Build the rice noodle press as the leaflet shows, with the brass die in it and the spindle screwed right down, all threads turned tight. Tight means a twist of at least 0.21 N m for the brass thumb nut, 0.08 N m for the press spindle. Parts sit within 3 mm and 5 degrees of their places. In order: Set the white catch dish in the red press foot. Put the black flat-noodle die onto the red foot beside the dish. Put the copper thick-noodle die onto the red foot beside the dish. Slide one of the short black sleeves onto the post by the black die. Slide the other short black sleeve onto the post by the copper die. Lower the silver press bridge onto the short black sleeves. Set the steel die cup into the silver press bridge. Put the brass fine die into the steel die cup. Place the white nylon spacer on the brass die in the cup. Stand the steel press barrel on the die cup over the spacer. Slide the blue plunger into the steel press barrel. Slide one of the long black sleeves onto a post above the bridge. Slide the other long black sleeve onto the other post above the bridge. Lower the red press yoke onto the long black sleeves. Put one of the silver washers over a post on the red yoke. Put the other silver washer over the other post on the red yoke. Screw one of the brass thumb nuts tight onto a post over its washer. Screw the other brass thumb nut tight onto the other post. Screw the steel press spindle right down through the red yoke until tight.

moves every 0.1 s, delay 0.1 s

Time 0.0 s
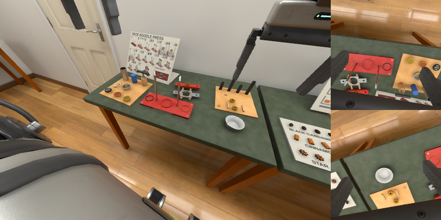C546 R552535302500600500412500548110e595492245 L458515324500600500412500548110e402480284 E529546

hold
B503500505
B511500516
B522501532
R500501502 L500501502 B532501547
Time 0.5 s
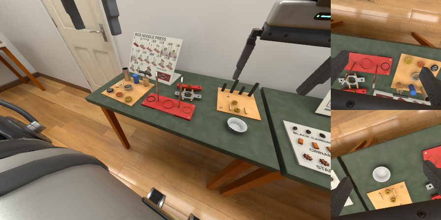C546 R552535302500600501412500548110e595492243 L458515324500600500412500548110e402480284 E529546

L499501502 B540502558
R499500501 B545503565
B547503569
B546503568
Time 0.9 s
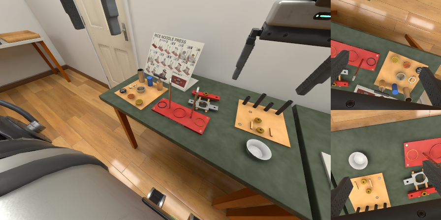C546 R551535302500600500412500548110e595492245 L458515324500600500412500548110e402480283 E529546

R500500500 B542502562
B536502553
B527501541
B517501526
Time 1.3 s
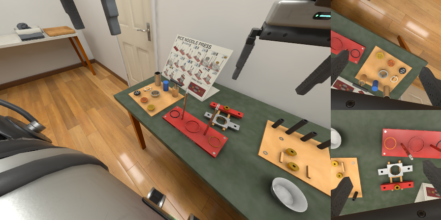C546 R551535302500600500412500548110e594492242 L458515324500600500412500548110e402480283 E529546

B507500511
R501499498 L501499498
R501500498
hold
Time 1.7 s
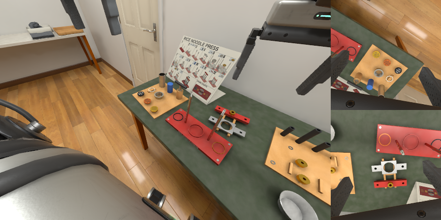C546 R552535301500600500412500548110e595492245 L458515324500600500412500548110e402480284 E529546

hold
hold
L500500500
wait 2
E491499
E467496
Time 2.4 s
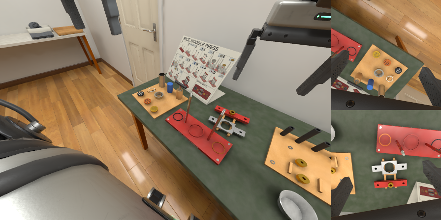C546 R552536302500600500412500548110e595492245 L458515324500600500412500548110e402480283 E529546

E436491
E410488
E402487
E415489
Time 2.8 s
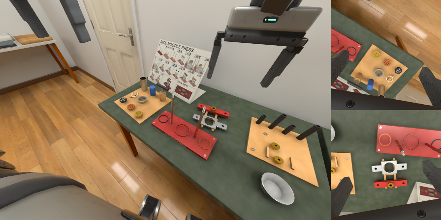C544 R535536311500600500404500528110e589493266 L439516313500600500404500528110e392481261 E516544

E445493
hold
hold
hold
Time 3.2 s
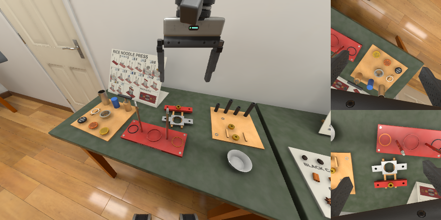C542 R508537318500600500400500499110e574494291 L416517292500600500400500498110e387481229 E499542

hold
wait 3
L499500501500499500500
L497501502501496500500
L493503505503492499500
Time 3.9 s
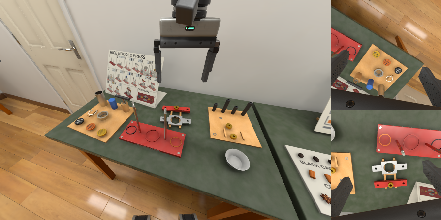C542 R508537319500600500400500498110e574494291 L415517292500600500400500496110e387481228 E499542

L489505508504488498500
L485506510505483497500
L481508512506479497500
L478509515507476496500e490513496
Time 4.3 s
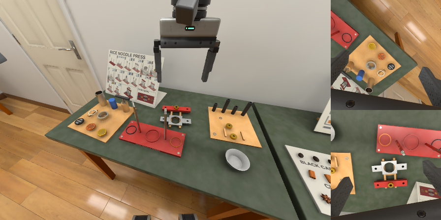C542 R508537319500600500400500498110e574494291 L410519296503600507403504475110e385484227 E499542

L475512517507473495500e488515497
L471515518508470495500e488516495
L469517518508467494500e487518495
L467519518508465492500e487520495
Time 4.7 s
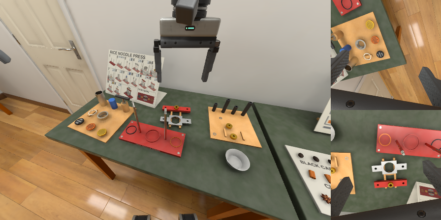C542 R508537319500600500400500498110e574494291 L397526304504598522428518433110e379492224 E499542

L465523520508464491500e487522496
L465526521508463490500e487524497
L466529520508462489500e488525498
L467532520508462488500e489526499
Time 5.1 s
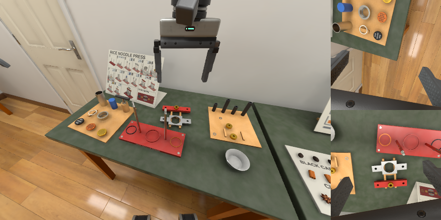C542 R508537319500600500400500498110e574494291 L383536312504594534471533410110e375500224 E499542

L470535520508463487500e489527501
L473537521508464486500e490528502
L477538521508465486500e491528504
L482539521508467486500e493527506
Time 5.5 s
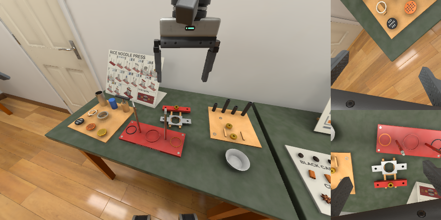C542 R508537319500600500400500498110e574494291 L370551321500589546529544415110e370511224 E499542

L488539522508469485500e494527508
L493539522507471485500e495527509
L498537522507474485500e496525511
L502535521507477485500e498522511
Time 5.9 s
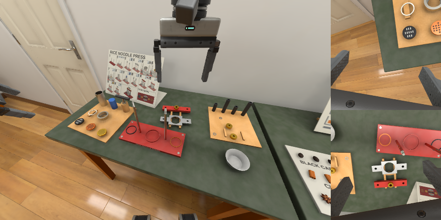C542 R508537319500600500400500498110e574494291 L366569331497584555572540444110e367524228 E499542

L506532521507479485500e499520511
L510531520507481486500
L513528519507484487500
L516525517506487487500e501516511
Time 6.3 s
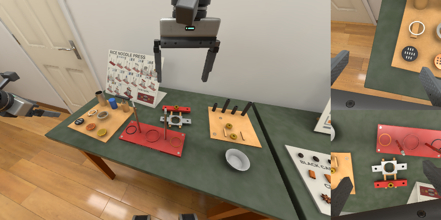C542 R508537319500600500400500498110e574494291 L370584341497577563594524475110e367536234 E499542

L517521516505489488500e501513512
L517517515504491489500e502512512
L516515513504493490500e502511510
L514513510503494492500e502508509
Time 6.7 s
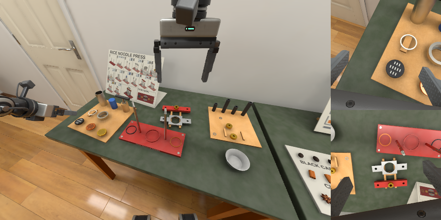C542 R508537319500600500400500498110e574494291 L377593347501573568599508490110e368541239 E499542

L512510507502495493500e502506508
L510506506502497495500e501503504
L507505503501498497500
L503502502
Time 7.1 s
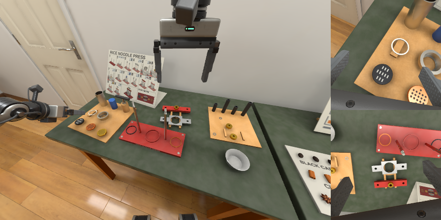C542 R508537319500600500400500498110e574494291 L381596350503571570600501495110e368543241 E499542

hold
L500500500
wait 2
R506504498500505500500
R514510495500511500500
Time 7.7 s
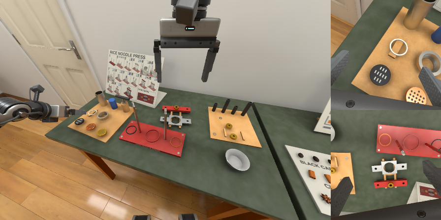C542 R508537318500600500400500499110e575494291 L382596350503571570600500496110e368544242 E499542

R525519491500519500500
R533527488500526500492
R537532487500529500500
R537534487500529500500e535511483
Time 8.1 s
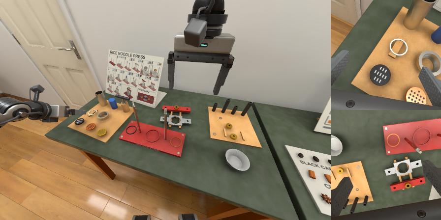C542 R520547314500600500405500531102e589498286 L382596350503571570600500496110e368544242 E499542

R536536487499528499500e533512482
R535536487499528500500e531515482
R534537487500528500500
R534538488500527500500
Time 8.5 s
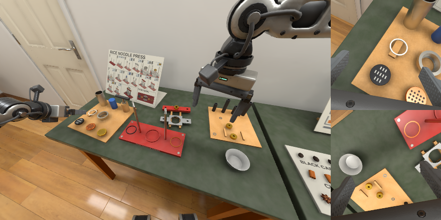C542 R534561309500600500423500564102e600502280 L382596350503571570600500496110e368543242 E499542

R533539488500526500500
R533540488500526499500
R532540488500525499500
R532540489500525500500
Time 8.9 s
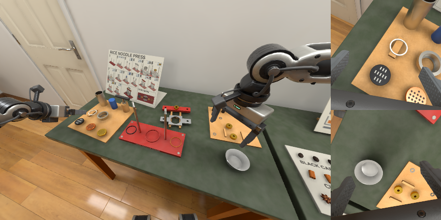C542 R549578304500600500455500589102e612513271 L382596350503571570600500496110e368544242 E499542

R532540489500525500500
R530539489500524500500
R524536491500519500500
R517532494500513499500e508521486
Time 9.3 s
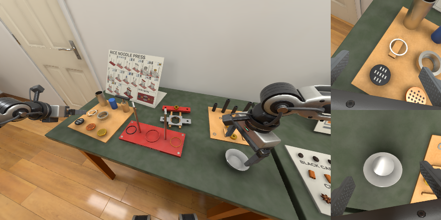C542 R562596299500600500491500600102e621524260 L382596350503571570600500496110e368544242 E499542

R509523497500507499500e503513495
R504513499500503500500e500506499
R500505501
hold
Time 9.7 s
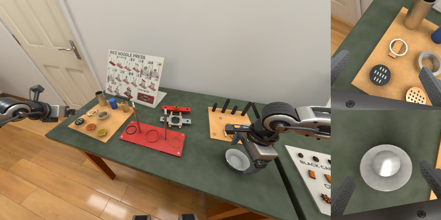C542 R567606297500600500505500600102e623530256 L382596350503571570600500496110e368544242 E499542

hold
R500500500
hold
R500503500
R500507500
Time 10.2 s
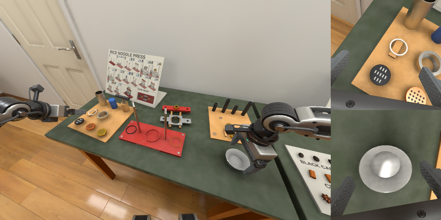C542 R567606297500600500504500600102e623530256 L382596350503571570600500496110e368543242 E499542

R500511499
R500512499
R501509500
R500505500
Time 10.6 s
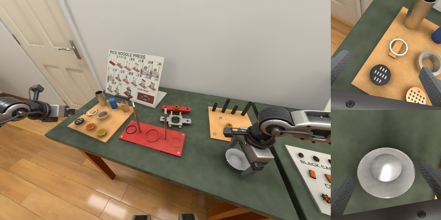C542 R567610297500600500504500600102e622531258 L382596350503571570600500496110e368543242 E499542

hold
R500500500
R500500500500500500475
hold
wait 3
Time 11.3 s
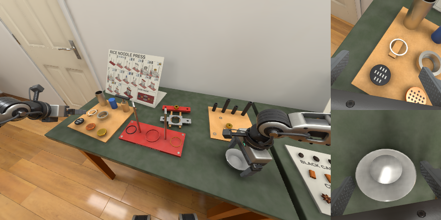C542 R567612297500600500504500600102e622531258 L382596350503571570600500496110e368543242 E499542

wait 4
R500500500500500500493
hold
hold
R499492500
R497483501500501500500
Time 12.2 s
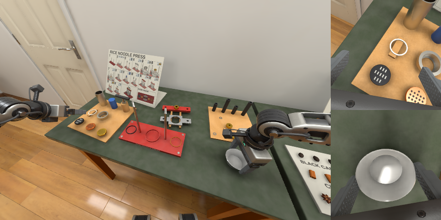C542 R567612297500600500504500600084e622531258 L382596350503571570600500496110e368543242 E499542

R491472503500503500500
R484463506500506500500
R475459509500509500500
R468460511500511500500
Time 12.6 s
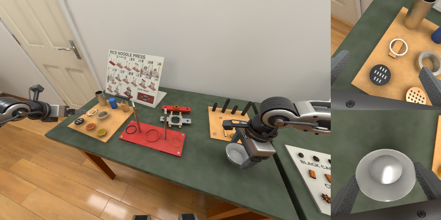C542 R563600299500600500509500600084e621528259 L382596350503571570600500496110e368543242 E499542

R464462512500512500500
R462464513500513500500
R462464513500514500500
R462464513500514500500
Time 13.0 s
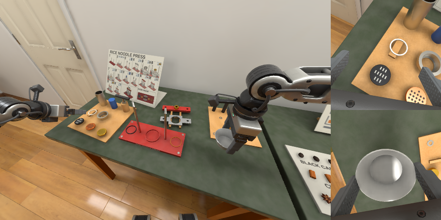C542 R548583304500600500527500596084e613519273 L382596350503571570600500496110e368543242 E499542

R461465514500513500500e468473526
R461465514500513500500e467473522
R462464513500513500500e465475518
R462464513500513500500
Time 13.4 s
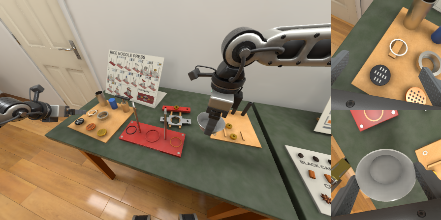C542 R531568310501600500546500589084e598508285 L382596350503571570600500496110e368544242 E499542

R461465513500514500500
R461467514501514501500
R459475515501514501500
R456484515500515500500
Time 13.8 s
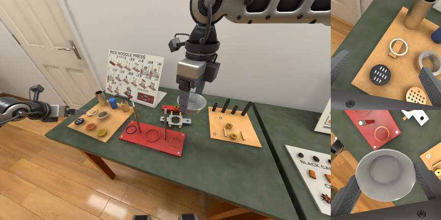C542 R514552315500600500564500577084e582499291 L382596350503571570600500496110e368543242 E499542

R453497516500516500500
R453508516501516500500
R462522514501514500500e461505509
R472534510501511500500
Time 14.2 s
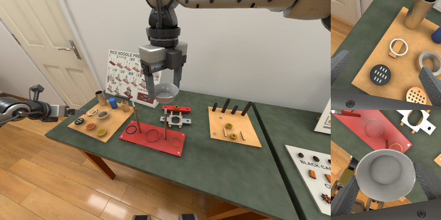C542 R492551323501600500582500557084e557497297 L382596350503571570600500496110e368543242 E499542

R483545507500506501500
R490552504500503501500
R494555502500502500500
R495554502501502500500
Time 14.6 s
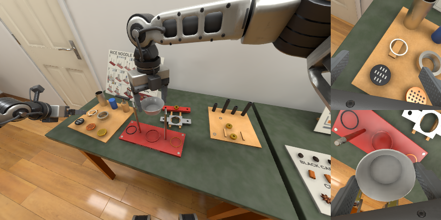C542 R485568325500600499587500550084e552504301 L382596350503571570600500496110e368544242 E499542

R495554502501502500500
R495553501500502500500
R496548501
R497541501
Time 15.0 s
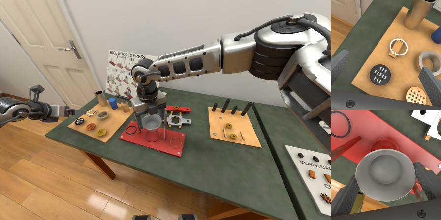C542 R482595326501600500588500547084e546519305 L382596350503571570600500496110e368544242 E499542

R498528501
R499516500500501501500
R500506500
hold
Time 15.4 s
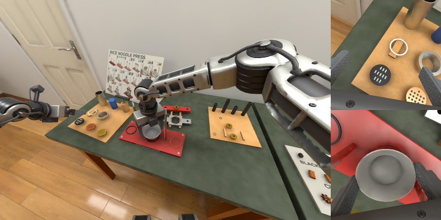C542 R481606326500600500589500546084e545524306 L382596350503571570600500496110e368544242 E499542

hold
R501500501
R501501501
R500504501
R500506501
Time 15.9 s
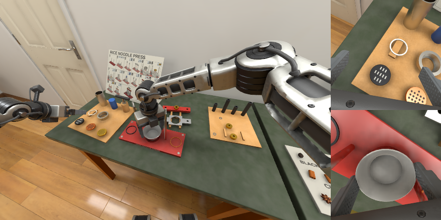C542 R482606327500600500589500546084e545524306 L382596350503571570600500496110e368544242 E499542

R500506501e496501500
R500504500
R499502500
R500501500500500500510
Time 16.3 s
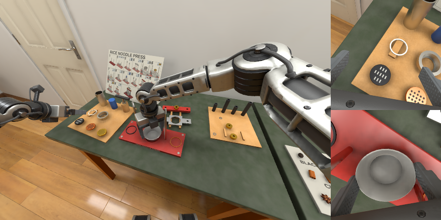C542 R481609327500600500589500546084e544525306 L382596350503571570600500496110e368544242 E499542

R500501500500500500507
hold
hold
hold
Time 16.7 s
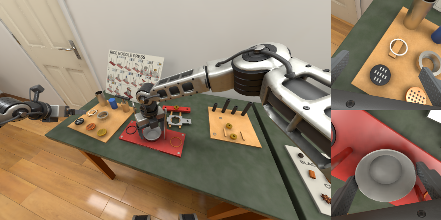C542 R481609327500600500589500546091e544525306 L382596350503571570600500496110e368544242 E499542

hold
R501492500 L500507500501500499460
R502483500 L500514501501500499460
R505470501501500500500 L500521501500500500462
R509459501502500500500 L500524501
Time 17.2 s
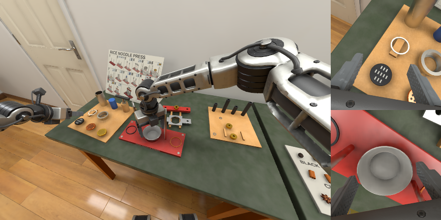C542 R483602327500600500589500546091e547520305 L382602351503571571600500496062e369545242 E499542

R513453502502501501500 L500519500
R517452503502501502500 L500511500
R521452503503501502500 L500505500
R523453504504501501500
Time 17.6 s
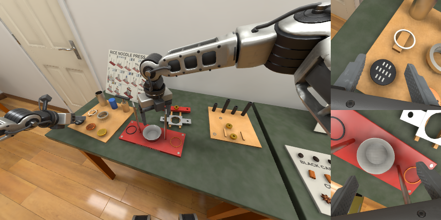C542 R490580328497600505589500545091e557508302 L382607351503571571600500496062e369548243 E499542

R524454504504502501500
R527457504504502502500
R532466505505502503500e534482483
R538477506506502503500
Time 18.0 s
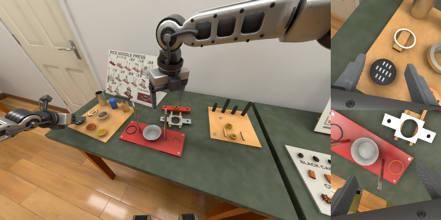C542 R502562330494599512591500543091e571499295 L382607351503571571600500496062e369548243 E499542

R545490507507503503500
R550501508508503503500
R551506508508503503500
R550508508508503503500
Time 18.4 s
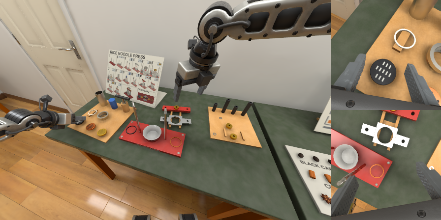C542 R520560333490597523592500539091e587499289 L382607351503571571600500496062e369548243 E499542

R550510508508503503500
R551510508509503503500e541518468
R551509508509503503500e537520466
R551509508508503503500e534523465
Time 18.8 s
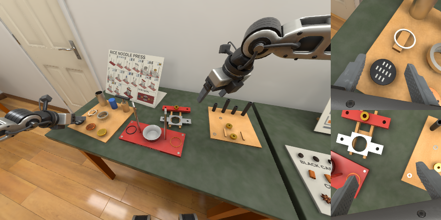C542 R543564336487592536594500535091e606507276 L382607351503571571600500496062e369548243 E499542

R551510508508503503500e530525464
R551509508509503503500
R549509508509503502500
R545510507508503502500
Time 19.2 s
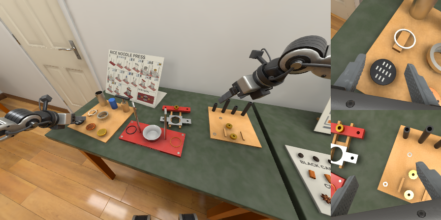C542 R565568340484586548595500531091e619518260 L382607351503571571600500496062e369548243 E499542

R533509505505502502500 L500500500
R521507503503501501500
R510503502502501500500
hold
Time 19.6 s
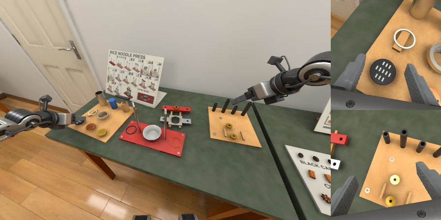C542 R578572342484582555596500528091e624526250 L382607351503571571600500496062e369548243 E499542

hold
hold
L500504500
L500507500
L500508500
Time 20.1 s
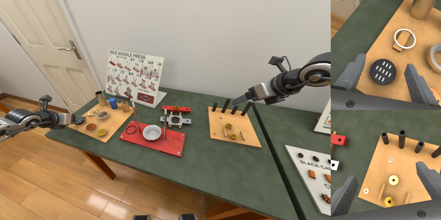C542 R578572342484582555596500528091e624526250 L382608351503571571600500496062e369548244 E499542

L500506500
L500504500
hold
hold
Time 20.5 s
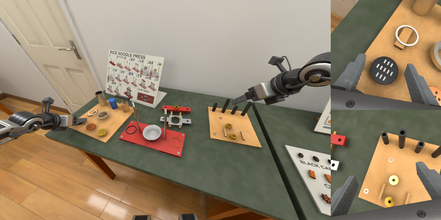C542 R578572342484582555596500528091e624526250 L382611351503571571600500496062e370549244 E499542

L500500500500501500475
hold
hold
hold
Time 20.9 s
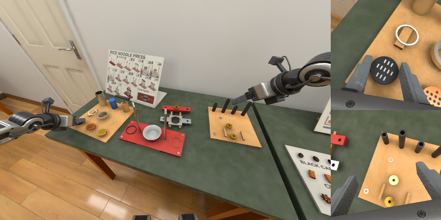C542 R578572342484582555596500528091e624526250 L382611351504571571600500495043e370549244 E499542

hold
L500500500500500500493
L500500500500500500504
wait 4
L501493500
L504487499500501500500
L513483498500505500500
L525483496500510500500
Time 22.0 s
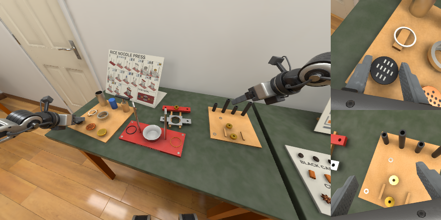C542 R578572342484582555596500528091e624526250 L383608350504571571600500494043e369548243 E499542

L536487494500515500500
L543493493500518500500
L546495493500519500500
L547496492500519500500
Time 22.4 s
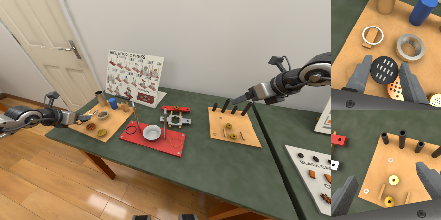C542 R578572342484582555596500528091e624526250 L399602348521571568596500471043e369547243 E499542

L546496492500518500500
L546497492500518499500
L546499491500519499500
L546501490500519500500
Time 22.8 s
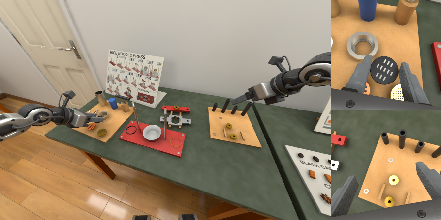C542 R578572342484582555596500528091e624526250 L417601345537571561586500448043e370549246 E499542

L546502491500519500500e507510516
L545503491500519500500e508510517
L545504491500519500500
L544505490500518500500
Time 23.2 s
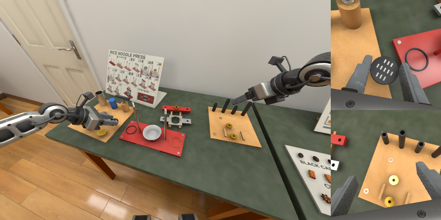C542 R578572342484582555596500528091e624526250 L437602340552571548567500426043e373553252 E499542

R500501500 L537509492500515500500
L528512494500512499500
L516512496500507499500
L506509498
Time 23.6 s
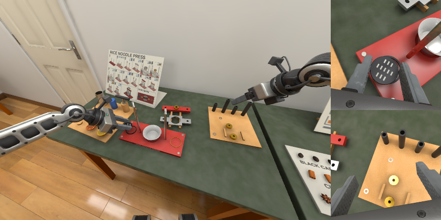C542 R578572342484582555596500528091e624526250 L454606337562570534548500412043e378560259 E499542

L501505500
L500502500
hold
hold
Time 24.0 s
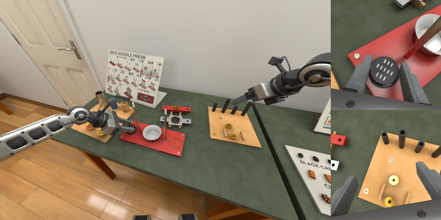C542 R578572342484582555596500528091e624526250 L456608336563570533546500411043e379561260 E499542

hold
L500501500
L500504499
L500506499
L500505500
L500504500
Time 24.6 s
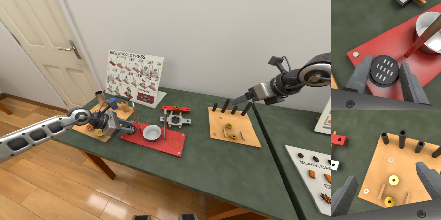C542 R578572342484582555596500528091e624526250 L456610336563570533546500411043e379562260 E499542

hold
L501500500500500501511
L501500500
hold
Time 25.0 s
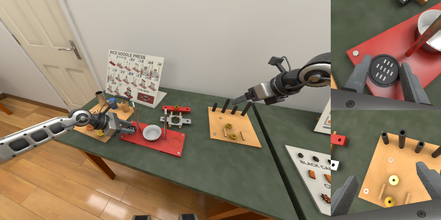C542 R578572342484582555596500528091e624526250 L456611336563571533546500411054e380562260 E499542

hold
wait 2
L499494500
L496488500
L487484501500498500500
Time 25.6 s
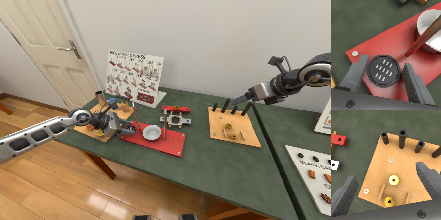C542 R578572342484582555596500528091e624526250 L456609336563571533546500411054e379561260 E499542

L475484502500497500508
L464487504500495499500
L455493505500494499500
L451496505500493500500
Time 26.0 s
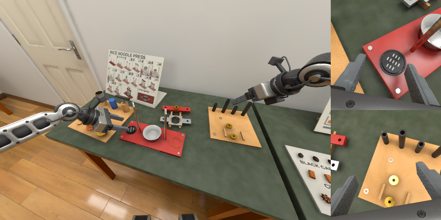C542 R578572342484582555596500528091e624526250 L443603337561570536551500414062e374556253 E499542

L451496504500493500500
L451497504500493500500
L451498505500493500500
L452500505500493500500
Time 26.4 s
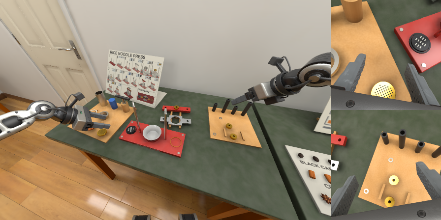C542 R578572342484582555596500528091e624526250 L424602339557570542559500419062e371551248 E499542

L456503504500494501500
L467509503500495501500
L478513502500496500500
L489513501
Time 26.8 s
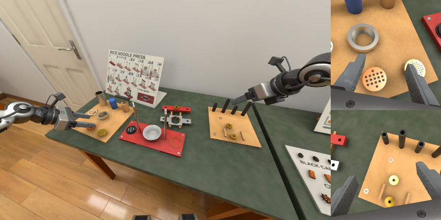C542 R578572342484582555596500528091e624526250 L404604341553571547567500426062e370550245 E499542

L497510500
hold
L501502500
hold
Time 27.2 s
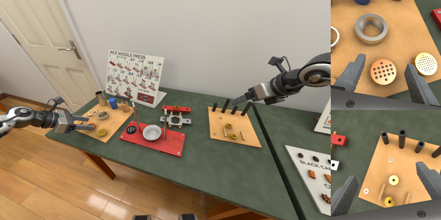C542 R578572342484582555596500528091e624526250 L403607341552570548567500426062e370551245 E499542

hold
L500503500
L500506500
L500508500
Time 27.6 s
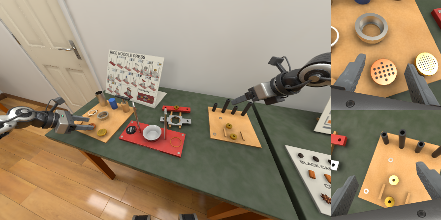C542 R578572342484582555596500528091e624526250 L403608341552570548567500426062e370551245 E499542

L500506500
hold
L499501500
L499500500500500500475
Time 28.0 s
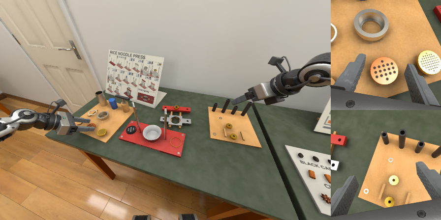C542 R578572342484582555596500528091e624526250 L403610341552570548567500426062e371552245 E499542

L500500500
hold
hold
hold
L500500500500500500493
L500500500500500500504
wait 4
L501493500
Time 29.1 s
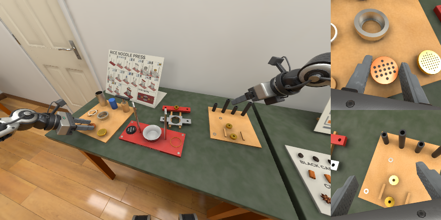C542 R578572342484582555596500528091e624526250 L403610341552570548567500426043e371552245 E499542

L504487499500499500500
L514482497500496500500
L525482494500492500500
L534487490500489500500
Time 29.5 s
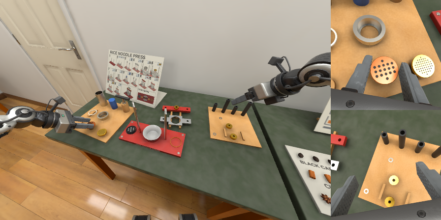C542 R578572342484582555596500528091e624526250 L407605340550571550571500429043e369548243 E499542

L540493488500488500500
L542495486499488500500
L542495485499488499500
L542496485500487499500
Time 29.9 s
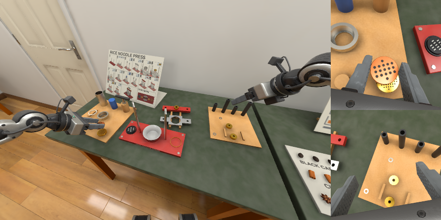C542 R578572342484582555596500528091e624526250 L424601334540571558582500443043e369546241 E499542

L545496484500485500500
L546494483500484500500
L546494482500484499500
L543495483501485499500
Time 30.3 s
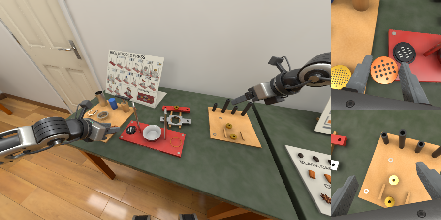C542 R578572342484582555596500528091e624526250 L444599327527571565592500462043e374558249 E499542

L538497485501487500500
L533498487500489500500e531532530
L530499488499490500500e525505542
L524499490500492500500e516478549
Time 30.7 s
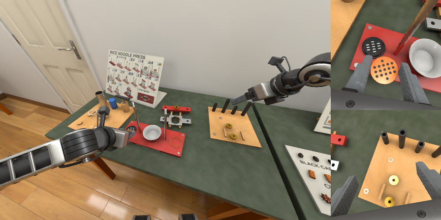C542 R578572342484582555596500528091e624526250 L461598320515571569598499480043e386570263 E499542

L517500493500494500500e514472543
L514501493499495500500e518482533
L515501493499495500500e522492527
L516500493499495500500e525499523
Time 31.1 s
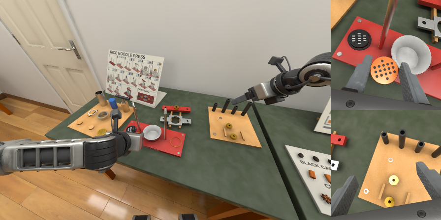C542 R578572342484582555596500528091e624526250 L469598317508570571599499489043e394562279 E499542

L525501490499492500500e540506529
L538501486500488500500e564506538
L547502483500485501500e580502539
L550503483500485500500e587480536
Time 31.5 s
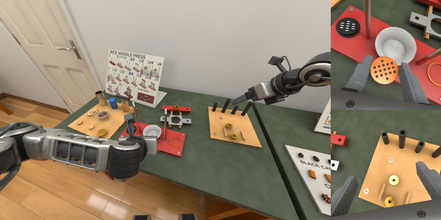C542 R578572342484582555596500528091e624526250 L482598312498571571600500504043e419564294 E499542

L549504486500485500500e586463529
L548505491500485500500e580467514
L543507502499485499500e563479502
L532508516499485499500e543483498
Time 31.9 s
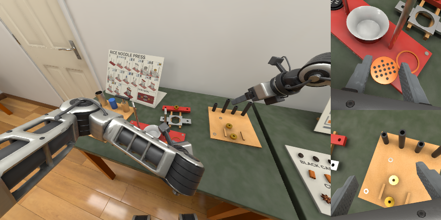C542 R578572342484582555596500528091e624526250 L500600307482570569597501524043e446553301 E499542

L517510526500487499500e524483499
L503513529500490499500e510482501
L497514522500494499500e503489501
L497511511500497499500e501498500
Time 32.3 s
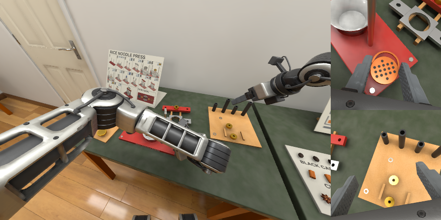C542 R578572342484582555596500528091e624526250 L509605317469570564590500543043e459545301 E499542

L499507503
hold
hold
hold
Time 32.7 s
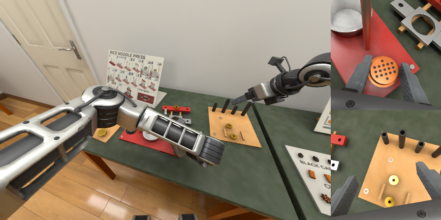C542 R578572342484582555596500528091e624526250 L508608320468571563589499546043e460545301 E499542

L500501500
L499503500
L499505500
L500505500
L500504500
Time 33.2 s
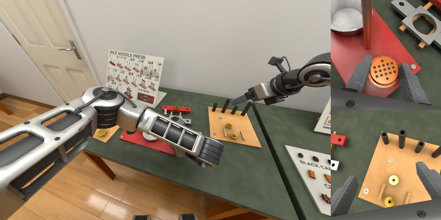C542 R578572342484582555596500528091e624526250 L508610320468571563589500546043e460546301 E499542

L500503500
hold
L501500500500500500511
hold
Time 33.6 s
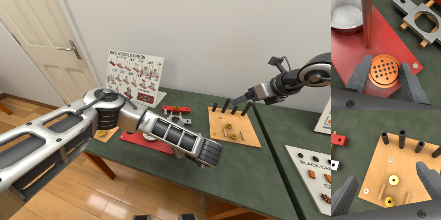C542 R578572342484582555596500528091e624526250 L508611320468571563589500546043e460547300 E499542

L500500500
hold
hold
hold
R499500504501505500500 L500493500
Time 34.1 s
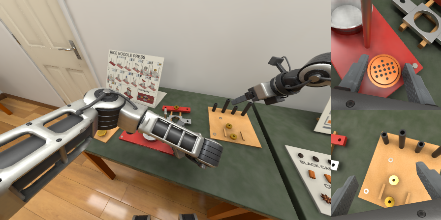C542 R578572342484582555596500528091e624526250 L508611320468571563589500546054e460547300 E499542

R497502510503511500500 L499483500
R495505517505518501500 L498470501
R495508523506525501460 L497459502e497466504
R494510526507530500460 L496452502500501501500e497452503
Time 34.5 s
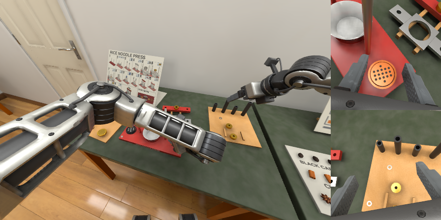C542 R577574347496579561600500507087e623525254 L507601320468571563589499546054e458543301 E499542

R494512527508532499466e475488547 L495449502e495443499
R495514526508532498500e468492550 L494449502500501500500e494440494
R495514526508531497500e462497551 L494448503500501500500e491443490
R494516524508531496500e456503550 L494448503500501500500e488448487
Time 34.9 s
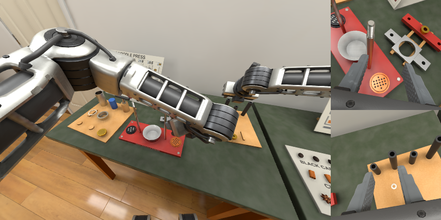C542 R574579359528571564592499461037e612519274 L505579321469570564590500544054e456519301 E499542

R494516524508532496500 L493449503500502500500e486456486
R494517523507531495500 L486454506500503500500e479459484
R494518521505529495500 L479461510500505500500e469467486
R494519516504524495500 L469471514500507500500
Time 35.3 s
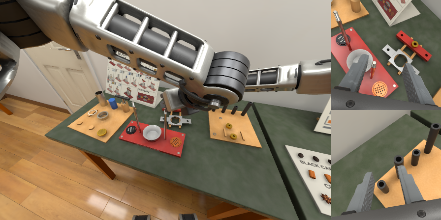C542 R572588371563561548560499420037e585526299 L499555324473570565592499539054e445495293 E499542

R495520511503517496500 L460482517500509500500
R497516505501509498500 L455491519500509500500
R499510502 L454496520500510501523
R500505500 L454500520500510501500
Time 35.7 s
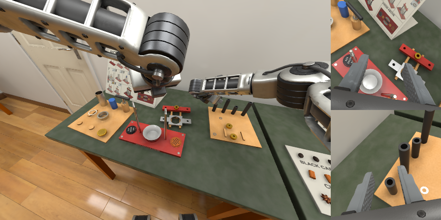C542 R570594373573557537546499411037e574532303 L483550330481571568596499527056e427494291 E499542

R500502500500500500500 L454502520500510500500
L454506520500510500500e446517477
L455510519500510500500e450520474
L456515518500510500500e454524473
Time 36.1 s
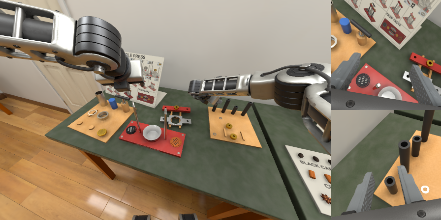C542 R570595374573557537546499411037e573533304 L460552340493571570600500510077e396502280 E499542

L457520518500510500500e461526474
L458524517500509500500e467526474
L460527517500509500500e473526476
L461527516500509501500e477524477
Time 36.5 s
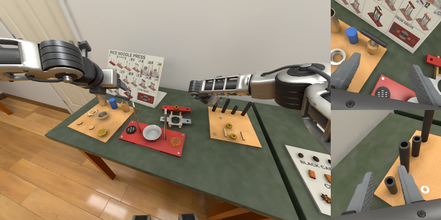C542 R570595374573557537546499411037e573533304 L442563348504571570600499495077e381514269 E499542

L461528516500509501500e482520479
L461528516500509500500e486519482
L461528516500509500500e490515486
L462530515501509500500e494512491
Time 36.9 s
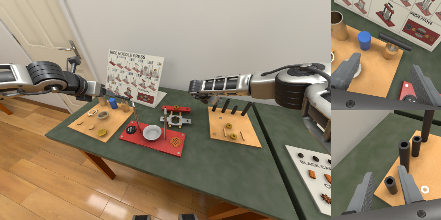C542 R570595374573557538546499411037e573533304 L427574354512571569599500483077e375521262 E499542

L465531515501508500500
L470533512500507500500
L477534509500505500500e500516504
L486527506500503501500
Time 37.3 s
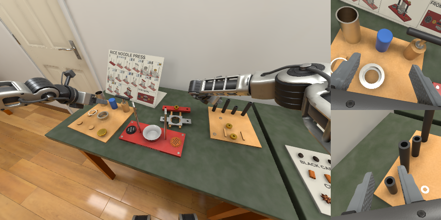C542 R570595374573557538546499411037e573533304 L411590361521571568596499471077e374527261 E499542

L493518503
L499507501501501500500
hold
L500500500
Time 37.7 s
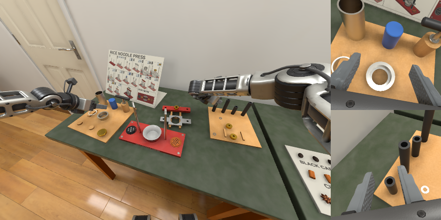C542 R570595374573557538546499411037e573533304 L410595361521570568595500470077e374530261 E499542

hold
R500501500
R501505500
R503509500
R503516500
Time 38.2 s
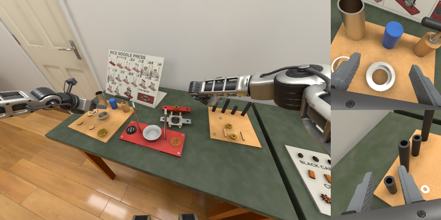C542 R571597374573557537546499411037e573534304 L410595361521570568595500470077e374530261 E499542

R503520500
R501518500
R500511500
R500505500
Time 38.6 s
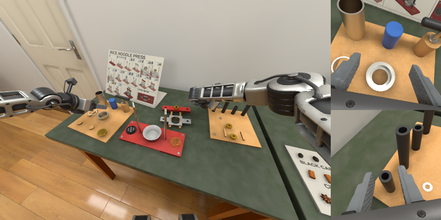C542 R571604374573557537546499411037e572539304 L410595361521570568595500470077e374530261 E499542

hold
hold
R499500500500500500475
hold
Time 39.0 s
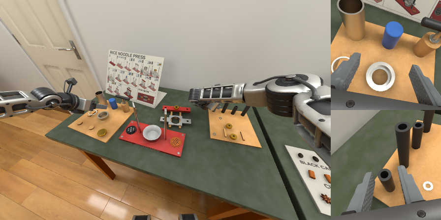C542 R572605374573557537546499411037e572539304 L410595361521570568595500470077e374530261 E499542

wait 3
R500500500500500500493
hold
hold
R500493500
R500484500
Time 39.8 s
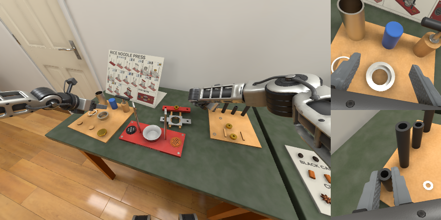C542 R571604374573557538546499411018e572539304 L410595361521570568595500470077e374530261 E499542

R497474499500499500500
R492467497500498500500
R481467492500495500500
R469471488500491500500
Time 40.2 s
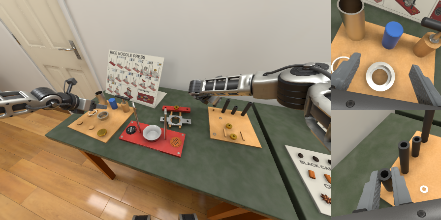C542 R569592373572557540548500413018e574533303 L410595361521570568595500470077e374530261 E499542

R461474486500489500500
R458476485500488500500e494482500
R457478484500488500500e491481500
R456478483500487500500
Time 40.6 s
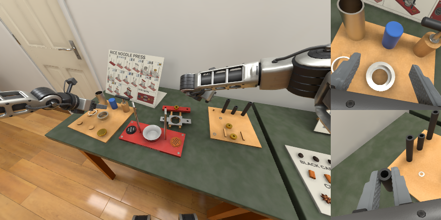C542 R549580365563557553565500424018e573522303 L410595361521570568595500470077e374529261 E499542

R455477483500487500500
R455477484500488500500
R456478484500488500500
R456479483500487500500
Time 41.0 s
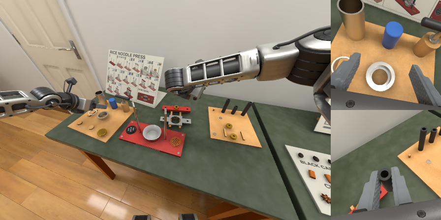C542 R531571359553557563577500436018e569517303 L410595361521570568595500470077e374529261 E499542

R455479483500487500500
R454479483500487500500e479485499
R454481483499487500500e477486498
R453483482500487500500e477489498
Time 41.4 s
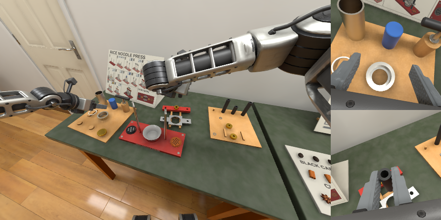C542 R509561350537557573589500455018e558510303 L410595361521570568595500470077e374530261 E499542

R453484482500486500500e476491498
R452484482500486500500e476491497
R452485481500486501500e475492496
R452485481500487501500
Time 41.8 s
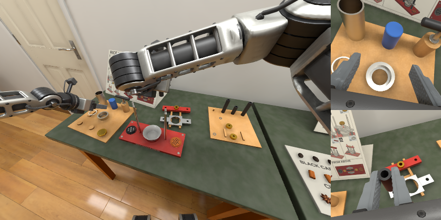C542 R490555343523557579596500472018e549507302 L410595361521570568595500470077e374529261 E499542

R453486482500487500500
R456489482500487500500
R465498486500490500500
R476506491500493500500
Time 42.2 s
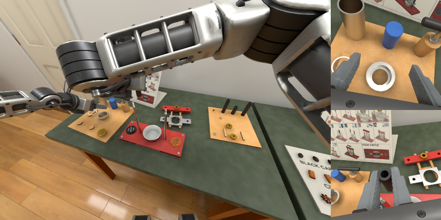C542 R469550334507557582600500492018e536505299 L410595361521570568595500470077e374530262 E499542

R488511496500496500500
R497510498
R500506499
R500502500
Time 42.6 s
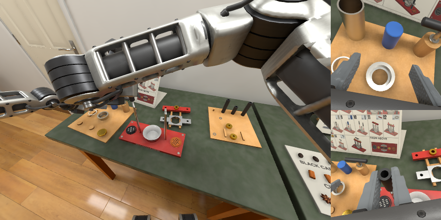C542 R466553333504557582600499495018e534507299 L410595361521570568595500470077e374530261 E499542

hold
hold
R500502500
R500505500
R500511500
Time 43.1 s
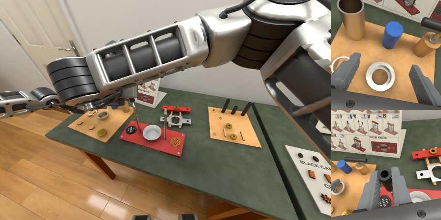C542 R466554333504557582600500495018e533507299 L410595361521570568595500470077e374530261 E499542

R500517500
R500526500
R500534500
R500539500
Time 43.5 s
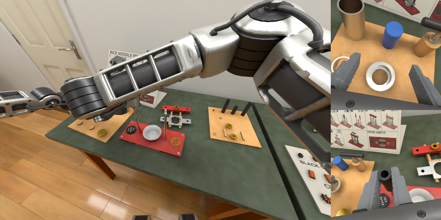C542 R466566333504557582600500495018e532513301 L410595361521570568595500470077e374530261 E499542

R500540500
R500540500
R500540500e493519501
R500540500e492520500
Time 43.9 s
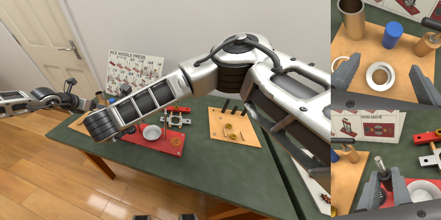C542 R466583333504557582600499495018e528522302 L410595361521570568595500470077e374530261 E499542

R500539500e493523500
R500538499e493521499
R500534500
R500523500
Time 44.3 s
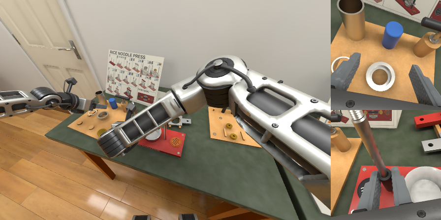C542 R466600333504557582600499495018e525532301 L410595361521570568595500470077e374529261 E499542

R500513499
R500505500
hold
hold
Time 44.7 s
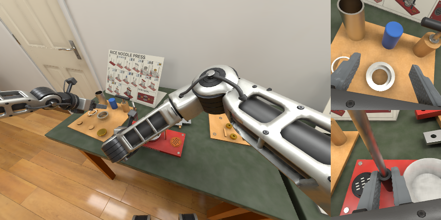C542 R466603333504557582600500495018e524534301 L410595361521570568595500470077e374529261 E499542

R500500500500500500510
hold
hold
hold
R500496500
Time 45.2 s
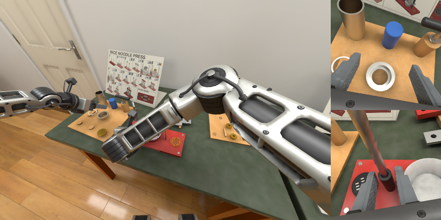C542 R466603333504557582600500495028e524534301 L410595361521570568595500470077e374529261 E499542

R500490500
R501478500
R501465501
R502455501
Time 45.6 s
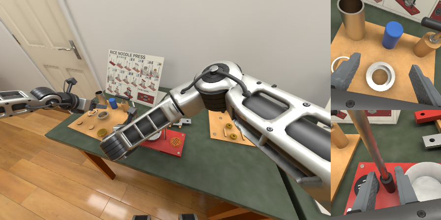C542 R466596333504557582600500495028e526528302 L410595361521570568595500470077e374529261 E499542

R502450501
R503448501
R503448501e513468497
R506449502
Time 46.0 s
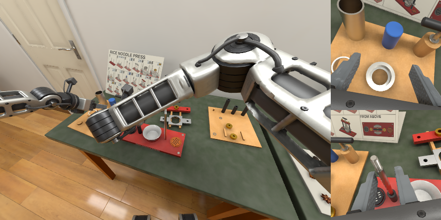C542 R467577333504557582600500495028e531519302 L410595361521570568595500470077e374529261 E499542

R510451503500500500500
R519460506499500500500
R531473509
R540486511498500500500
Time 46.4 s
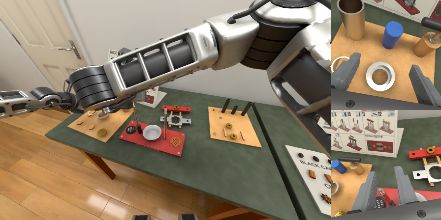C542 R472556335504558581600500496028e539507301 L410595361522570568595500470077e374529261 E499542

R546498513
R549504514498500500500
R551506514498501500500e551500494
R550507514498501500509
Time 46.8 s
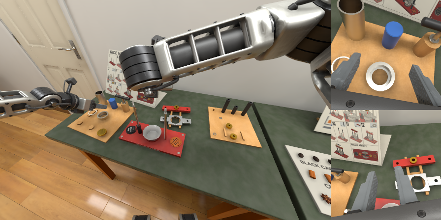C542 R491553340503560580600500496028e560505301 L410595361522570568595500470077e374529261 E499542

R549509513498500500500
R549512513498500500500
R549513513498500500500
R549514513498500500500e542511480
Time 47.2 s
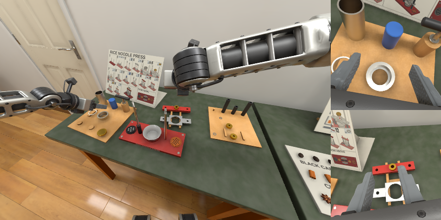C542 R516558347503563578600500496037e587510294 L410595361522570568595500470077e374529261 E499542

R549514513498501500500e539511478
R548514513498500500500e537513476
R548515513498500500500e534514475
R549514514e530513474
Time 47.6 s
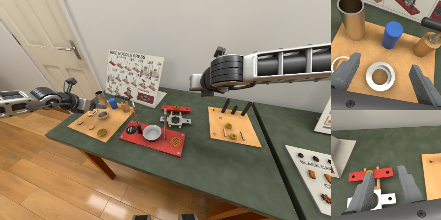C542 R538564353503565576600500496037e603516283 L410595361522570568595500470077e374529261 E499542

R549514513498500500500
R548514513498500500500
R548514513498500500500
R549514513498500500500e515508479
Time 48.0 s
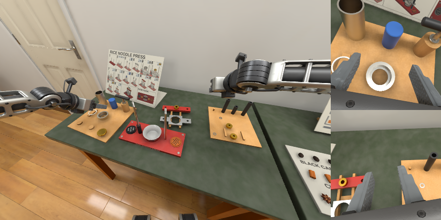C542 R556569358503567574600500496037e612520275 L410594361521570568595500470077e374529261 E499542

R549514513498500500500
R548514513
R547517513498501500500
R543522512
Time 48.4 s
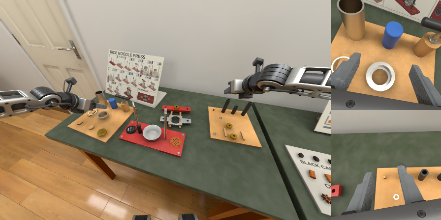C542 R578576364503569573600500496037e618524266 L410594361521570568595500470077e374529261 E499542

R537528510499500500500
R529533507499500500500e499505503
R518534505
R508528503
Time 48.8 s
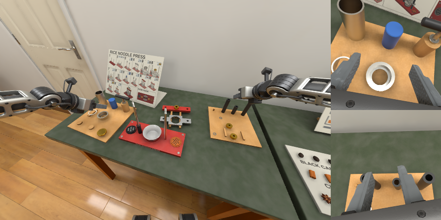C542 R595590368503571571600500495037e618528266 L410594361521570568595500470077e374529261 E499542

R503519500
R500509500
hold
hold
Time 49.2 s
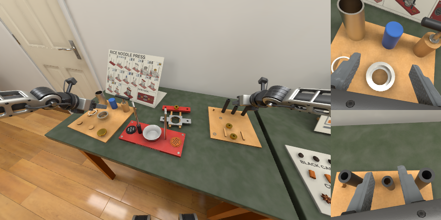C542 R597597369503571571600500495037e618530267 L410595361521570568595500470077e374529261 E499542

hold
R500504500
R500509500
R499514500
R499516500
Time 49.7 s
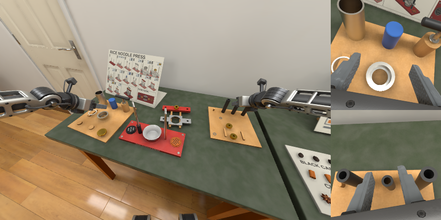C542 R597599369503571571600500495037e618531268 L410595361521570568595500470077e374529261 E499542

R500513499
R500507499
R500502500
hold
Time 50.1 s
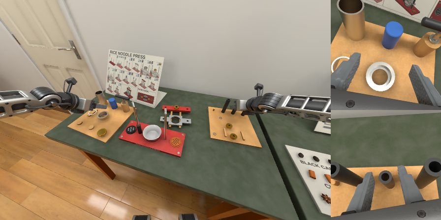C542 R596604368503570571600500495037e617533269 L410595361521570568595500470077e374529261 E499542

hold
R500500500499500500475
hold
R500500500500500500500
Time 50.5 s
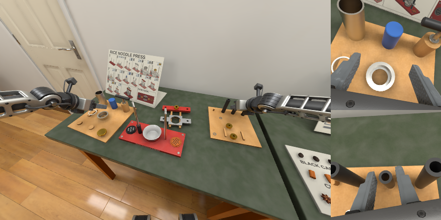C542 R596604369503571570600500495018e617533269 L410595361521570568595500470077e374529261 E499542

hold
hold
R500500500500500500493
R500500500500500500504
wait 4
R500494500
R500485500
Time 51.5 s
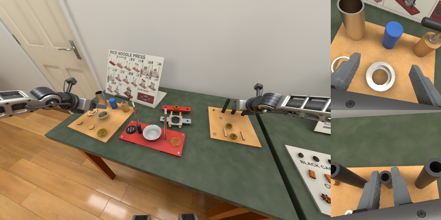C542 R596604369503571570600500495018e617533269 L410595361521570568595500470077e374529261 E499542

R497473499
R491467496e504486491
R481467491
R471471487
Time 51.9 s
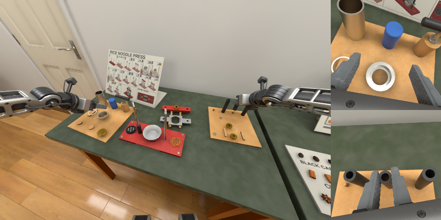C542 R594592367503571571600500495018e619528266 L410595361521570568595500470077e374529261 E499542

R463474484
R459476482
R458477481
R458477481e494490509
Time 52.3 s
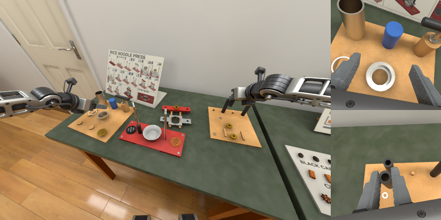C542 R577581360503571571600500495018e618526266 L410595361521570568595500470077e374529261 E499542

R458477481e491485512
R457478482
R458478481
R458478481
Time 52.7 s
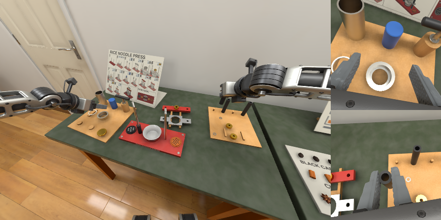C542 R558570351503571571600500495018e614519272 L410595361521570568595500470077e374529261 E499542

R457479481
R456480481e475479523
R456481481e472477523
R456482480e468479523
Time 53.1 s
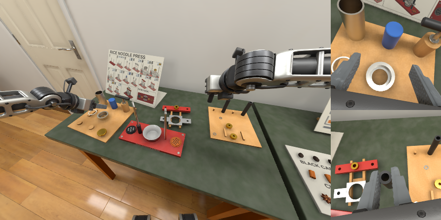C542 R539561343503571571600500495018e603511282 L410595361521570568595500470077e374529261 E499542

R456483480e465479521
R455484480
R455485480
R455485480
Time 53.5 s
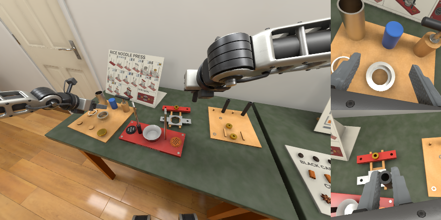C542 R522555335503571571600500495018e591504289 L410595361521570568595500470077e374529261 E499542

R456486481
R458489482e456484508
R467498485
R478506490
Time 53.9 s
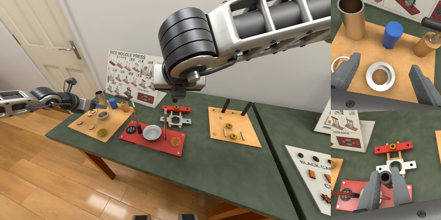C542 R503549326503571570600500495018e572497294 L410595361521570568595500470077e374529261 E499542

R489511495
R497510499
R500506500
hold
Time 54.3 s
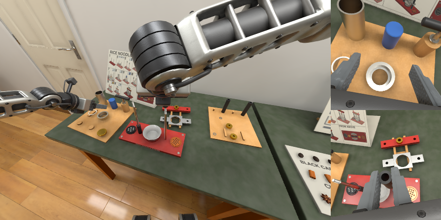C542 R497553324503571570600500495018e565498296 L410595361521570568595500470077e374529261 E499542

hold
hold
R500502500
R500505501
R499510501
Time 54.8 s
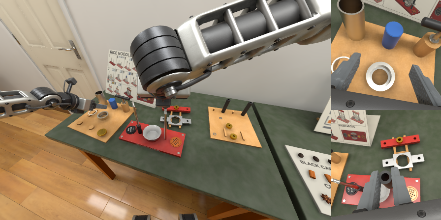C542 R497553324503571570600500495018e564498297 L410595361521570568595500470077e374529261 E499542

R499516500
R500526500
R501534500
R501539500
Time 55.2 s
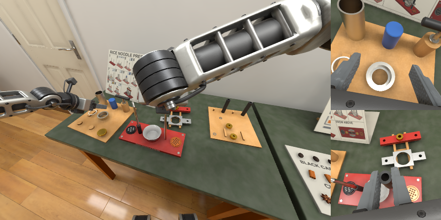C542 R497563324503571570600500495018e562504300 L410595361521570568595500470077e374529261 E499542

R500540500e489517508
R499540499e488519508
R500540499e489523508
R500541500500500500500e490526508
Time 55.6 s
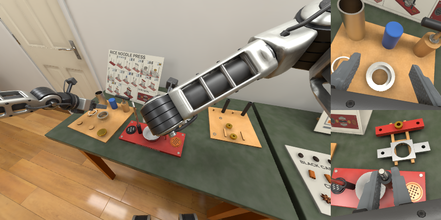C542 R497580324503571570600500495018e558513304 L410595361521570568595500470077e374530261 E499542

R500540500e488525506
R500538500
R500534500
R500524500
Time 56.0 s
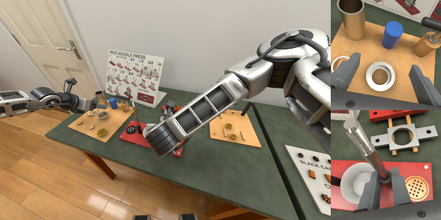C542 R497596324503571571600500495017e554521306 L410595361521570568595500470077e374529261 E499542

R500513500
R500505500
hold
hold
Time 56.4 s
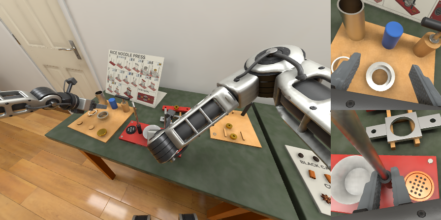C542 R497603324503571571600500495017e553526306 L410595361521570568595500470077e374529261 E499542

R500500500500500500511
hold
hold
hold
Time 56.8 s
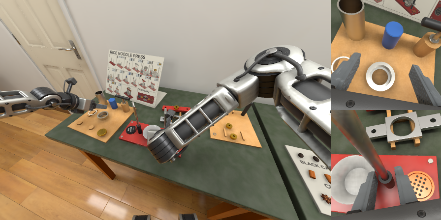C542 R497603324503571571600500495028e553526306 L410595361521570568595500470077e374529261 E499542

R500498500
R500492500
R500484500
R501470502499500500500e507477496
R502458503498500500500
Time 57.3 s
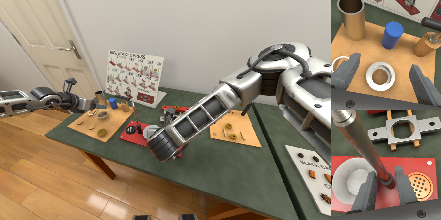C542 R497598324503571570600500495028e555521305 L410595361521570568595500470077e374530261 E499542

R502451504497500500500
R503449504497501500500
R503450506497501500500
R504456508496501500540e517476489
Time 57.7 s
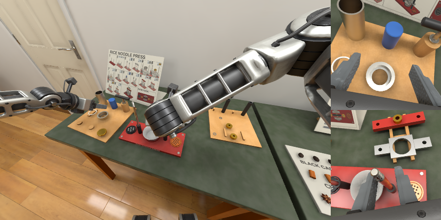C542 R498579325503573568600500495028e561511303 L410594361521570568595500470077e374529261 E499542

R508473513492501500540e518486491
R511493518488502501540e518500496
R513515522486503501524
R514532523486503501500
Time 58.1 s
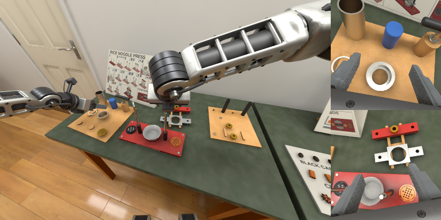C542 R502567332504583556600500492087e570507300 L410595361521570568595500470077e374529261 E499542

R513544521487502501500
R511548518489501501500
R508550514491501501500
R507550512493502501500e499526505
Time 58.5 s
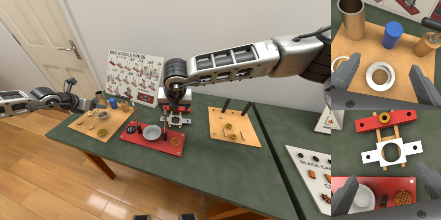C542 R506584340504591541599500490090e572517302 L410595361521570568595500470077e374529261 E499542

R506546510494501501500
R505540507495501501500
R503528504
R501515502499500500500
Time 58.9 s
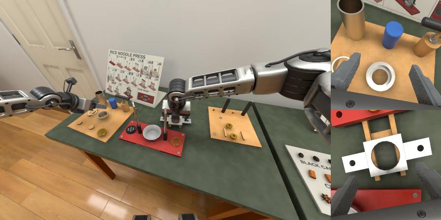C542 R509604344504595531599500488090e571528304 L410594361521570568595500470077e374529261 E499542

R500505500
hold
R500500500
hold
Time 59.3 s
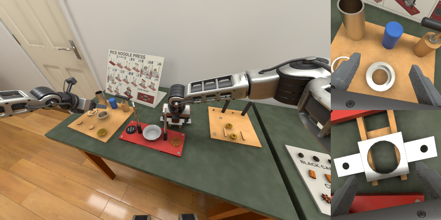C542 R510608345504595530599500488090e571530304 L410594361521570568595500470077e374529261 E499542

hold
R500503500
R500506500
R500510499
R501511499
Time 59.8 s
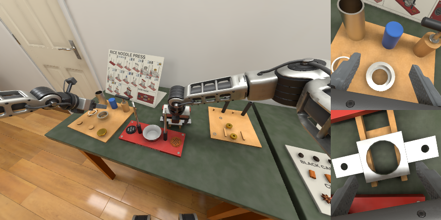C542 R510611345504595530599500488090e570532304 L410594361521570568595500470077e374529261 E499542

R501509500
R500505500
hold
hold
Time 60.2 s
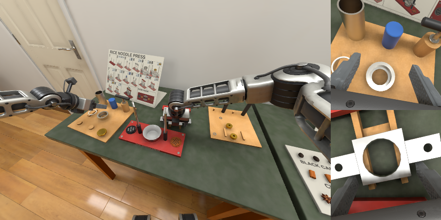C542 R510613345504595530599500488090e570533304 L410594361521570568595500470077e374529261 E499542

R500500500500500500472
hold
hold
hold
hold
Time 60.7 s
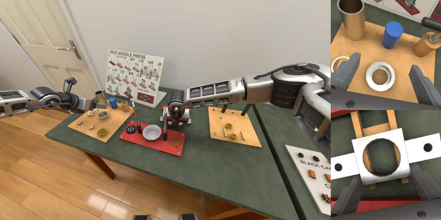C542 R510613345504595530599500488071e570533304 L410594361521570568595500470077e374529261 E499542

hold
R500492500
R499483499
R497469497
R495459496500501500500e502475498
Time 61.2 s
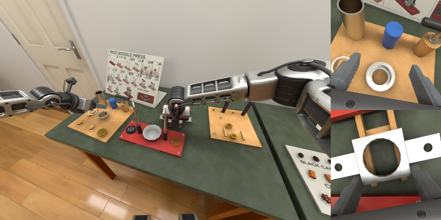C542 R509606344504595530599500488071e571530304 L410594361521570568595500470077e374529261 E499542

R492452495500502500500
R491450493
R489451491500502500500
R486453489500502500500
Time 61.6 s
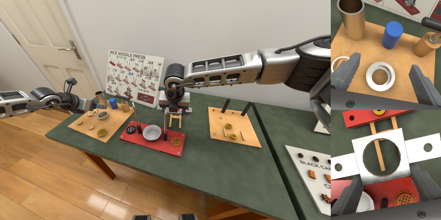C542 R506587342504595531599500486071e571521303 L410595361521570568595500470077e374530261 E499542

R481455486500503500500
R478457483500504500500
R476460482500504500500
R474464480500504500500
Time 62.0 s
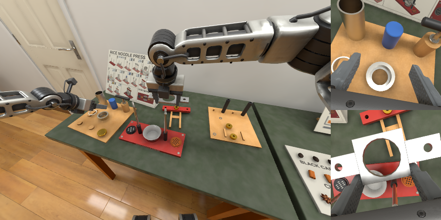C542 R497568335506595530598500481071e565511302 L410595361521570568595500470077e374529261 E499542

R470475477500505500500e470480495
R467487475500506500500e467486496
R470501477500505500500
R477511482500504500500
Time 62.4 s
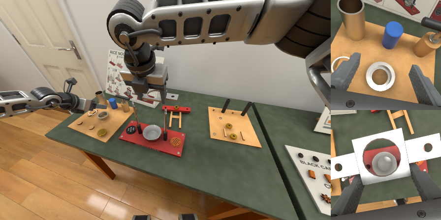C542 R483559324509595530596500472071e550503300 L410595361521570568595500470077e374529261 E499542

R487513490
R495510496
R499505499
hold
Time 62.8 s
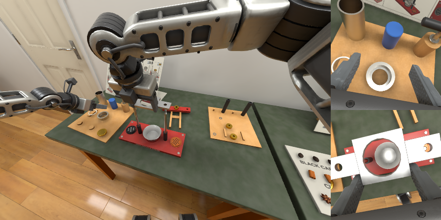C542 R479564321509595529595500470071e546505301 L410595361521570568595500470077e374529261 E499542

R500500500
R500500500
hold
R500502500
R500506500
R500512500
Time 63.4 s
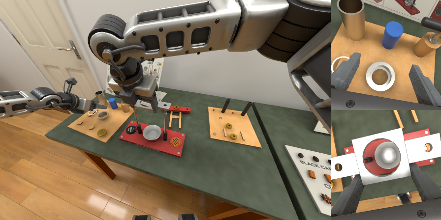C542 R479564321509595529595500470071e546505301 L410595361521570568595500470077e374530261 E499542

R500519500500501500500
R500530500
R500539500
R500544500
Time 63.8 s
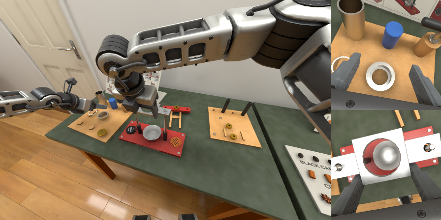C542 R479575321510595529595500469072e545511303 L410595361521570568595500470077e374530261 E499542

R500544500
R500542500
R500538500
R500527499
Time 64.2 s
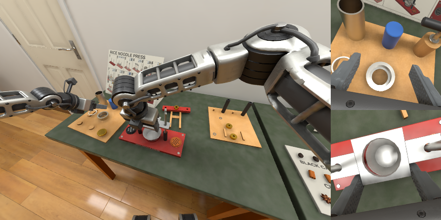C542 R479594321510595529595500469071e542521305 L410595361521570568595500470077e374529261 E499542

R500515500
R500505500
R500501500
hold
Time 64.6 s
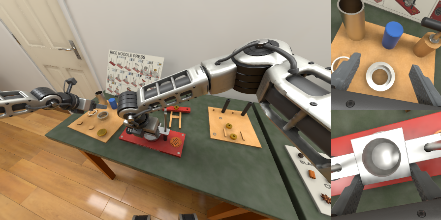C542 R479600321509595529595500469071e542523305 L410595361521570568595500470077e374529261 E499542

hold
R500500500500500500511 L500506500
R500499500 L500513500
R500493500 L500521500
R501483500 L501524500
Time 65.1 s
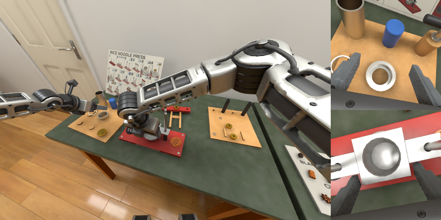C542 R479600321509595529595500469082e542523305 L410597361521570568595500470077e374530262 E499542

R502470501 L500519500
R503458502501499500500 L500510500
R503451502 L500503500
R505449502
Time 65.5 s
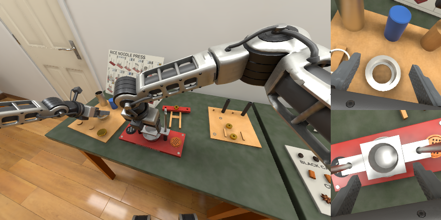C542 R480585321509595530596500470082e546514304 L410606361522570568595500470077e375533264 E499542

R507450503501500499500
R510452505e511474491
R519460510502499499500
R529470515504498499500
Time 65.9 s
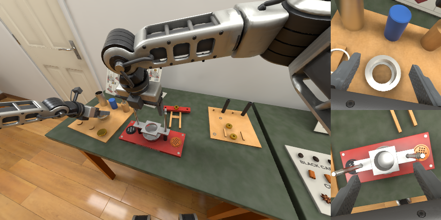C542 R483566322510595531596500471082e549505301 L410606361522570568595500470077e375533264 E499542

R539485519505497499500
R544496522505497498460
R546504523505497498460
R547507523506496498465 L500501500
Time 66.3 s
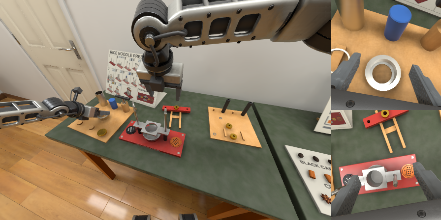C542 R501558332510592539597500475057e569502298 L410605361521570568595500470077e375533264 E499542

R548508523506496498500
R547508523506497499500
R546508523506497499500e537509485
R546508523506497499500e537509482
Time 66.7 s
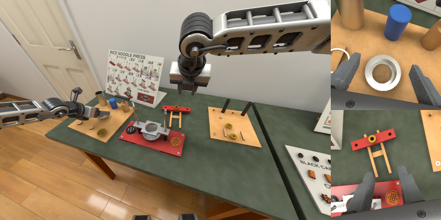C542 R520561341509588547598500480037e583506294 L410606361522570568595500470077e375533264 E499542

R547507523507497499500
R547508522506496499500
R546507523506496499500
R546507523506497499500
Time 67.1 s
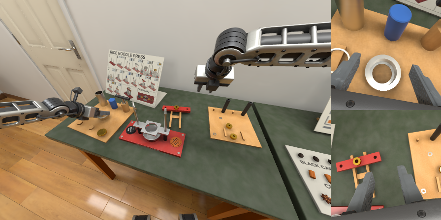C542 R540564350508583555599500485037e599511286 L410606361521570568595500470077e375533264 E499542

R547508523506497499500e524513479
R547507523507497499500e521511479
R546507523507497499500
R545509522506497499500
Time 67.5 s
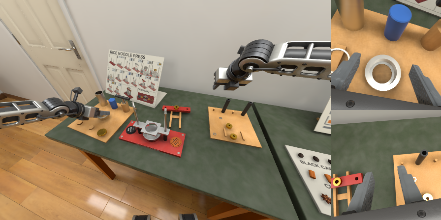C542 R563567362506576564600500491037e612519275 L410606361521570568595500470077e375533264 E499542

R541514520505497500500
R535517517505497500500
R524516511
R512512506502499500500
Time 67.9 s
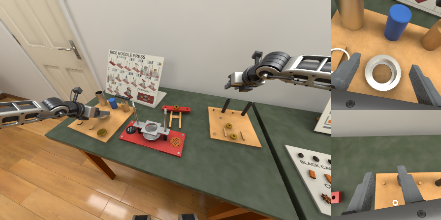C542 R580574370503572570600500495037e615524270 L410605361521570568595500470077e375533264 E499542

R504506502
R501502500
hold
hold
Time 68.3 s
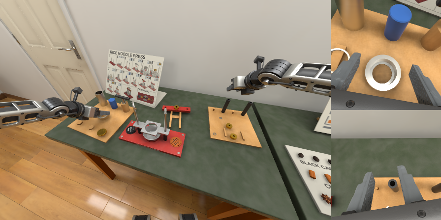C542 R582576371503571571600500496037e616525270 L410605361521570568595500470077e375533264 E499542

hold
L500505500
L500509499
L500510499
L500509500
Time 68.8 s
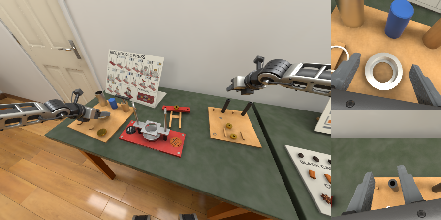C542 R582576371503571571600500496037e616525270 L410608361521570568595500470077e375534265 E499542

hold
hold
L500500500
L500500500499500500475
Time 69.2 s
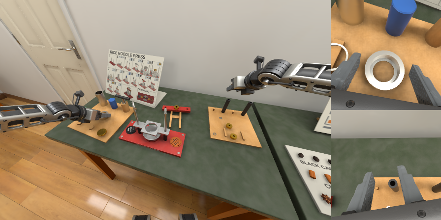C542 R582576371503571571600500496037e616525270 L410610361521570568595500470077e376535265 E499542

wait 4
L500500500500500500491
hold
hold
L501493499e499495499
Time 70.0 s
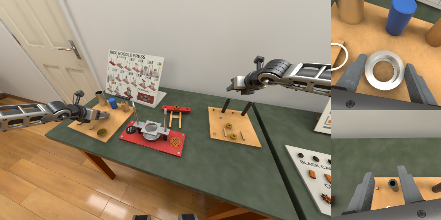C542 R582576371503571571600500496037e616525270 L410610361522571567595500470060e376535266 E499542

L504485498e497493496
L511473496e496491492
L518464492e495491490
L525460489e495489489
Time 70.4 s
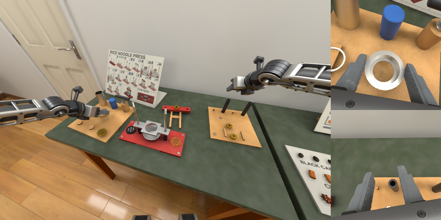C542 R582576371503571571600500496037e616525270 L413602360521571567595500470060e375533264 E499542

L530462486e496490491
L532463486e499489496
L532463486
L533463486
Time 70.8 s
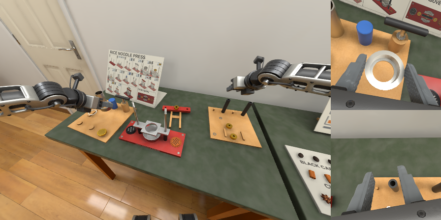C542 R582576371503571571600500496037e616525270 L428583353521571567595500470060e373526260 E499542

L533463486
L532463486
L532463485
L532463485
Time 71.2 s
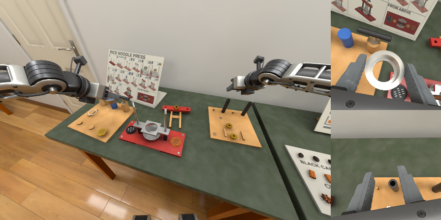C542 R582576371503571571600500496037e616525270 L440568347521571567595500470060e375523262 E499542

L533464486e511479512
L535468485e514477514
L537474483e517477516
L540486482
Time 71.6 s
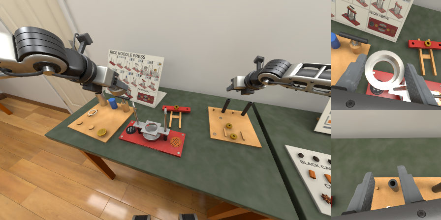C542 R582576371503571571600500496037e616525270 L457552339521571567595500470060e382512269 E499542

L542498482
L540512483
L534524485
L525536488e521507524
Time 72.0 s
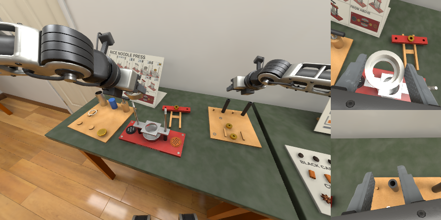C542 R582576371503571571600500496037e616525270 L474557332521571567595500470060e392508280 E499542

L517544492e516514521
L512548495e514523520
L509549495e513528518
L507546496e511528515
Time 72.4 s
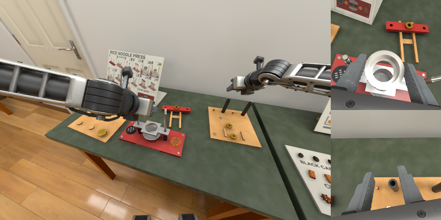C542 R582576371503571571600500496037e616525270 L480575329522571567595500470060e398514287 E499542

L505539497e511524512
L503527498
L501515499
L500506500
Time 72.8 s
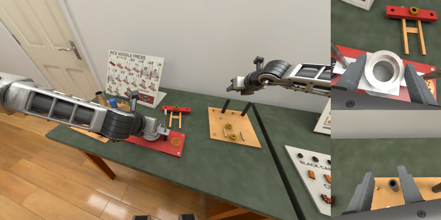C542 R582577371503571571600500496037e616525270 L482591328521571567595500470060e403526293 E499542

L500501500
hold
hold
L500502500
L500504500
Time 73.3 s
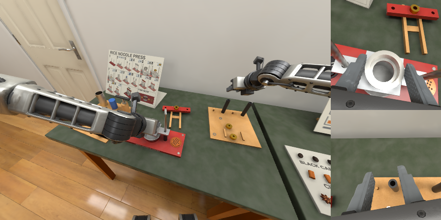C542 R582577371503571571600500496037e616525270 L482591328522571567595500470060e403526293 E499542

L500507500
L500509500
L500508500
L500505500
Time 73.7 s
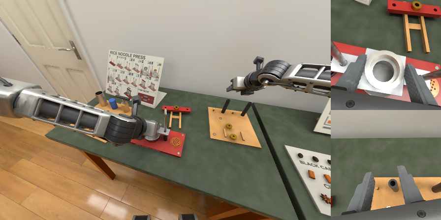C542 R582577371503571571600500496037e616525270 L482595328521571567595500470060e403529293 E499542

L500502500
hold
hold
L500500500501500500510
L500500500501500500509
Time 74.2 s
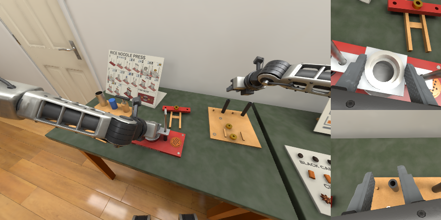C542 R582577371503571571600500496037e616525270 L482596328522571567595500470060e403530294 E499542

hold
hold
L500498500
L500492500
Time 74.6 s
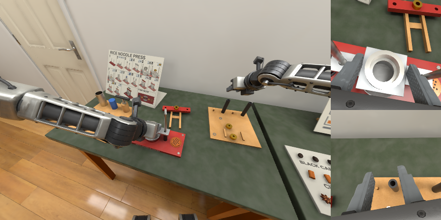C542 R582577371503571571600500496037e616525270 L482596328522570568595500470069e403530294 E499542

L499484500
L498471500e494477494
Re499499501 L497459500e493468491
L496450500e491467487
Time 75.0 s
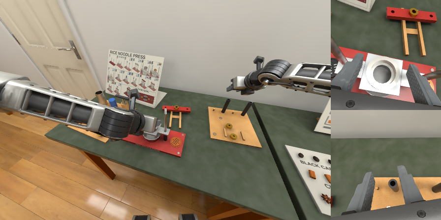C542 R582576371503571570600500496037e616525270 L481585328522570568595500470069e402524292 E499542

L493448500e488468483
L491450501e487471480
L488452501
L478461502
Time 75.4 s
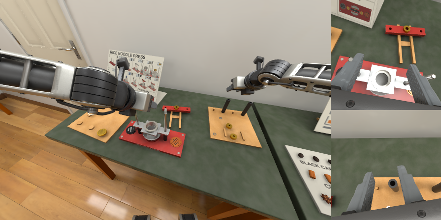C542 R582576371503571570600500496037e616525270 L478563329522570568595500470069e397510285 E499542

L466472503500500500494
L456485503
L452496503e465516460
L453509504e470521462
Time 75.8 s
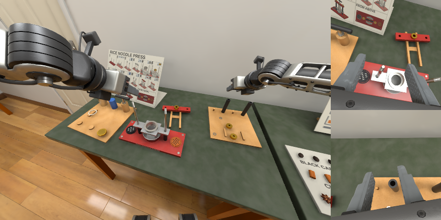C542 R582576371502571571600500496037e616525270 L459553330522570568595500470063e380512267 E499542

L457521503e475525465
L462533503
L467540503
L469544502
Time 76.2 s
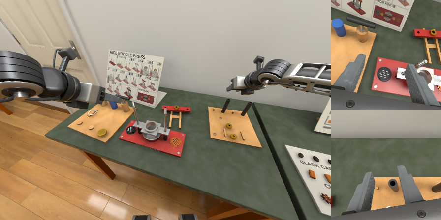C542 R582576371503571571600500496037e616525270 L443566331522570568595500469063e371523253 E499542

L470544502
L470543502
L470543502
L472545502
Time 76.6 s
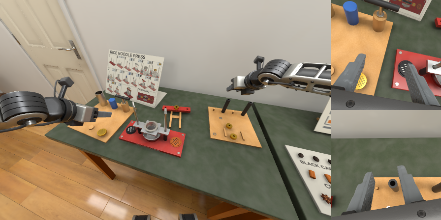C542 R582576371503571571600500496037e616525270 L431582332522570568595500470063e368530246 E499542

L475545501
L481542501
L488537500
L494525500
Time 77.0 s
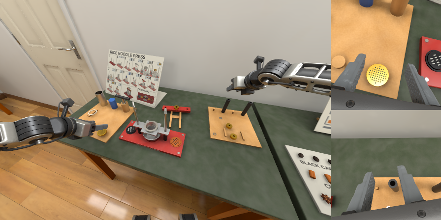C542 R582576371503571571600500496037e616525270 L421602333522570568595500470063e368534243 E499542

L498514500
hold
L501501500
hold
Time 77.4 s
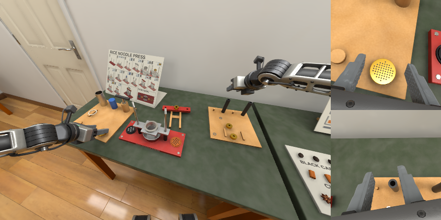C542 R582576371503571571600500496037e616525270 L420607333522570568595500470063e368536245 E499542

L500500500
hold
L499503501
L499507501
L499508500
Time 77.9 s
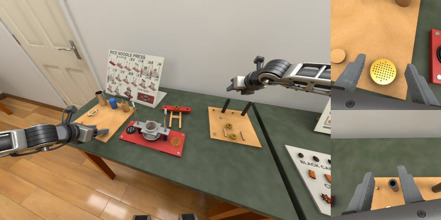C542 R582576371503571571600500496037e616525270 L420608333522570568595500470063e368536245 E499542

L500506500
hold
hold
hold
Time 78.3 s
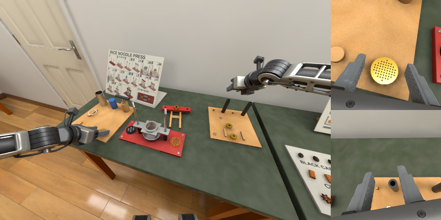C542 R582576371503571571600500496037e616525270 L420610333522570568595500470063e369537246 E499542

L500500500499500500475
hold
hold
hold
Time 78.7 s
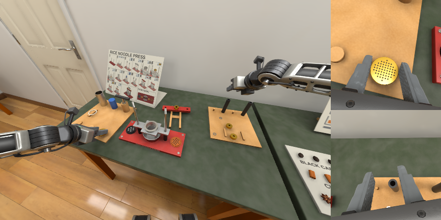C542 R582576371503571571600500496037e616525270 L420610333522571567595499470043e369536246 E499542

hold
L499500500500500500493
L499500500500500500504
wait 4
L502493500
L504483499
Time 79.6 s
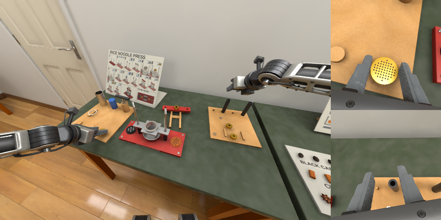C542 R582576371503571571600500496037e616525270 L420610333522571567595499470043e368536246 E499542

L510470499
L518460499
L524456499
L529455498
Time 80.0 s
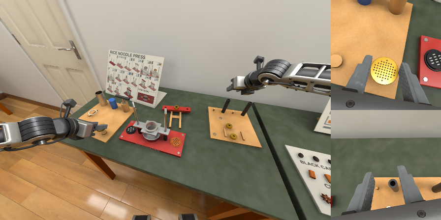C542 R582576371503571571600500496037e616525270 L424598332522571567595500470043e368534244 E499542

L531455498
L531456498
L532456499e507483523
L532456499e511477526
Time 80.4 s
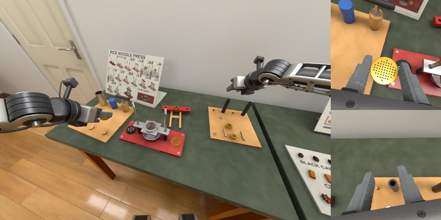C542 R582576371503571571600500496037e616525270 L437578331522571567595500470043e369530250 E499542

L532456498
L533458498
L537466498
L541478498
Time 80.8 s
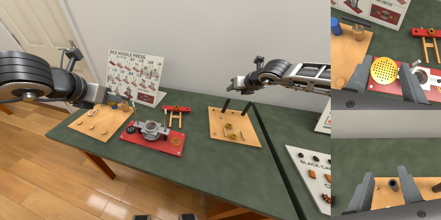C542 R582576371503571571600500496037e616525270 L454557330522571567595500470043e378517265 E499542

L544495498
L544511498501500500500e534488538
L536529498e529499533
L526542498e524513528
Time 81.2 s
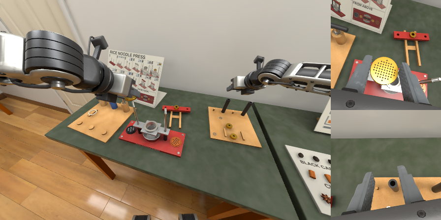C542 R582576371503571571600500496037e616525270 L470556330521571567595500470043e388512278 E499542

L518549498e520523524
L514551499e515527520
L511548499e513529516
L508542499e512528512
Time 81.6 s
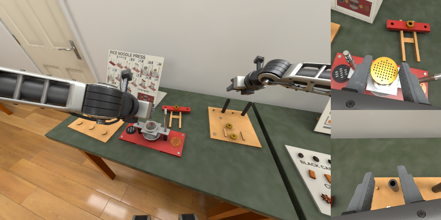C542 R582576371503571571600500496037e616525270 L480576329521571568595500470043e398521289 E499542

L504529499e508518507
L502516500
L500507500
hold
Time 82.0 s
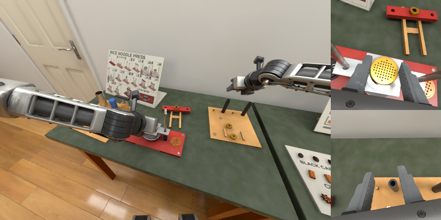C542 R582577371503571571600500496037e616525270 L482590329521571568595500470043e401530292 E499542

hold
hold
L500501500
L501503500
L501504499
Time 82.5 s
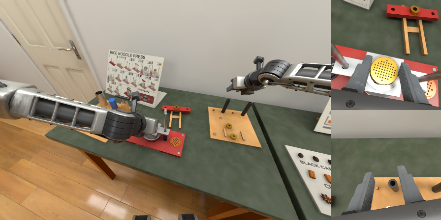C542 R582577371503571571600500496037e616525270 L482591329521571568595500470043e401530292 E499542

L500505499
L500505500
L500503501
L500501500
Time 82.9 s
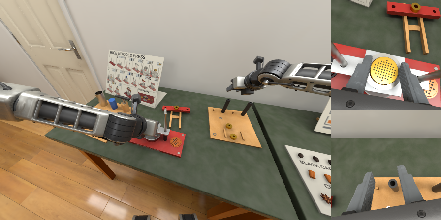C542 R582577371503571571600500496037e616525270 L482593329521571568595500470043e402532293 E499542

L500500500500500500511
hold
hold
hold
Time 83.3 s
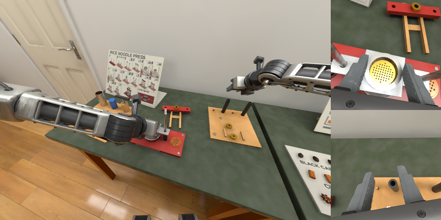C542 R582577371503571571600500496037e616525270 L482593329522571567595500470054e402532293 E499542

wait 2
L499493500
L498483500
L497469501
L495459502e491471491
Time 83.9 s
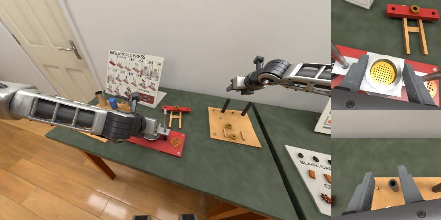C542 R582577371503571571600500496037e616525270 L481588329521571567595500470054e400528291 E499542

L493452504e491467488
L491450504e488470484
L488452505e485474481
L483456508
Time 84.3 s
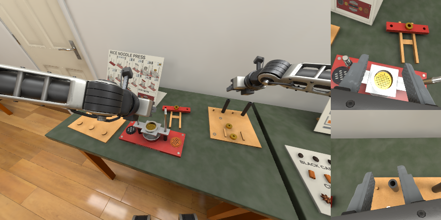C542 R582576371503571571600500496037e616525270 L478567330522571567595500470054e394514285 E499542

L473466512
L464478516
L458490519
L455500520500500500509
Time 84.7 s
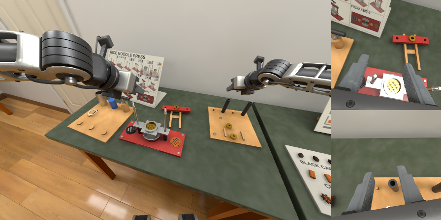C542 R582576371503571571600500496037e616525270 L467554335522571567595500470054e387513276 E499542

L455512519e479516475
L457521519e483515478
L459526518
L460528517
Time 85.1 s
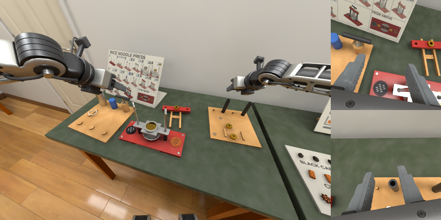C542 R582576371503571571600500496037e616525270 L446560345522571567595500470063e376522263 E499542

L460529517
L460529518
L461529518
L461529517
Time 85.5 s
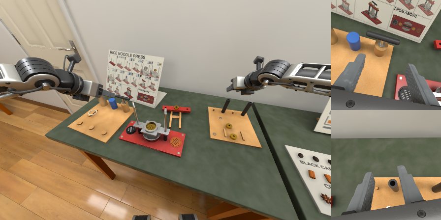C542 R582577371503571571600500496037e616525270 L428573352522571567595500470063e372528258 E499542

L460528517
L460528517e500506500
L460529517e502504505
L461529518
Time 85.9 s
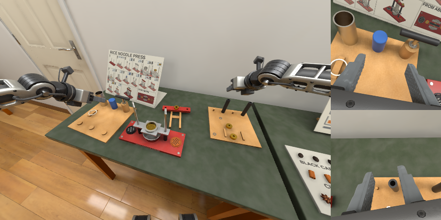C542 R582576371503571571600500496037e616525270 L411585360522571567595499470063e372531258 E499542

L462530517
L465532515
L472532512
L481531508
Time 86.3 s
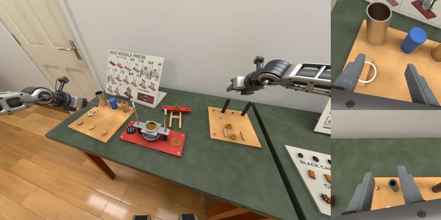C542 R582577371503571571600500496037e616525270 L395599367522571567595499470063e375537263 E499542

L490522504
L497513501
R500500500 L500505500
hold
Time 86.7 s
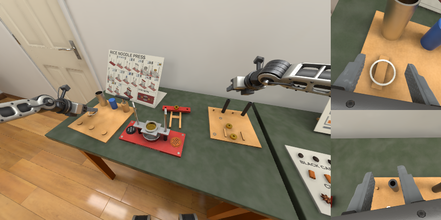C542 R582577371503571571600500496037e616525270 L391608369522571567595500470063e376541265 E499542

hold
L500504500
L500507500
L500508500
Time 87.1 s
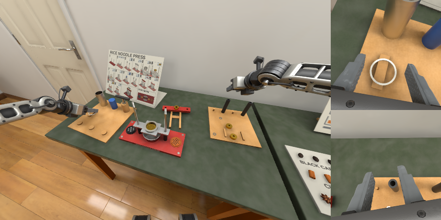C542 R582577371503571571600500496037e616525270 L391609369522571567595500470063e376542265 E499542

L500506500
hold
hold
L500500500500500500477
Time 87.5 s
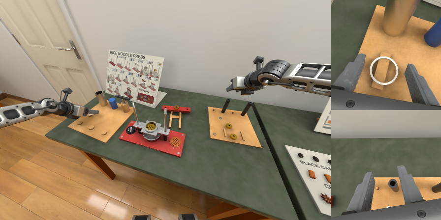C542 R582577371503571571600500496037e616525270 L391611369522571567595500470063e377542266 E499542

hold
hold
hold
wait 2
L501494499
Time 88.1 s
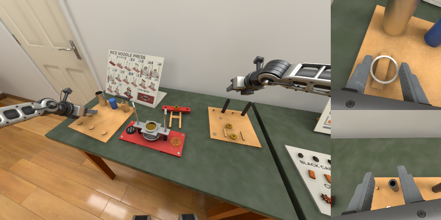C542 R582577371503571571600500496037e616525270 L391611369522571567595500470043e377542266 E499542

L504485498
L513475494
L522468490
L530466487
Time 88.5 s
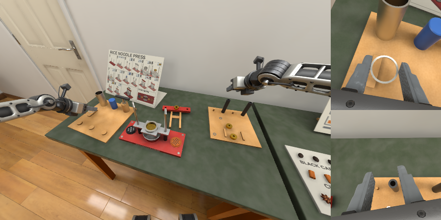C542 R582577371503571571600500496037e616525270 L395603367521571568595500470043e375539264 E499542

L535468485
L538470484
L538470483e498488494
L538470483e499488496
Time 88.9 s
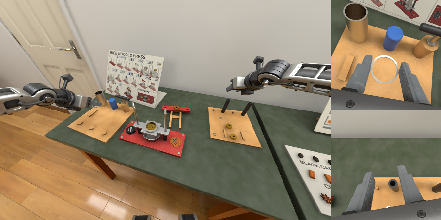C542 R582577371503571571600500496037e616525270 L412587359521571568595500470043e372530258 E499542

L538471483
L539471483
L539470484
L538470484
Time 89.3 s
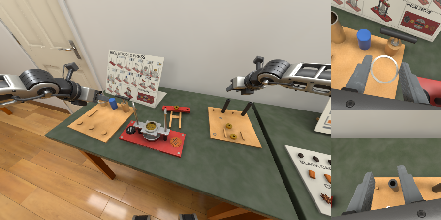C542 R582577371503571571600500496037e616525270 L427575352521570568595500470043e372527258 E499542

L538470484
L539471483e509483513
L539471483
L539473483
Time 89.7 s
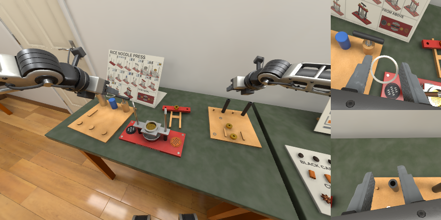C542 R582576371503571571600500496037e616525270 L446560344521570568595500470043e376519264 E499542

L540478482
L543487482
L544496481e525483526
L542508482e527487527
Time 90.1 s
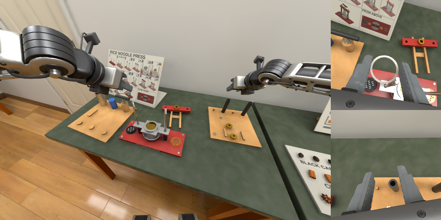C542 R582576371503571571600500496037e616525270 L462554337521571567595500470043e382514271 E499542

L538519483
L529531487
L520541491
L513547494e514522519
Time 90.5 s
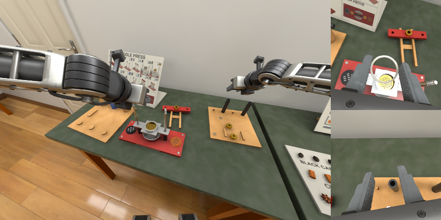C542 R582576371503571571600500496037e616525270 L478567330521571567595500470043e395514285 E499542

L510549496e513523517
L508546497
L506540497
L503528498
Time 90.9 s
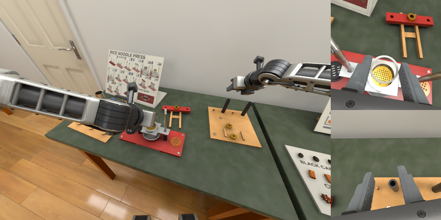C542 R582576371503571571600500496037e616525270 L481585329522571567595500470043e400523291 E499542

L501516499
hold
L500502500
L500500500
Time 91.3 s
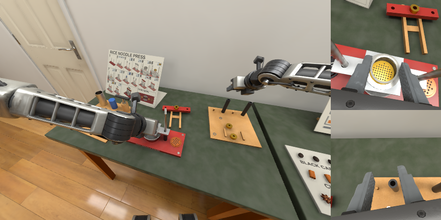C542 R582576371503571571600500496037e616525270 L482591328522571567595500470043e402529293 E499542

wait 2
L499502500
L499504500
L500505500
L500504500
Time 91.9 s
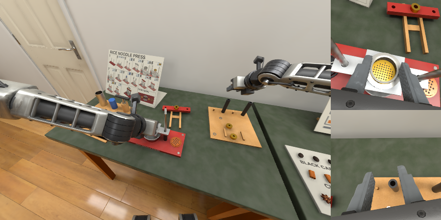C542 R582576371503571571600500496037e616525270 L482592328522571567595500470043e402530293 E499542

L500503500
L500501500500500500511
hold
hold
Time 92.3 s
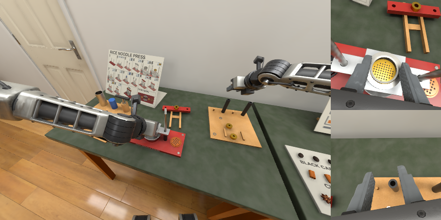C542 R582576371503571571600500496037e616525270 L482593328522571567595500470054e402531293 E499542

hold
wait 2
L499493500e499492499
L498483501e497485497
L497469502e495478494
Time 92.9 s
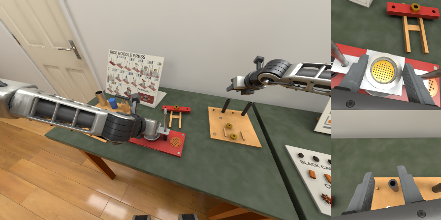C542 R582576371503571571600500496037e616525270 L481589328522571567595500470054e401527292 E499542

L495457504e492472490
L493450505500499500500e491470487
L492449506e490470484
L488453509500499500500
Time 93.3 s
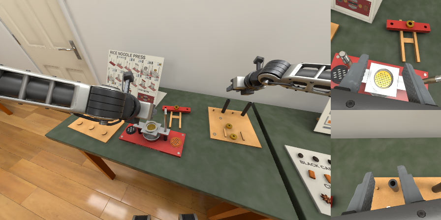C542 R582577371503571571600500496037e616525270 L479569330521571568596500470054e397515287 E499542

L482460514500498500500
L473474521500497500500
L464488527500497500508
L459500530500497500500
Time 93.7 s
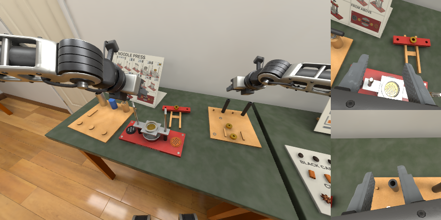C542 R582576371503571571600500496037e616525270 L467557339519571568597500474055e389512278 E499542

L458508531500496500500e484510485
L458512531500496500500
L458514531500496501500
L458516531500496501500
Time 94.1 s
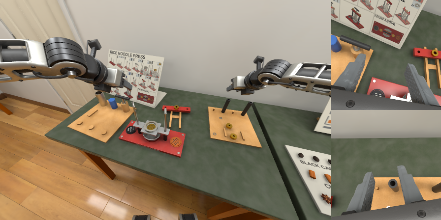C542 R582576371503571571600500496037e616525270 L449561353515571569598500479062e382517273 E499542

L459516531501496500500
L459516530501496500500e496508497
L459516530500496500500e499505500
L458515530500496500500
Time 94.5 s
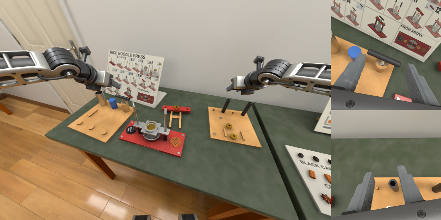C542 R582576371503571571600500496037e616525270 L431568366511571570599500485062e381521271 E499542

L458516530500496500500
L459515531500496500500
L460515531500496500500
L460517530501496500500
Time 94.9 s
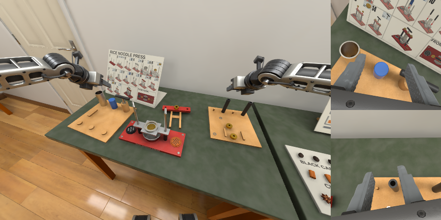C542 R582576371503571571600500496037e616525270 L414574378507571570600500490062e382524274 E499542

L462519528501497500500
L470522522500497500500
L481523515
L491519508
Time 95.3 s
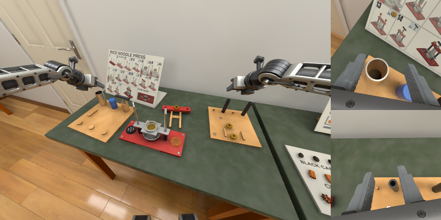C542 R582576371503571571600500496037e616525270 L399585390504571570600500495062e387532281 E499542

L497512503
L500505500
hold
hold
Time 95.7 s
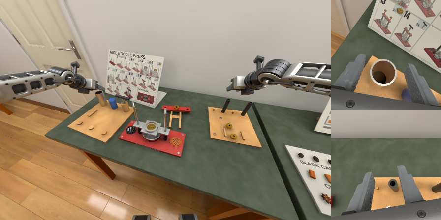C542 R582576371503571571600500496037e616525270 L398588390504571570600500495062e388533282 E499542

L500505500
L501511500
L501517499
L500520499
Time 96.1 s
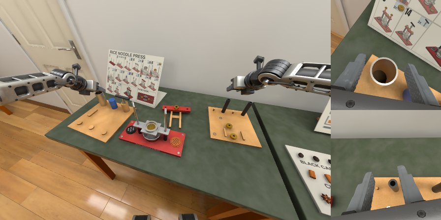C542 R582576371503571571600500496037e616525270 L398591390504571570600500495062e388534282 E499542

L500516499e503502503
L501510500e503500503
Le501502501
hold
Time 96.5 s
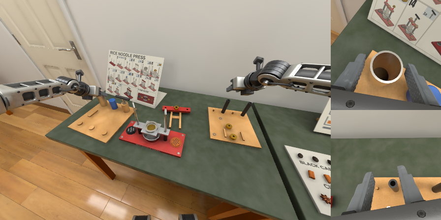C542 R582577371503571570600500496037e616525270 L398598390504571570600500495062e389537283 E499542

hold
L499499500500500500475
hold
hold
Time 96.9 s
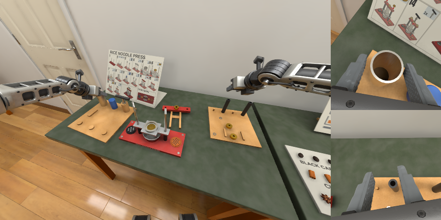C542 R582576371503571571600500496037e616525270 L398597390504571570600500495044e389537283 E499542

hold
hold
L500500500500500500492
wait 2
L500494498
L501485496
L504472489
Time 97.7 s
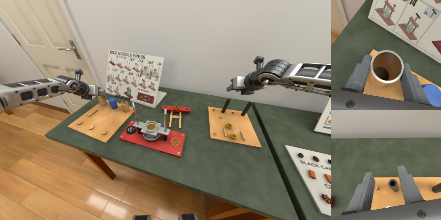C542 R582576371503571570600500496037e616525270 L398595389504571570600500495044e388535282 E499542

L508465480501501500500
L515462475501502500500
L522463473500503500500
L530464475500503500500
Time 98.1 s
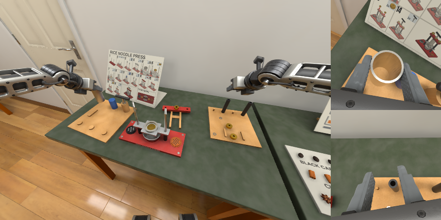C542 R582576371503571571600500496037e616525270 L404579379505571571600500493044e381527272 E499542

L536466479500503500500
L541471482500504500500e500486497
L544477483500504500500e503486501
L548486484500504500500e506490506
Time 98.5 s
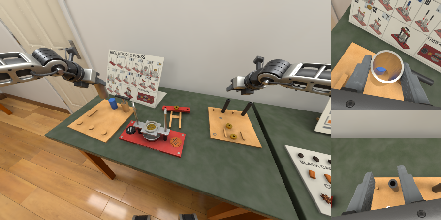C542 R582576371503571571600500496037e616525270 L421567371508571570599501488044e380521270 E499542

L550493484500503499500e509493511
L551497484500503499500e511494513
L551498483500504500500e513494515
L550499481500504500500e515494516
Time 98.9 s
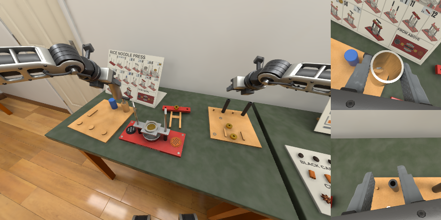C542 R582576371503571570600500496037e616525270 L443565363512571570598500483044e384518276 E499542

L549499479500504500500e516493516
L548499476500504500500e517494516
L546498474500504500500e517494515
L542499469500504500500e516494513
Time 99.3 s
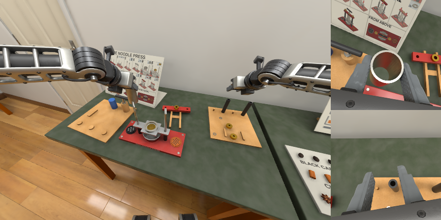C542 R582576371503571571600500496037e616525270 L462565354515571569597500478044e390516281 E499542

L538499465500504499500e515494511
L532504461500504499500e513496509
L526511460500504500500e512500509
L519518465e511506510
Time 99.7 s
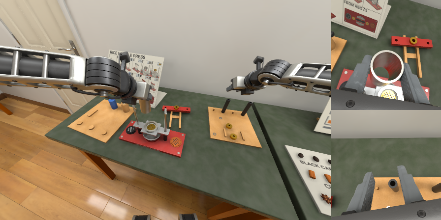C542 R582576371503571571600500496037e616525270 L477566339520571568596500472044e396514286 E499542

L512522473500502500500e508510509
L505520483e505511506
L502513493e501506503
L501506498
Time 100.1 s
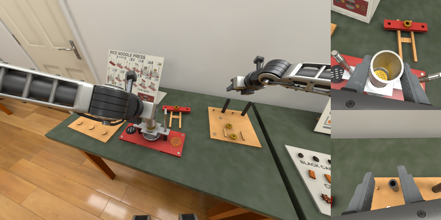C542 R582576371503571571600500496037e616525270 L482575329521571568595500470044e400518290 E499542

hold
hold
hold
L499500502496500501500
L500501504493500502500
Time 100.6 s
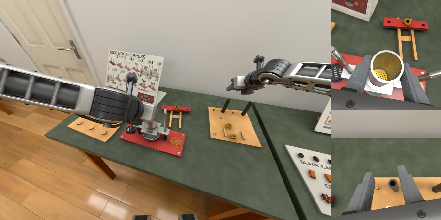C542 R582576371503571571600500496037e616525270 L482575328521571567595500470044e401518290 E499542

L501501504492500503500
L501502503492500503500
L501502502495500501500
L501502501
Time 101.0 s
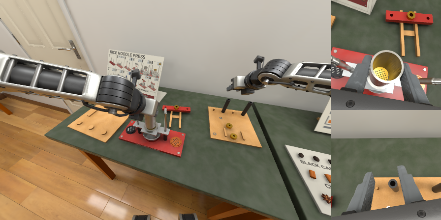C542 R582576371503571571600500496037e616525270 L482576330518579558595500470044e402516291 E499542

L500502501
L500502502
L501501502
L501501502
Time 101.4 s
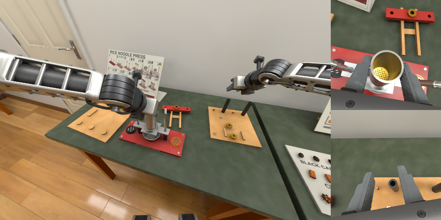C542 R582576371503571571600500496037e616525270 L482578331518580557595500470044e403517291 E499542

L500501501501500500500
L499502499503500499500
L498502497506500498500
L498502495508500498500
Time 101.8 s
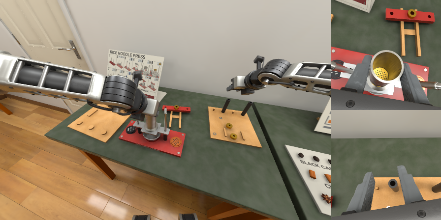C542 R582576371503571571600500496037e616525270 L482578331519579559595500470044e402518291 E499542

L498502495507500498500e497503499
L499501495506500498500
L499500496
L500500498501500500500
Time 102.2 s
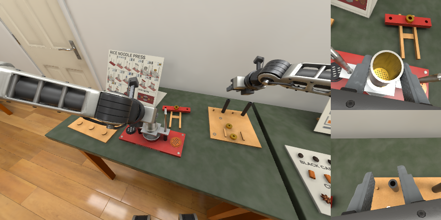C542 R582577371503571571600500496037e616525270 L482580329521571567595500470044e401520291 E499542

hold
hold
hold
L500500499500500500510
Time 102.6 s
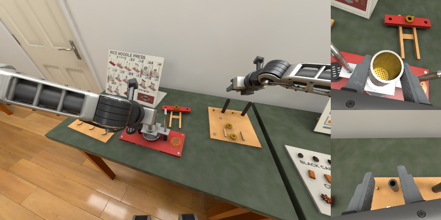C542 R582577371503571571600500496037e616525270 L482580329521571567595500470044e401521291 E499542

hold
hold
hold
L500496500
L500489500
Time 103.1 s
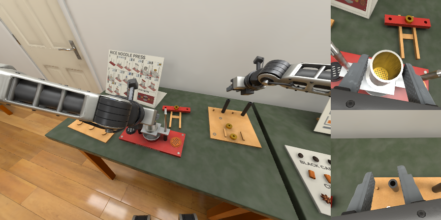C542 R582577371503571571600500496037e616525270 L482580328521571568595500470054e401521291 E499542

L497478502499499500500
L494465506499497500500
L488460511498495501500e494474487
L481464515496492501500
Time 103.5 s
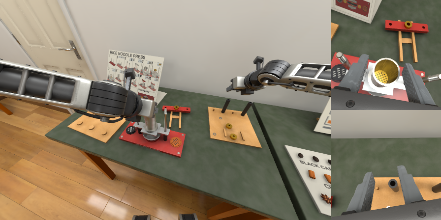C542 R582577371503571571600500496037e616525270 L480568330519572567596500473054e399512287 E499542

L473475521495488501500
L467491526494485501500
L464504529493484501503
L463514529492484501500
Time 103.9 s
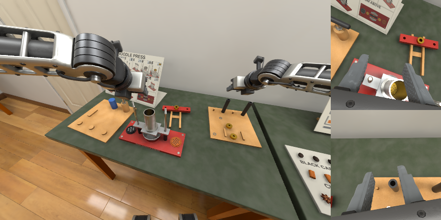C542 R582576371503571571600500496037e616525270 L467559340506577563600500491054e396510284 E499542

L464518529492484500500e499507502
L464519529493483499500e501506503
L464519528493483499500
L464519528493484499500
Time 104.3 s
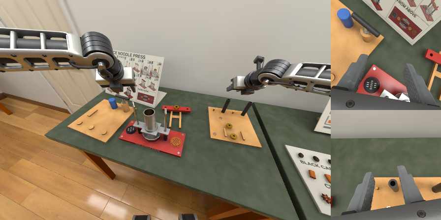C542 R582576371503571571600500496037e616525270 L451567353492584553599500516057e396513285 E499542

L464518528493484499500
L465518528493483498500
L465518528494483497500
L465518528494484497500
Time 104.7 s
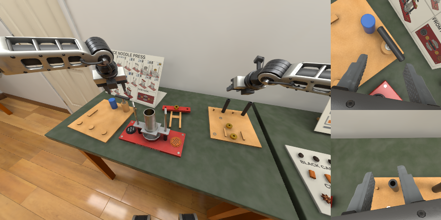C542 R582576371503571571600500496037e616525270 L436575365482590540591500541057e399519290 E499542

L466519528494484497500
L467521528495484496500
L472524524496486497500
L479527517497490498500
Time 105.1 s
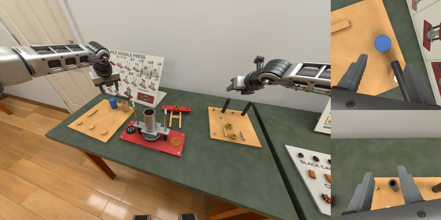C542 R582576371503571571600500496037e616525270 L423583376479594528581500559057e406524295 E499542

L488524510499494499500
L495517505
L499509502
L500503501500500500500
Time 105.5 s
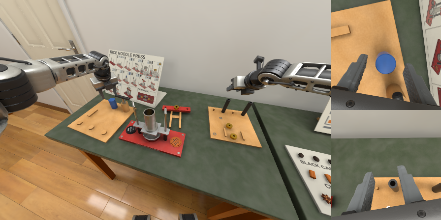C542 R582576371503571571600500496037e616525270 L416593381479595523574500567057e413531298 E499542

hold
hold
L500503501
L499506502
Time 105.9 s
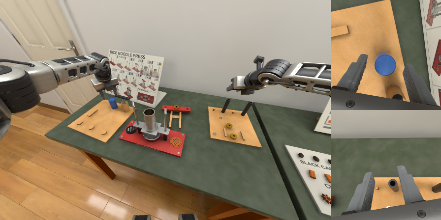C542 R582576371503571571600500496037e616525270 L416594381479595522574500567057e413532299 E499542

L499511502
L500514502
L500512501
L500507501
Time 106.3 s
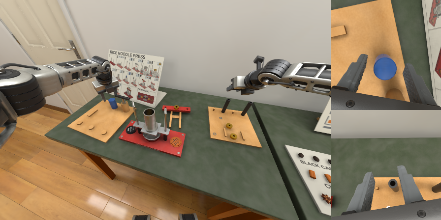C542 R582576371503571571600500496037e616525270 L416599382479595522574500567057e415535299 E499542

hold
L500501500
L500500500500500500473
hold
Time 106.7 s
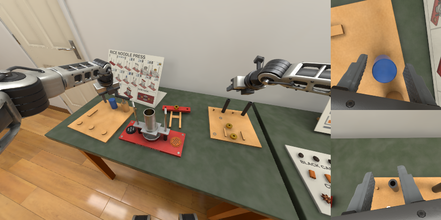C542 R582576371503571571600500496037e616525270 L416600382479595523574500567057e416536300 E499542

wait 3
L500500500500500500493
hold
hold
L500492499
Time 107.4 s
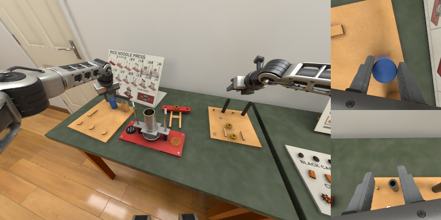C542 R582576371503571571600500496037e616525270 L416600382479595523574500567037e416536300 E499542

L501482498
L503467497
L506456495500501500500
L509449494
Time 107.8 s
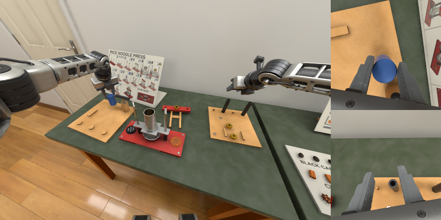C542 R582576371503571571600500496037e616525270 L417590381479595523574500567037e414531299 E499542

L511449491500501500500
L517454486500502500500
L523461481500503500500e491474490
L530468475500504499500
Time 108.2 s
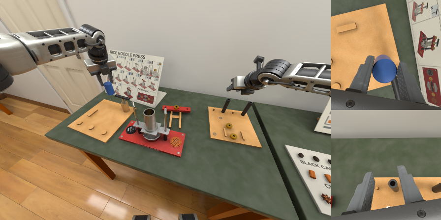C542 R582576371503571571600500496037e616525270 L425567375480595524576500565037e409517295 E499542

L535474470499504500500
L538476469499504500500
L538476469499504500500
L538475469500504499500
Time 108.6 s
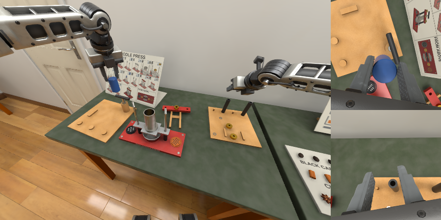C542 R582576371503571571600500496037e616525270 L441556361481595525580500560037e407509291 E499542

L538475469500505499500
L538476469499505500500
L539478469499504500500
L540484468500504500500
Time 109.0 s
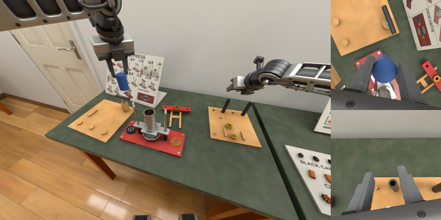C542 R582576371503571571600500496037e616525270 L455546349483595526584500555037e408504290 E499542

L539492468500505500500
L538506469500505500500e514492502
L536518471499504500500
L529528476499503500500
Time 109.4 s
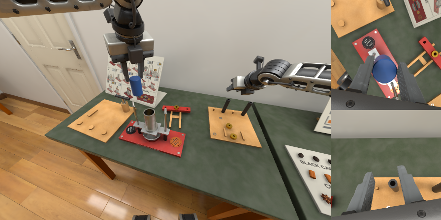C542 R582576371503571571600500496037e616525270 L472546336484595528587500549037e414499290 E499542

L521532483499503499500
L511525490
L505515496
L502506499
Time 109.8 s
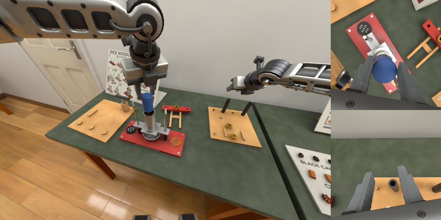C542 R582576371503571571600500496037e616525270 L480557329486595527589500546037e419503294 E499542

hold
hold
L499502500
L499504501
L499506501
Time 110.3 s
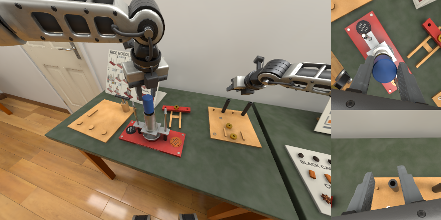C542 R582576371503571571600500496037e616525270 L480559329486595527589500546037e419503294 E499542

L500506500
L500505500
L500504500
hold
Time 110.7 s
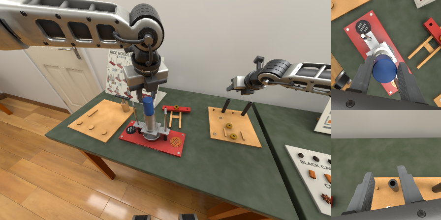C542 R582576371503571571600500496037e616525270 L480561329486595527589500546037e418504294 E499542

hold
hold
L500507500
L500515500
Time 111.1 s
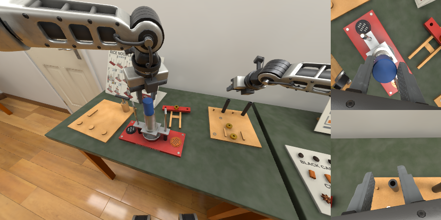C542 R582576371503571571600500496037e616525270 L480563329486595527589500546037e418505295 E499542

L500523500
L500526500
L500520500
L500510500
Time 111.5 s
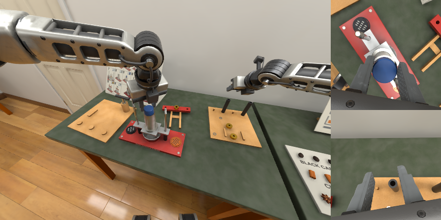C542 R582576371503571571600500496037e616525270 L480572329486595527589500546037e419509296 E499542

L500504499
L500502500500500500510
L500500500
hold
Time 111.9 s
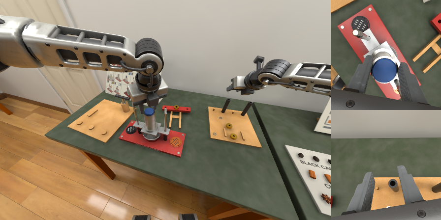C542 R582576371503571571600500496037e616525270 L480573329486595527589500546047e419510297 E499542

hold
hold
hold
R500506501 L498494500501501500500
R501514501 L494487501
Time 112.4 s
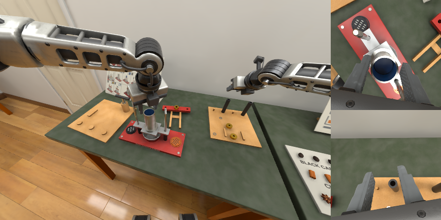C542 R582577371503571571600500496037e616525270 L480572329486595528589500545047e418509296 E499542

R501521502500501500500 L485479502502504501500
R502524502 L475475504503507502500
R501518501 L465476505504510502500
R501510500 L459481505504512502500e459495475
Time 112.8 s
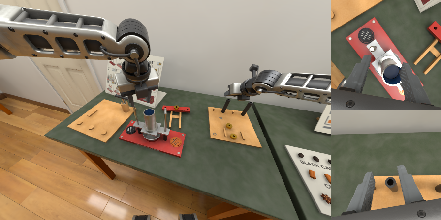C542 R583586372503571570600500495037e615528272 L472564330487594532592500538047e412507293 E499542

R500504500 L455489506505513502500
L453496507505514502500
L453503506505514501500
L454508506505513501500
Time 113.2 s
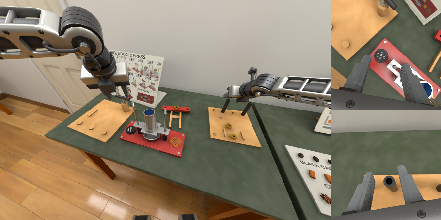C542 R583588372503571570600500495037e615529272 L449560333493590542599500516047e389510277 E499542

L455511506506513501500
L455512506506513501500
L454512505506514500500
L455513505505514500500
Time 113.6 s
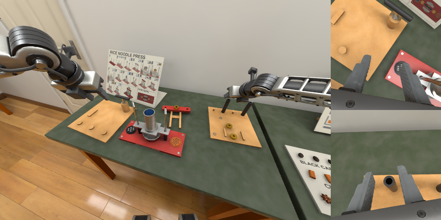C542 R583587372503571570600500495037e615529272 L429565336502586551600500496047e374521260 E499542

L457513505505513500500
L460513505505512500500
L470511504504509500500
L481508503503505500500
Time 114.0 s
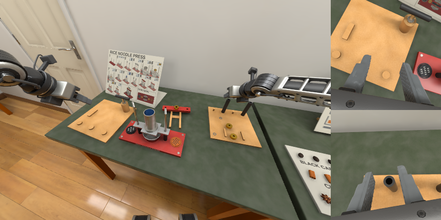C542 R583587372503571571600500495037e615529272 L413571338512582555598500479047e369529246 E499542

L491504501501503500500
L498501500500501500500
hold
hold
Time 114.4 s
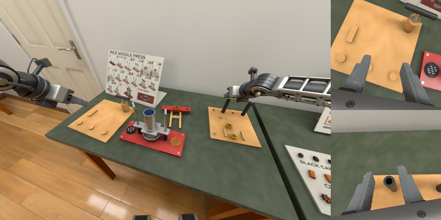C542 R583587372503571570600500495037e615529272 L410572338514582556597500476047e368529244 E499542

R500507500
R500514500
R501523500
R501526500e497508505
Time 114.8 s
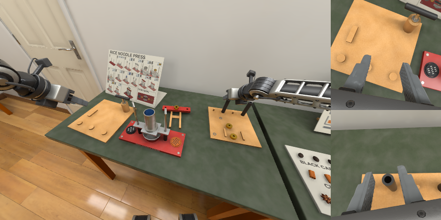C542 R583592372503571570600500495037e615530273 L410572338513582556597500476047e368529244 E499542

R500522499e497506505
R500513500e498503503
R501506500
hold
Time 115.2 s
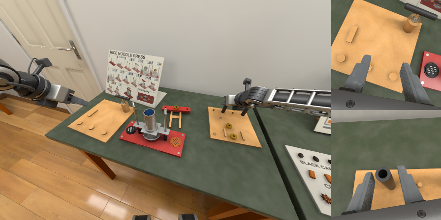C542 R583600372503571571600500495037e613533275 L410572338513582556597500476047e368529244 E499542

hold
R499500500500500500475
hold
hold
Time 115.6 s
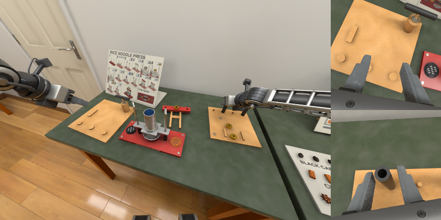C542 R583600372503571571600500495021e613533275 L410572338513582556597500476047e368529244 E499542

hold
hold
R500500500500500500493
R500500500500500500504
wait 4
R500492500
R500484500
R497473499
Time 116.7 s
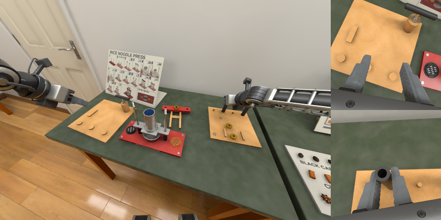C542 R583598372503571571600500495018e613532274 L410572338513582556597500476047e368529244 E499542

R492467497
R480468493
R468472490e497488503
R460476488e493486508
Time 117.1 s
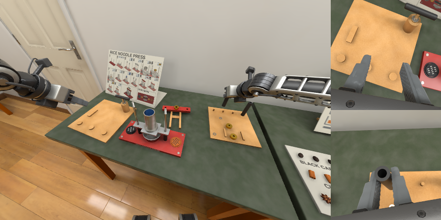C542 R577585370503571571600500495018e614528273 L410572338513582556597500476047e368529244 E499542

R456479486
R454480485
R454480485
R454479485
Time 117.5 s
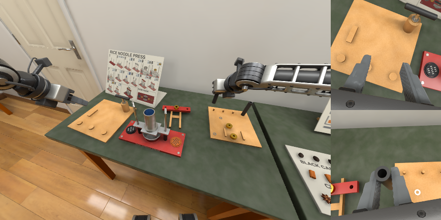C542 R557575363503571571600500495018e610523278 L410572338513582556597500476047e368529244 E499542

R454479486e479484519
R454480486e475482520
R454480485e472483520
R454481485e470485519
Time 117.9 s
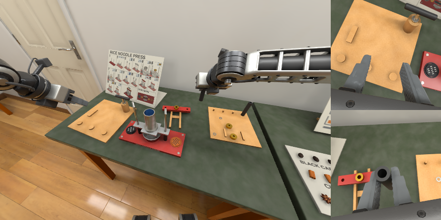C542 R537566357503571571600500495018e601517286 L410572338513582556597500476047e368529244 E499542

R454480486e467485518
R454481485e464485517
R453482485e461484515
R453484485
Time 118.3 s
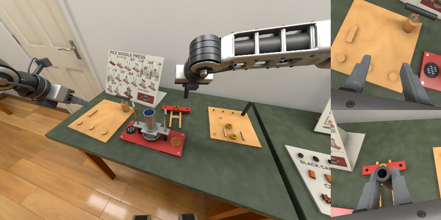C542 R514556349503571570600500495018e582508296 L410572338513582556597500476047e368529244 E499542

R453485485
R452485485
R452486484
R452487484
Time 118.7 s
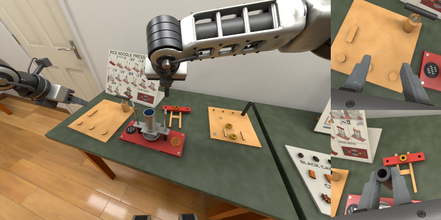C542 R496551343503571570600500495018e568505299 L410572338513582556597500476047e368529244 E499542

R452487485
R453487485
R455490486e455492493
R464499489
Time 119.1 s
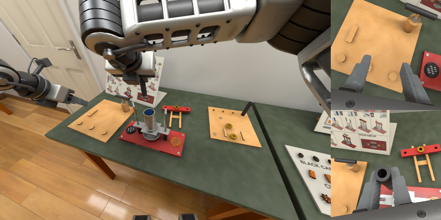C542 R475545337503571570600500495018e547501299 L410572338513582556597500476047e368529244 E499542

R476507492
R489511496 L500500500
R497510499
hold
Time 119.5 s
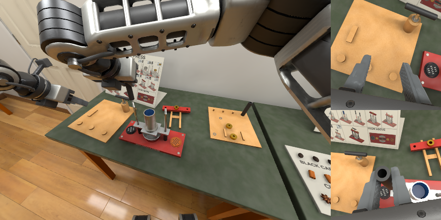C542 R466549334503571570600500495018e536502298 L410572338513582556597500476047e368529244 E499542

hold
R500500500
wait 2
R500502500
R500506500
R500512500
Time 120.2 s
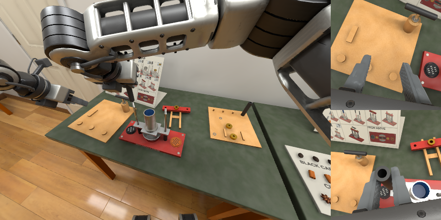C542 R466549334503571570600500495018e536502298 L410572338513582556597500476047e368529244 E499542

R500518500
R500528500
R500536500
R500541500
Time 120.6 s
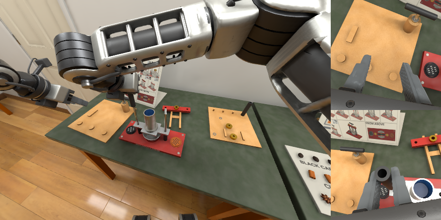C542 R466560334503571571600500495018e534508300 L410572338513582556597500476047e368529244 E499542

R500542500
R500541499
R500536500
R500525500
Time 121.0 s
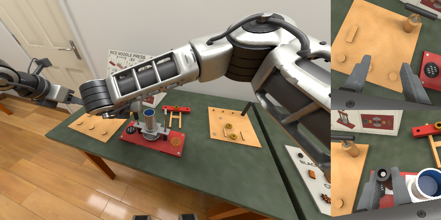C542 R466578334503571570600500495018e532517302 L410572338513582556597500476047e368529244 E499542

R499514500
R499506500
hold
hold
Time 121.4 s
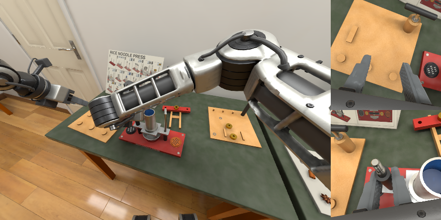C542 R466583334503571571600500495018e531520302 L410572338513582556597500476047e368529244 E499542

R500500500500500499510
hold
hold
hold
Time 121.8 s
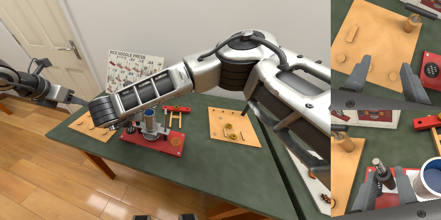C542 R466583334504571571600500495028e531519302 L410572338513582556597500476047e368529244 E499542

R500496500
R500489500
R501477500
R503463501
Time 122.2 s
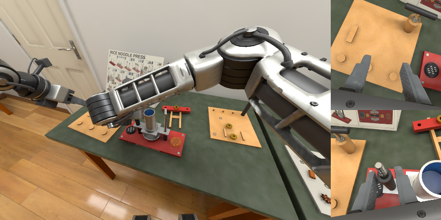C542 R466578334504571571600500495028e532517302 L410572338513582556597500476047e368529244 E499542

R506455502
R512454503e518472495
R523463505
R535477508
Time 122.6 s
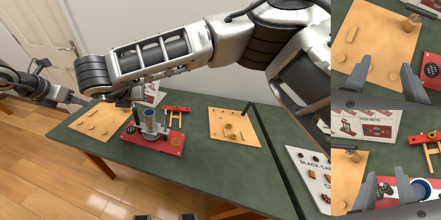C542 R472559335504571571600500495028e540506300 L410572338513582556597500476047e368529244 E499542

R545490510
R550500511
R552506512500500500500
R552508512
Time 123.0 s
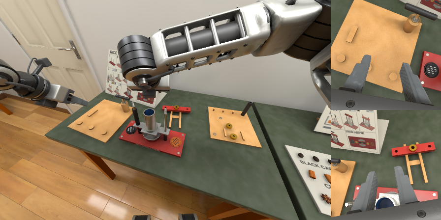C542 R493557340503571571600500495028e562505300 L410572338513582556597500476047e368529244 E499542

R553507512500500500509
R552507511e549505486
R552507511e547505482
R552506512e546508479
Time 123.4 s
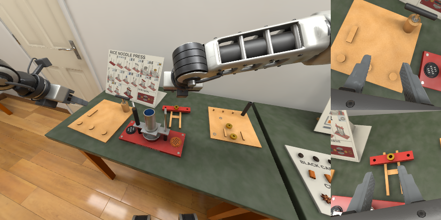C542 R516561345503571571600500496037e584508294 L410572338513582556597500476047e368529244 E499542

R552507512e544511477
R552507511e542513474
R552507512e538514472
R552507512e534514471
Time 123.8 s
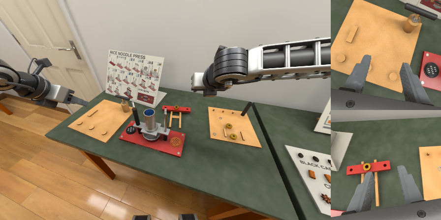C542 R536563349503571571600500496037e599512286 L410572338513582556597500476047e368529244 E499542

R552506512e531513470
R552507511e527514470
R553507511e522513471
R552507512
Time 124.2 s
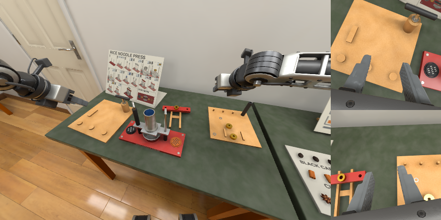C542 R562567355503571571600500495037e615519270 L410572338513582556597500476047e368529244 E499542

R552507512
R552509512
R552510511
R551511511
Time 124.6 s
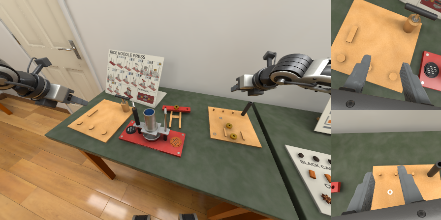C542 R582570360503571571600500495037e620524262 L410572338513582556597500476047e368529244 E499542

R549515511e504505491
R547520511
R539524509
R528529506
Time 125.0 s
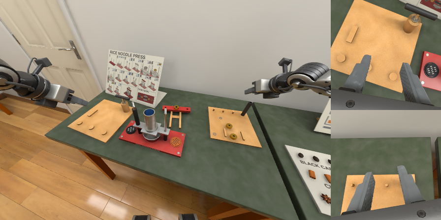C542 R604577364503571571600500495037e622527257 L410572338513582556597500476047e368529244 E499542

R516525503
R506517501
R501509500
hold
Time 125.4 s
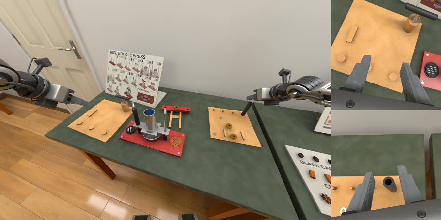C542 R610587365503571571600500495037e622530258 L410572338513582556597500476047e368529244 E499542

hold
hold
hold
R500506500
R500514500
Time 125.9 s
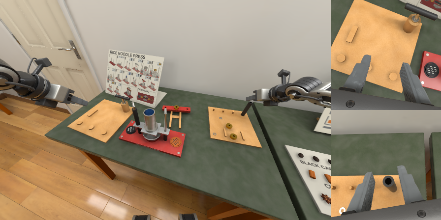C542 R610587365503570571600500495037e622530258 L410572338513582556597500476047e368529244 E499542

R500523500
R500527500
R500522500
R500513500
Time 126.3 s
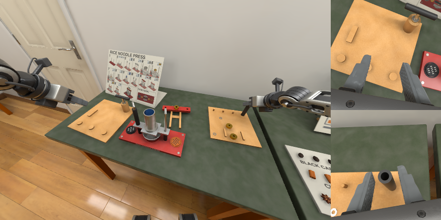C542 R609597365503571571600500495037e621532260 L410572338513582556597500476047e368529244 E499542

R500506500
hold
hold
R500499500500500500475
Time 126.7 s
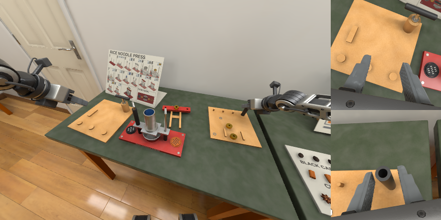C542 R609600366503571571600500495037e621533262 L410572338513582556597500476047e368529244 E499542

hold
hold
hold
hold
R500500500500500500493
R500500500500500500504
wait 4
R500493500e500495499
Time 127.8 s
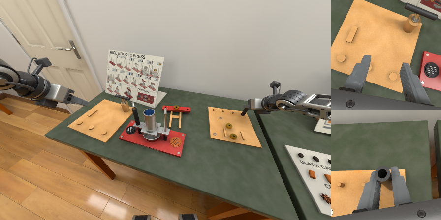C542 R609600366503571571600500495018e621533261 L410572338513582556597500476047e368529244 E499542

R500485500e501493497
R497474499e502492493
R492468497
R481468493500499500500
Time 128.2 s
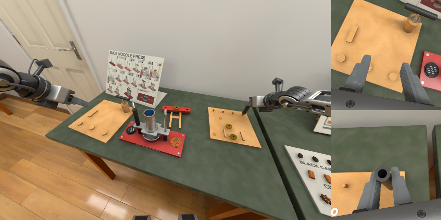C542 R608591365503570571600500495018e622529259 L410572338513582556597500476047e368529244 E499542

R470472489500498500500
R462476486500497500500
R457478484500497500500
R455479484500497500500
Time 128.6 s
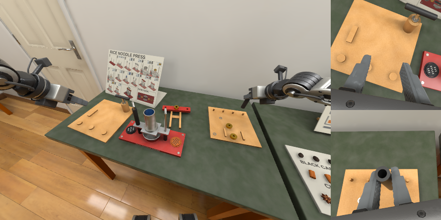C542 R595579360501570571600500499018e623528256 L410572338513582556597500476047e368529244 E499542

R456480484499497500500
R456480485499497500500e497489507
R455479484500497500500e496487509
R455479484500497500500e494489513
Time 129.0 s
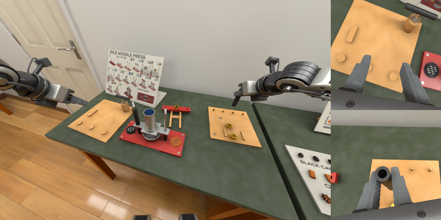C542 R575570353498571571600499503018e621524259 L410572338513582556597500476047e368529244 E499542

R456480484500497501500e491486515
R456481484500497501500e489484517
R456480484500496500500
R455482484
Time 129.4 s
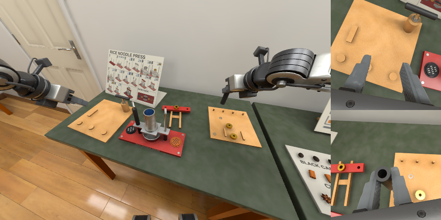C542 R555561346495570571600500507018e617518266 L410572338513582556597500476047e368529244 E499542

R454483484500497500500
R454483483500496500500
R455484483500496500500e473475522
R454486483500497500500e469475523
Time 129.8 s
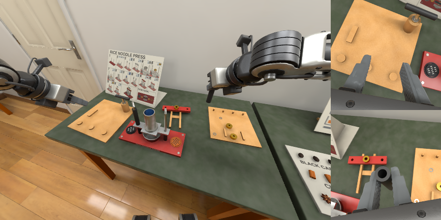C542 R538554339492570571599500512018e610512275 L410572338513582556597500476047e368529244 E499542

R453486483500497500500e466478523
R453486483499497500500e464479521
R454486483500497500500e462479518
R454488483500497500500e461481516
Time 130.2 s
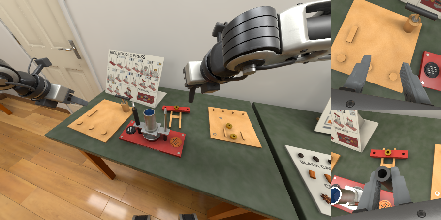C542 R515547331489571570599499517018e590499286 L410572338513582556597500476047e368529244 E499542

R457490485500497501500e461485513
R466499488500497501500e469491510
R477507491
R488510496500499500500
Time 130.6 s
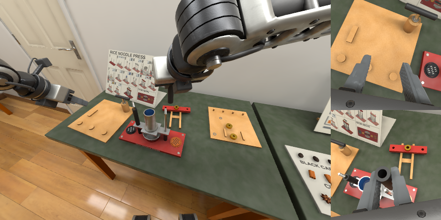C542 R498545324485571569598500521018e576495291 L410572338513582556597500476047e368529244 E499542

R496510499
R500506500
hold
hold
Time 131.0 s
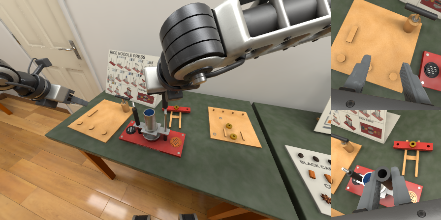C542 R496549324485571569598500521018e575496292 L410572338513582556597500476047e368529244 E499542

R501501500
R501502500
R501504500
R500507500
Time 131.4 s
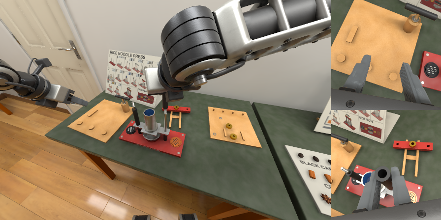C542 R496549324485571569598500521018e575496292 L410572338513582556597500476047e368529244 E499542

R500515500
R500523500
R500530500
R500536500e493515510
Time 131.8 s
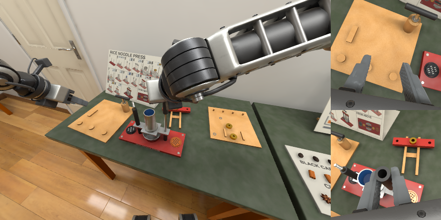C542 R496557324485571569598500521018e574499295 L410572338513582556597500476047e368529244 E499542

R500539500e491516510
R500539500
R500537500
R500532500
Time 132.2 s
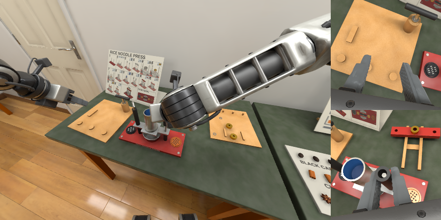C542 R496574324485571569598500521018e570507299 L410572338513582556597500476047e368529244 E499542

R500522500
R500512500
R500505500
hold
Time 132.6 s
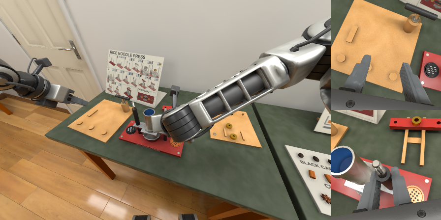C542 R496582324485571569598500521018e568514302 L410572338513582556597500476047e368529244 E499542

hold
R500500500500500500510
hold
hold
hold
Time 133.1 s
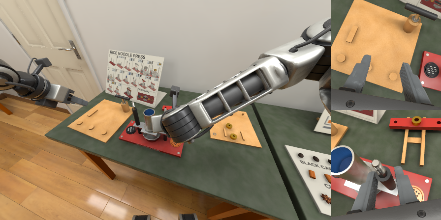C542 R496582324485571569598500521028e568514302 L410572338513582556597500476047e368529244 E499542

R500499500
R500493500
R501484501e504487495
R501471503e507478491
R502461507
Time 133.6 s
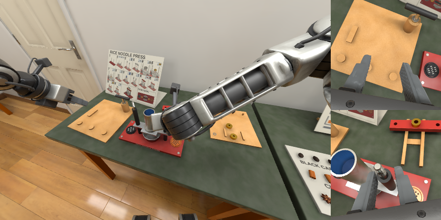C542 R497577324485571569598500521028e570508300 L410572338513582556597500476047e368529244 E499542

R504461514
R507468521500499500517
R510483531
R513499540500499500500e516506497
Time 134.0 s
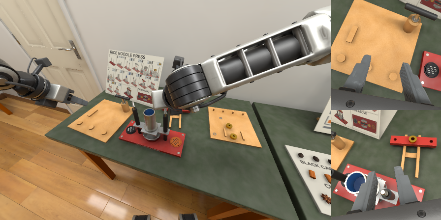C542 R498563330485571569598500522035e576503296 L410572338513582556597500476047e368529244 E499542

R515511545e513512500
R515518544500499500500e510515502
R513525541
R512531538500499500500
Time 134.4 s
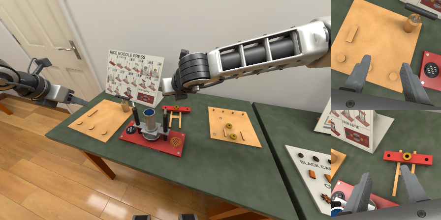C542 R504566348484571569597500523045e581508296 L410572338513582556597500476047e368529244 E499542

R512536535
R511538533500499500500
R510540531e495523507
R509540528501499500500e493524507
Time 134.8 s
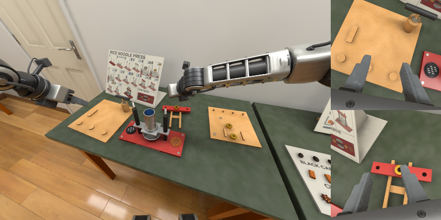C542 R510581364483571568597500524045e581519299 L410572338513582556597500476047e368529244 E499542

R506539521e493525506
R504535514e493523505
R502525507e495516503
R500514502e498509501
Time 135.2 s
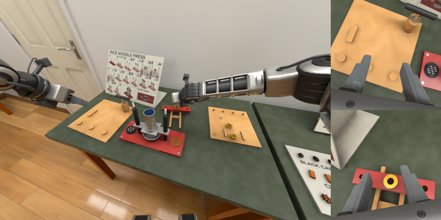C542 R513599375483571568597499525045e578530302 L410572338513582556597500476047e368529244 E499542

R499506500e499502500
Le500498499
hold
hold
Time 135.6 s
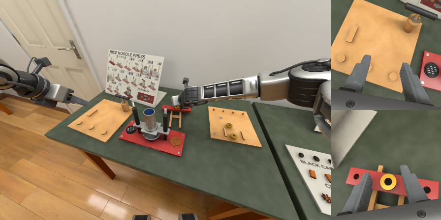C542 R513601375482571569597499525045e577530302 L410571338513582556597500476047e368529244 E499542

R500504500
R500508500500499500500
R500512500
R500514500
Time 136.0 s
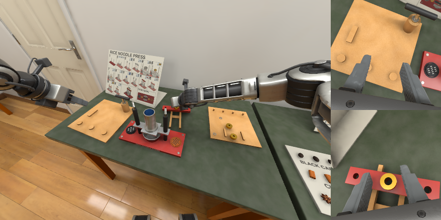C542 R513604375482571568597499526045e577533302 L410572338513582556597500476047e368529244 E499542

R500511500
R500506500
hold
hold
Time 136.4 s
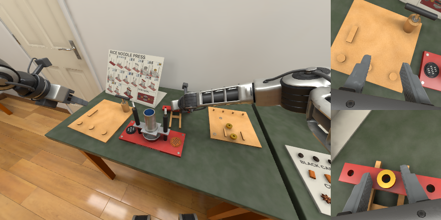C542 R513608375482571569597499526045e576535302 L410572338513582556597500476047e368529244 E499542

R500500500500499500475
hold
hold
hold
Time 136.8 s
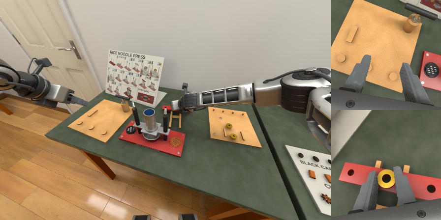C542 R513608375481571568596499527025e577535302 L410572338513582556597500476047e368529244 E499542

hold
R500500500500500500493
R500500500500500500504
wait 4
R499494499
R498486498
R494474493500501501500
R490465486500502500500e501478499
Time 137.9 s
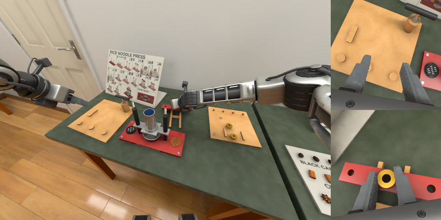C542 R512604374481571568596500527026e577533302 L410572338513582556597500476047e368529244 E499542

R486462479500503500500e499476499
R483462475500503500500e499477498
R482462474500503500500e496476498
R482462474500503500500e491477499
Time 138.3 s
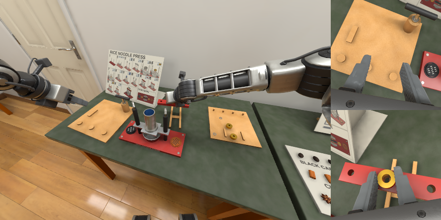C542 R505585363485571569598500522026e577521301 L410572338513582556597500476047e368529244 E499542

R481463473500503500500e491476498
R481464473500503500500
R480465472500503500500
R479468470500503500500
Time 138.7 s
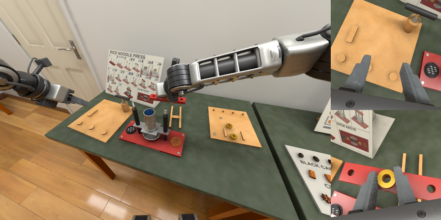C542 R498572353488571569598500518026e573514301 L410572338513582556597500476047e368529244 E499542

R478471468500504500500
R477474467500504500500
R476476466501504500500e473481497
R478478468501503500500e473481495
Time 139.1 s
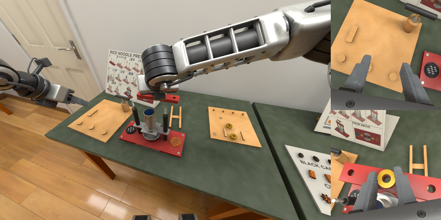C542 R488559338492571570599500512026e565506300 L410572338513582556597500476047e368529244 E499542

R483488475500503500500e479488497
R488500483e483496499
R494506492
R498508497
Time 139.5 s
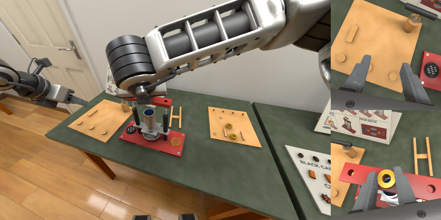C542 R481556329494571570600500509026e555500299 L410572338513582556597500476047e368529244 E499542

R500505499
hold
hold
R500501501
R500504501
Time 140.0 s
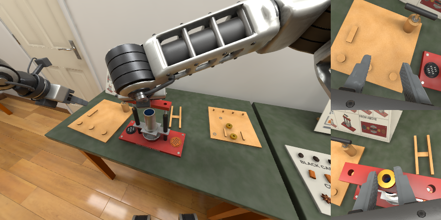C542 R481558328494571570600500509026e554501299 L410572338513582556597500476047e368529244 E499542

R500508501
R500511500
R500517499
R500521499
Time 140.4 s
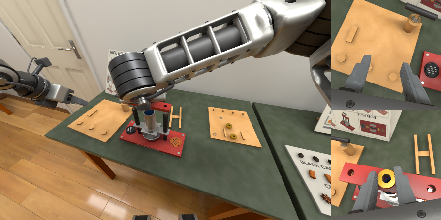C542 R481561329494571570600500509026e553503300 L410572338513582556597500476047e368529244 E499542

R500517500
R500510500
R500503500
hold
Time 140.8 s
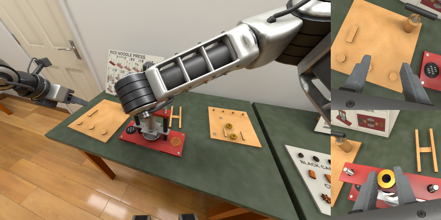C542 R481569329494571570600500509026e552507302 L410572338513582556597500476047e368529244 E499542

hold
R500500500500500500510
hold
hold
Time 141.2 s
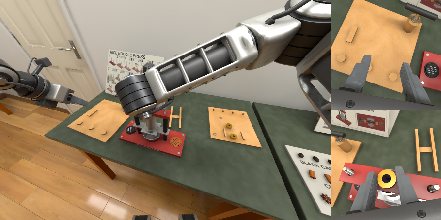C542 R481569329494571570600500509036e552507302 L410572338513582556597500476047e368529244 E499542

hold
R500496500
R500489500
R505482500499500500500
R513477500496499500500e520487494
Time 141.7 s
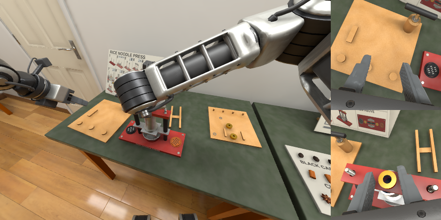C542 R481565329494571570600500509036e554505301 L410572338513582556597500476047e368529244 E499542

R526480501492499500500e534488492
R540488501488498499500
R549498501486498498491
R552505502485498498500
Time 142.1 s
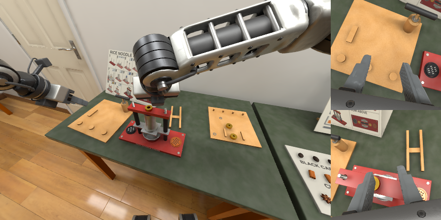C542 R495558329493580560599500511035e573503297 L410572338513582556597500476047e368529244 E499542

R549515501485497498500
R545526501486498498500
R543533501487498498500
R542536501488498498500e530519487
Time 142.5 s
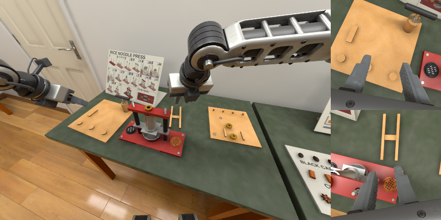C542 R516567330494591541599500515027e592512292 L410572338513582556597500476047e368529244 E499542

R541537501488498497500
R540537501488498497500
R541538500488498498500
R542537500488499498500
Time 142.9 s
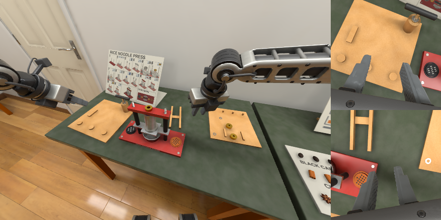C542 R532581330496597525598500518027e600518287 L410572338513582556597500476047e368529244 E499542

R541537500489499497500
R539536501489498497500
R534535501490498498500
R526534501493499498500e502511499
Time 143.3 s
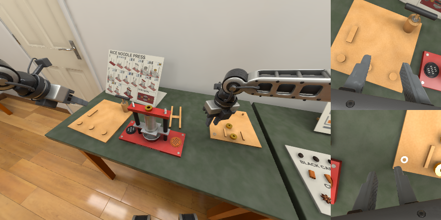C542 R550598330498600507598500520027e606526283 L410572338513582556597500476047e368529244 E499542

R516528500496499499500e500509501
R506517500e498504502
R501509500e498501502
Re499501501
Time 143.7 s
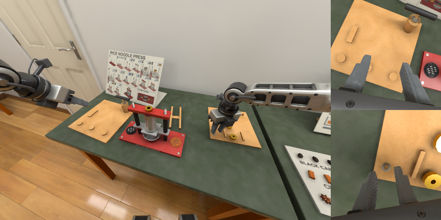C542 R558610330500600500598500522027e607530283 L410572338513582556597500476047e368529244 E499542

hold
R500500500
hold
R500503500
R500507501
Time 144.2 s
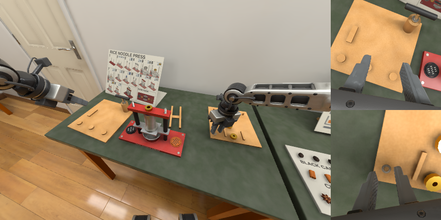C542 R557610330500600500598500522027e607530283 L410572338513582556597500476047e368529244 E499542

R500510501
R501510501
R501507501
hold
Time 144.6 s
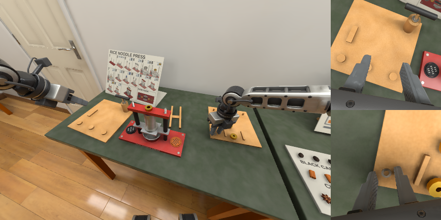C542 R558614330500600500598500522027e606532284 L410572338513582556597500476047e368529244 E499542

hold
R500500500500500500482
hold
hold
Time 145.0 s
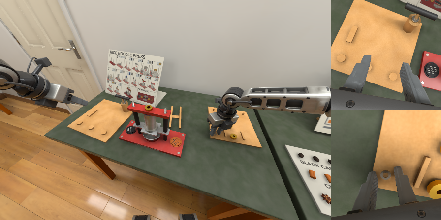C542 R558614331500600500598500522014e606532284 L410572338513582556597500476047e368529244 E499542

hold
hold
hold
R498493500
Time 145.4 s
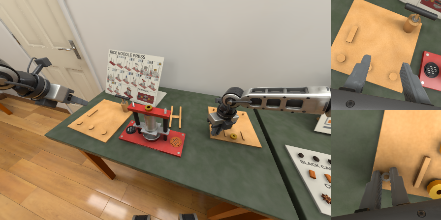C542 R558614331500600500598500522014e606532284 L410572338513582556597500476047e368529244 E499542

R495485500
R487475500
R477468501
R467464501
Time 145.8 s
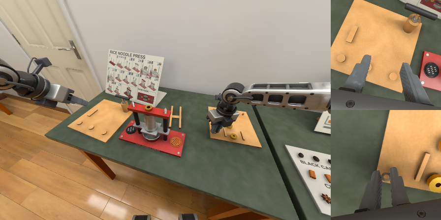C542 R555608331500600501598500521014e605530284 L410572338513582556597500476047e368529244 E499542

R462464501
R460465501
R460465501
R459464501
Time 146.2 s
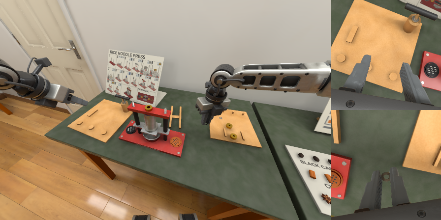C542 R537591331500600500598500522014e595522292 L410572338513582556597500476047e368529244 E499542

R459464501
R460465501e468480513
R460466501
R458468501
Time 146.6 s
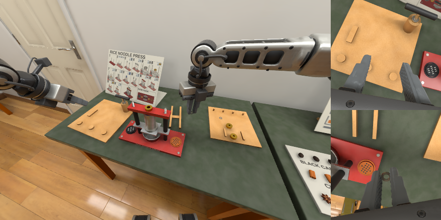C542 R519575331500600500598500522014e581514298 L410572338513582556597500476047e368529244 E499542

R456472501
R453478501
R450483501
R449486502500500500500
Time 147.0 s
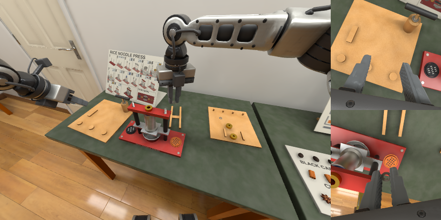C542 R499564332500600500598500521014e562509302 L410572338513582556597500476047e368529244 E499542

R449487502
R448488501
R450490501
R459497501
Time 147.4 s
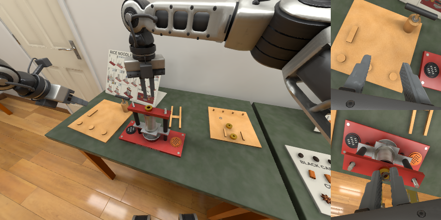C542 R476558332500600499598500522014e538509301 L410572338513582556597500476047e368529244 E499542

R471505501
R485509501
R495509501
R499506501
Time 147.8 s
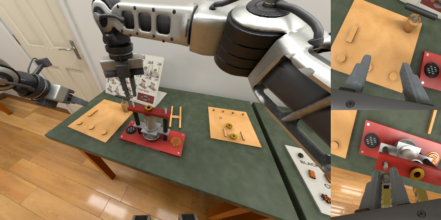C542 R465560333500600500598500521014e529511299 L410572338513582556597500476047e368529244 E499542

hold
hold
hold
R501503500
R501506499
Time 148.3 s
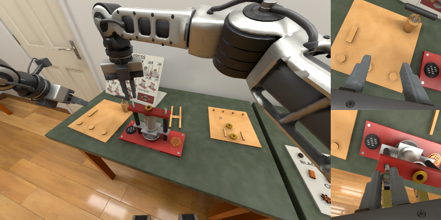C542 R465561333500600500598500521014e529511299 L410572338513582556597500476047e368529244 E499542

R501509499
R500511500
R500514500
R500515500
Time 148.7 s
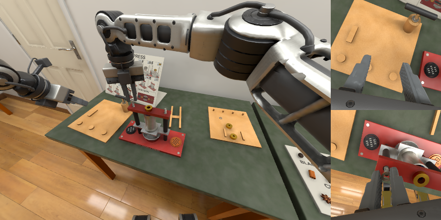C542 R465565333500600500598500521014e530514300 L410572338513582556597500476047e368529244 E499542

R500513500
R500509500
R500505500
hold
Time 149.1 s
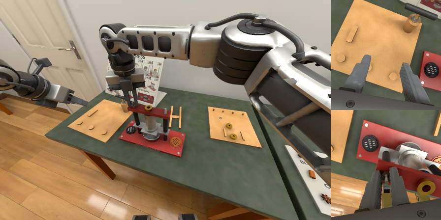C542 R466570332500600500598500521014e531515301 L410572338513582556597500476047e368529244 E499542

hold
hold
R500499500500500500511
hold
R500500500
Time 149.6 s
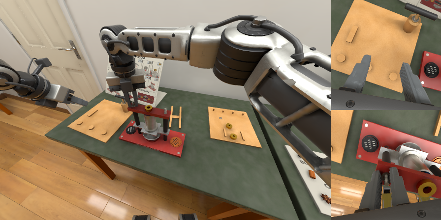C542 R466571333500600500598500521021e531516301 L410572338513582556597500476047e368529244 E499542

hold
R501496500
R502489500
R508481502
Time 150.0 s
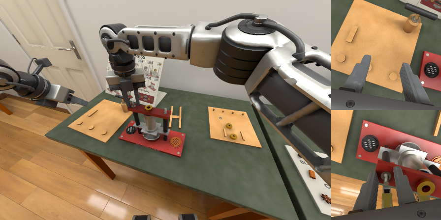C542 R466569332500600500598500521025e531515301 L410572338513582556597500476047e368529244 E499542

R517473504
R529474507
R540482509
R547493511
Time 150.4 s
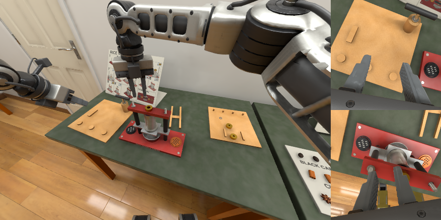C542 R475559335500600500598500521025e537510301 L410572338513582556597500476047e368529244 E499542

R549502511
R548511511e541501501
R547518510
R546521510
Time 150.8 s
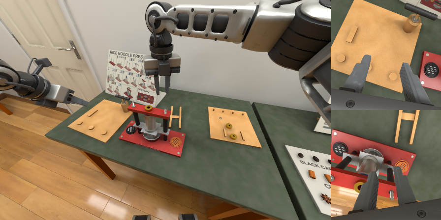C542 R496561340500600500598500521025e556509302 L410572338513582556597500476047e368529244 E499542

R546522511
R546523511
R545522510
R545522510
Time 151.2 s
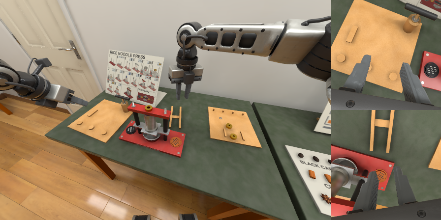C542 R517571344500600500598500521025e573514301 L410572338513582556597500476047e368529244 E499542

R546522510
R545523510
R545523510
R545523511
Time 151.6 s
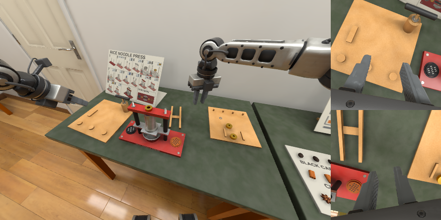C542 R539582349500600500598500521025e588521296 L410572338513582556597500476047e368529244 E499542

R545523511
R545524510
R544525510e513509492
R542528510
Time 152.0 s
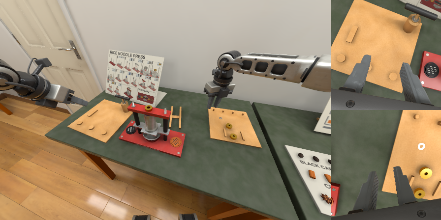C542 R557591353500600500598500521025e594526293 L410572338513582556597500476047e368529244 E499542

R539530509
R533533507
R524533506
R514527503
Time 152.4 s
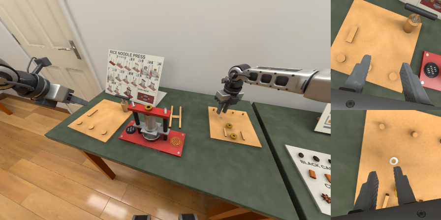C542 R574607357500600500598500521025e597533291 L410571338513582556597500476047e368529244 E499542

R506518501
R501509501
R500503501
hold
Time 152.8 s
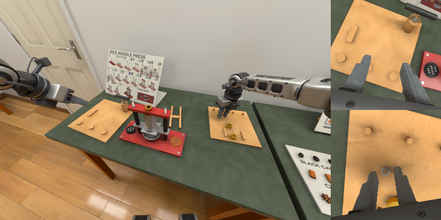C542 R575612357500600500598500521025e597536292 L410571338513582556597500476047e368529244 E499542

hold
R500503500
R499505500
R499506500
R500505500
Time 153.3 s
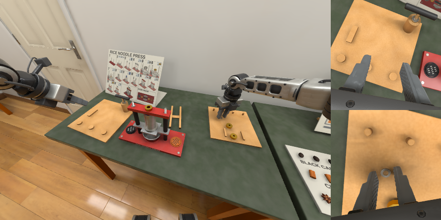C542 R575614357500600500598500521025e596537292 L410571338513582556597500476047e368529244 E499542

R500503500
hold
hold
R500500500500500500484
hold
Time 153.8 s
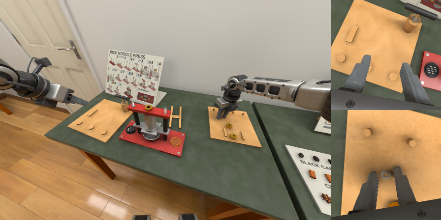C542 R575614357500600500598500521025e596537292 L410571338513582556597500476047e368529244 E499542

hold
hold
hold
R500500500500500500494
R500500500500500500504
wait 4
R499494499
R496486498
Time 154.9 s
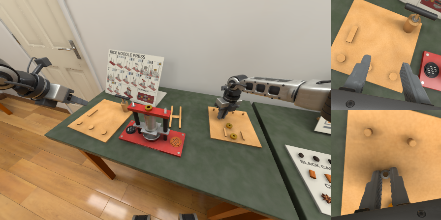C542 R575613357500600500598500521014e596537292 L410571338513582556597500476047e368529244 E499542

R488477495
R480471491
R472468486
R466468484
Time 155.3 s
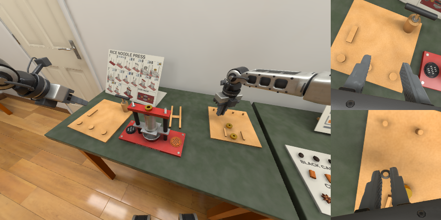C542 R569603354500600501598500521014e598532291 L410571338513582556597500476047e368529244 E499542

R463469484
R463470483
R463470483e492482504
R463470483e489480505
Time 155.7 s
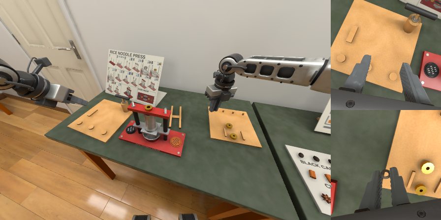C542 R550588346500600500598500521014e596524291 L410572338513582556597500476047e368529244 E499542

R462472483e487483506
R462473482
R461473483
R461474482
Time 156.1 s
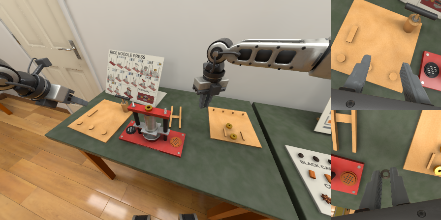C542 R536577339500600500598500521014e592518293 L410572338513582556597500476047e368529244 E499542

R460476482
R460477482
R459477481
R459477481
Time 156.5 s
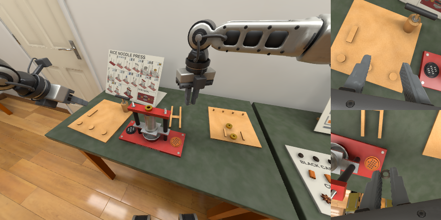C542 R516565330500600500598500521014e580510297 L410572338513582556597500476047e368529244 E499542

R459478482
R462481483
R469491486
R478501490
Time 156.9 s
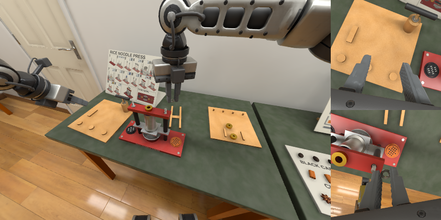C542 R501558323500600500598500521014e570506299 L410572338513582556597500476047e368529244 E499542

R489507495
R497508499
R500506500
hold
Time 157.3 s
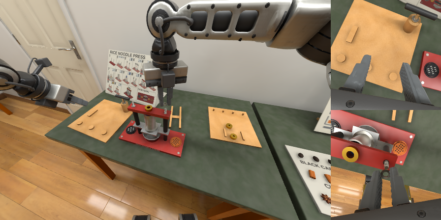C542 R497561321500600500598500521014e566506300 L410572338513582556597500476047e368529244 E499542

hold
hold
R500502500
R501506501
R501510501
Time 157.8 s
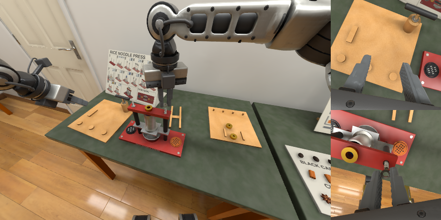C542 R497561322500600500598500521014e566507300 L410572338513582556597500476047e368529244 E499542

R500511501e500500500
R500513500e500502501
R500515500
R500514500
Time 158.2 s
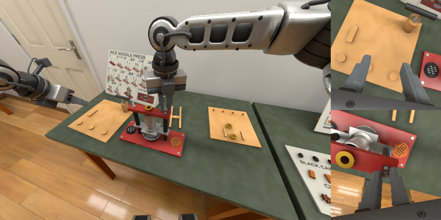C542 R497568322500600500598500521014e566509301 L410572338513582556597500476047e368529244 E499542

R500510500
hold
R500501500
hold
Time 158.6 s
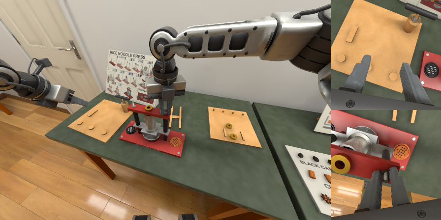C542 R497571322500600500598500521014e566510302 L410572338513582556597500476047e368529244 E499542

hold
R500500500500500500511
hold
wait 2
R501496500
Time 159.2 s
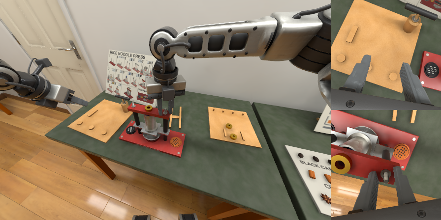C542 R497571322500600500598500521025e566510302 L410572338513582556597500476047e368529244 E499542

R502490500500499500500
R508481500500497500500
R516474501500493500500
R524477501500488500500
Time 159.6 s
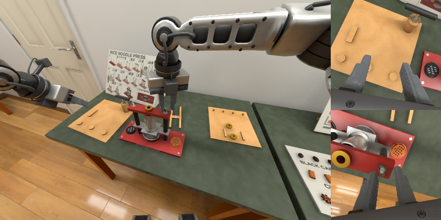C542 R501563322500600500596500527025e569507300 L410572338513582556597500476047e368529244 E499542

R531489501500485500500
R535503501500484500500
R537513501500483500500
R537518501500483500522
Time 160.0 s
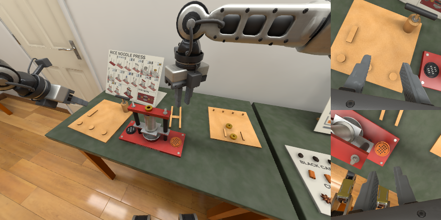C542 R513562322500600500589500546025e579508297 L410572338513582556597500476047e368529244 E499542

R536520502500483499500
R536520502499483499500
R536520501499483500500
R537520501500483500500e527512483
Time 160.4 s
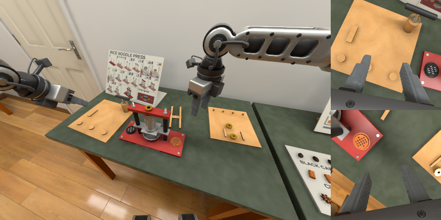C542 R529570323500600500574500568047e593515292 L410572338513582556597500476047e368529244 E499542

R537520501500483500500e526510481
R536519502500483500500
R536520502500483500500
R536521501500483500500
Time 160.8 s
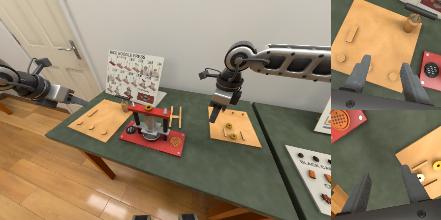C542 R545579324500600500554500584047e604520284 L410572338513582556597500476047e368529244 E499542

R537522501500483500500
R537523501500483499500
R536524502500483499500
R535527502500483500500
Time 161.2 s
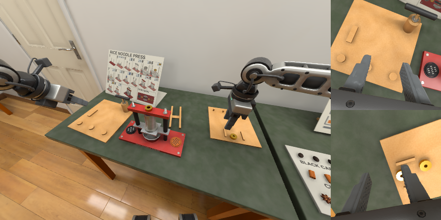C542 R564590324500600500527500596047e614528273 L410572338513582556597500476047e368529244 E499542

R535530501500483500500
R530531501500486500500
R521531501501490500500
R512526501501494500500
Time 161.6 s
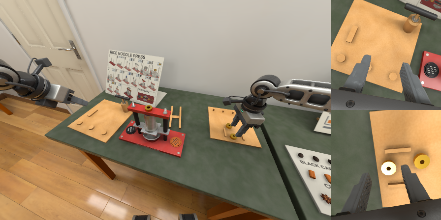C542 R575602325500600500508500600047e617532268 L410572338513582556597500476047e368529244 E499542

R505517500e500502501
R500508500
hold
R500501500
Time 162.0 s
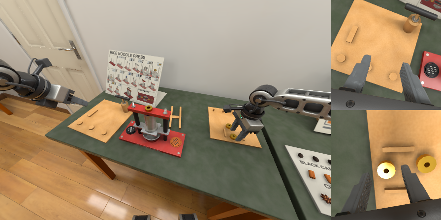C542 R578609325500600500505500600047e618534268 L410572338513582556597500476047e368529244 E499542

hold
hold
R500503500
R499507500
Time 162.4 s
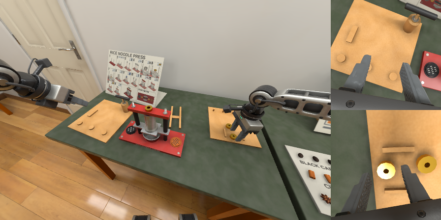C542 R578610325500600500505500600047e618534268 L410572338513582556597500476047e368529244 E499542

R499509501
R500507501
R500504500
hold
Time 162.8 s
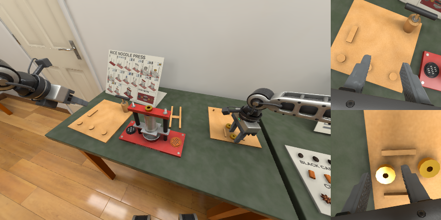C542 R577613325500600500505500600047e617535269 L410572338513582556597500476047e368529244 E499542

hold
R500500500500500500472
hold
hold
hold
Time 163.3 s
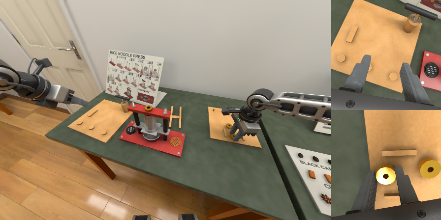C542 R577613325500600500505500600027e617535269 L410572338513582556597500476047e368529244 E499542

hold
hold
R500493500
R499485500500499500500
R491475501500497500500
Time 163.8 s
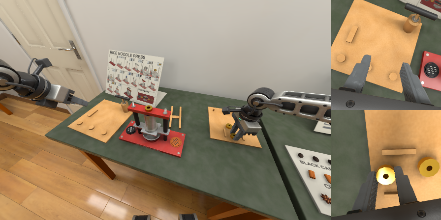C542 R577610325500600500504500600027e617534268 L410572338513582556597500476047e368529244 E499542

R482469501499496500500
R471468502499493500500
R462471503500490500500
R457473503500488500500e482485524
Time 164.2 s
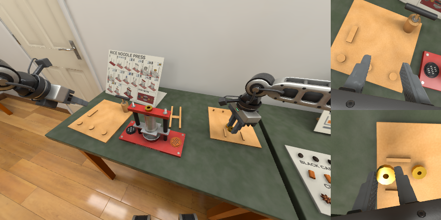C542 R568598326500600500496500600027e616531271 L410572338513582556597500476047e368529244 E499542

R455473502500488500500e480486525
R456472503500488500500e479487524
R456473503500488500500e475487525
R456474503500488500500e472486524
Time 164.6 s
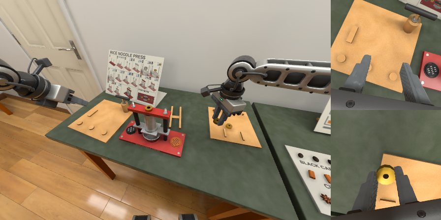C542 R548586327500600500478500597027e607526282 L410572338513582556597500476047e368529244 E499542

R456473503500488500500
R456472503500488500500
R456473502500488501500
R456473503500488501500
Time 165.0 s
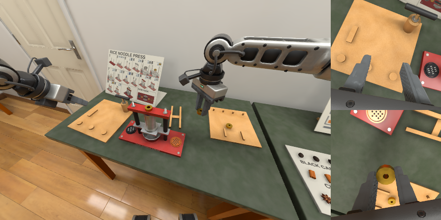C542 R526572328500600500458500591027e590517294 L410572338513582556597500476047e368529244 E499542

R456474503500488500500
R455474503500488500500
R455475503500488500500
R454481503500488500500e457487508
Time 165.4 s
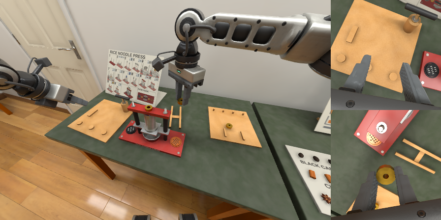C542 R507560329501600500442501581027e572512301 L410572338513582556597500476047e368529244 E499542

R452488503500487501500
R450493503501487501500
R449496503501487500500
R449497503500486500500
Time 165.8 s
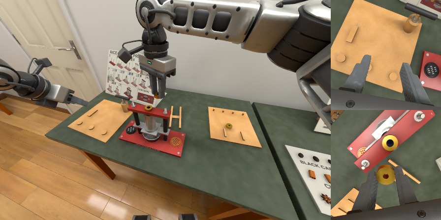C542 R485557331500600500427501568027e550510303 L410572338513582556597500476047e368529244 E499542

R451498503500486501500
R460504503501489501500
R471510502501493500500
R485511502500496500500
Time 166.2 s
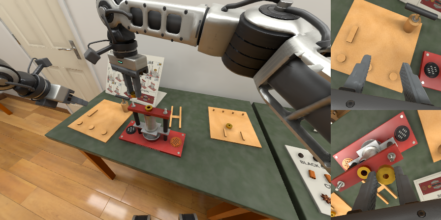C542 R468558332500600500417500556027e534512301 L410572338513582556597500476047e368529244 E499542

R495510501
hold
hold
hold
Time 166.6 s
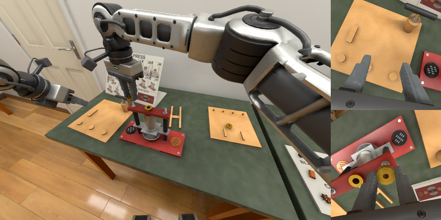C542 R466561332500600500416500554027e530514301 L410572338513582556597500476047e368529244 E499542

R500502500
R500505500
R501510500
R501513499
R500512499
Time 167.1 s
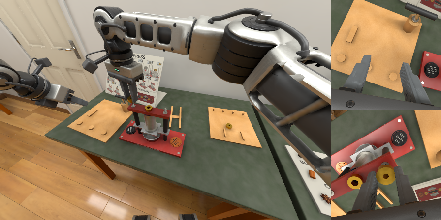C542 R466563332500600500416500554027e530515301 L410572338513582556597500476047e368529244 E499542

R500509500
R500504500
hold
hold
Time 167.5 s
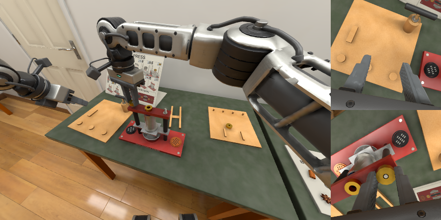C542 R466567332500600500416500554027e531517302 L410572338513582556597500476047e368529244 E499542

R499501500500524500500
R500501500501548500500
R500501500501556500490
R500501500500557500500
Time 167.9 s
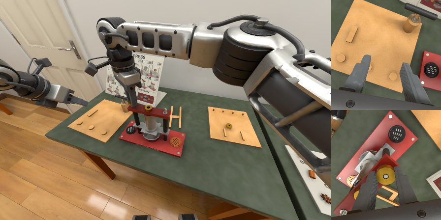C542 R466567332500600500448500586027e531516301 L410572338513582556597500476047e368529244 E499542

R499501500500557500500
R499501500500556500500
R500501500500556500500
R500501500500557500500e500493498
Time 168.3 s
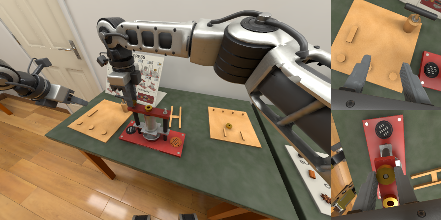C542 R466567332500600500540500592027e531514301 L410572338513582556597500476047e368529244 E499542

R500501500500557500500
R500501500500557500500
R499501500500557500500
R499501500500557500500
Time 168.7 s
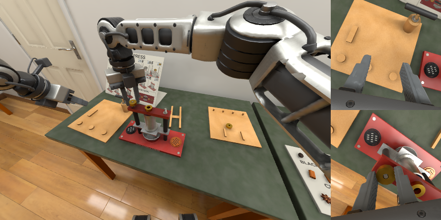C542 R466567332500600500592500539027e531512300 L410572338513582556597500476047e368529244 E499542

R500501500500557500500
R500501500500556499500
R500501500500556499500
R499501500500557500500
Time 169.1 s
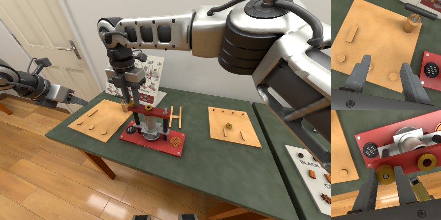C542 R466567332500600500585500447027e530509299 L410572338513582556597500476047e368529244 E499542

R499501500500557500500
R499501500500557500500
R499502500500557500500e496491495
R500502500500553500500
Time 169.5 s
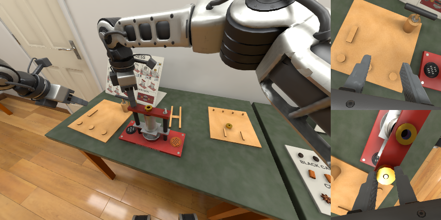C542 R466567332500600500525500403027e529507298 L410572338513582556597500476047e368529244 E499542

R500501500500533500500
hold
hold
hold
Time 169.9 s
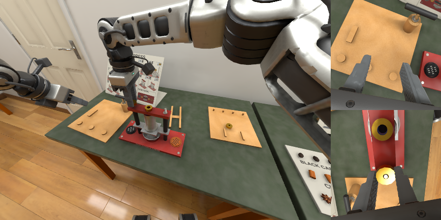C542 R466567332500600500485500401027e529504297 L410572338513582556597500476047e368529244 E499542

R499502500500500500510
hold
R500501500
hold
R500499500500487500500
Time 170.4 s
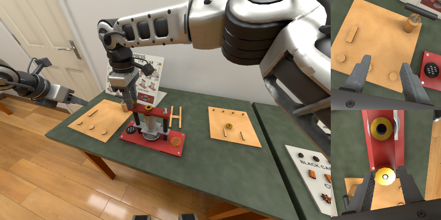C542 R466568332500600500485500401037e529505297 L410572338513582556597500476047e368529244 E499542

R500499500500464500500
R500500501500449500500
R500500501500445500500
R500501500500445500500
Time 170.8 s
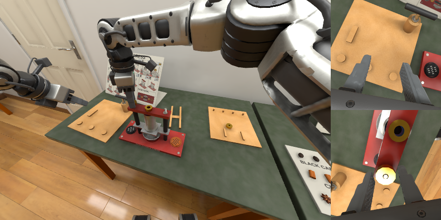C542 R466567332500600500540500408037e529507298 L410572338513582556597500476047e368529244 E499542

R500500500500444500500
R500500500500444500500
R500500500500444500500
R500501499500444500500
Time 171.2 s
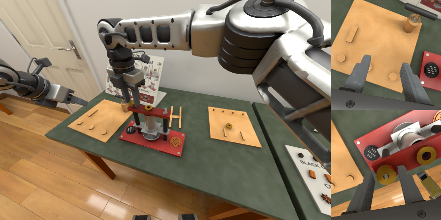C542 R466567332500600500595500469037e530510299 L410572338513582556597500476047e368529244 E499542

R500500500500444500500
R500500500500444500500
R500500500500444500500
R500500500500444500500
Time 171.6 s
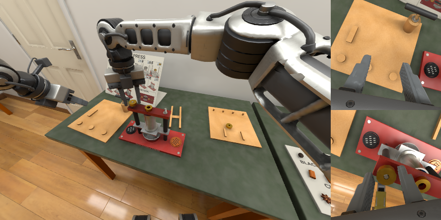C542 R466567332500600500591500541037e531512300 L410572338513582556597500476047e368529244 E499542

R500500500500444500500
R500501500500444500500
R500501501500445500500
R500500500499445500500
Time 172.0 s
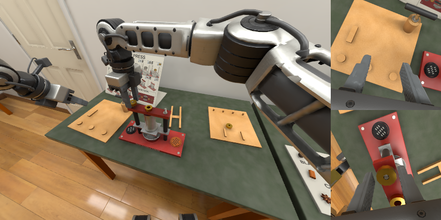C542 R466568332500600500529500596037e531515301 L410572338513582556597500476047e368529244 E499542

R500500500499444500500
R500500500500444500500
R500500500500444500500
R500500500500444500500
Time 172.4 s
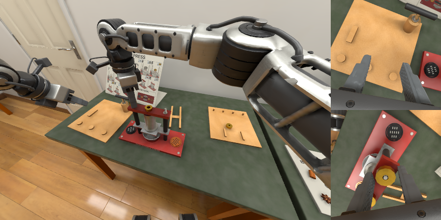C542 R466568332500600500439500580037e531517302 L410572338513582556597500476047e368529244 E499542

R500500500500444500500
R500500500499444500500
R500500500499444500500
R500501500500444500500
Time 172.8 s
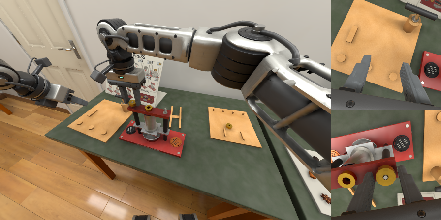C542 R466567332500600500402500518037e531518302 L410572338513582556597500476047e368529244 E499542

R500501500500444500500
R500500500500457500500
R500500500500479500500
R500500500500495500482
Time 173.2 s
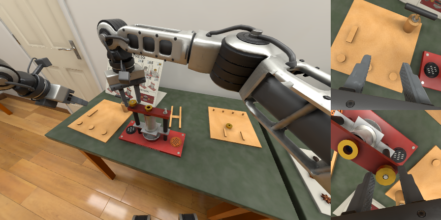C542 R466568332500600500417500444037e531520302 L410572338513582556597500476047e368529244 E499542

hold
hold
hold
R500500500500513500500
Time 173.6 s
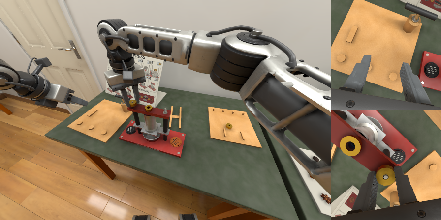C542 R466568332500600500420500440027e531520302 L410572338513582556597500476047e368529244 E499542

R500500500500535500500
R500500500500551500500e500494499
R500500499500556500500
R500500499500557500500
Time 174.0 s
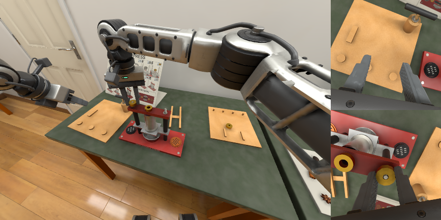C542 R466568332500600500400500503027e531518302 L410572338513582556597500476047e368529244 E499542

R499500499500557500500
R499500499500557500500
R499500500500557500500
R499500500500557500500
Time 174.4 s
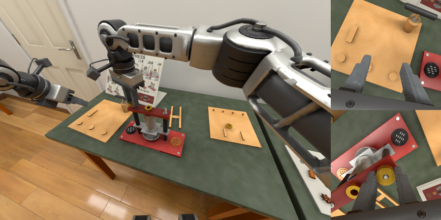C542 R466568332500600500437500578027e531517302 L410572338513582556597500476047e368529244 E499542

R499500500501557500500
R499500500501557500500
R499500500500557500500
R499500500500556500500
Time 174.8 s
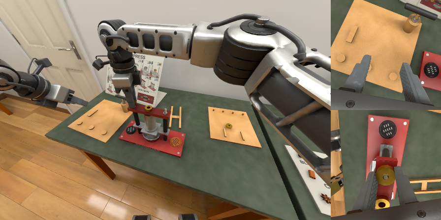C542 R466568332500600500518500598027e531515301 L410572338513582556597500476047e368529244 E499542

R499500500500556500500
R499500500500557500500e498492497
R499500500501557500500
R499500500501557500500
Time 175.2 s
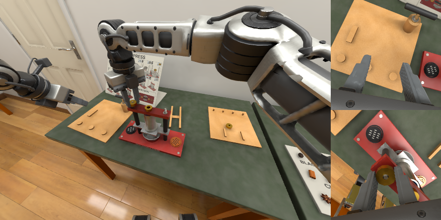C542 R466568332500600500586500551027e531512300 L410572338513582556597500476047e368529244 E499542

R499500501500557500500
R499500501500557500500
R499500501500557500500
R500500501500557500500
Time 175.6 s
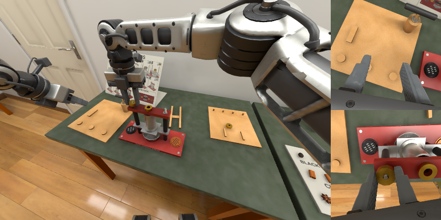C542 R466568332500600500598500478027e530511300 L410571338513582556597500476047e368529244 E499542

R500500501500557500500
R500500500500557499500
R500500500500557499500
R500500500500557500500
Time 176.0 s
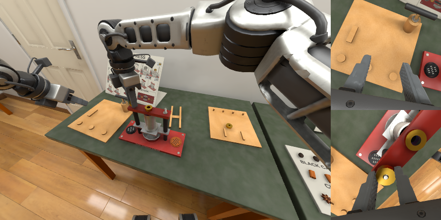C542 R466568332500600500547500412027e530508299 L410572338513582556597500476047e368529244 E499542

R500500500500557500500
R500500500500544499500
R500500500500521500500
R500500500500505500500
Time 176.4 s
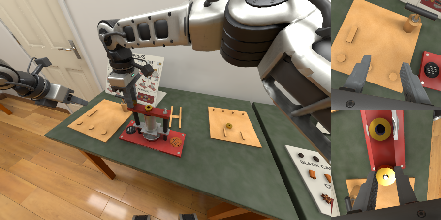C542 R466568332500600500477500403027e529505297 L410572338513582556597500476047e368529244 E499542

hold
hold
R500500500500500500510
hold
hold
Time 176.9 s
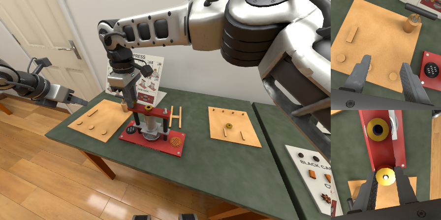C542 R466568332500600500477500403038e529505297 L410572338513582556597500476047e368529244 E499542

hold
R500500500500487500500
R500500500500465500500
R500500500500450500500
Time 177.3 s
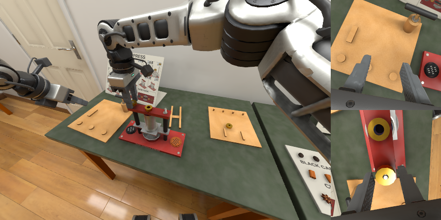C542 R466568332500600500492500400037e529506298 L410572338513582556597500476047e368529244 E499542

R500500500500445500500
R500500500500444500500
R500500500500444500500
R500500500500444500500
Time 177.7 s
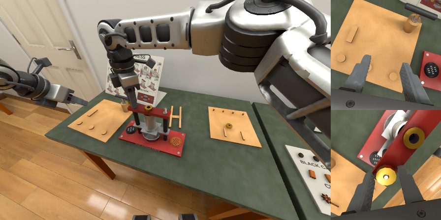C542 R466568332500600500560500420037e530509299 L410572338513582556597500476047e368529244 E499542

R500500500500444500500
R500501500500444500500
R500500500500444500500
R500500500500444500500
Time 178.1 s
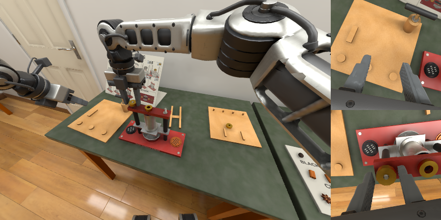C542 R466568332500600500600500492037e530512300 L410572338513582556597500476047e368529244 E499542

R500500500500444500500
R500500500500444500500
R500500500500444500500e501502501
R500500500500444500500
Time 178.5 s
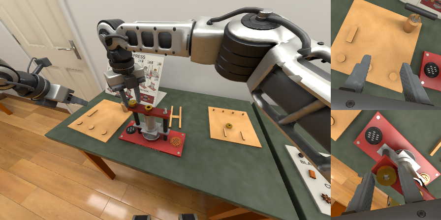C542 R466568332500600500572500569037e531514301 L410572338513582556597500476047e368529244 E499542

R500500500500445500500
R500500500500445500500
R500500500500444500500
R500500500499444500500
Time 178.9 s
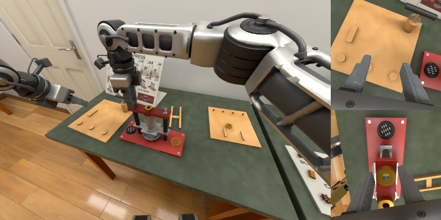C542 R466568332500600500486500599037e531516302 L410572338513582556597500476047e368529244 E499542

R500500500500444500500
R500500500500444500500
R500500500500444500500
R500500500500444500500
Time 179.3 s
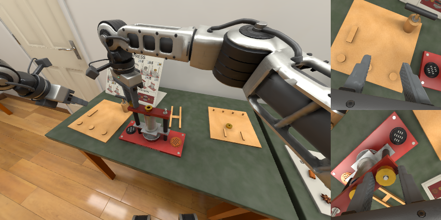C542 R466568332500600500423500564037e531518302 L410572338513582556597500476047e368529244 E499542

R500500500500444500500
R500500500500444500500
R500501500500444500500
R500501500500457500500
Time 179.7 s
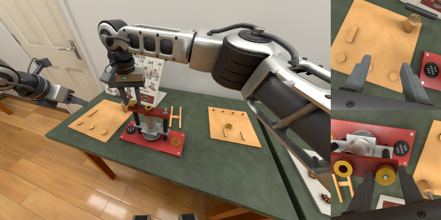C542 R466568332500600500404500474037e532520302 L410572338513582556597500476047e368529244 E499542

R500500500500479500500
R500499500500495500482
hold
hold
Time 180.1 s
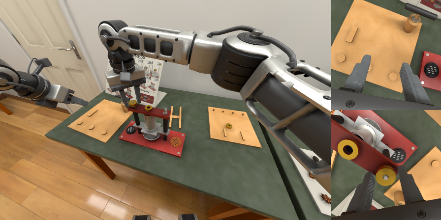C542 R466568332500600500415500447034e532520302 L410572338513582556597500476047e368529244 E499542

hold
R500500500500512499500
R500500500500535499500
R500500500500551500500
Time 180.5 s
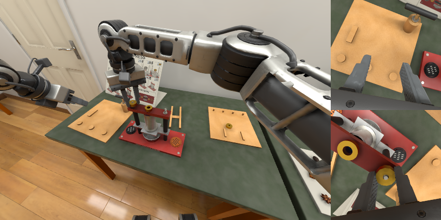C542 R466568332500600500411500454027e531520302 L410572338513582556597500476047e368529244 E499542

R500500500500555500500
R499500500500556500500
R499500500500556500500e500493498
R499500500500556500490
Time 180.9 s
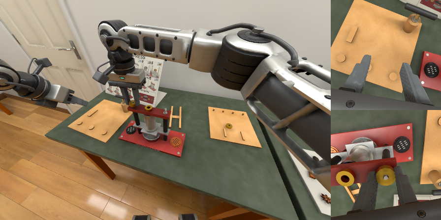C542 R466568332500600500409500541027e531518302 L410572338513582556597500476047e368529244 E499542

R499500500501556500500
R499500500500556500500
R499500500500556500500
R499500500500556500500
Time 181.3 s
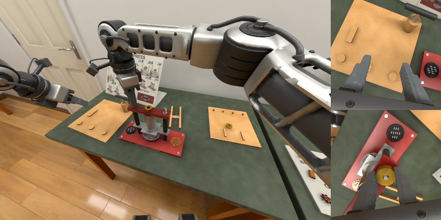C542 R466568332500600500460500592027e531516302 L410572338513582556597500476047e368529244 E499542

R499500500500555500500
R499500500500555500500
R499500500500556500500
R499500500500556500500
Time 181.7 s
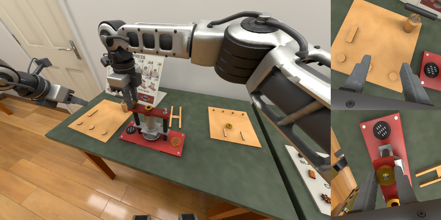C542 R466568332500600500551500586027e531514301 L410572338513582556597500476047e368529244 E499542

R499500500500556500500
R499500500500556499500
R499500500500556499500
R499500500500556500500
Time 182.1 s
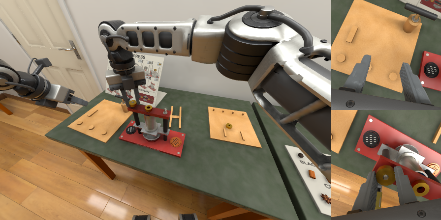C542 R466568332500600500598500518027e531512300 L410572338513582556597500476047e368529244 E499542

R499500500501556500500
R500500500501556500500e498491497
R500500500500556500500
R500500500500556500500
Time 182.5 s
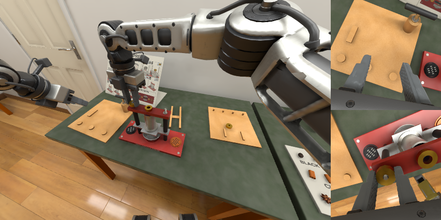C542 R466568332500600500585500447027e530510299 L410572338513582556597500476047e368529244 E499542

R500500500500556500500
R500500500500556500500
R500500500500555500500
R500500500500543500500
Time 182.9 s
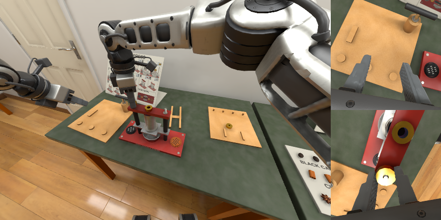C542 R466568332500600500506500400027e529507298 L410572338513582556597500476047e368529244 E499542

R500500500500521500500
hold
hold
R500500500500500500510
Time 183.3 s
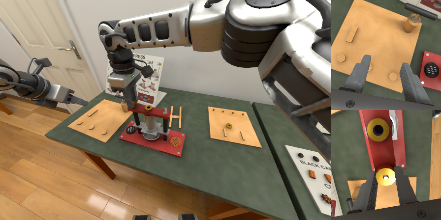C542 R466568332500600500478500403027e529506297 L410572338513582556597500476047e368529244 E499542

hold
hold
hold
R500500500500496500500
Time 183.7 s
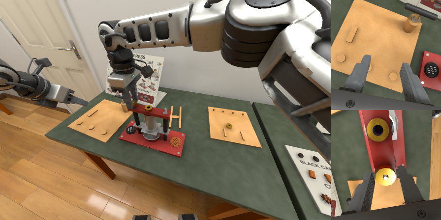C542 R466568332500600500478500403037e529506297 L410572338513582556597500476047e368529244 E499542

R500500500500476500500
R500500500500456500500
R500500500500446500500
R500500500500444500500
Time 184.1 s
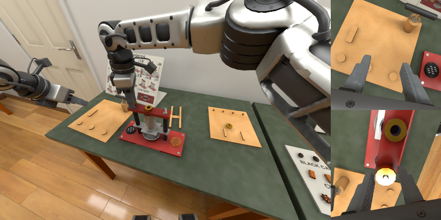C542 R466568332500600500533500405037e530508298 L410572338513582556597500476047e368529244 E499542

R500501500500444500500
R500500500500444500500
R500500500500444500500
R500500500500445500500
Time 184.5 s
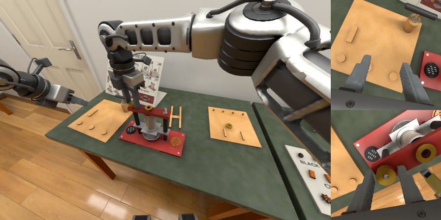C542 R466568332500600500588500452037e530510299 L410572338513582556597500476047e368529244 E499542

R500500500500445500500
R500500500500444500500
R500500500500444500500
R500500500500444500500
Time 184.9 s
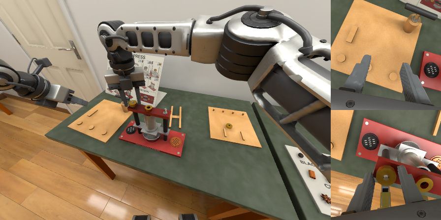C542 R466568332500600500594500534037e531513300 L410572338513582556597500476047e368529244 E499542

R500500501500444500500
R500500500500444500500
R500500500500444500500
R500500500500444500500
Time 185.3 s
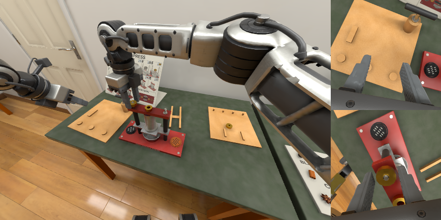C542 R466568332500600500527500596037e531516301 L410572338513582556597500476047e368529244 E499542

R500500500499444500500
R500500500500444500500
R500500500500444500500
R500500500500444500500
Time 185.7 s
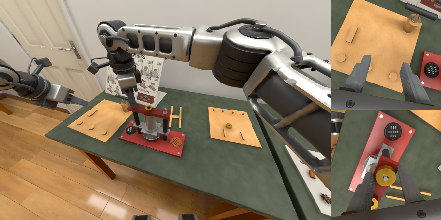C542 R466568332500600500455500589037e531517302 L410572338513582556597500476047e368529244 E499542

R499500500500444500500
R500500500500444500500
R500500500499445500500
R500500500499445500500
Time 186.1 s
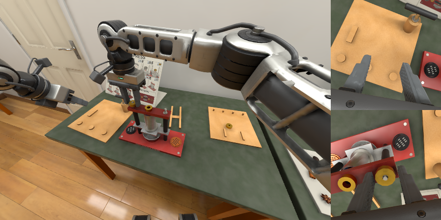C542 R466568332500600500403500525037e531519302 L410572338513582556597500476047e368529244 E499542

R500501500500444500500
R500500500500447500500
R500500500500467500500
R500500500500489500482
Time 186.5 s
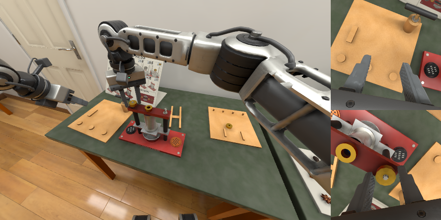C542 R466568332500600500413500450037e531520302 L410572338513582556597500476047e368529244 E499542

R500500500
hold
hold
R500500500500504500500
R500500500500523500500e500495499
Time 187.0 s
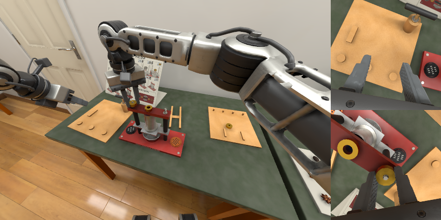C542 R466568332500600500415500447027e531520302 L410572338513582556597500476047e368529244 E499542

R500500500500544500500
R500500500500554500500
R500500499500556500500
R499500499500556500500
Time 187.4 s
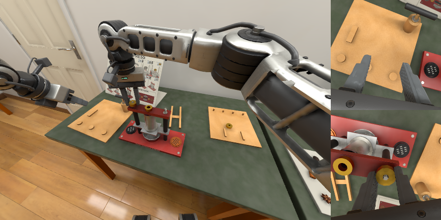C542 R466568332500600500400500510027e531518302 L410572338513582556597500476047e368529244 E499542

R499500499500556500500
R499500500500556500500
R499500500500556500500
R499500500500556500500
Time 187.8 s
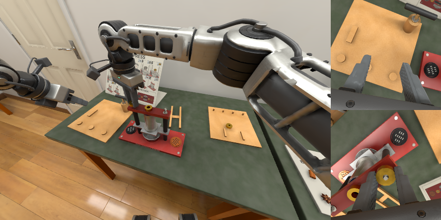C542 R466568332500600500433500574027e531517302 L410572338513582556597500476047e368529244 E499542

R499500500500556500500
R499500500500556500500
R499500500500556500500
R499500500500556500500
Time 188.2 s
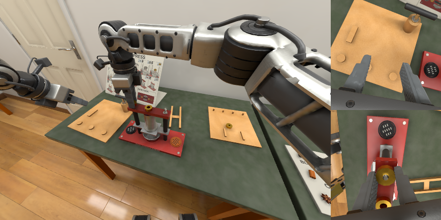C542 R466568332500600500522500598027e531515301 L410572338513582556597500476047e368529244 E499542

R499500500500556500500
R499500500500556500500
R499500500500555500500
R499500500500555500500e497491497
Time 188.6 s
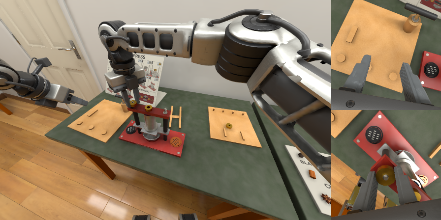C542 R466568332500600500588500548027e531514301 L410572338513582556597500476047e368529244 E499542

R499500501500556500500
R499500501500556500500
R500500501500556500500
R500500501500556500500
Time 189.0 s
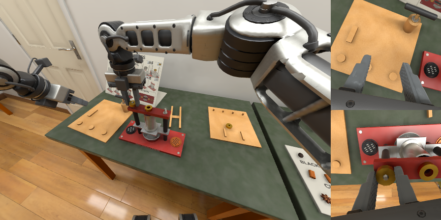C542 R466569332500600500594500467027e530510300 L410572338513582556597500476047e368529244 E499542

R500500500500556500500
R500500500500556500500
R500500500500556500500
R500500500500556500500
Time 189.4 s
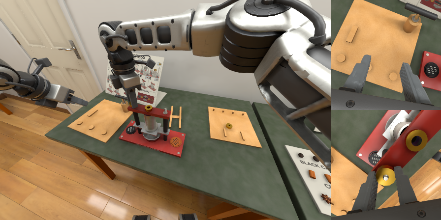C542 R466569332500600500548500412027e530508299 L410572338513582556597500476047e368529244 E499542

R500500500500552500500
R500500500500533500500
hold
hold
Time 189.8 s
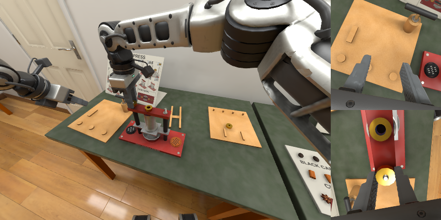C542 R466569332500600500478500402027e529506297 L410572338513582556597500476047e368529244 E499542

hold
R500500500500500500510
hold
hold
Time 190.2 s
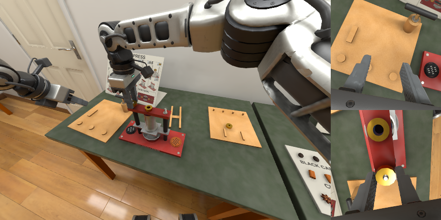C542 R466569332500600500478500402037e529506297 L410572338513582556597500476047e368529244 E499542

hold
R500500500500487500500
R500500500500465500500
R500500500500450500500
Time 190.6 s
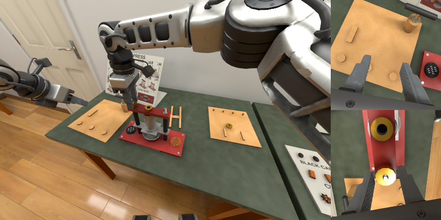C542 R466569332500600500493500400037e529506298 L410572338513582556597500476047e368529244 E499542

R500500500500445500500
R500500500500444500500
R500500500500444500500
R500500500500444500500
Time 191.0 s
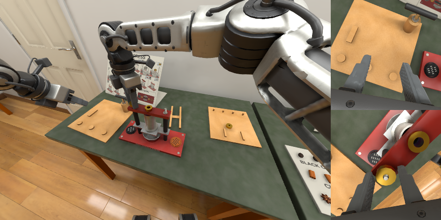C542 R466569332500600500569500427037e530509299 L410572338513582556597500476047e368529244 E499542

R500500500500444500500
R500500500500444500500
R500500501500444500500
R500500500500444500500
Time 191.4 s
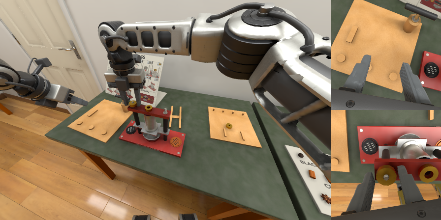C542 R466569332500600500599500514037e531513300 L410572338513582556597500476047e368529244 E499542

R500500500500444500500
R500500500500444500500
R500500500500445500500
R500500500500445500500
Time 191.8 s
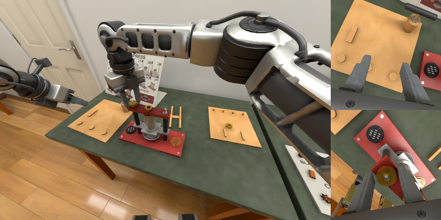C542 R466569332500600500564500577037e531515301 L410572338513582556597500476047e368529244 E499542

R500500500500444500500
R500500500500444500500
R500500500500444500500
R500500500500444500500
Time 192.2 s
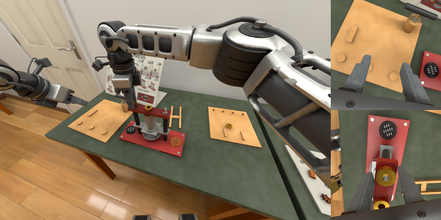C542 R466569332500600500474500597037e531517302 L410572338513582556597500476047e368529244 E499542

R500501500499444500500
R500500500499444500500
R500500500500444500500
R500500500500444500500
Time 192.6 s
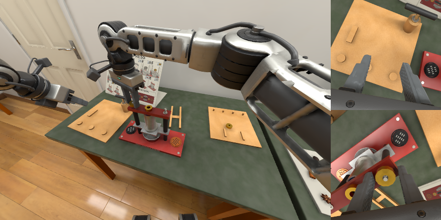C542 R466569332500600500416500554037e531519302 L410572338513582556597500476047e368529244 E499542

R500500500500444500500
R500500500500444500500
R500500500500444500500
R500500500500457500500
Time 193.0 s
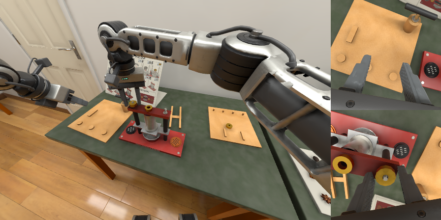C542 R466569332500600500407500463037e531520302 L410572338513582556597500476047e368529244 E499542

R500500500500479500500
R500500500500495500482
hold
hold
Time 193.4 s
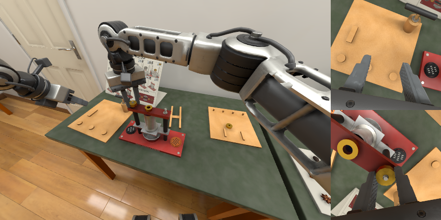C542 R466569332500600500416500446027e531520302 L410572338513582556597500476047e368529244 E499542

hold
R500500500500513500500
R500500500500535500490
R500500500500550500500e499494499
R500500500500554500500
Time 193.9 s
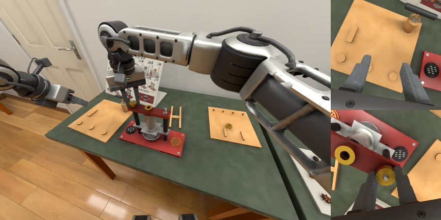C542 R466569332500600500405500468027e531520302 L410572338513582556597500476047e368529244 E499542

R499500500500555500500
R499500500500555500500
R499500500500555500500
R499500500500555500500
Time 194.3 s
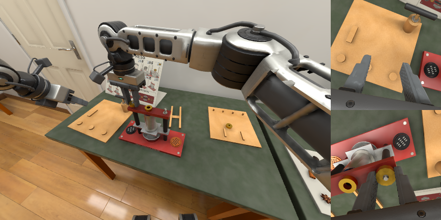C542 R466569332500600500412500548027e531518302 L410572338513582556597500476047e368529244 E499542

R499500500500555500500
R499500500500555500500
R499500500500556500500
R499500500500556500500
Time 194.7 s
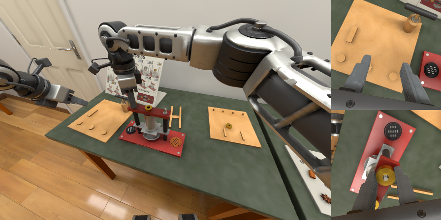C542 R466569332500600500477500597027e531517302 L410572338513582556597500476047e368529244 E499542

R499500500500555500500
R499500500500555500500
R499500500500555500500
R499500500500555500500
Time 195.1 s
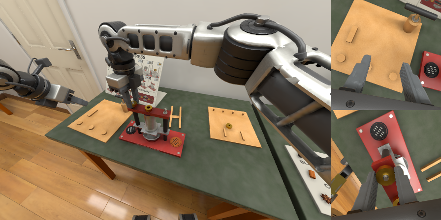C542 R466569332500600500557500582027e531515301 L410572338513582556597500476047e368529244 E499542

R499500500500555500500e498491497
R499500500500555500500
R499501500500555499500
R499501500500556499500
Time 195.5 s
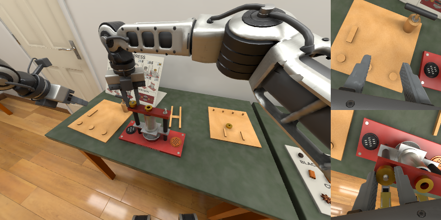C542 R466569332500600500599500514027e531512300 L410572338513582556597500476047e368529244 E499542

R500501500500556500500
R500501500500556500500
R500500501500544500500
R500500501500522500490
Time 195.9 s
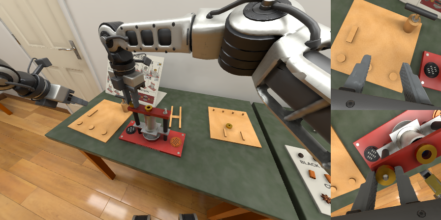C542 R466569332500600500577500436030e530510299 L410572338513582556597500476047e368529244 E499542

hold
hold
hold
hold
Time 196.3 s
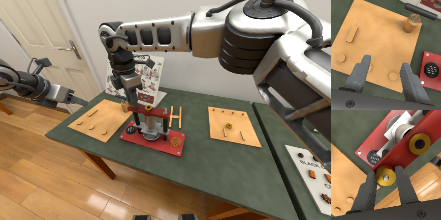C542 R466569332500600500563500423029e530509299 L410572338513582556597500476047e368529244 E499542

R500500500500500500513
hold
hold
R500500500
R500496500
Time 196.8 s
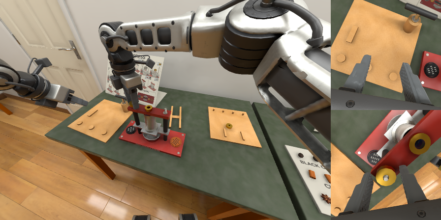C542 R466569332500600500563500423042e530509299 L410572338513582556597500476047e368529244 E499542

R500489500
R502481500500499500500
R505474500500497500500
R514477501500494500500
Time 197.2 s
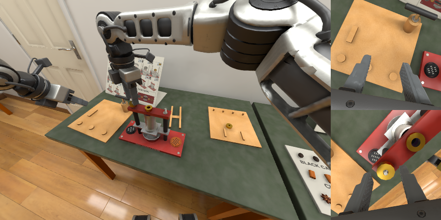C542 R467561332500600500565500424042e531506298 L410572338513582556597500476047e368529244 E499542

R525488502500489500500
R533499503500484500500
R536504503500482500500
R537507503500482499500
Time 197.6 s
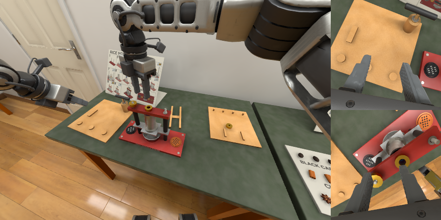C542 R478559333499600500578501437042e540504299 L410572338513582556597500476047e368529244 E499542

R538509503500482499500
R538511503499482500505
R538514503499482500500
R538516503500482500500
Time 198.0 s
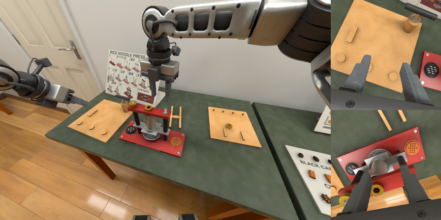C542 R494563334500600500592500461047e557505301 L410572338513582556597500476047e368529244 E499542

R538517503500482500500
R538517504500482500500
R538517504500482500500
R538517503500482499500
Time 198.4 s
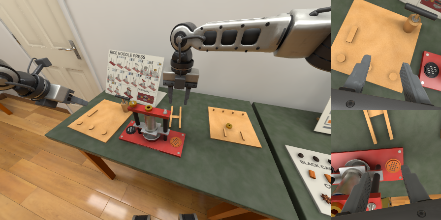C542 R513571336499600500600501491047e576511299 L410572338513582556597500476047e368529244 E499542

R538517503500482499500
R538517503500482500500
R538517503500482500500e526508489
R538517503500482500500
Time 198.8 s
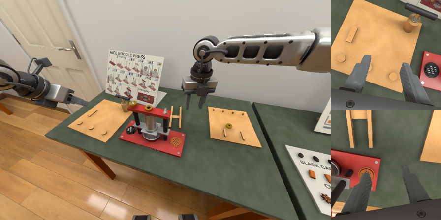C542 R528578337500600500599500515047e586515296 L410572338513582556597500476047e368529244 E499542

R538516503500482500500
R538518503500482500500
R538519503500482500500
R537519503500482500500
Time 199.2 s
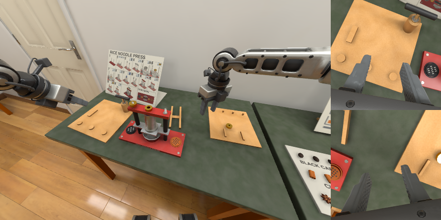C542 R547587338499600500590500544047e599521289 L410572338513582556597500476047e368529244 E499542

R538519504500482499500
R538519504500482499500
R538519503500482500500
R537519503500482500500
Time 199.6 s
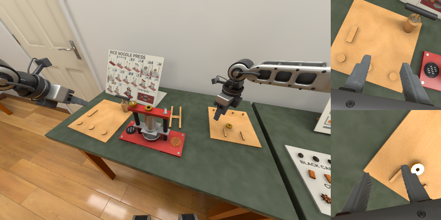C542 R562594340500600500576500564047e604525284 L410572338513582556597500476047e368529244 E499542

R537520503500482500500
R532521503500484500500e507507493
R525523502500488500500
R515520501500492500500
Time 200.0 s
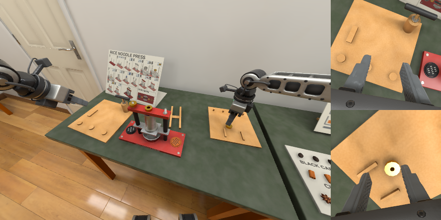C542 R578605341500600500557500582047e610530279 L410572338513582556597500476047e368529244 E499542

R507515500
R501508500
hold
hold
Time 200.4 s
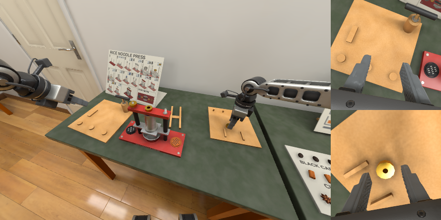C542 R580609341500600500554500584047e610532279 L410572338513582556597500476047e368529244 E499542

R500500500
hold
R500502501
R499506501
R499508500
R499508500
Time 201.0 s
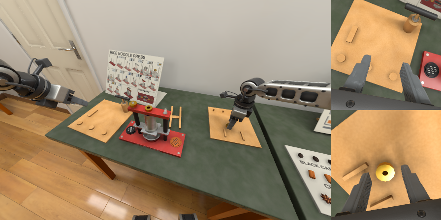C542 R579611341500600500554500584047e609532280 L410572338513582556597500476047e368529244 E499542

R499505500
R500502500
hold
R500500500500500500472
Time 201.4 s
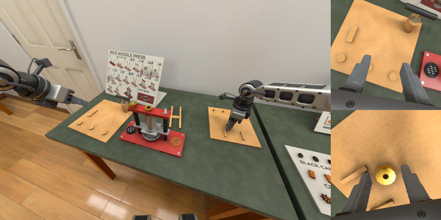C542 R579613341500600500554500584047e609533280 L410572338513582556597500476047e368529244 E499542

hold
hold
hold
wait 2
R500493500
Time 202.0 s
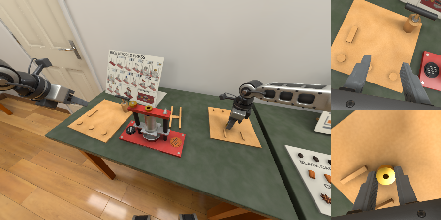C542 R579613341500600500554500584027e609533280 L410572338513582556597500476047e368529244 E499542

R498485500500499500500
R492475498500496500500
R484469496500491500500
R473468494500485500500
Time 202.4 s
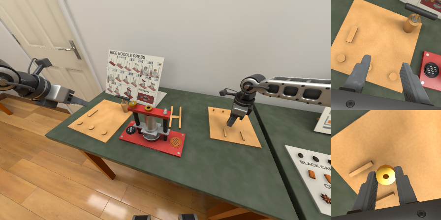C542 R577605341500600500550500586027e610531279 L410572338513582556597500476047e368529244 E499542

R464471492500481500500e493484506
R460472491500478500500e490484509
R459472490499477500500
R459472490500477500500
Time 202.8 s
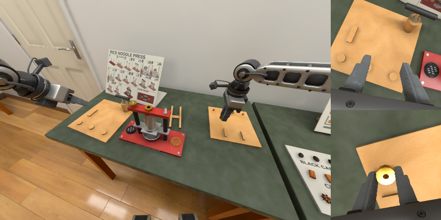C542 R559590336500600500518500598027e606523283 L410572338513582556597500476047e368529244 E499542

R459473490500478500500
R458473491500478500500
R458473491499477500500
R458474491499477500500
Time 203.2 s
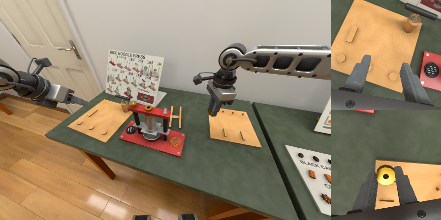C542 R543579333501600500488500599027e600519287 L410572338513582556597500476047e368529244 E499542

R457475490500477501500
R456476490500476501500e473485513
R456477490500476500500
R456477490500476500500
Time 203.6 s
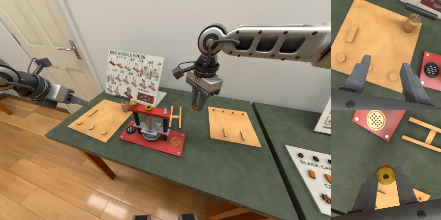C542 R523568328500600500453500588027e589513294 L410572338513582556597500476047e368529244 E499542

R456478490500476500500
R457479490500477500500
R459482490500478501500
R469492493500483501500
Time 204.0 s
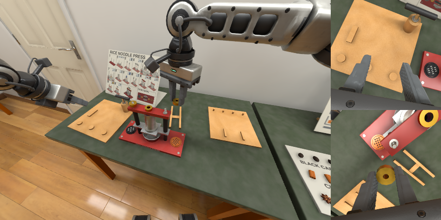C542 R502558323500600500422500563027e570508300 L410572338513582556597500476047e368529244 E499542

R479503495500489500500
R489509498500494500500
R497509499
R501506500
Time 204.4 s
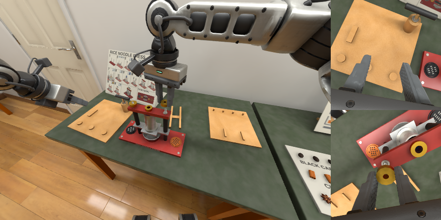C542 R496560322500600500416500554027e565509301 L410572338513582556597500476047e368529244 E499542

hold
R500500500
hold
R500500500
R500502500
R500505500
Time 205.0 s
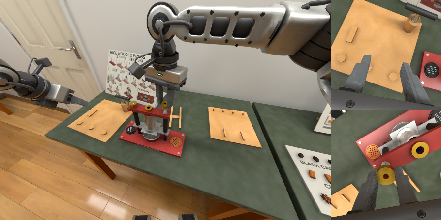C542 R496561322500600500416500554027e566510301 L410572338513582556597500476047e368529244 E499542

R500509500
R500512500
R500512500e500503501
R500510500e501501500
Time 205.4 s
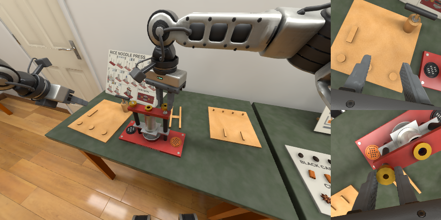C542 R497565322500600500416500554027e566511302 L410572338513582556597500476047e368529244 E499542

hold
R499501500
hold
hold
R499501500500523500500
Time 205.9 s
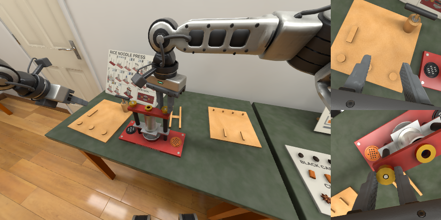C542 R497567322500600500416500554027e566511302 L410572338513582556597500476047e368529244 E499542

R499501500500546500500
R499501500500554500500
R499501500500554500500
R499501500500555500500e499489496
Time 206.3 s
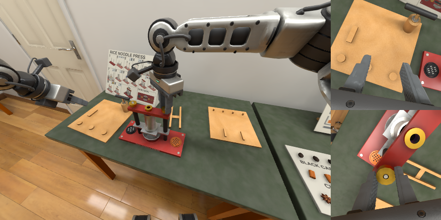C542 R497567322500600500465500594027e565509301 L410572338513582556597500476047e368529244 E499542

R499501500500555500500
R499501500500555500500
R499501500501555500500
R499501500501555500500
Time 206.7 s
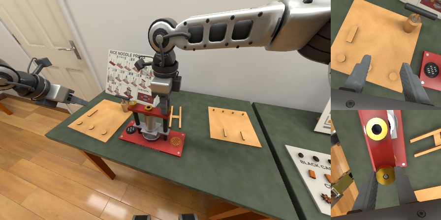C542 R497567322500600500546500589027e565504300 L410572338513582556597500476047e368529244 E499542

R499501500500554500500e496487495
R499501500500554500500
R499501500500555500500
R499501499500555500500
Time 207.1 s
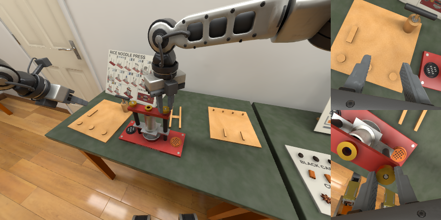C542 R497567322500600500593500537027e563500298 L410572338513582556597500476047e368529244 E499542

R499501499500555500500
R499501499500554500500
R499501499500554500500e492485492
R499501499500555500500
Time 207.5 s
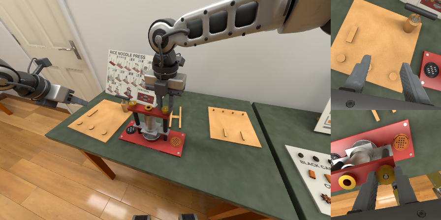C542 R497567322500600500590500456027e562495296 L410572338513582556597500476047e368529244 E499542

R499501499500555500500
R499501500500554500500
R499501500500550500500
R499501500500532500500
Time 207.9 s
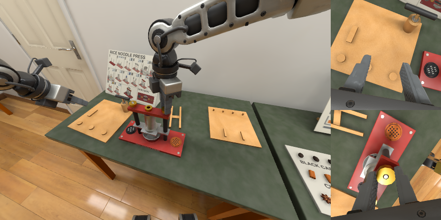C542 R497567322500600500529500404027e558489292 L410572338513582556597500476047e368529244 E499542

hold
hold
R499501500500500500500
hold
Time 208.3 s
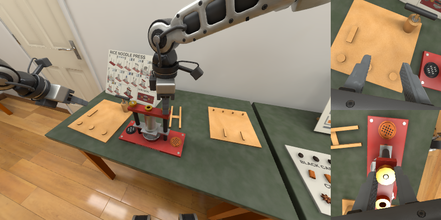C542 R497567322500600500501500400027e557487290 L410572338513582556597500476047e368529244 E499542

hold
R499502500500499500510
hold
R500500500500495500500
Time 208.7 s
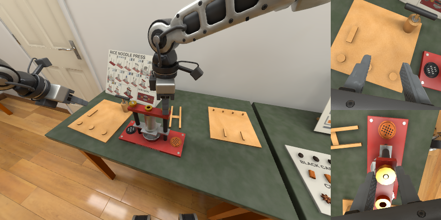C542 R497568322500600500501500400037e556487290 L410572338513582556597500476047e368529244 E499542

R500499500500476500500
R500500500500456500500
R500501500500446500500
R500500500500444500500
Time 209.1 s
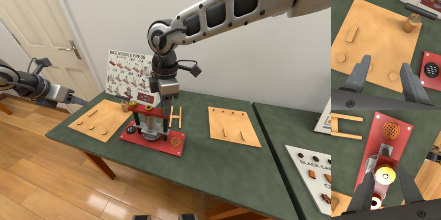C542 R497567322500600500544500410037e559491293 L410572338513582556597500476047e368529244 E499542

R500500500500444500500
R500500500500444500500
R500500500500444500500e505510505
R500500500500445500500
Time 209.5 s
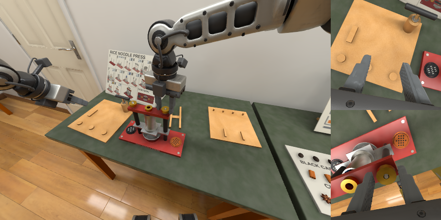C542 R496567322500600500593500464037e562496296 L410572338513582556597500476047e368529244 E499542

R500500500500445500500
R500500500500444500500
R500501500500444500500
R500501500500444500500
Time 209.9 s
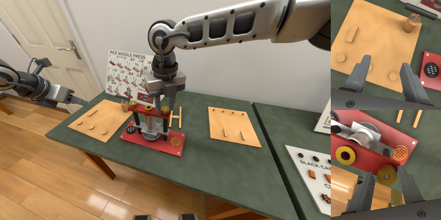C542 R497567322500600500589500546037e564501298 L410572338513582556597500476047e368529244 E499542

R500500500500444500500e502510504
R500500500500444500500
R500500500500444500500
R500500500499444500500
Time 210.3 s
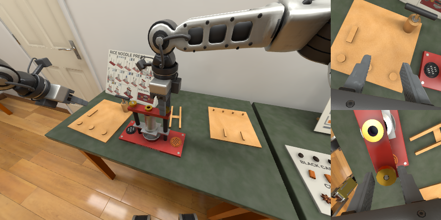C542 R497568322500600500524500597037e565506300 L410572338513582556597500476047e368529244 E499542

R500500500499444500500e501507502
R500500500500445500500
R500500500500445500500
R500501500500444500500
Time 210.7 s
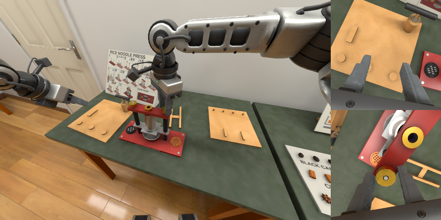C542 R497567322500600500436500576037e566511302 L410572338513582556597500476047e368529244 E499542

R500501501500444500500
R500500500500444500500e501507502
R500500500500444500500
R500500500500444500500
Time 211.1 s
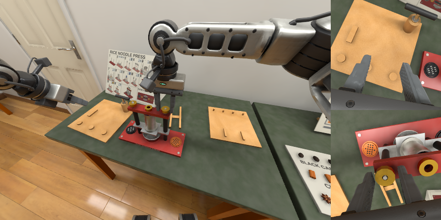C542 R497568322500600500401500513037e566514303 L410572338513582556597500476047e368529244 E499542

R500501500500444500500
R500500500500448500500e499503501
R500500500500468500500
R500500500500489500482
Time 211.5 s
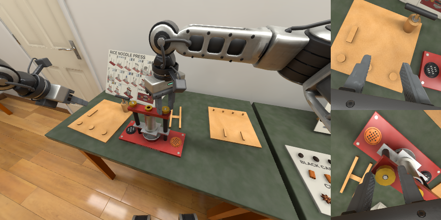C542 R497568322500600500423500436037e566517303 L410572338513582556597500476047e368529244 E499542

hold
hold
hold
R499500499500504500500
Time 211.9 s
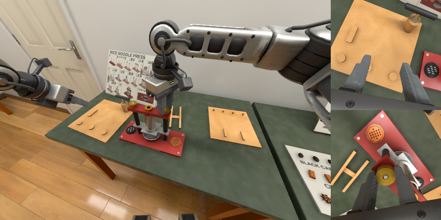C542 R497568322500600500430500429027e567517303 L410572338513582556597500476047e368529244 E499542

R499500499500522500490
R499500499500542500500
R499500499500552500500
R499500499500554500500
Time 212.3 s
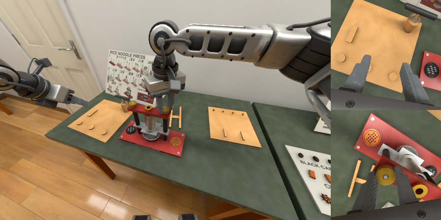C542 R497568322500600500403500474027e566516303 L410572338513582556597500476047e368529244 E499542

R499500499500554500500e499491498
R499500499500555500500
R499500499500555500500
R499500499500554500500
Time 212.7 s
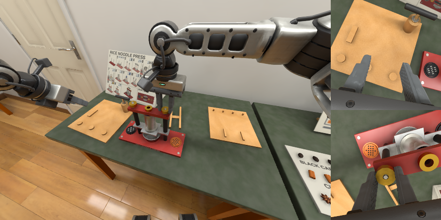C542 R497568322500600500415500553027e566513302 L410572338513582556597500476047e368529244 E499542

R499500499500554500500e498490497
R498500499500554500500
R498500499500554500500
R498500499500555501500
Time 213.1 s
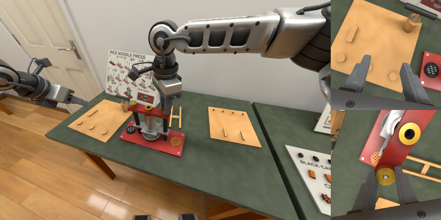C542 R497568322501600500470500595027e566510301 L410572338513582556597500476047e368529244 E499542

R498500500500555501500
R498500500500554500500e497488496
R498500500500554500500
R498500500501555500500
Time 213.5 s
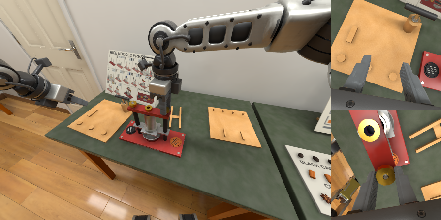C542 R497568322501600500549500587027e565506300 L410572338513582556597500476047e368529244 E499542

R498500500501555500500
R498500500501554500500
R499500500501554500500e495487494
R499500501501554500500
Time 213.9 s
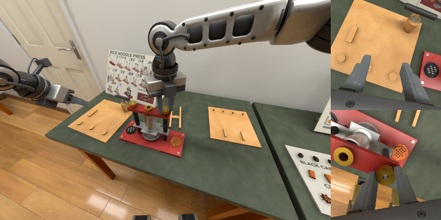C542 R497568322500600500599500514027e563500298 L410572338513582556597500476047e368529244 E499542

R499500501500555500500
R499500501500554500500
R499500500501554500500
R499500500501554500500e492484492
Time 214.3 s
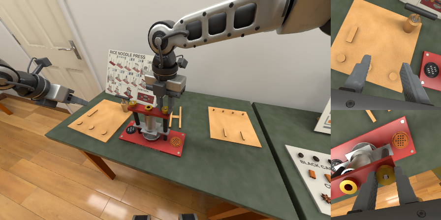C542 R497568322500600500584500446027e562496296 L410572338513582556597500476047e368529244 E499542

R499501500500554500500
R500501500500554500500
R500501500500554500500
R500501500500550500500
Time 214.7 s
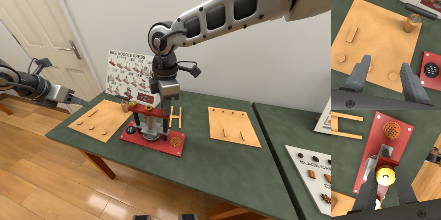C542 R497568322500600500507500400027e557489292 L410572338513582556597500476047e368529244 E499542

R500500500500531500500
R500500500500511500500
hold
hold
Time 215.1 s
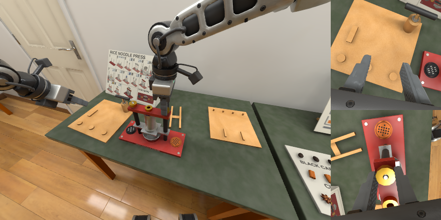C542 R497568322500600500480500402027e556487290 L410572338513582556597500476047e368529244 E499542

R500500500500500500510
hold
R500500500500496500500
R500500500500476500500
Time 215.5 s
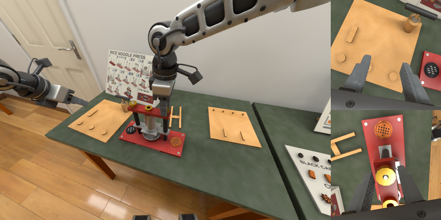C542 R497568322500600500482500402037e556487290 L410572338513582556597500476047e368529244 E499542

R500500500500455500500
R500501500500446500500
R500500500500445500500
R500500500500444500500e506511506
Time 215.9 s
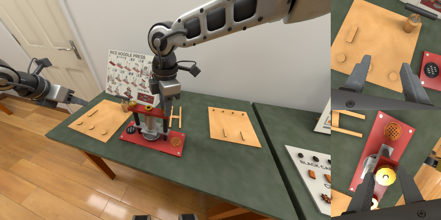C542 R497568322500600500553500415037e560493294 L410572338513582556597500476047e368529244 E499542

R500500500500444500500
R500500500500444500500
R500500501500445500500
R500500500500445500500
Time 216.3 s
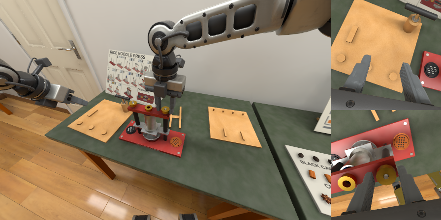C542 R497568322500600500599500484037e562498297 L410572338513582556597500476047e368529244 E499542

R500500500500444500500
R500500500500444500500
R500500500500444500500e503510504
R500500500500444500500
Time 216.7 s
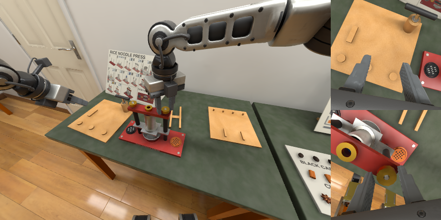C542 R497568322500600500577500563037e564503299 L410572338513582556597500476047e368529244 E499542

R500501500500444500500
R500501500499444500500
R500500500499444500500e502508503
R500500500500445500500
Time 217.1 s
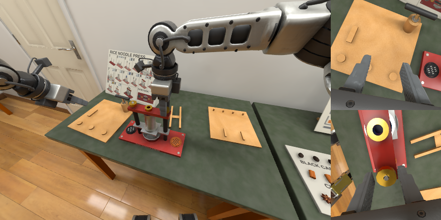C542 R497568322500600500514500599037e565507301 L410572338513582556597500476047e368529244 E499542

R500500500500445500500
R500500500500444500500
R500500500500444500500
R500500500500444500500
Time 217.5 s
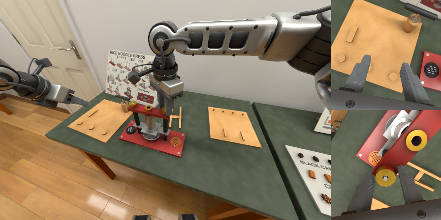C542 R497568322500600500428500569037e566512302 L410572338513582556597500476047e368529244 E499542

R500500500499444500500e500505501
R500500500499444500500
R500500500500444500500
R500500500500444500500
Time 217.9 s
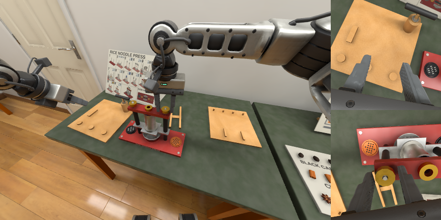C542 R497568322500600500400500492037e566515303 L410572338513582556597500476047e368529244 E499542

R500500500500448500500
R500500500500468500500
R500500500500489500482
R500500500500498500500
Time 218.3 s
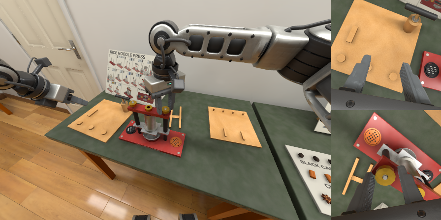C542 R497568322500600500416500445027e566517303 L410572338513582556597500476047e368529244 E499542

hold
hold
R499500500500504500500
R499500500500524500500
R499500500500545500500e501492498
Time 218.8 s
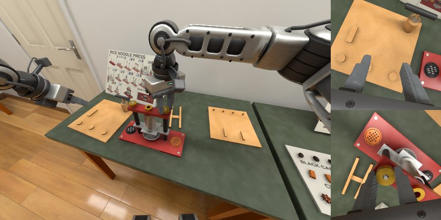C542 R497568322500600500415500447027e566517303 L410572338513582556597500476047e368529244 E499542

R499501499500554500500
R499501499500556500500
R499501499500556500500
R499501499500556500500e499492498
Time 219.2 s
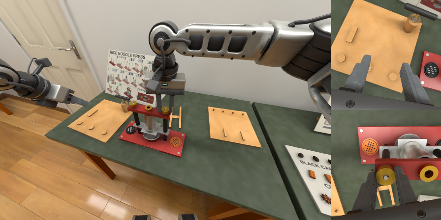C542 R497568322500600500402500519027e566514303 L410572338513582556597500476047e368529244 E499542

R499501499500556500500
R499501500500556500500
R499501500500556500500e498490497
R499501500500556500500
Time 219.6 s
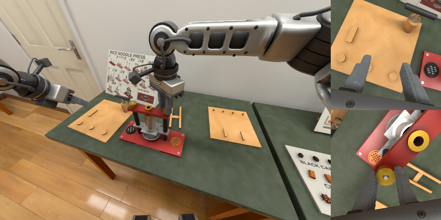C542 R497568322500600500458500591027e566510302 L410572338513582556597500476047e368529244 E499542

R499501500500556500500
R498501500500556500500
R498501500500556500500
R499501500501556500500e496487496
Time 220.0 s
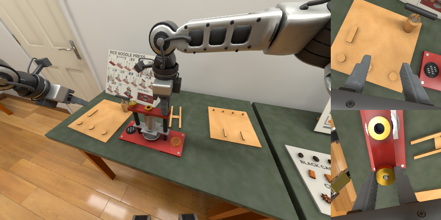C542 R497568322500600500531500595027e565507301 L410572338513582556597500476047e368529244 E499542

R499501500501556500500
R499501500500556500500
R499501500500556500500
R499501500500556500500e494487494
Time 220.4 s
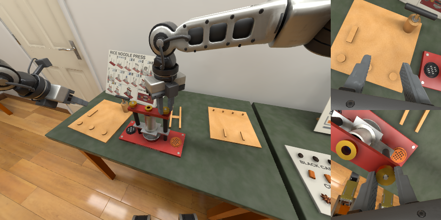C542 R497568322500600500595500530027e564501298 L410572338513582556597500476047e368529244 E499542

R499501500500556500500
R499501500500556500500
R499501500500556500500
R499501500500556500500
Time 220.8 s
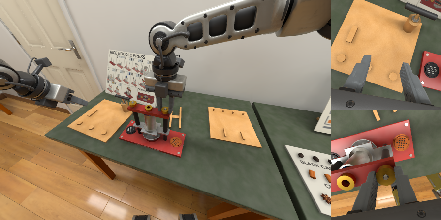C542 R497568322500600500586500448027e561495296 L410572338513582556597500476047e368529244 E499542

R499501500500556500500
R499501500500556500500e489484491
R499501500500556499500
R499501500500552499500
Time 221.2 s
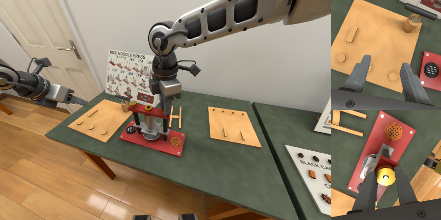C542 R497568322500600500518500402027e557489292 L410572338513582556597500476047e368529244 E499542

R499501500500532500500
R499501500500512500500
hold
hold
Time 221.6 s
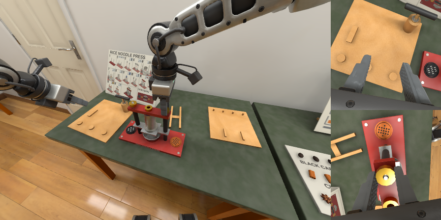C542 R497568322500600500478500403027e555487290 L410572338513582556597500476047e368529244 E499542

R499501500500499500510
hold
R500500500
hold
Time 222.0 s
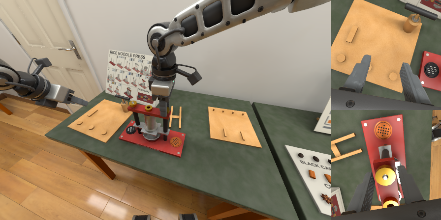C542 R496569322500600500478500402037e555487290 L410572338513582556597500476047e368529244 E499542

R500499500500496501500
R500500500500476500500
R500501500500455500500
R500501500500446500500
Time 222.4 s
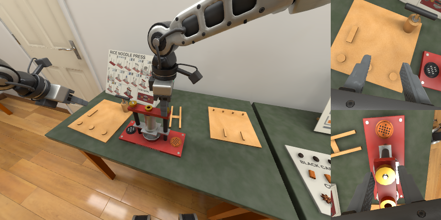C542 R496568322500600500494500400037e557488291 L410572338513582556597500476047e368529244 E499542

R501500500500445500500
R500500500500444500500
R500500500500444500500
R500500500500444500500
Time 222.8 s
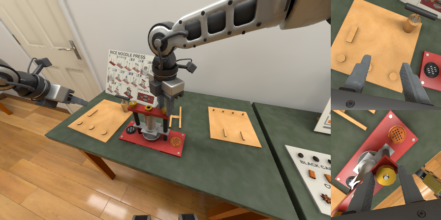C542 R496568322500600500577500436037e562496296 L410572338513582556597500476047e368529244 E499542

R500500500500444500500
R500500500500444500500e504510505
R500500500500445500500
R500500500500445500500
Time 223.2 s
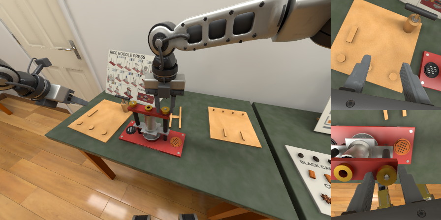C542 R497569322500600500599500515037e564501298 L410572338513582556597500476047e368529244 E499542

R500501500500444500500
R500500500500444500500
R500500500499444500500
R500500500499444500500e501508503
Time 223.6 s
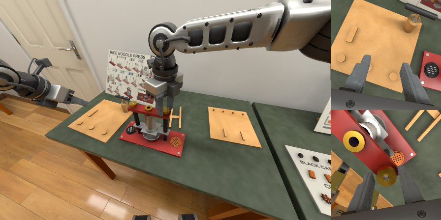C542 R497569322500600500555500584037e565507301 L410572338513582556597500476047e368529244 E499542

R500500500500444500500
R500500500500444500500
R500500500500444500500
R500500500500445500500
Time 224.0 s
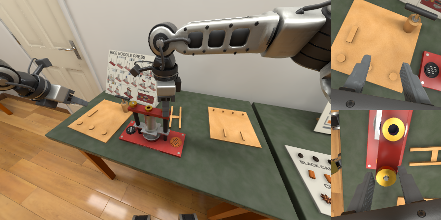C542 R497569322500600500474500596037e566511302 L410572338513582556597500476047e368529244 E499542

R500500500500445500500
R500500500500444500500e501506501
R500501500500444500500
R499500500500444500500
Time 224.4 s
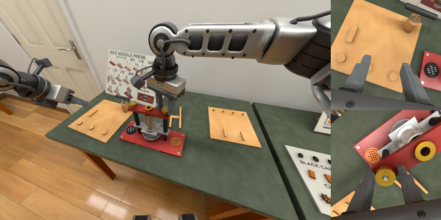C542 R497568322500600500416500554037e566513302 L410572338513582556597500476047e368529244 E499542

R500500500499444500500
R500500500499444500500
R500500500500448500500e500503501
R500500500500468500500
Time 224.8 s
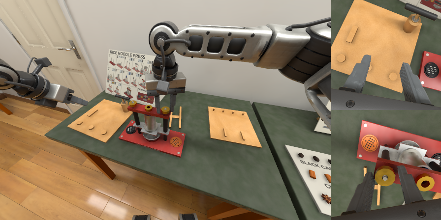C542 R497568322500600500404500472037e566517303 L410571338513582556597500476047e368529244 E499542

R500500500500488500482
R500500500500498500500
hold
hold
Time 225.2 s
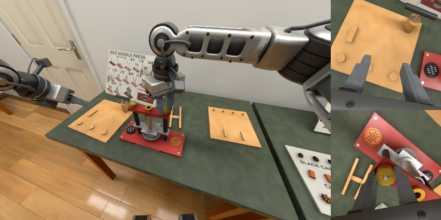C542 R497569322500600500416500446027e566517303 L410572338513582556597500476047e368529244 E499542

R499500499500504500500
R499500499500524500490
R499500499500544500500
R499500499500554500500
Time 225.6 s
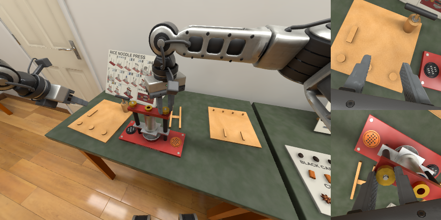C542 R497569322500600500405500468027e566517303 L410572338513582556597500476047e368529244 E499542

R499500499500556500500
R499500499500557500500e498491498
R499500499500557500500
R499500499500556500500
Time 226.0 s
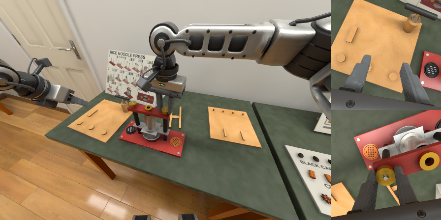C542 R497568322500600500413500549027e566514303 L410572338513582556597500476047e368529244 E499542

R499500499500556500500
R498500499500557500500e497489497
R498500499500557500500
R498500500500556500500
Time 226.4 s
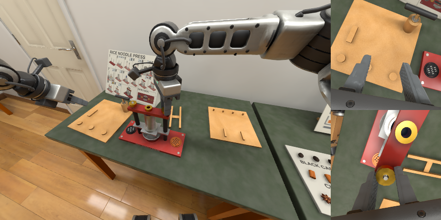C542 R497568322500600500478500598027e566510302 L410572338513582556597500476047e368529244 E499542

R498500500500556500500
R498500500500557500500
R498500500500557500500e496487496
R498500500500557500500
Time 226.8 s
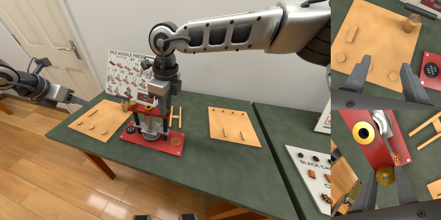C542 R497568322500600500559500581027e565507300 L410572338513582556597500476047e368529244 E499542

R498500500500556500500
R499500500500556500500
R499500500501557500500
R499500500500557500500e494486494
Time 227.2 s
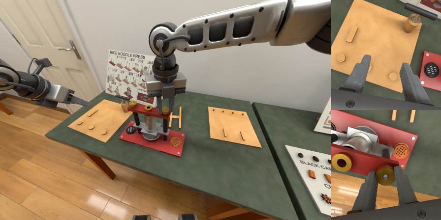C542 R497569322500600500600500499027e564501298 L410572338513582556597500476047e368529244 E499542

R499500500500556500500
R499500500500556500500
R499500500500556500500
R499501500500556499500
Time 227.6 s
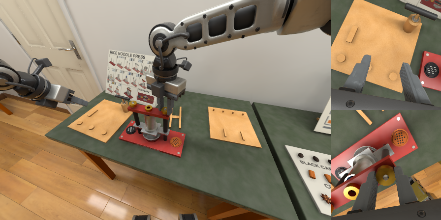C542 R497569322500600500565500424027e561495295 L410572338513582556597500476047e368529244 E499542

R499501500500556499500
R500501500500556500500e489484490
R500501500500552500500
R500500500500532500500
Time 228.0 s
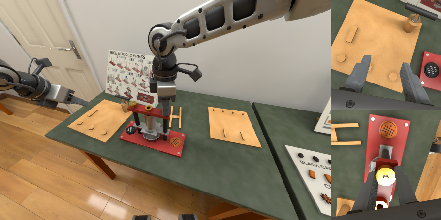C542 R497569322500600500489500401027e557488291 L410572338513582556597500476047e368529244 E499542

R500500500500511500500
hold
hold
R500500500500500500510
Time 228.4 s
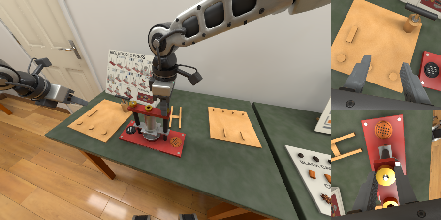C542 R497569322500600500479500402027e556487291 L410572338513582556597500476047e368529244 E499542

hold
hold
hold
R500500500500487500500
R500500500500465500500
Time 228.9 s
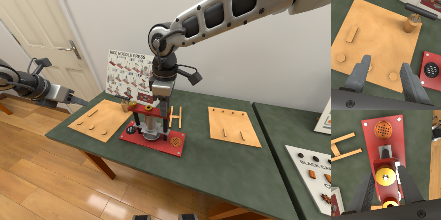C542 R497569322500600500479500402037e556488291 L410572338513582556597500476047e368529244 E499542

R500501500500450500500
R500500500500445500500
R500500500500444500500
R500500500500444500500
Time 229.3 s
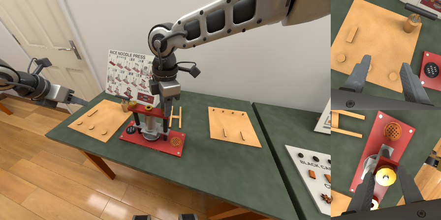C542 R497569322500600500553500415037e561494295 L410572338513582556597500476047e368529244 E499542

R500500500500444500500
R500500500500444500500
R500500500500444500500
R500500500500444500500
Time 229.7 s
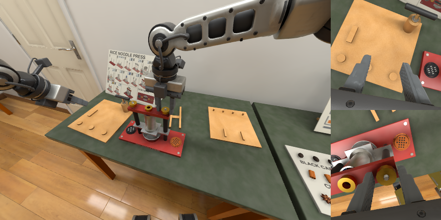C542 R497569322500600500599500484037e563500298 L410572338513582556597500476047e368529244 E499542

R500500500500444500500e503509504
R500501500500444500500
R500500500500445500500
R500500500499445500500
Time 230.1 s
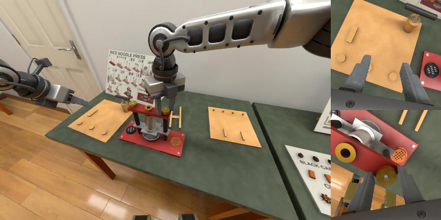C542 R497569322500600500584500555037e564504299 L410572338513582556597500476047e368529244 E499542

R500500500500444500500
R500500500500444500500
R500500500500444500500e501507502
R500500500500444500500
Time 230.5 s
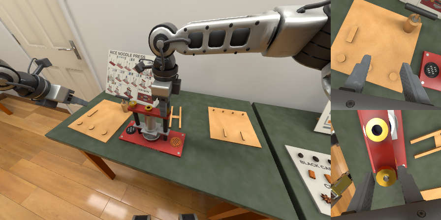C542 R497569322500600500515500599037e566509301 L410572338513582556597500476047e368529244 E499542

R500500500500444500500
R500500500499444500500
R500501500500444500500
R500500500500444500500e501504501
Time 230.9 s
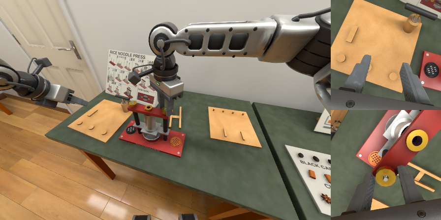C542 R497569322500600500428500569037e566514303 L410572338513582556597500476047e368529244 E499542

R500500500500444500500
R499500500500445500500
R500500500500445500500
R500500500500444500500
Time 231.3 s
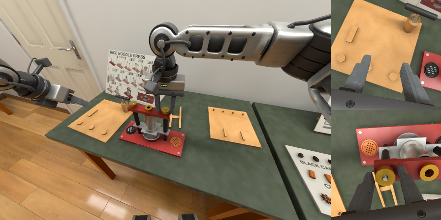C542 R497569322500600500400500503037e566515303 L410572338513582556597500476047e368529244 E499542

R500500500500456500500
R500500500500479499500
R500500500500495499482
R500500500500500500500
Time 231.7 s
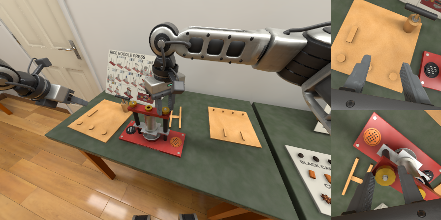C542 R497569322500600500416500446037e566518304 L410572338513582556597500476047e368529244 E499542

R500500500
hold
R499500499500513500500
R499500499500535500500
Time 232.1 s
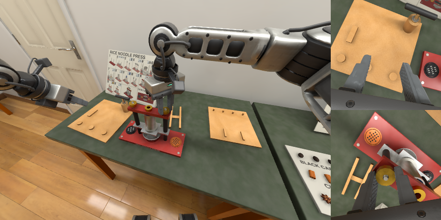C542 R497569322500600500415500448027e566518304 L410572338513582556597500476047e368529244 E499542

R499500499500550500500e500492498
R499500499500555500500
R499500499500556500500
R499500499500556500500
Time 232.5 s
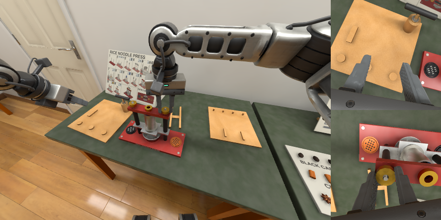C542 R497569322500600500400500507027e566515303 L410572338513582556597500476047e368529244 E499542

R499500499500556500500e499491498
R499500499500556500500
R499500499501556500500
R498500499501555500500
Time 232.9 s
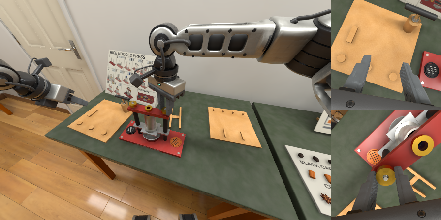C542 R497569322500600500439500579027e566512302 L410572338513582556597500476047e368529244 E499542

R498500500500555500500e498490497
R498500500500556501500
R498500500500556501500
R498500500500556500500
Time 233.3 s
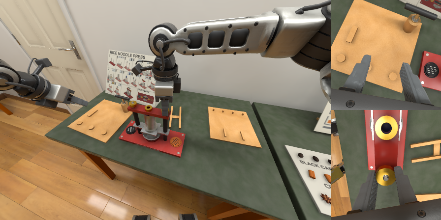C542 R497569322501600500517500598027e565509301 L410572338513582556597500476047e368529244 E499542

R498500500501556500500e497488496
R498500500501556500500
R499500500501556500500
R499500500501556500500
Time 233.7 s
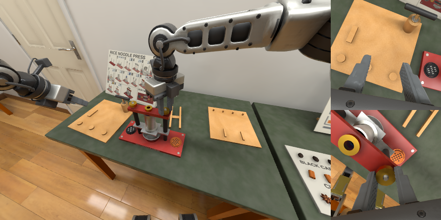C542 R497569322500600500585500553027e564504300 L410572338513582556597500476047e368529244 E499542

R499500500501556500500e495486494
R499500500500555500500
R499501500500555500500
R499501500500556500500
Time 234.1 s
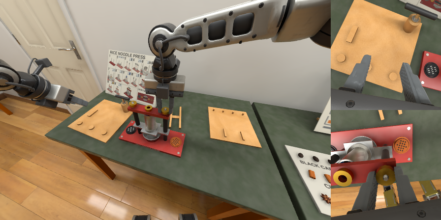C542 R497569322500600500596500473027e563499297 L410572338513582556597500476047e368529244 E499542

R499500500500544500500
R500500501500522500500
R500500501
hold
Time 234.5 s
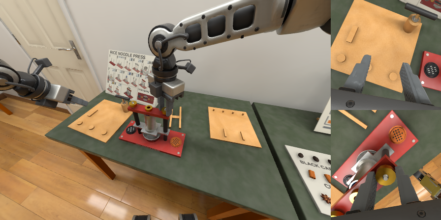C542 R497569322500600500564500423030e561496296 L410572338513582556597500476047e368529244 E499542

hold
R500500501500500500513 L504499506501501500500
R500499501 L510498513502501499500
R500493500 L517499523503502499500
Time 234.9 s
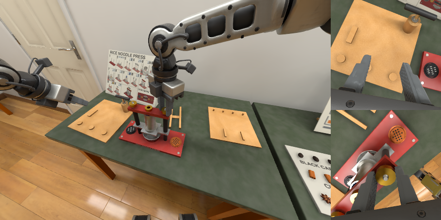C542 R497569322500600500563500423042e561496296 L412571340514581557597500475047e369528247 E499542

R501485500 L523500531504503499540
R504476501501499499500 L527502535504503499540
R509472502501497498500 L528505536505503499540e516492536
R520480504502492497500 L528509536505504498522
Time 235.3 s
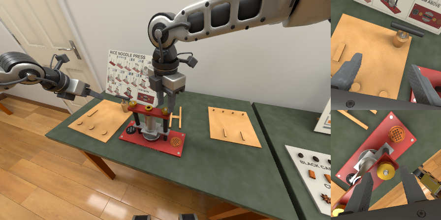C542 R498561322501600501564500424042e563492293 L422572353518578560596500472097e374525262 E499542

R530491507504488496500e520493491 L527511535505504498500
R538499509506485495500 L527513534505503499500
R540503509506484494500 L525514533505503499500
R541505509506484494500 L520516526504503499500
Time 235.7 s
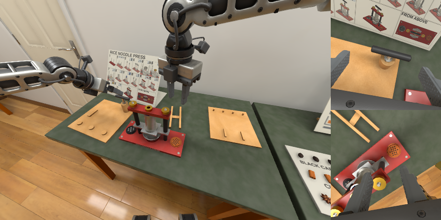C542 R512558325506599509578501437042e574491289 L434577369523573564594500466108e383526276 E499542

R541504510507484495500 L513517518
R541504510508484496500 L506514509
R540504510508484496500 L502509503501500499500
R539504509508483496500 L499504500
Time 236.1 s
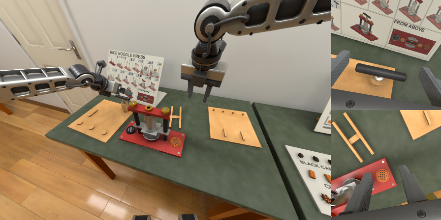C542 R530560330509597521591500458042e589493283 L439584376525571566593500464108e387529280 E499542

R539504509508483497500e535510478
R539505510508484498500
R539506510508484498500 L500500500
R539507510508484499500
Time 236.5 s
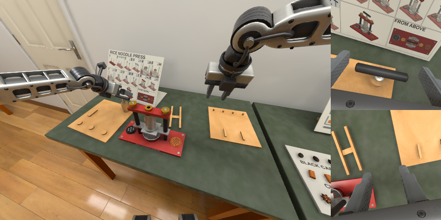C542 R547562334506593535598500482042e605500273 L439584375525571566593500464108e386529280 E499542

R538509510509484499500e536534472
R538511510509484500500e533537470
R538512510508484500500e528537469
R536513509508484501500e523536468
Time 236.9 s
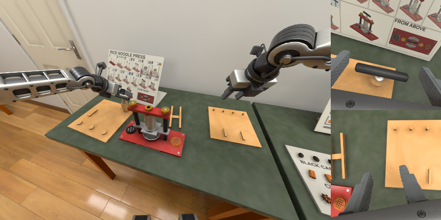C542 R562565338498589546600500504042e616511264 L439584375525571566593500464108e386529280 E499542

R534514508508485501500e517532470
R527512506506489501500
R517509504504493500500
R507505502502496500500
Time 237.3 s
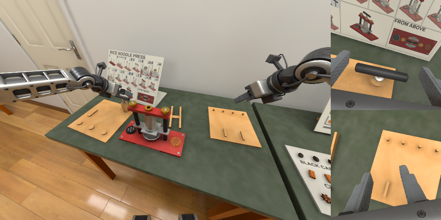C542 R576571341486583554597500525042e624524251 L439584375525571566593500464108e386530280 E499542

hold
hold
hold
hold
L500504500
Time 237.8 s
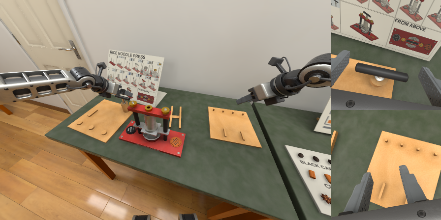C542 R578572342484582555596500528042e624526250 L439584375525571566593500464108e387530280 E499542

L500509500500501500500
L499514499
L499515499500502500500
L499512500
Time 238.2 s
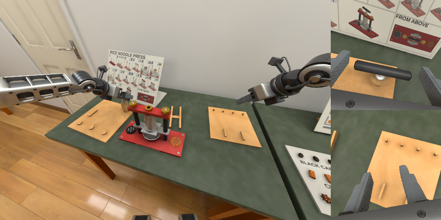C542 R578572342484582555596500528042e624526250 L439589375526571566593500463108e387531280 E499542

L500507500
L500503500
hold
hold
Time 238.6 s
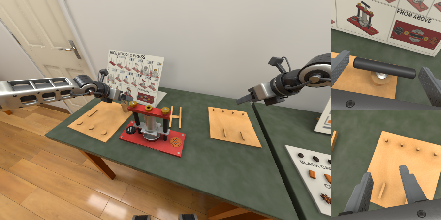C542 R578572342484582555596500528042e624526250 L439591375527571565593500462108e387533281 E499542

L500500500500500500475
hold
hold
hold
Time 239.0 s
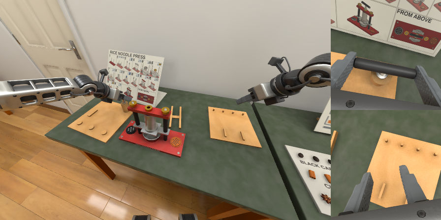C542 R578572342484582555596500528042e624526250 L439591375527571565593500462090e387533281 E499542

hold
L500500500500500500493
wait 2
L500493500
L500484500500500500504e499489498
L501470500
L501460499
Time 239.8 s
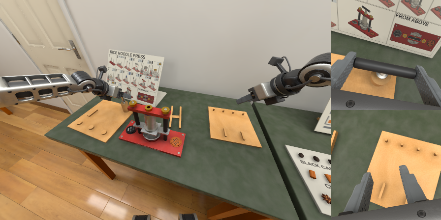C542 R578572342484582555596500528042e624525250 L439586375527571565593500462090e387530280 E499542

L502455497
L506456494
L514459486500499500500
L521462478
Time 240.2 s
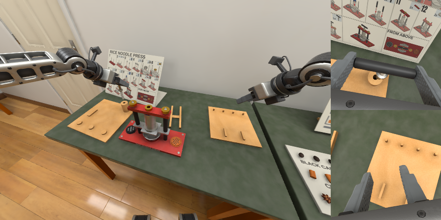C542 R578572342484582555596500528042e624526250 L441567373527571566593500463090e385523278 E499542

L526464473500499500500
L528466471500499500500e502479496
L529467470500499500500
L529467469500499500500
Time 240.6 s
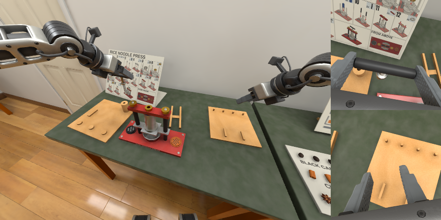C542 R578572342484582555596500528042e624526250 L454550359525571566594500465090e385514275 E499542

L529467469500498500500
L530468469
L530471468500499500500
L531478467500499500500
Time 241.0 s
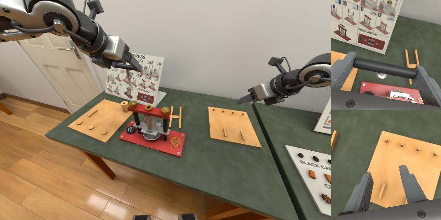C542 R578572342484582555596500528042e624526250 L465538347524570567594500467090e388507275 E499542

L532491466500499500500e517479504
L532504467499499500500
L526516473499499500500
L519523480500499500500
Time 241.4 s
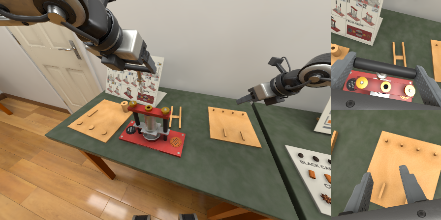C542 R578572342484582555596500528042e624526250 L479537331522571567595500469090e397498279 E499542

L510521489
L504514496
hold
L500502500
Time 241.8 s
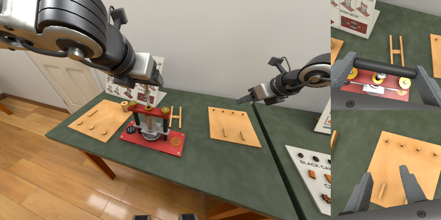C542 R578572342484582555596500528042e624526250 L482544328522571567595500469090e399499281 E499542

hold
hold
L499500500
L498501500
L498503500
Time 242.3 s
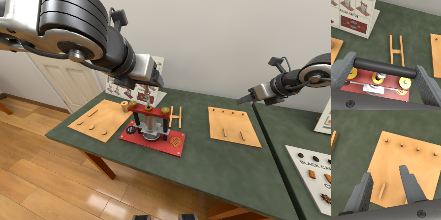C542 R578572342484582555596500528042e624526250 L482544328522571567595500469090e399500281 E499542

L499505500
L500506500
L500505500
hold
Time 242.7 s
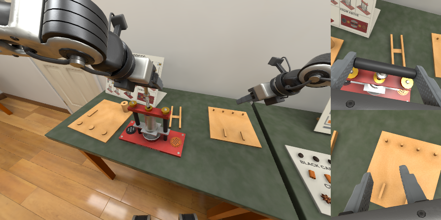C542 R578572342484582555596500528042e624526250 L482546328522571567595500469090e399501281 E499542

hold
L500501500500503500500
L500501500500507500500
L500501500500512500500e487506492
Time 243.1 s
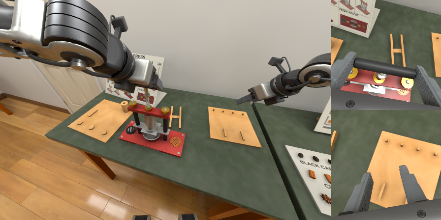C542 R578572342484582555596500528042e624526250 L482546329523571567595500468090e398501281 E499542

L500501500500516500500
L500501500500517500500
L500502499499517500500
L500502499499517500500
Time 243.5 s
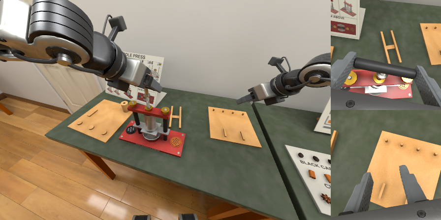C542 R578572342484582555596500528042e624526250 L482546328539571559583500445090e390506277 E499542

L500501499500516500500
L500501499500513500500
L500501500499510500520
hold
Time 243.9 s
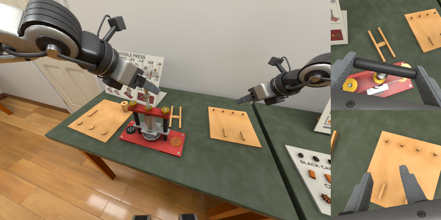C542 R578572342484582555596500528042e624526250 L483546328551571549569500428090e387511275 E499542

L499501500500501500500
hold
L500499500
L500494500
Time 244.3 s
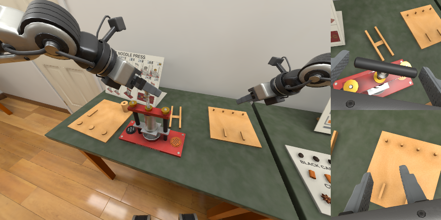C542 R578572342484582555596500528042e624526250 L482547328552571548567500426110e387511275 E499542

L500486500e502492498
L500476500499500501500e503487497
L499471500498498502500e506484498
L496477500494494506500
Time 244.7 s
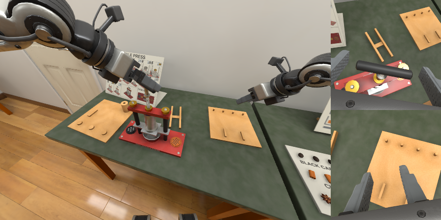C542 R578572342484582555596500528042e624526250 L482541328552571547567500426110e387508274 E499542

L493487499490490510460
L490497498485487513460
L488503498482485515460
L488505497480484515460
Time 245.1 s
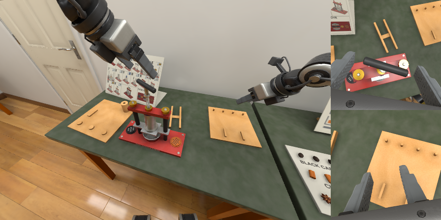C542 R578572342484582555596500528042e624526250 L479534328535584542577500436078e394499276 E499542

L489505496479484513460
L489505495479484511460
L490506495479484510500
L492511496483488508500
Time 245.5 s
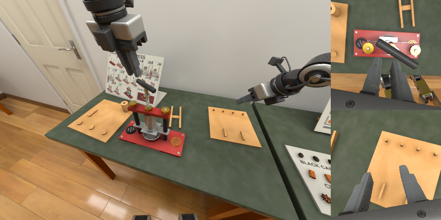C542 R578572342484582555596500528042e624526250 L474536326509598518590499457000e406493282 E499542

L495517498489492505500
L497520499494496502500
L499519499
L500515500
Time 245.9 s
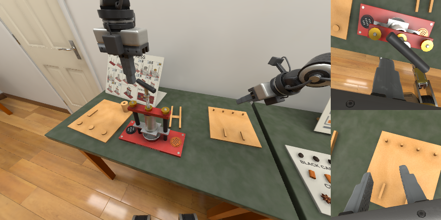C542 R578572342484582555596500528042e624526250 L472544325500600499595500470000e411496286 E499542

L500509500
L500504500
hold
hold
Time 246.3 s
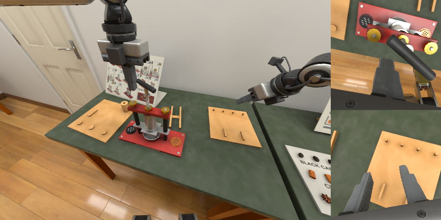C542 R578572342484582555596500528042e624526250 L472547324500600500595500470000e410497287 E499542

hold
L502499513e508498503
L505500524
L512501526
L518502522
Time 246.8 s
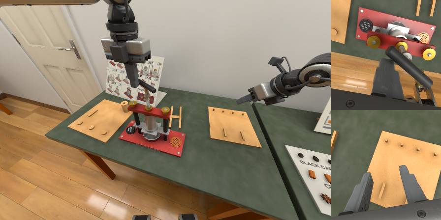C542 R578572342484582555596500528042e624526250 L473547331500600499595500470000e416497290 E499542

L524501513
L527502505
L527502495
L524501487
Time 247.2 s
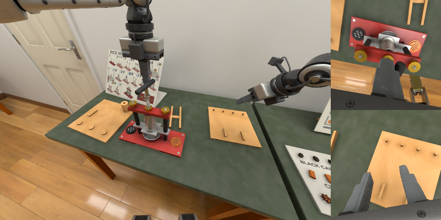C542 R578572342484582555596500528042e624526250 L484548336500600499595500469000e427498293 E499542

L518501479
L510501474
L500501472
L491501473
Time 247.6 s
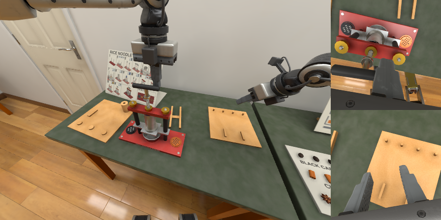C542 R578572342484582555596500528042e624526250 L490549328500600500595500469000e427496293 E499542

L483501478
L477502485
L473502495e476499490
L472502504
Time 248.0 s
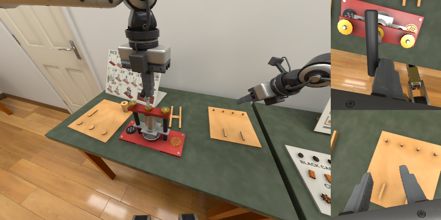C542 R578572342484582555596500528042e624526250 L482550318500600500595500469000e415495288 E499542

L475501513
L480502520
L489502526
L498502528
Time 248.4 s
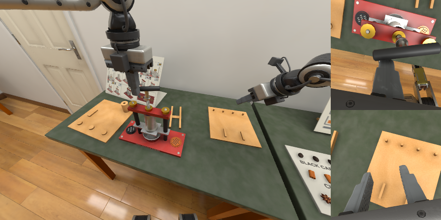C542 R578572342484582555596500528042e624526250 L472550324500600500595500469000e411497288 E499542

L509502526
L517502522
L523502515
L527501508
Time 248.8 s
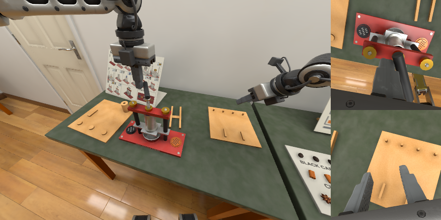C542 R578572342484582555596500528042e624526250 L477551335500600499595500469000e421499293 E499542

L528501498
L526501488
L519501480
L512501475
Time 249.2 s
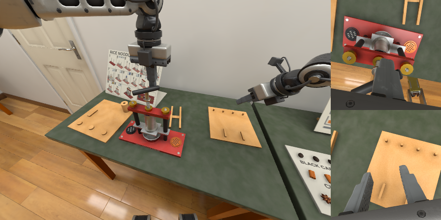C542 R578572342484582555596500528042e624526250 L487552334500600500595500469000e427499294 E499542

L502502472
L494502473
L484501477e479493489
L478501483
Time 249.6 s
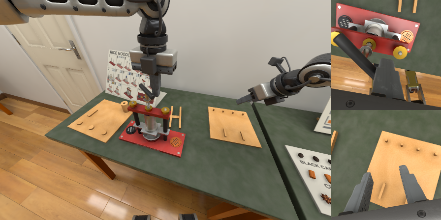C542 R578572342484582555596500528042e624526250 L489552322500600500595500469000e423497292 E499542

L473501492
L472502501
L474502511
L479502519
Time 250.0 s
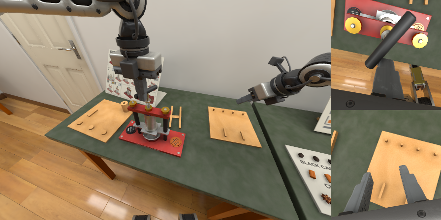C542 R578572342484582555596500528042e624526250 L478553318500600500595500470000e413496288 E499542

L487502525
L496502528
L506501527
L515502524
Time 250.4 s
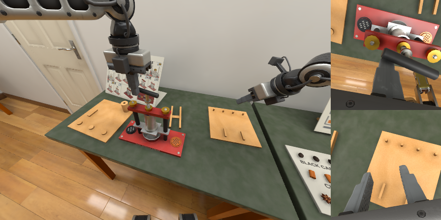C542 R578572342484582555596500528042e624526250 L473554330500600499595500470000e414500290 E499542

L522502517
L526502509
L528501499
L527501490
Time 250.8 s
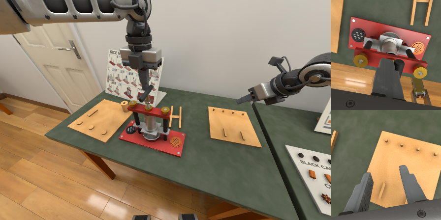C542 R578572342484582555596500528042e624526250 L481554336500600499595500469000e422501294 E499542

L521501482
L514501476
L505501473e493491494
L496501473e486491492
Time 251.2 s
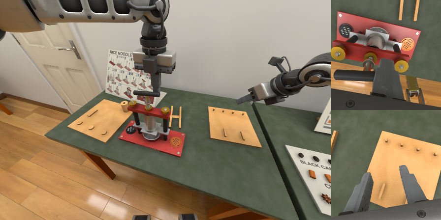C542 R578572342484582555596500528042e624526250 L490555327500600500595500469000e426498293 E499542

L486502476e480494491
L479502481
L474502490
L472501499
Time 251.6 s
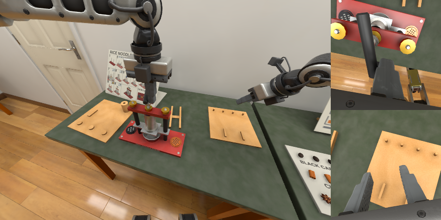C542 R578572342484582555596500528042e624526250 L485556319500600500595500469000e419496290 E499542

L473501509
L478502517
L486502524
L494502527
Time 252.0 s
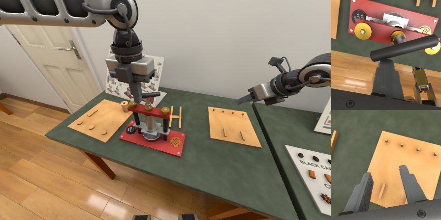C542 R578572342484582555596500528042e624526250 L474556322500600500595500469000e410499288 E499542

L503502527
L512502525
L521502519
L526501512
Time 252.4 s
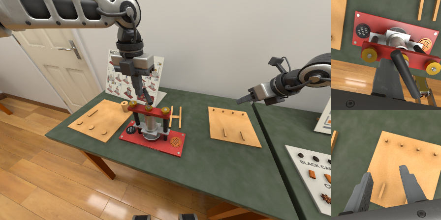C542 R578572342484582555596500528042e624526250 L475557333500600499595500469000e416501292 E499542

L527501502
L527501493
L523501484
L516502477
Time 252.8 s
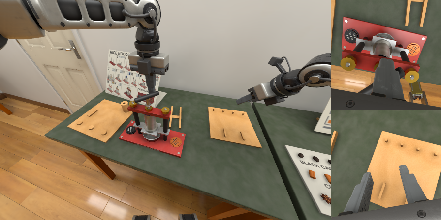C542 R578572342484582555596500528042e624526250 L486558334500600500595500469000e426502295 E499542

L507501473e495491494
L498501472
L488501475
L480502480
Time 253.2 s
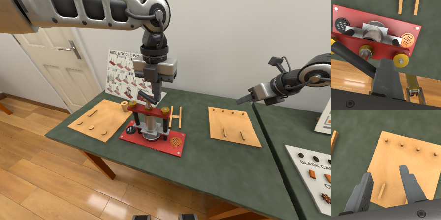C542 R578572342484582555596500528042e624526250 L490558323500600500595500469000e424499293 E499542

L475502488
L473502496
L473502506
L477501513
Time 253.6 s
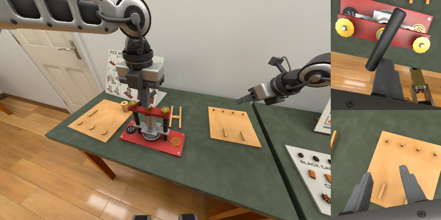C542 R578572342484582555596500528042e624526250 L480559318500600500595500470000e413499290 E499542

L486501510
L495500504
hold
hold
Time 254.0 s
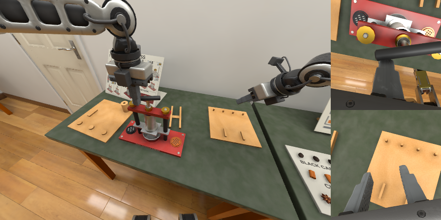C542 R578572342484582555596500528042e624526250 L473560321500600500595500469000e409500288 E499542

L500500503
L499500505
L498500507
L498500509
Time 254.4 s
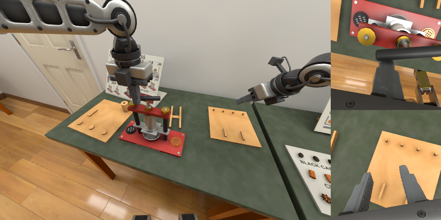C542 R578572342484582555596500528042e624526250 L473560323500600499595500469000e410501289 E499542

L497500509
L498501507
hold
L500500503
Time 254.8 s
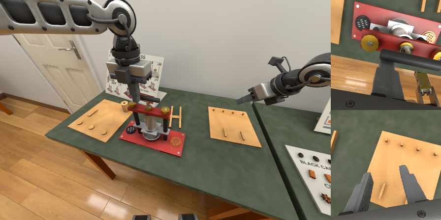C542 R578572342484582555596500528042e624526250 L472560325500600499595500469000e410501289 E499542

hold
hold
L499499500
L499496497
L499491496
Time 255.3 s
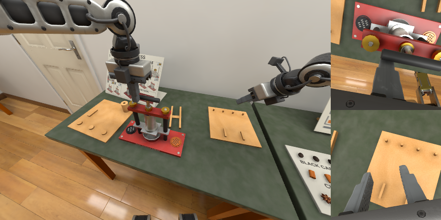C542 R578572342484582555596500528042e624526250 L472559325500600500595500469000e410501289 E499542

L499485498
L499475500501500500500
L497469501502500500500e500486492
L488476502504499499500e490489487
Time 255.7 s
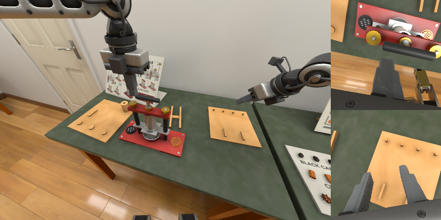C542 R578572342484582555596500528042e624526250 L471551324500600501595500469000e409499287 E499542

L476486506508499497540
L465498509512499496540
L458506511514498496540
L455510511515498496540
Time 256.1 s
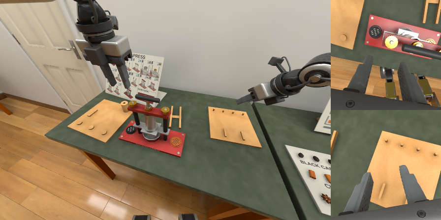C542 R578572342484582555596500528042e624526250 L459546327505599515596500471051e400497280 E499542

L455511511516498496500
L455510511516498496500
L455510511515498496500
L457511510515498496500e471527463
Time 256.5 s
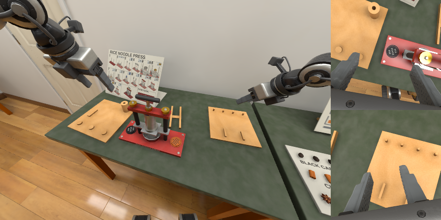C542 R578572342484582555596500528042e624526250 L437551333511591541597500475080e378511262 E499542

L460512509514499496500e477526464
L470510507510499498500
L481507504506499499500
L492504502503499499500
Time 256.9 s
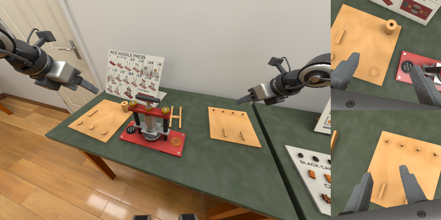C542 R578572342484582555596500528042e624526250 L424556336513583555597500476080e371520250 E499542

hold
L500500500500500500500
hold
hold
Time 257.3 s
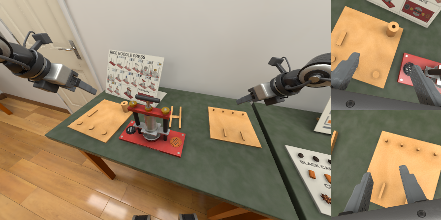C542 R578572342484582555596500528042e624526250 L423556336514582556597500476080e370520250 E499542

hold
hold
hold
hold
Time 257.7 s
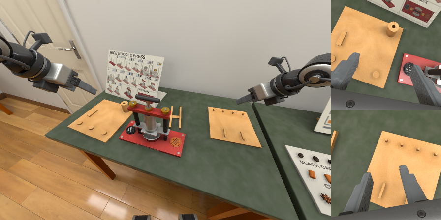C542 R578572342484582555596500528042e624526250 L423556336514582556597500476080e370520250 E499542

hold
hold
hold
hold
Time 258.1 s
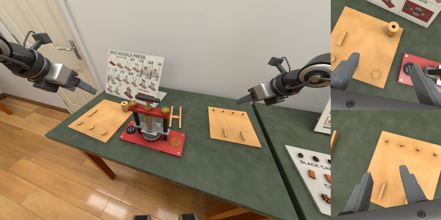C542 R578572342484582555596500528042e624526250 L423556336514582556597500476080e371520250 E499542

done
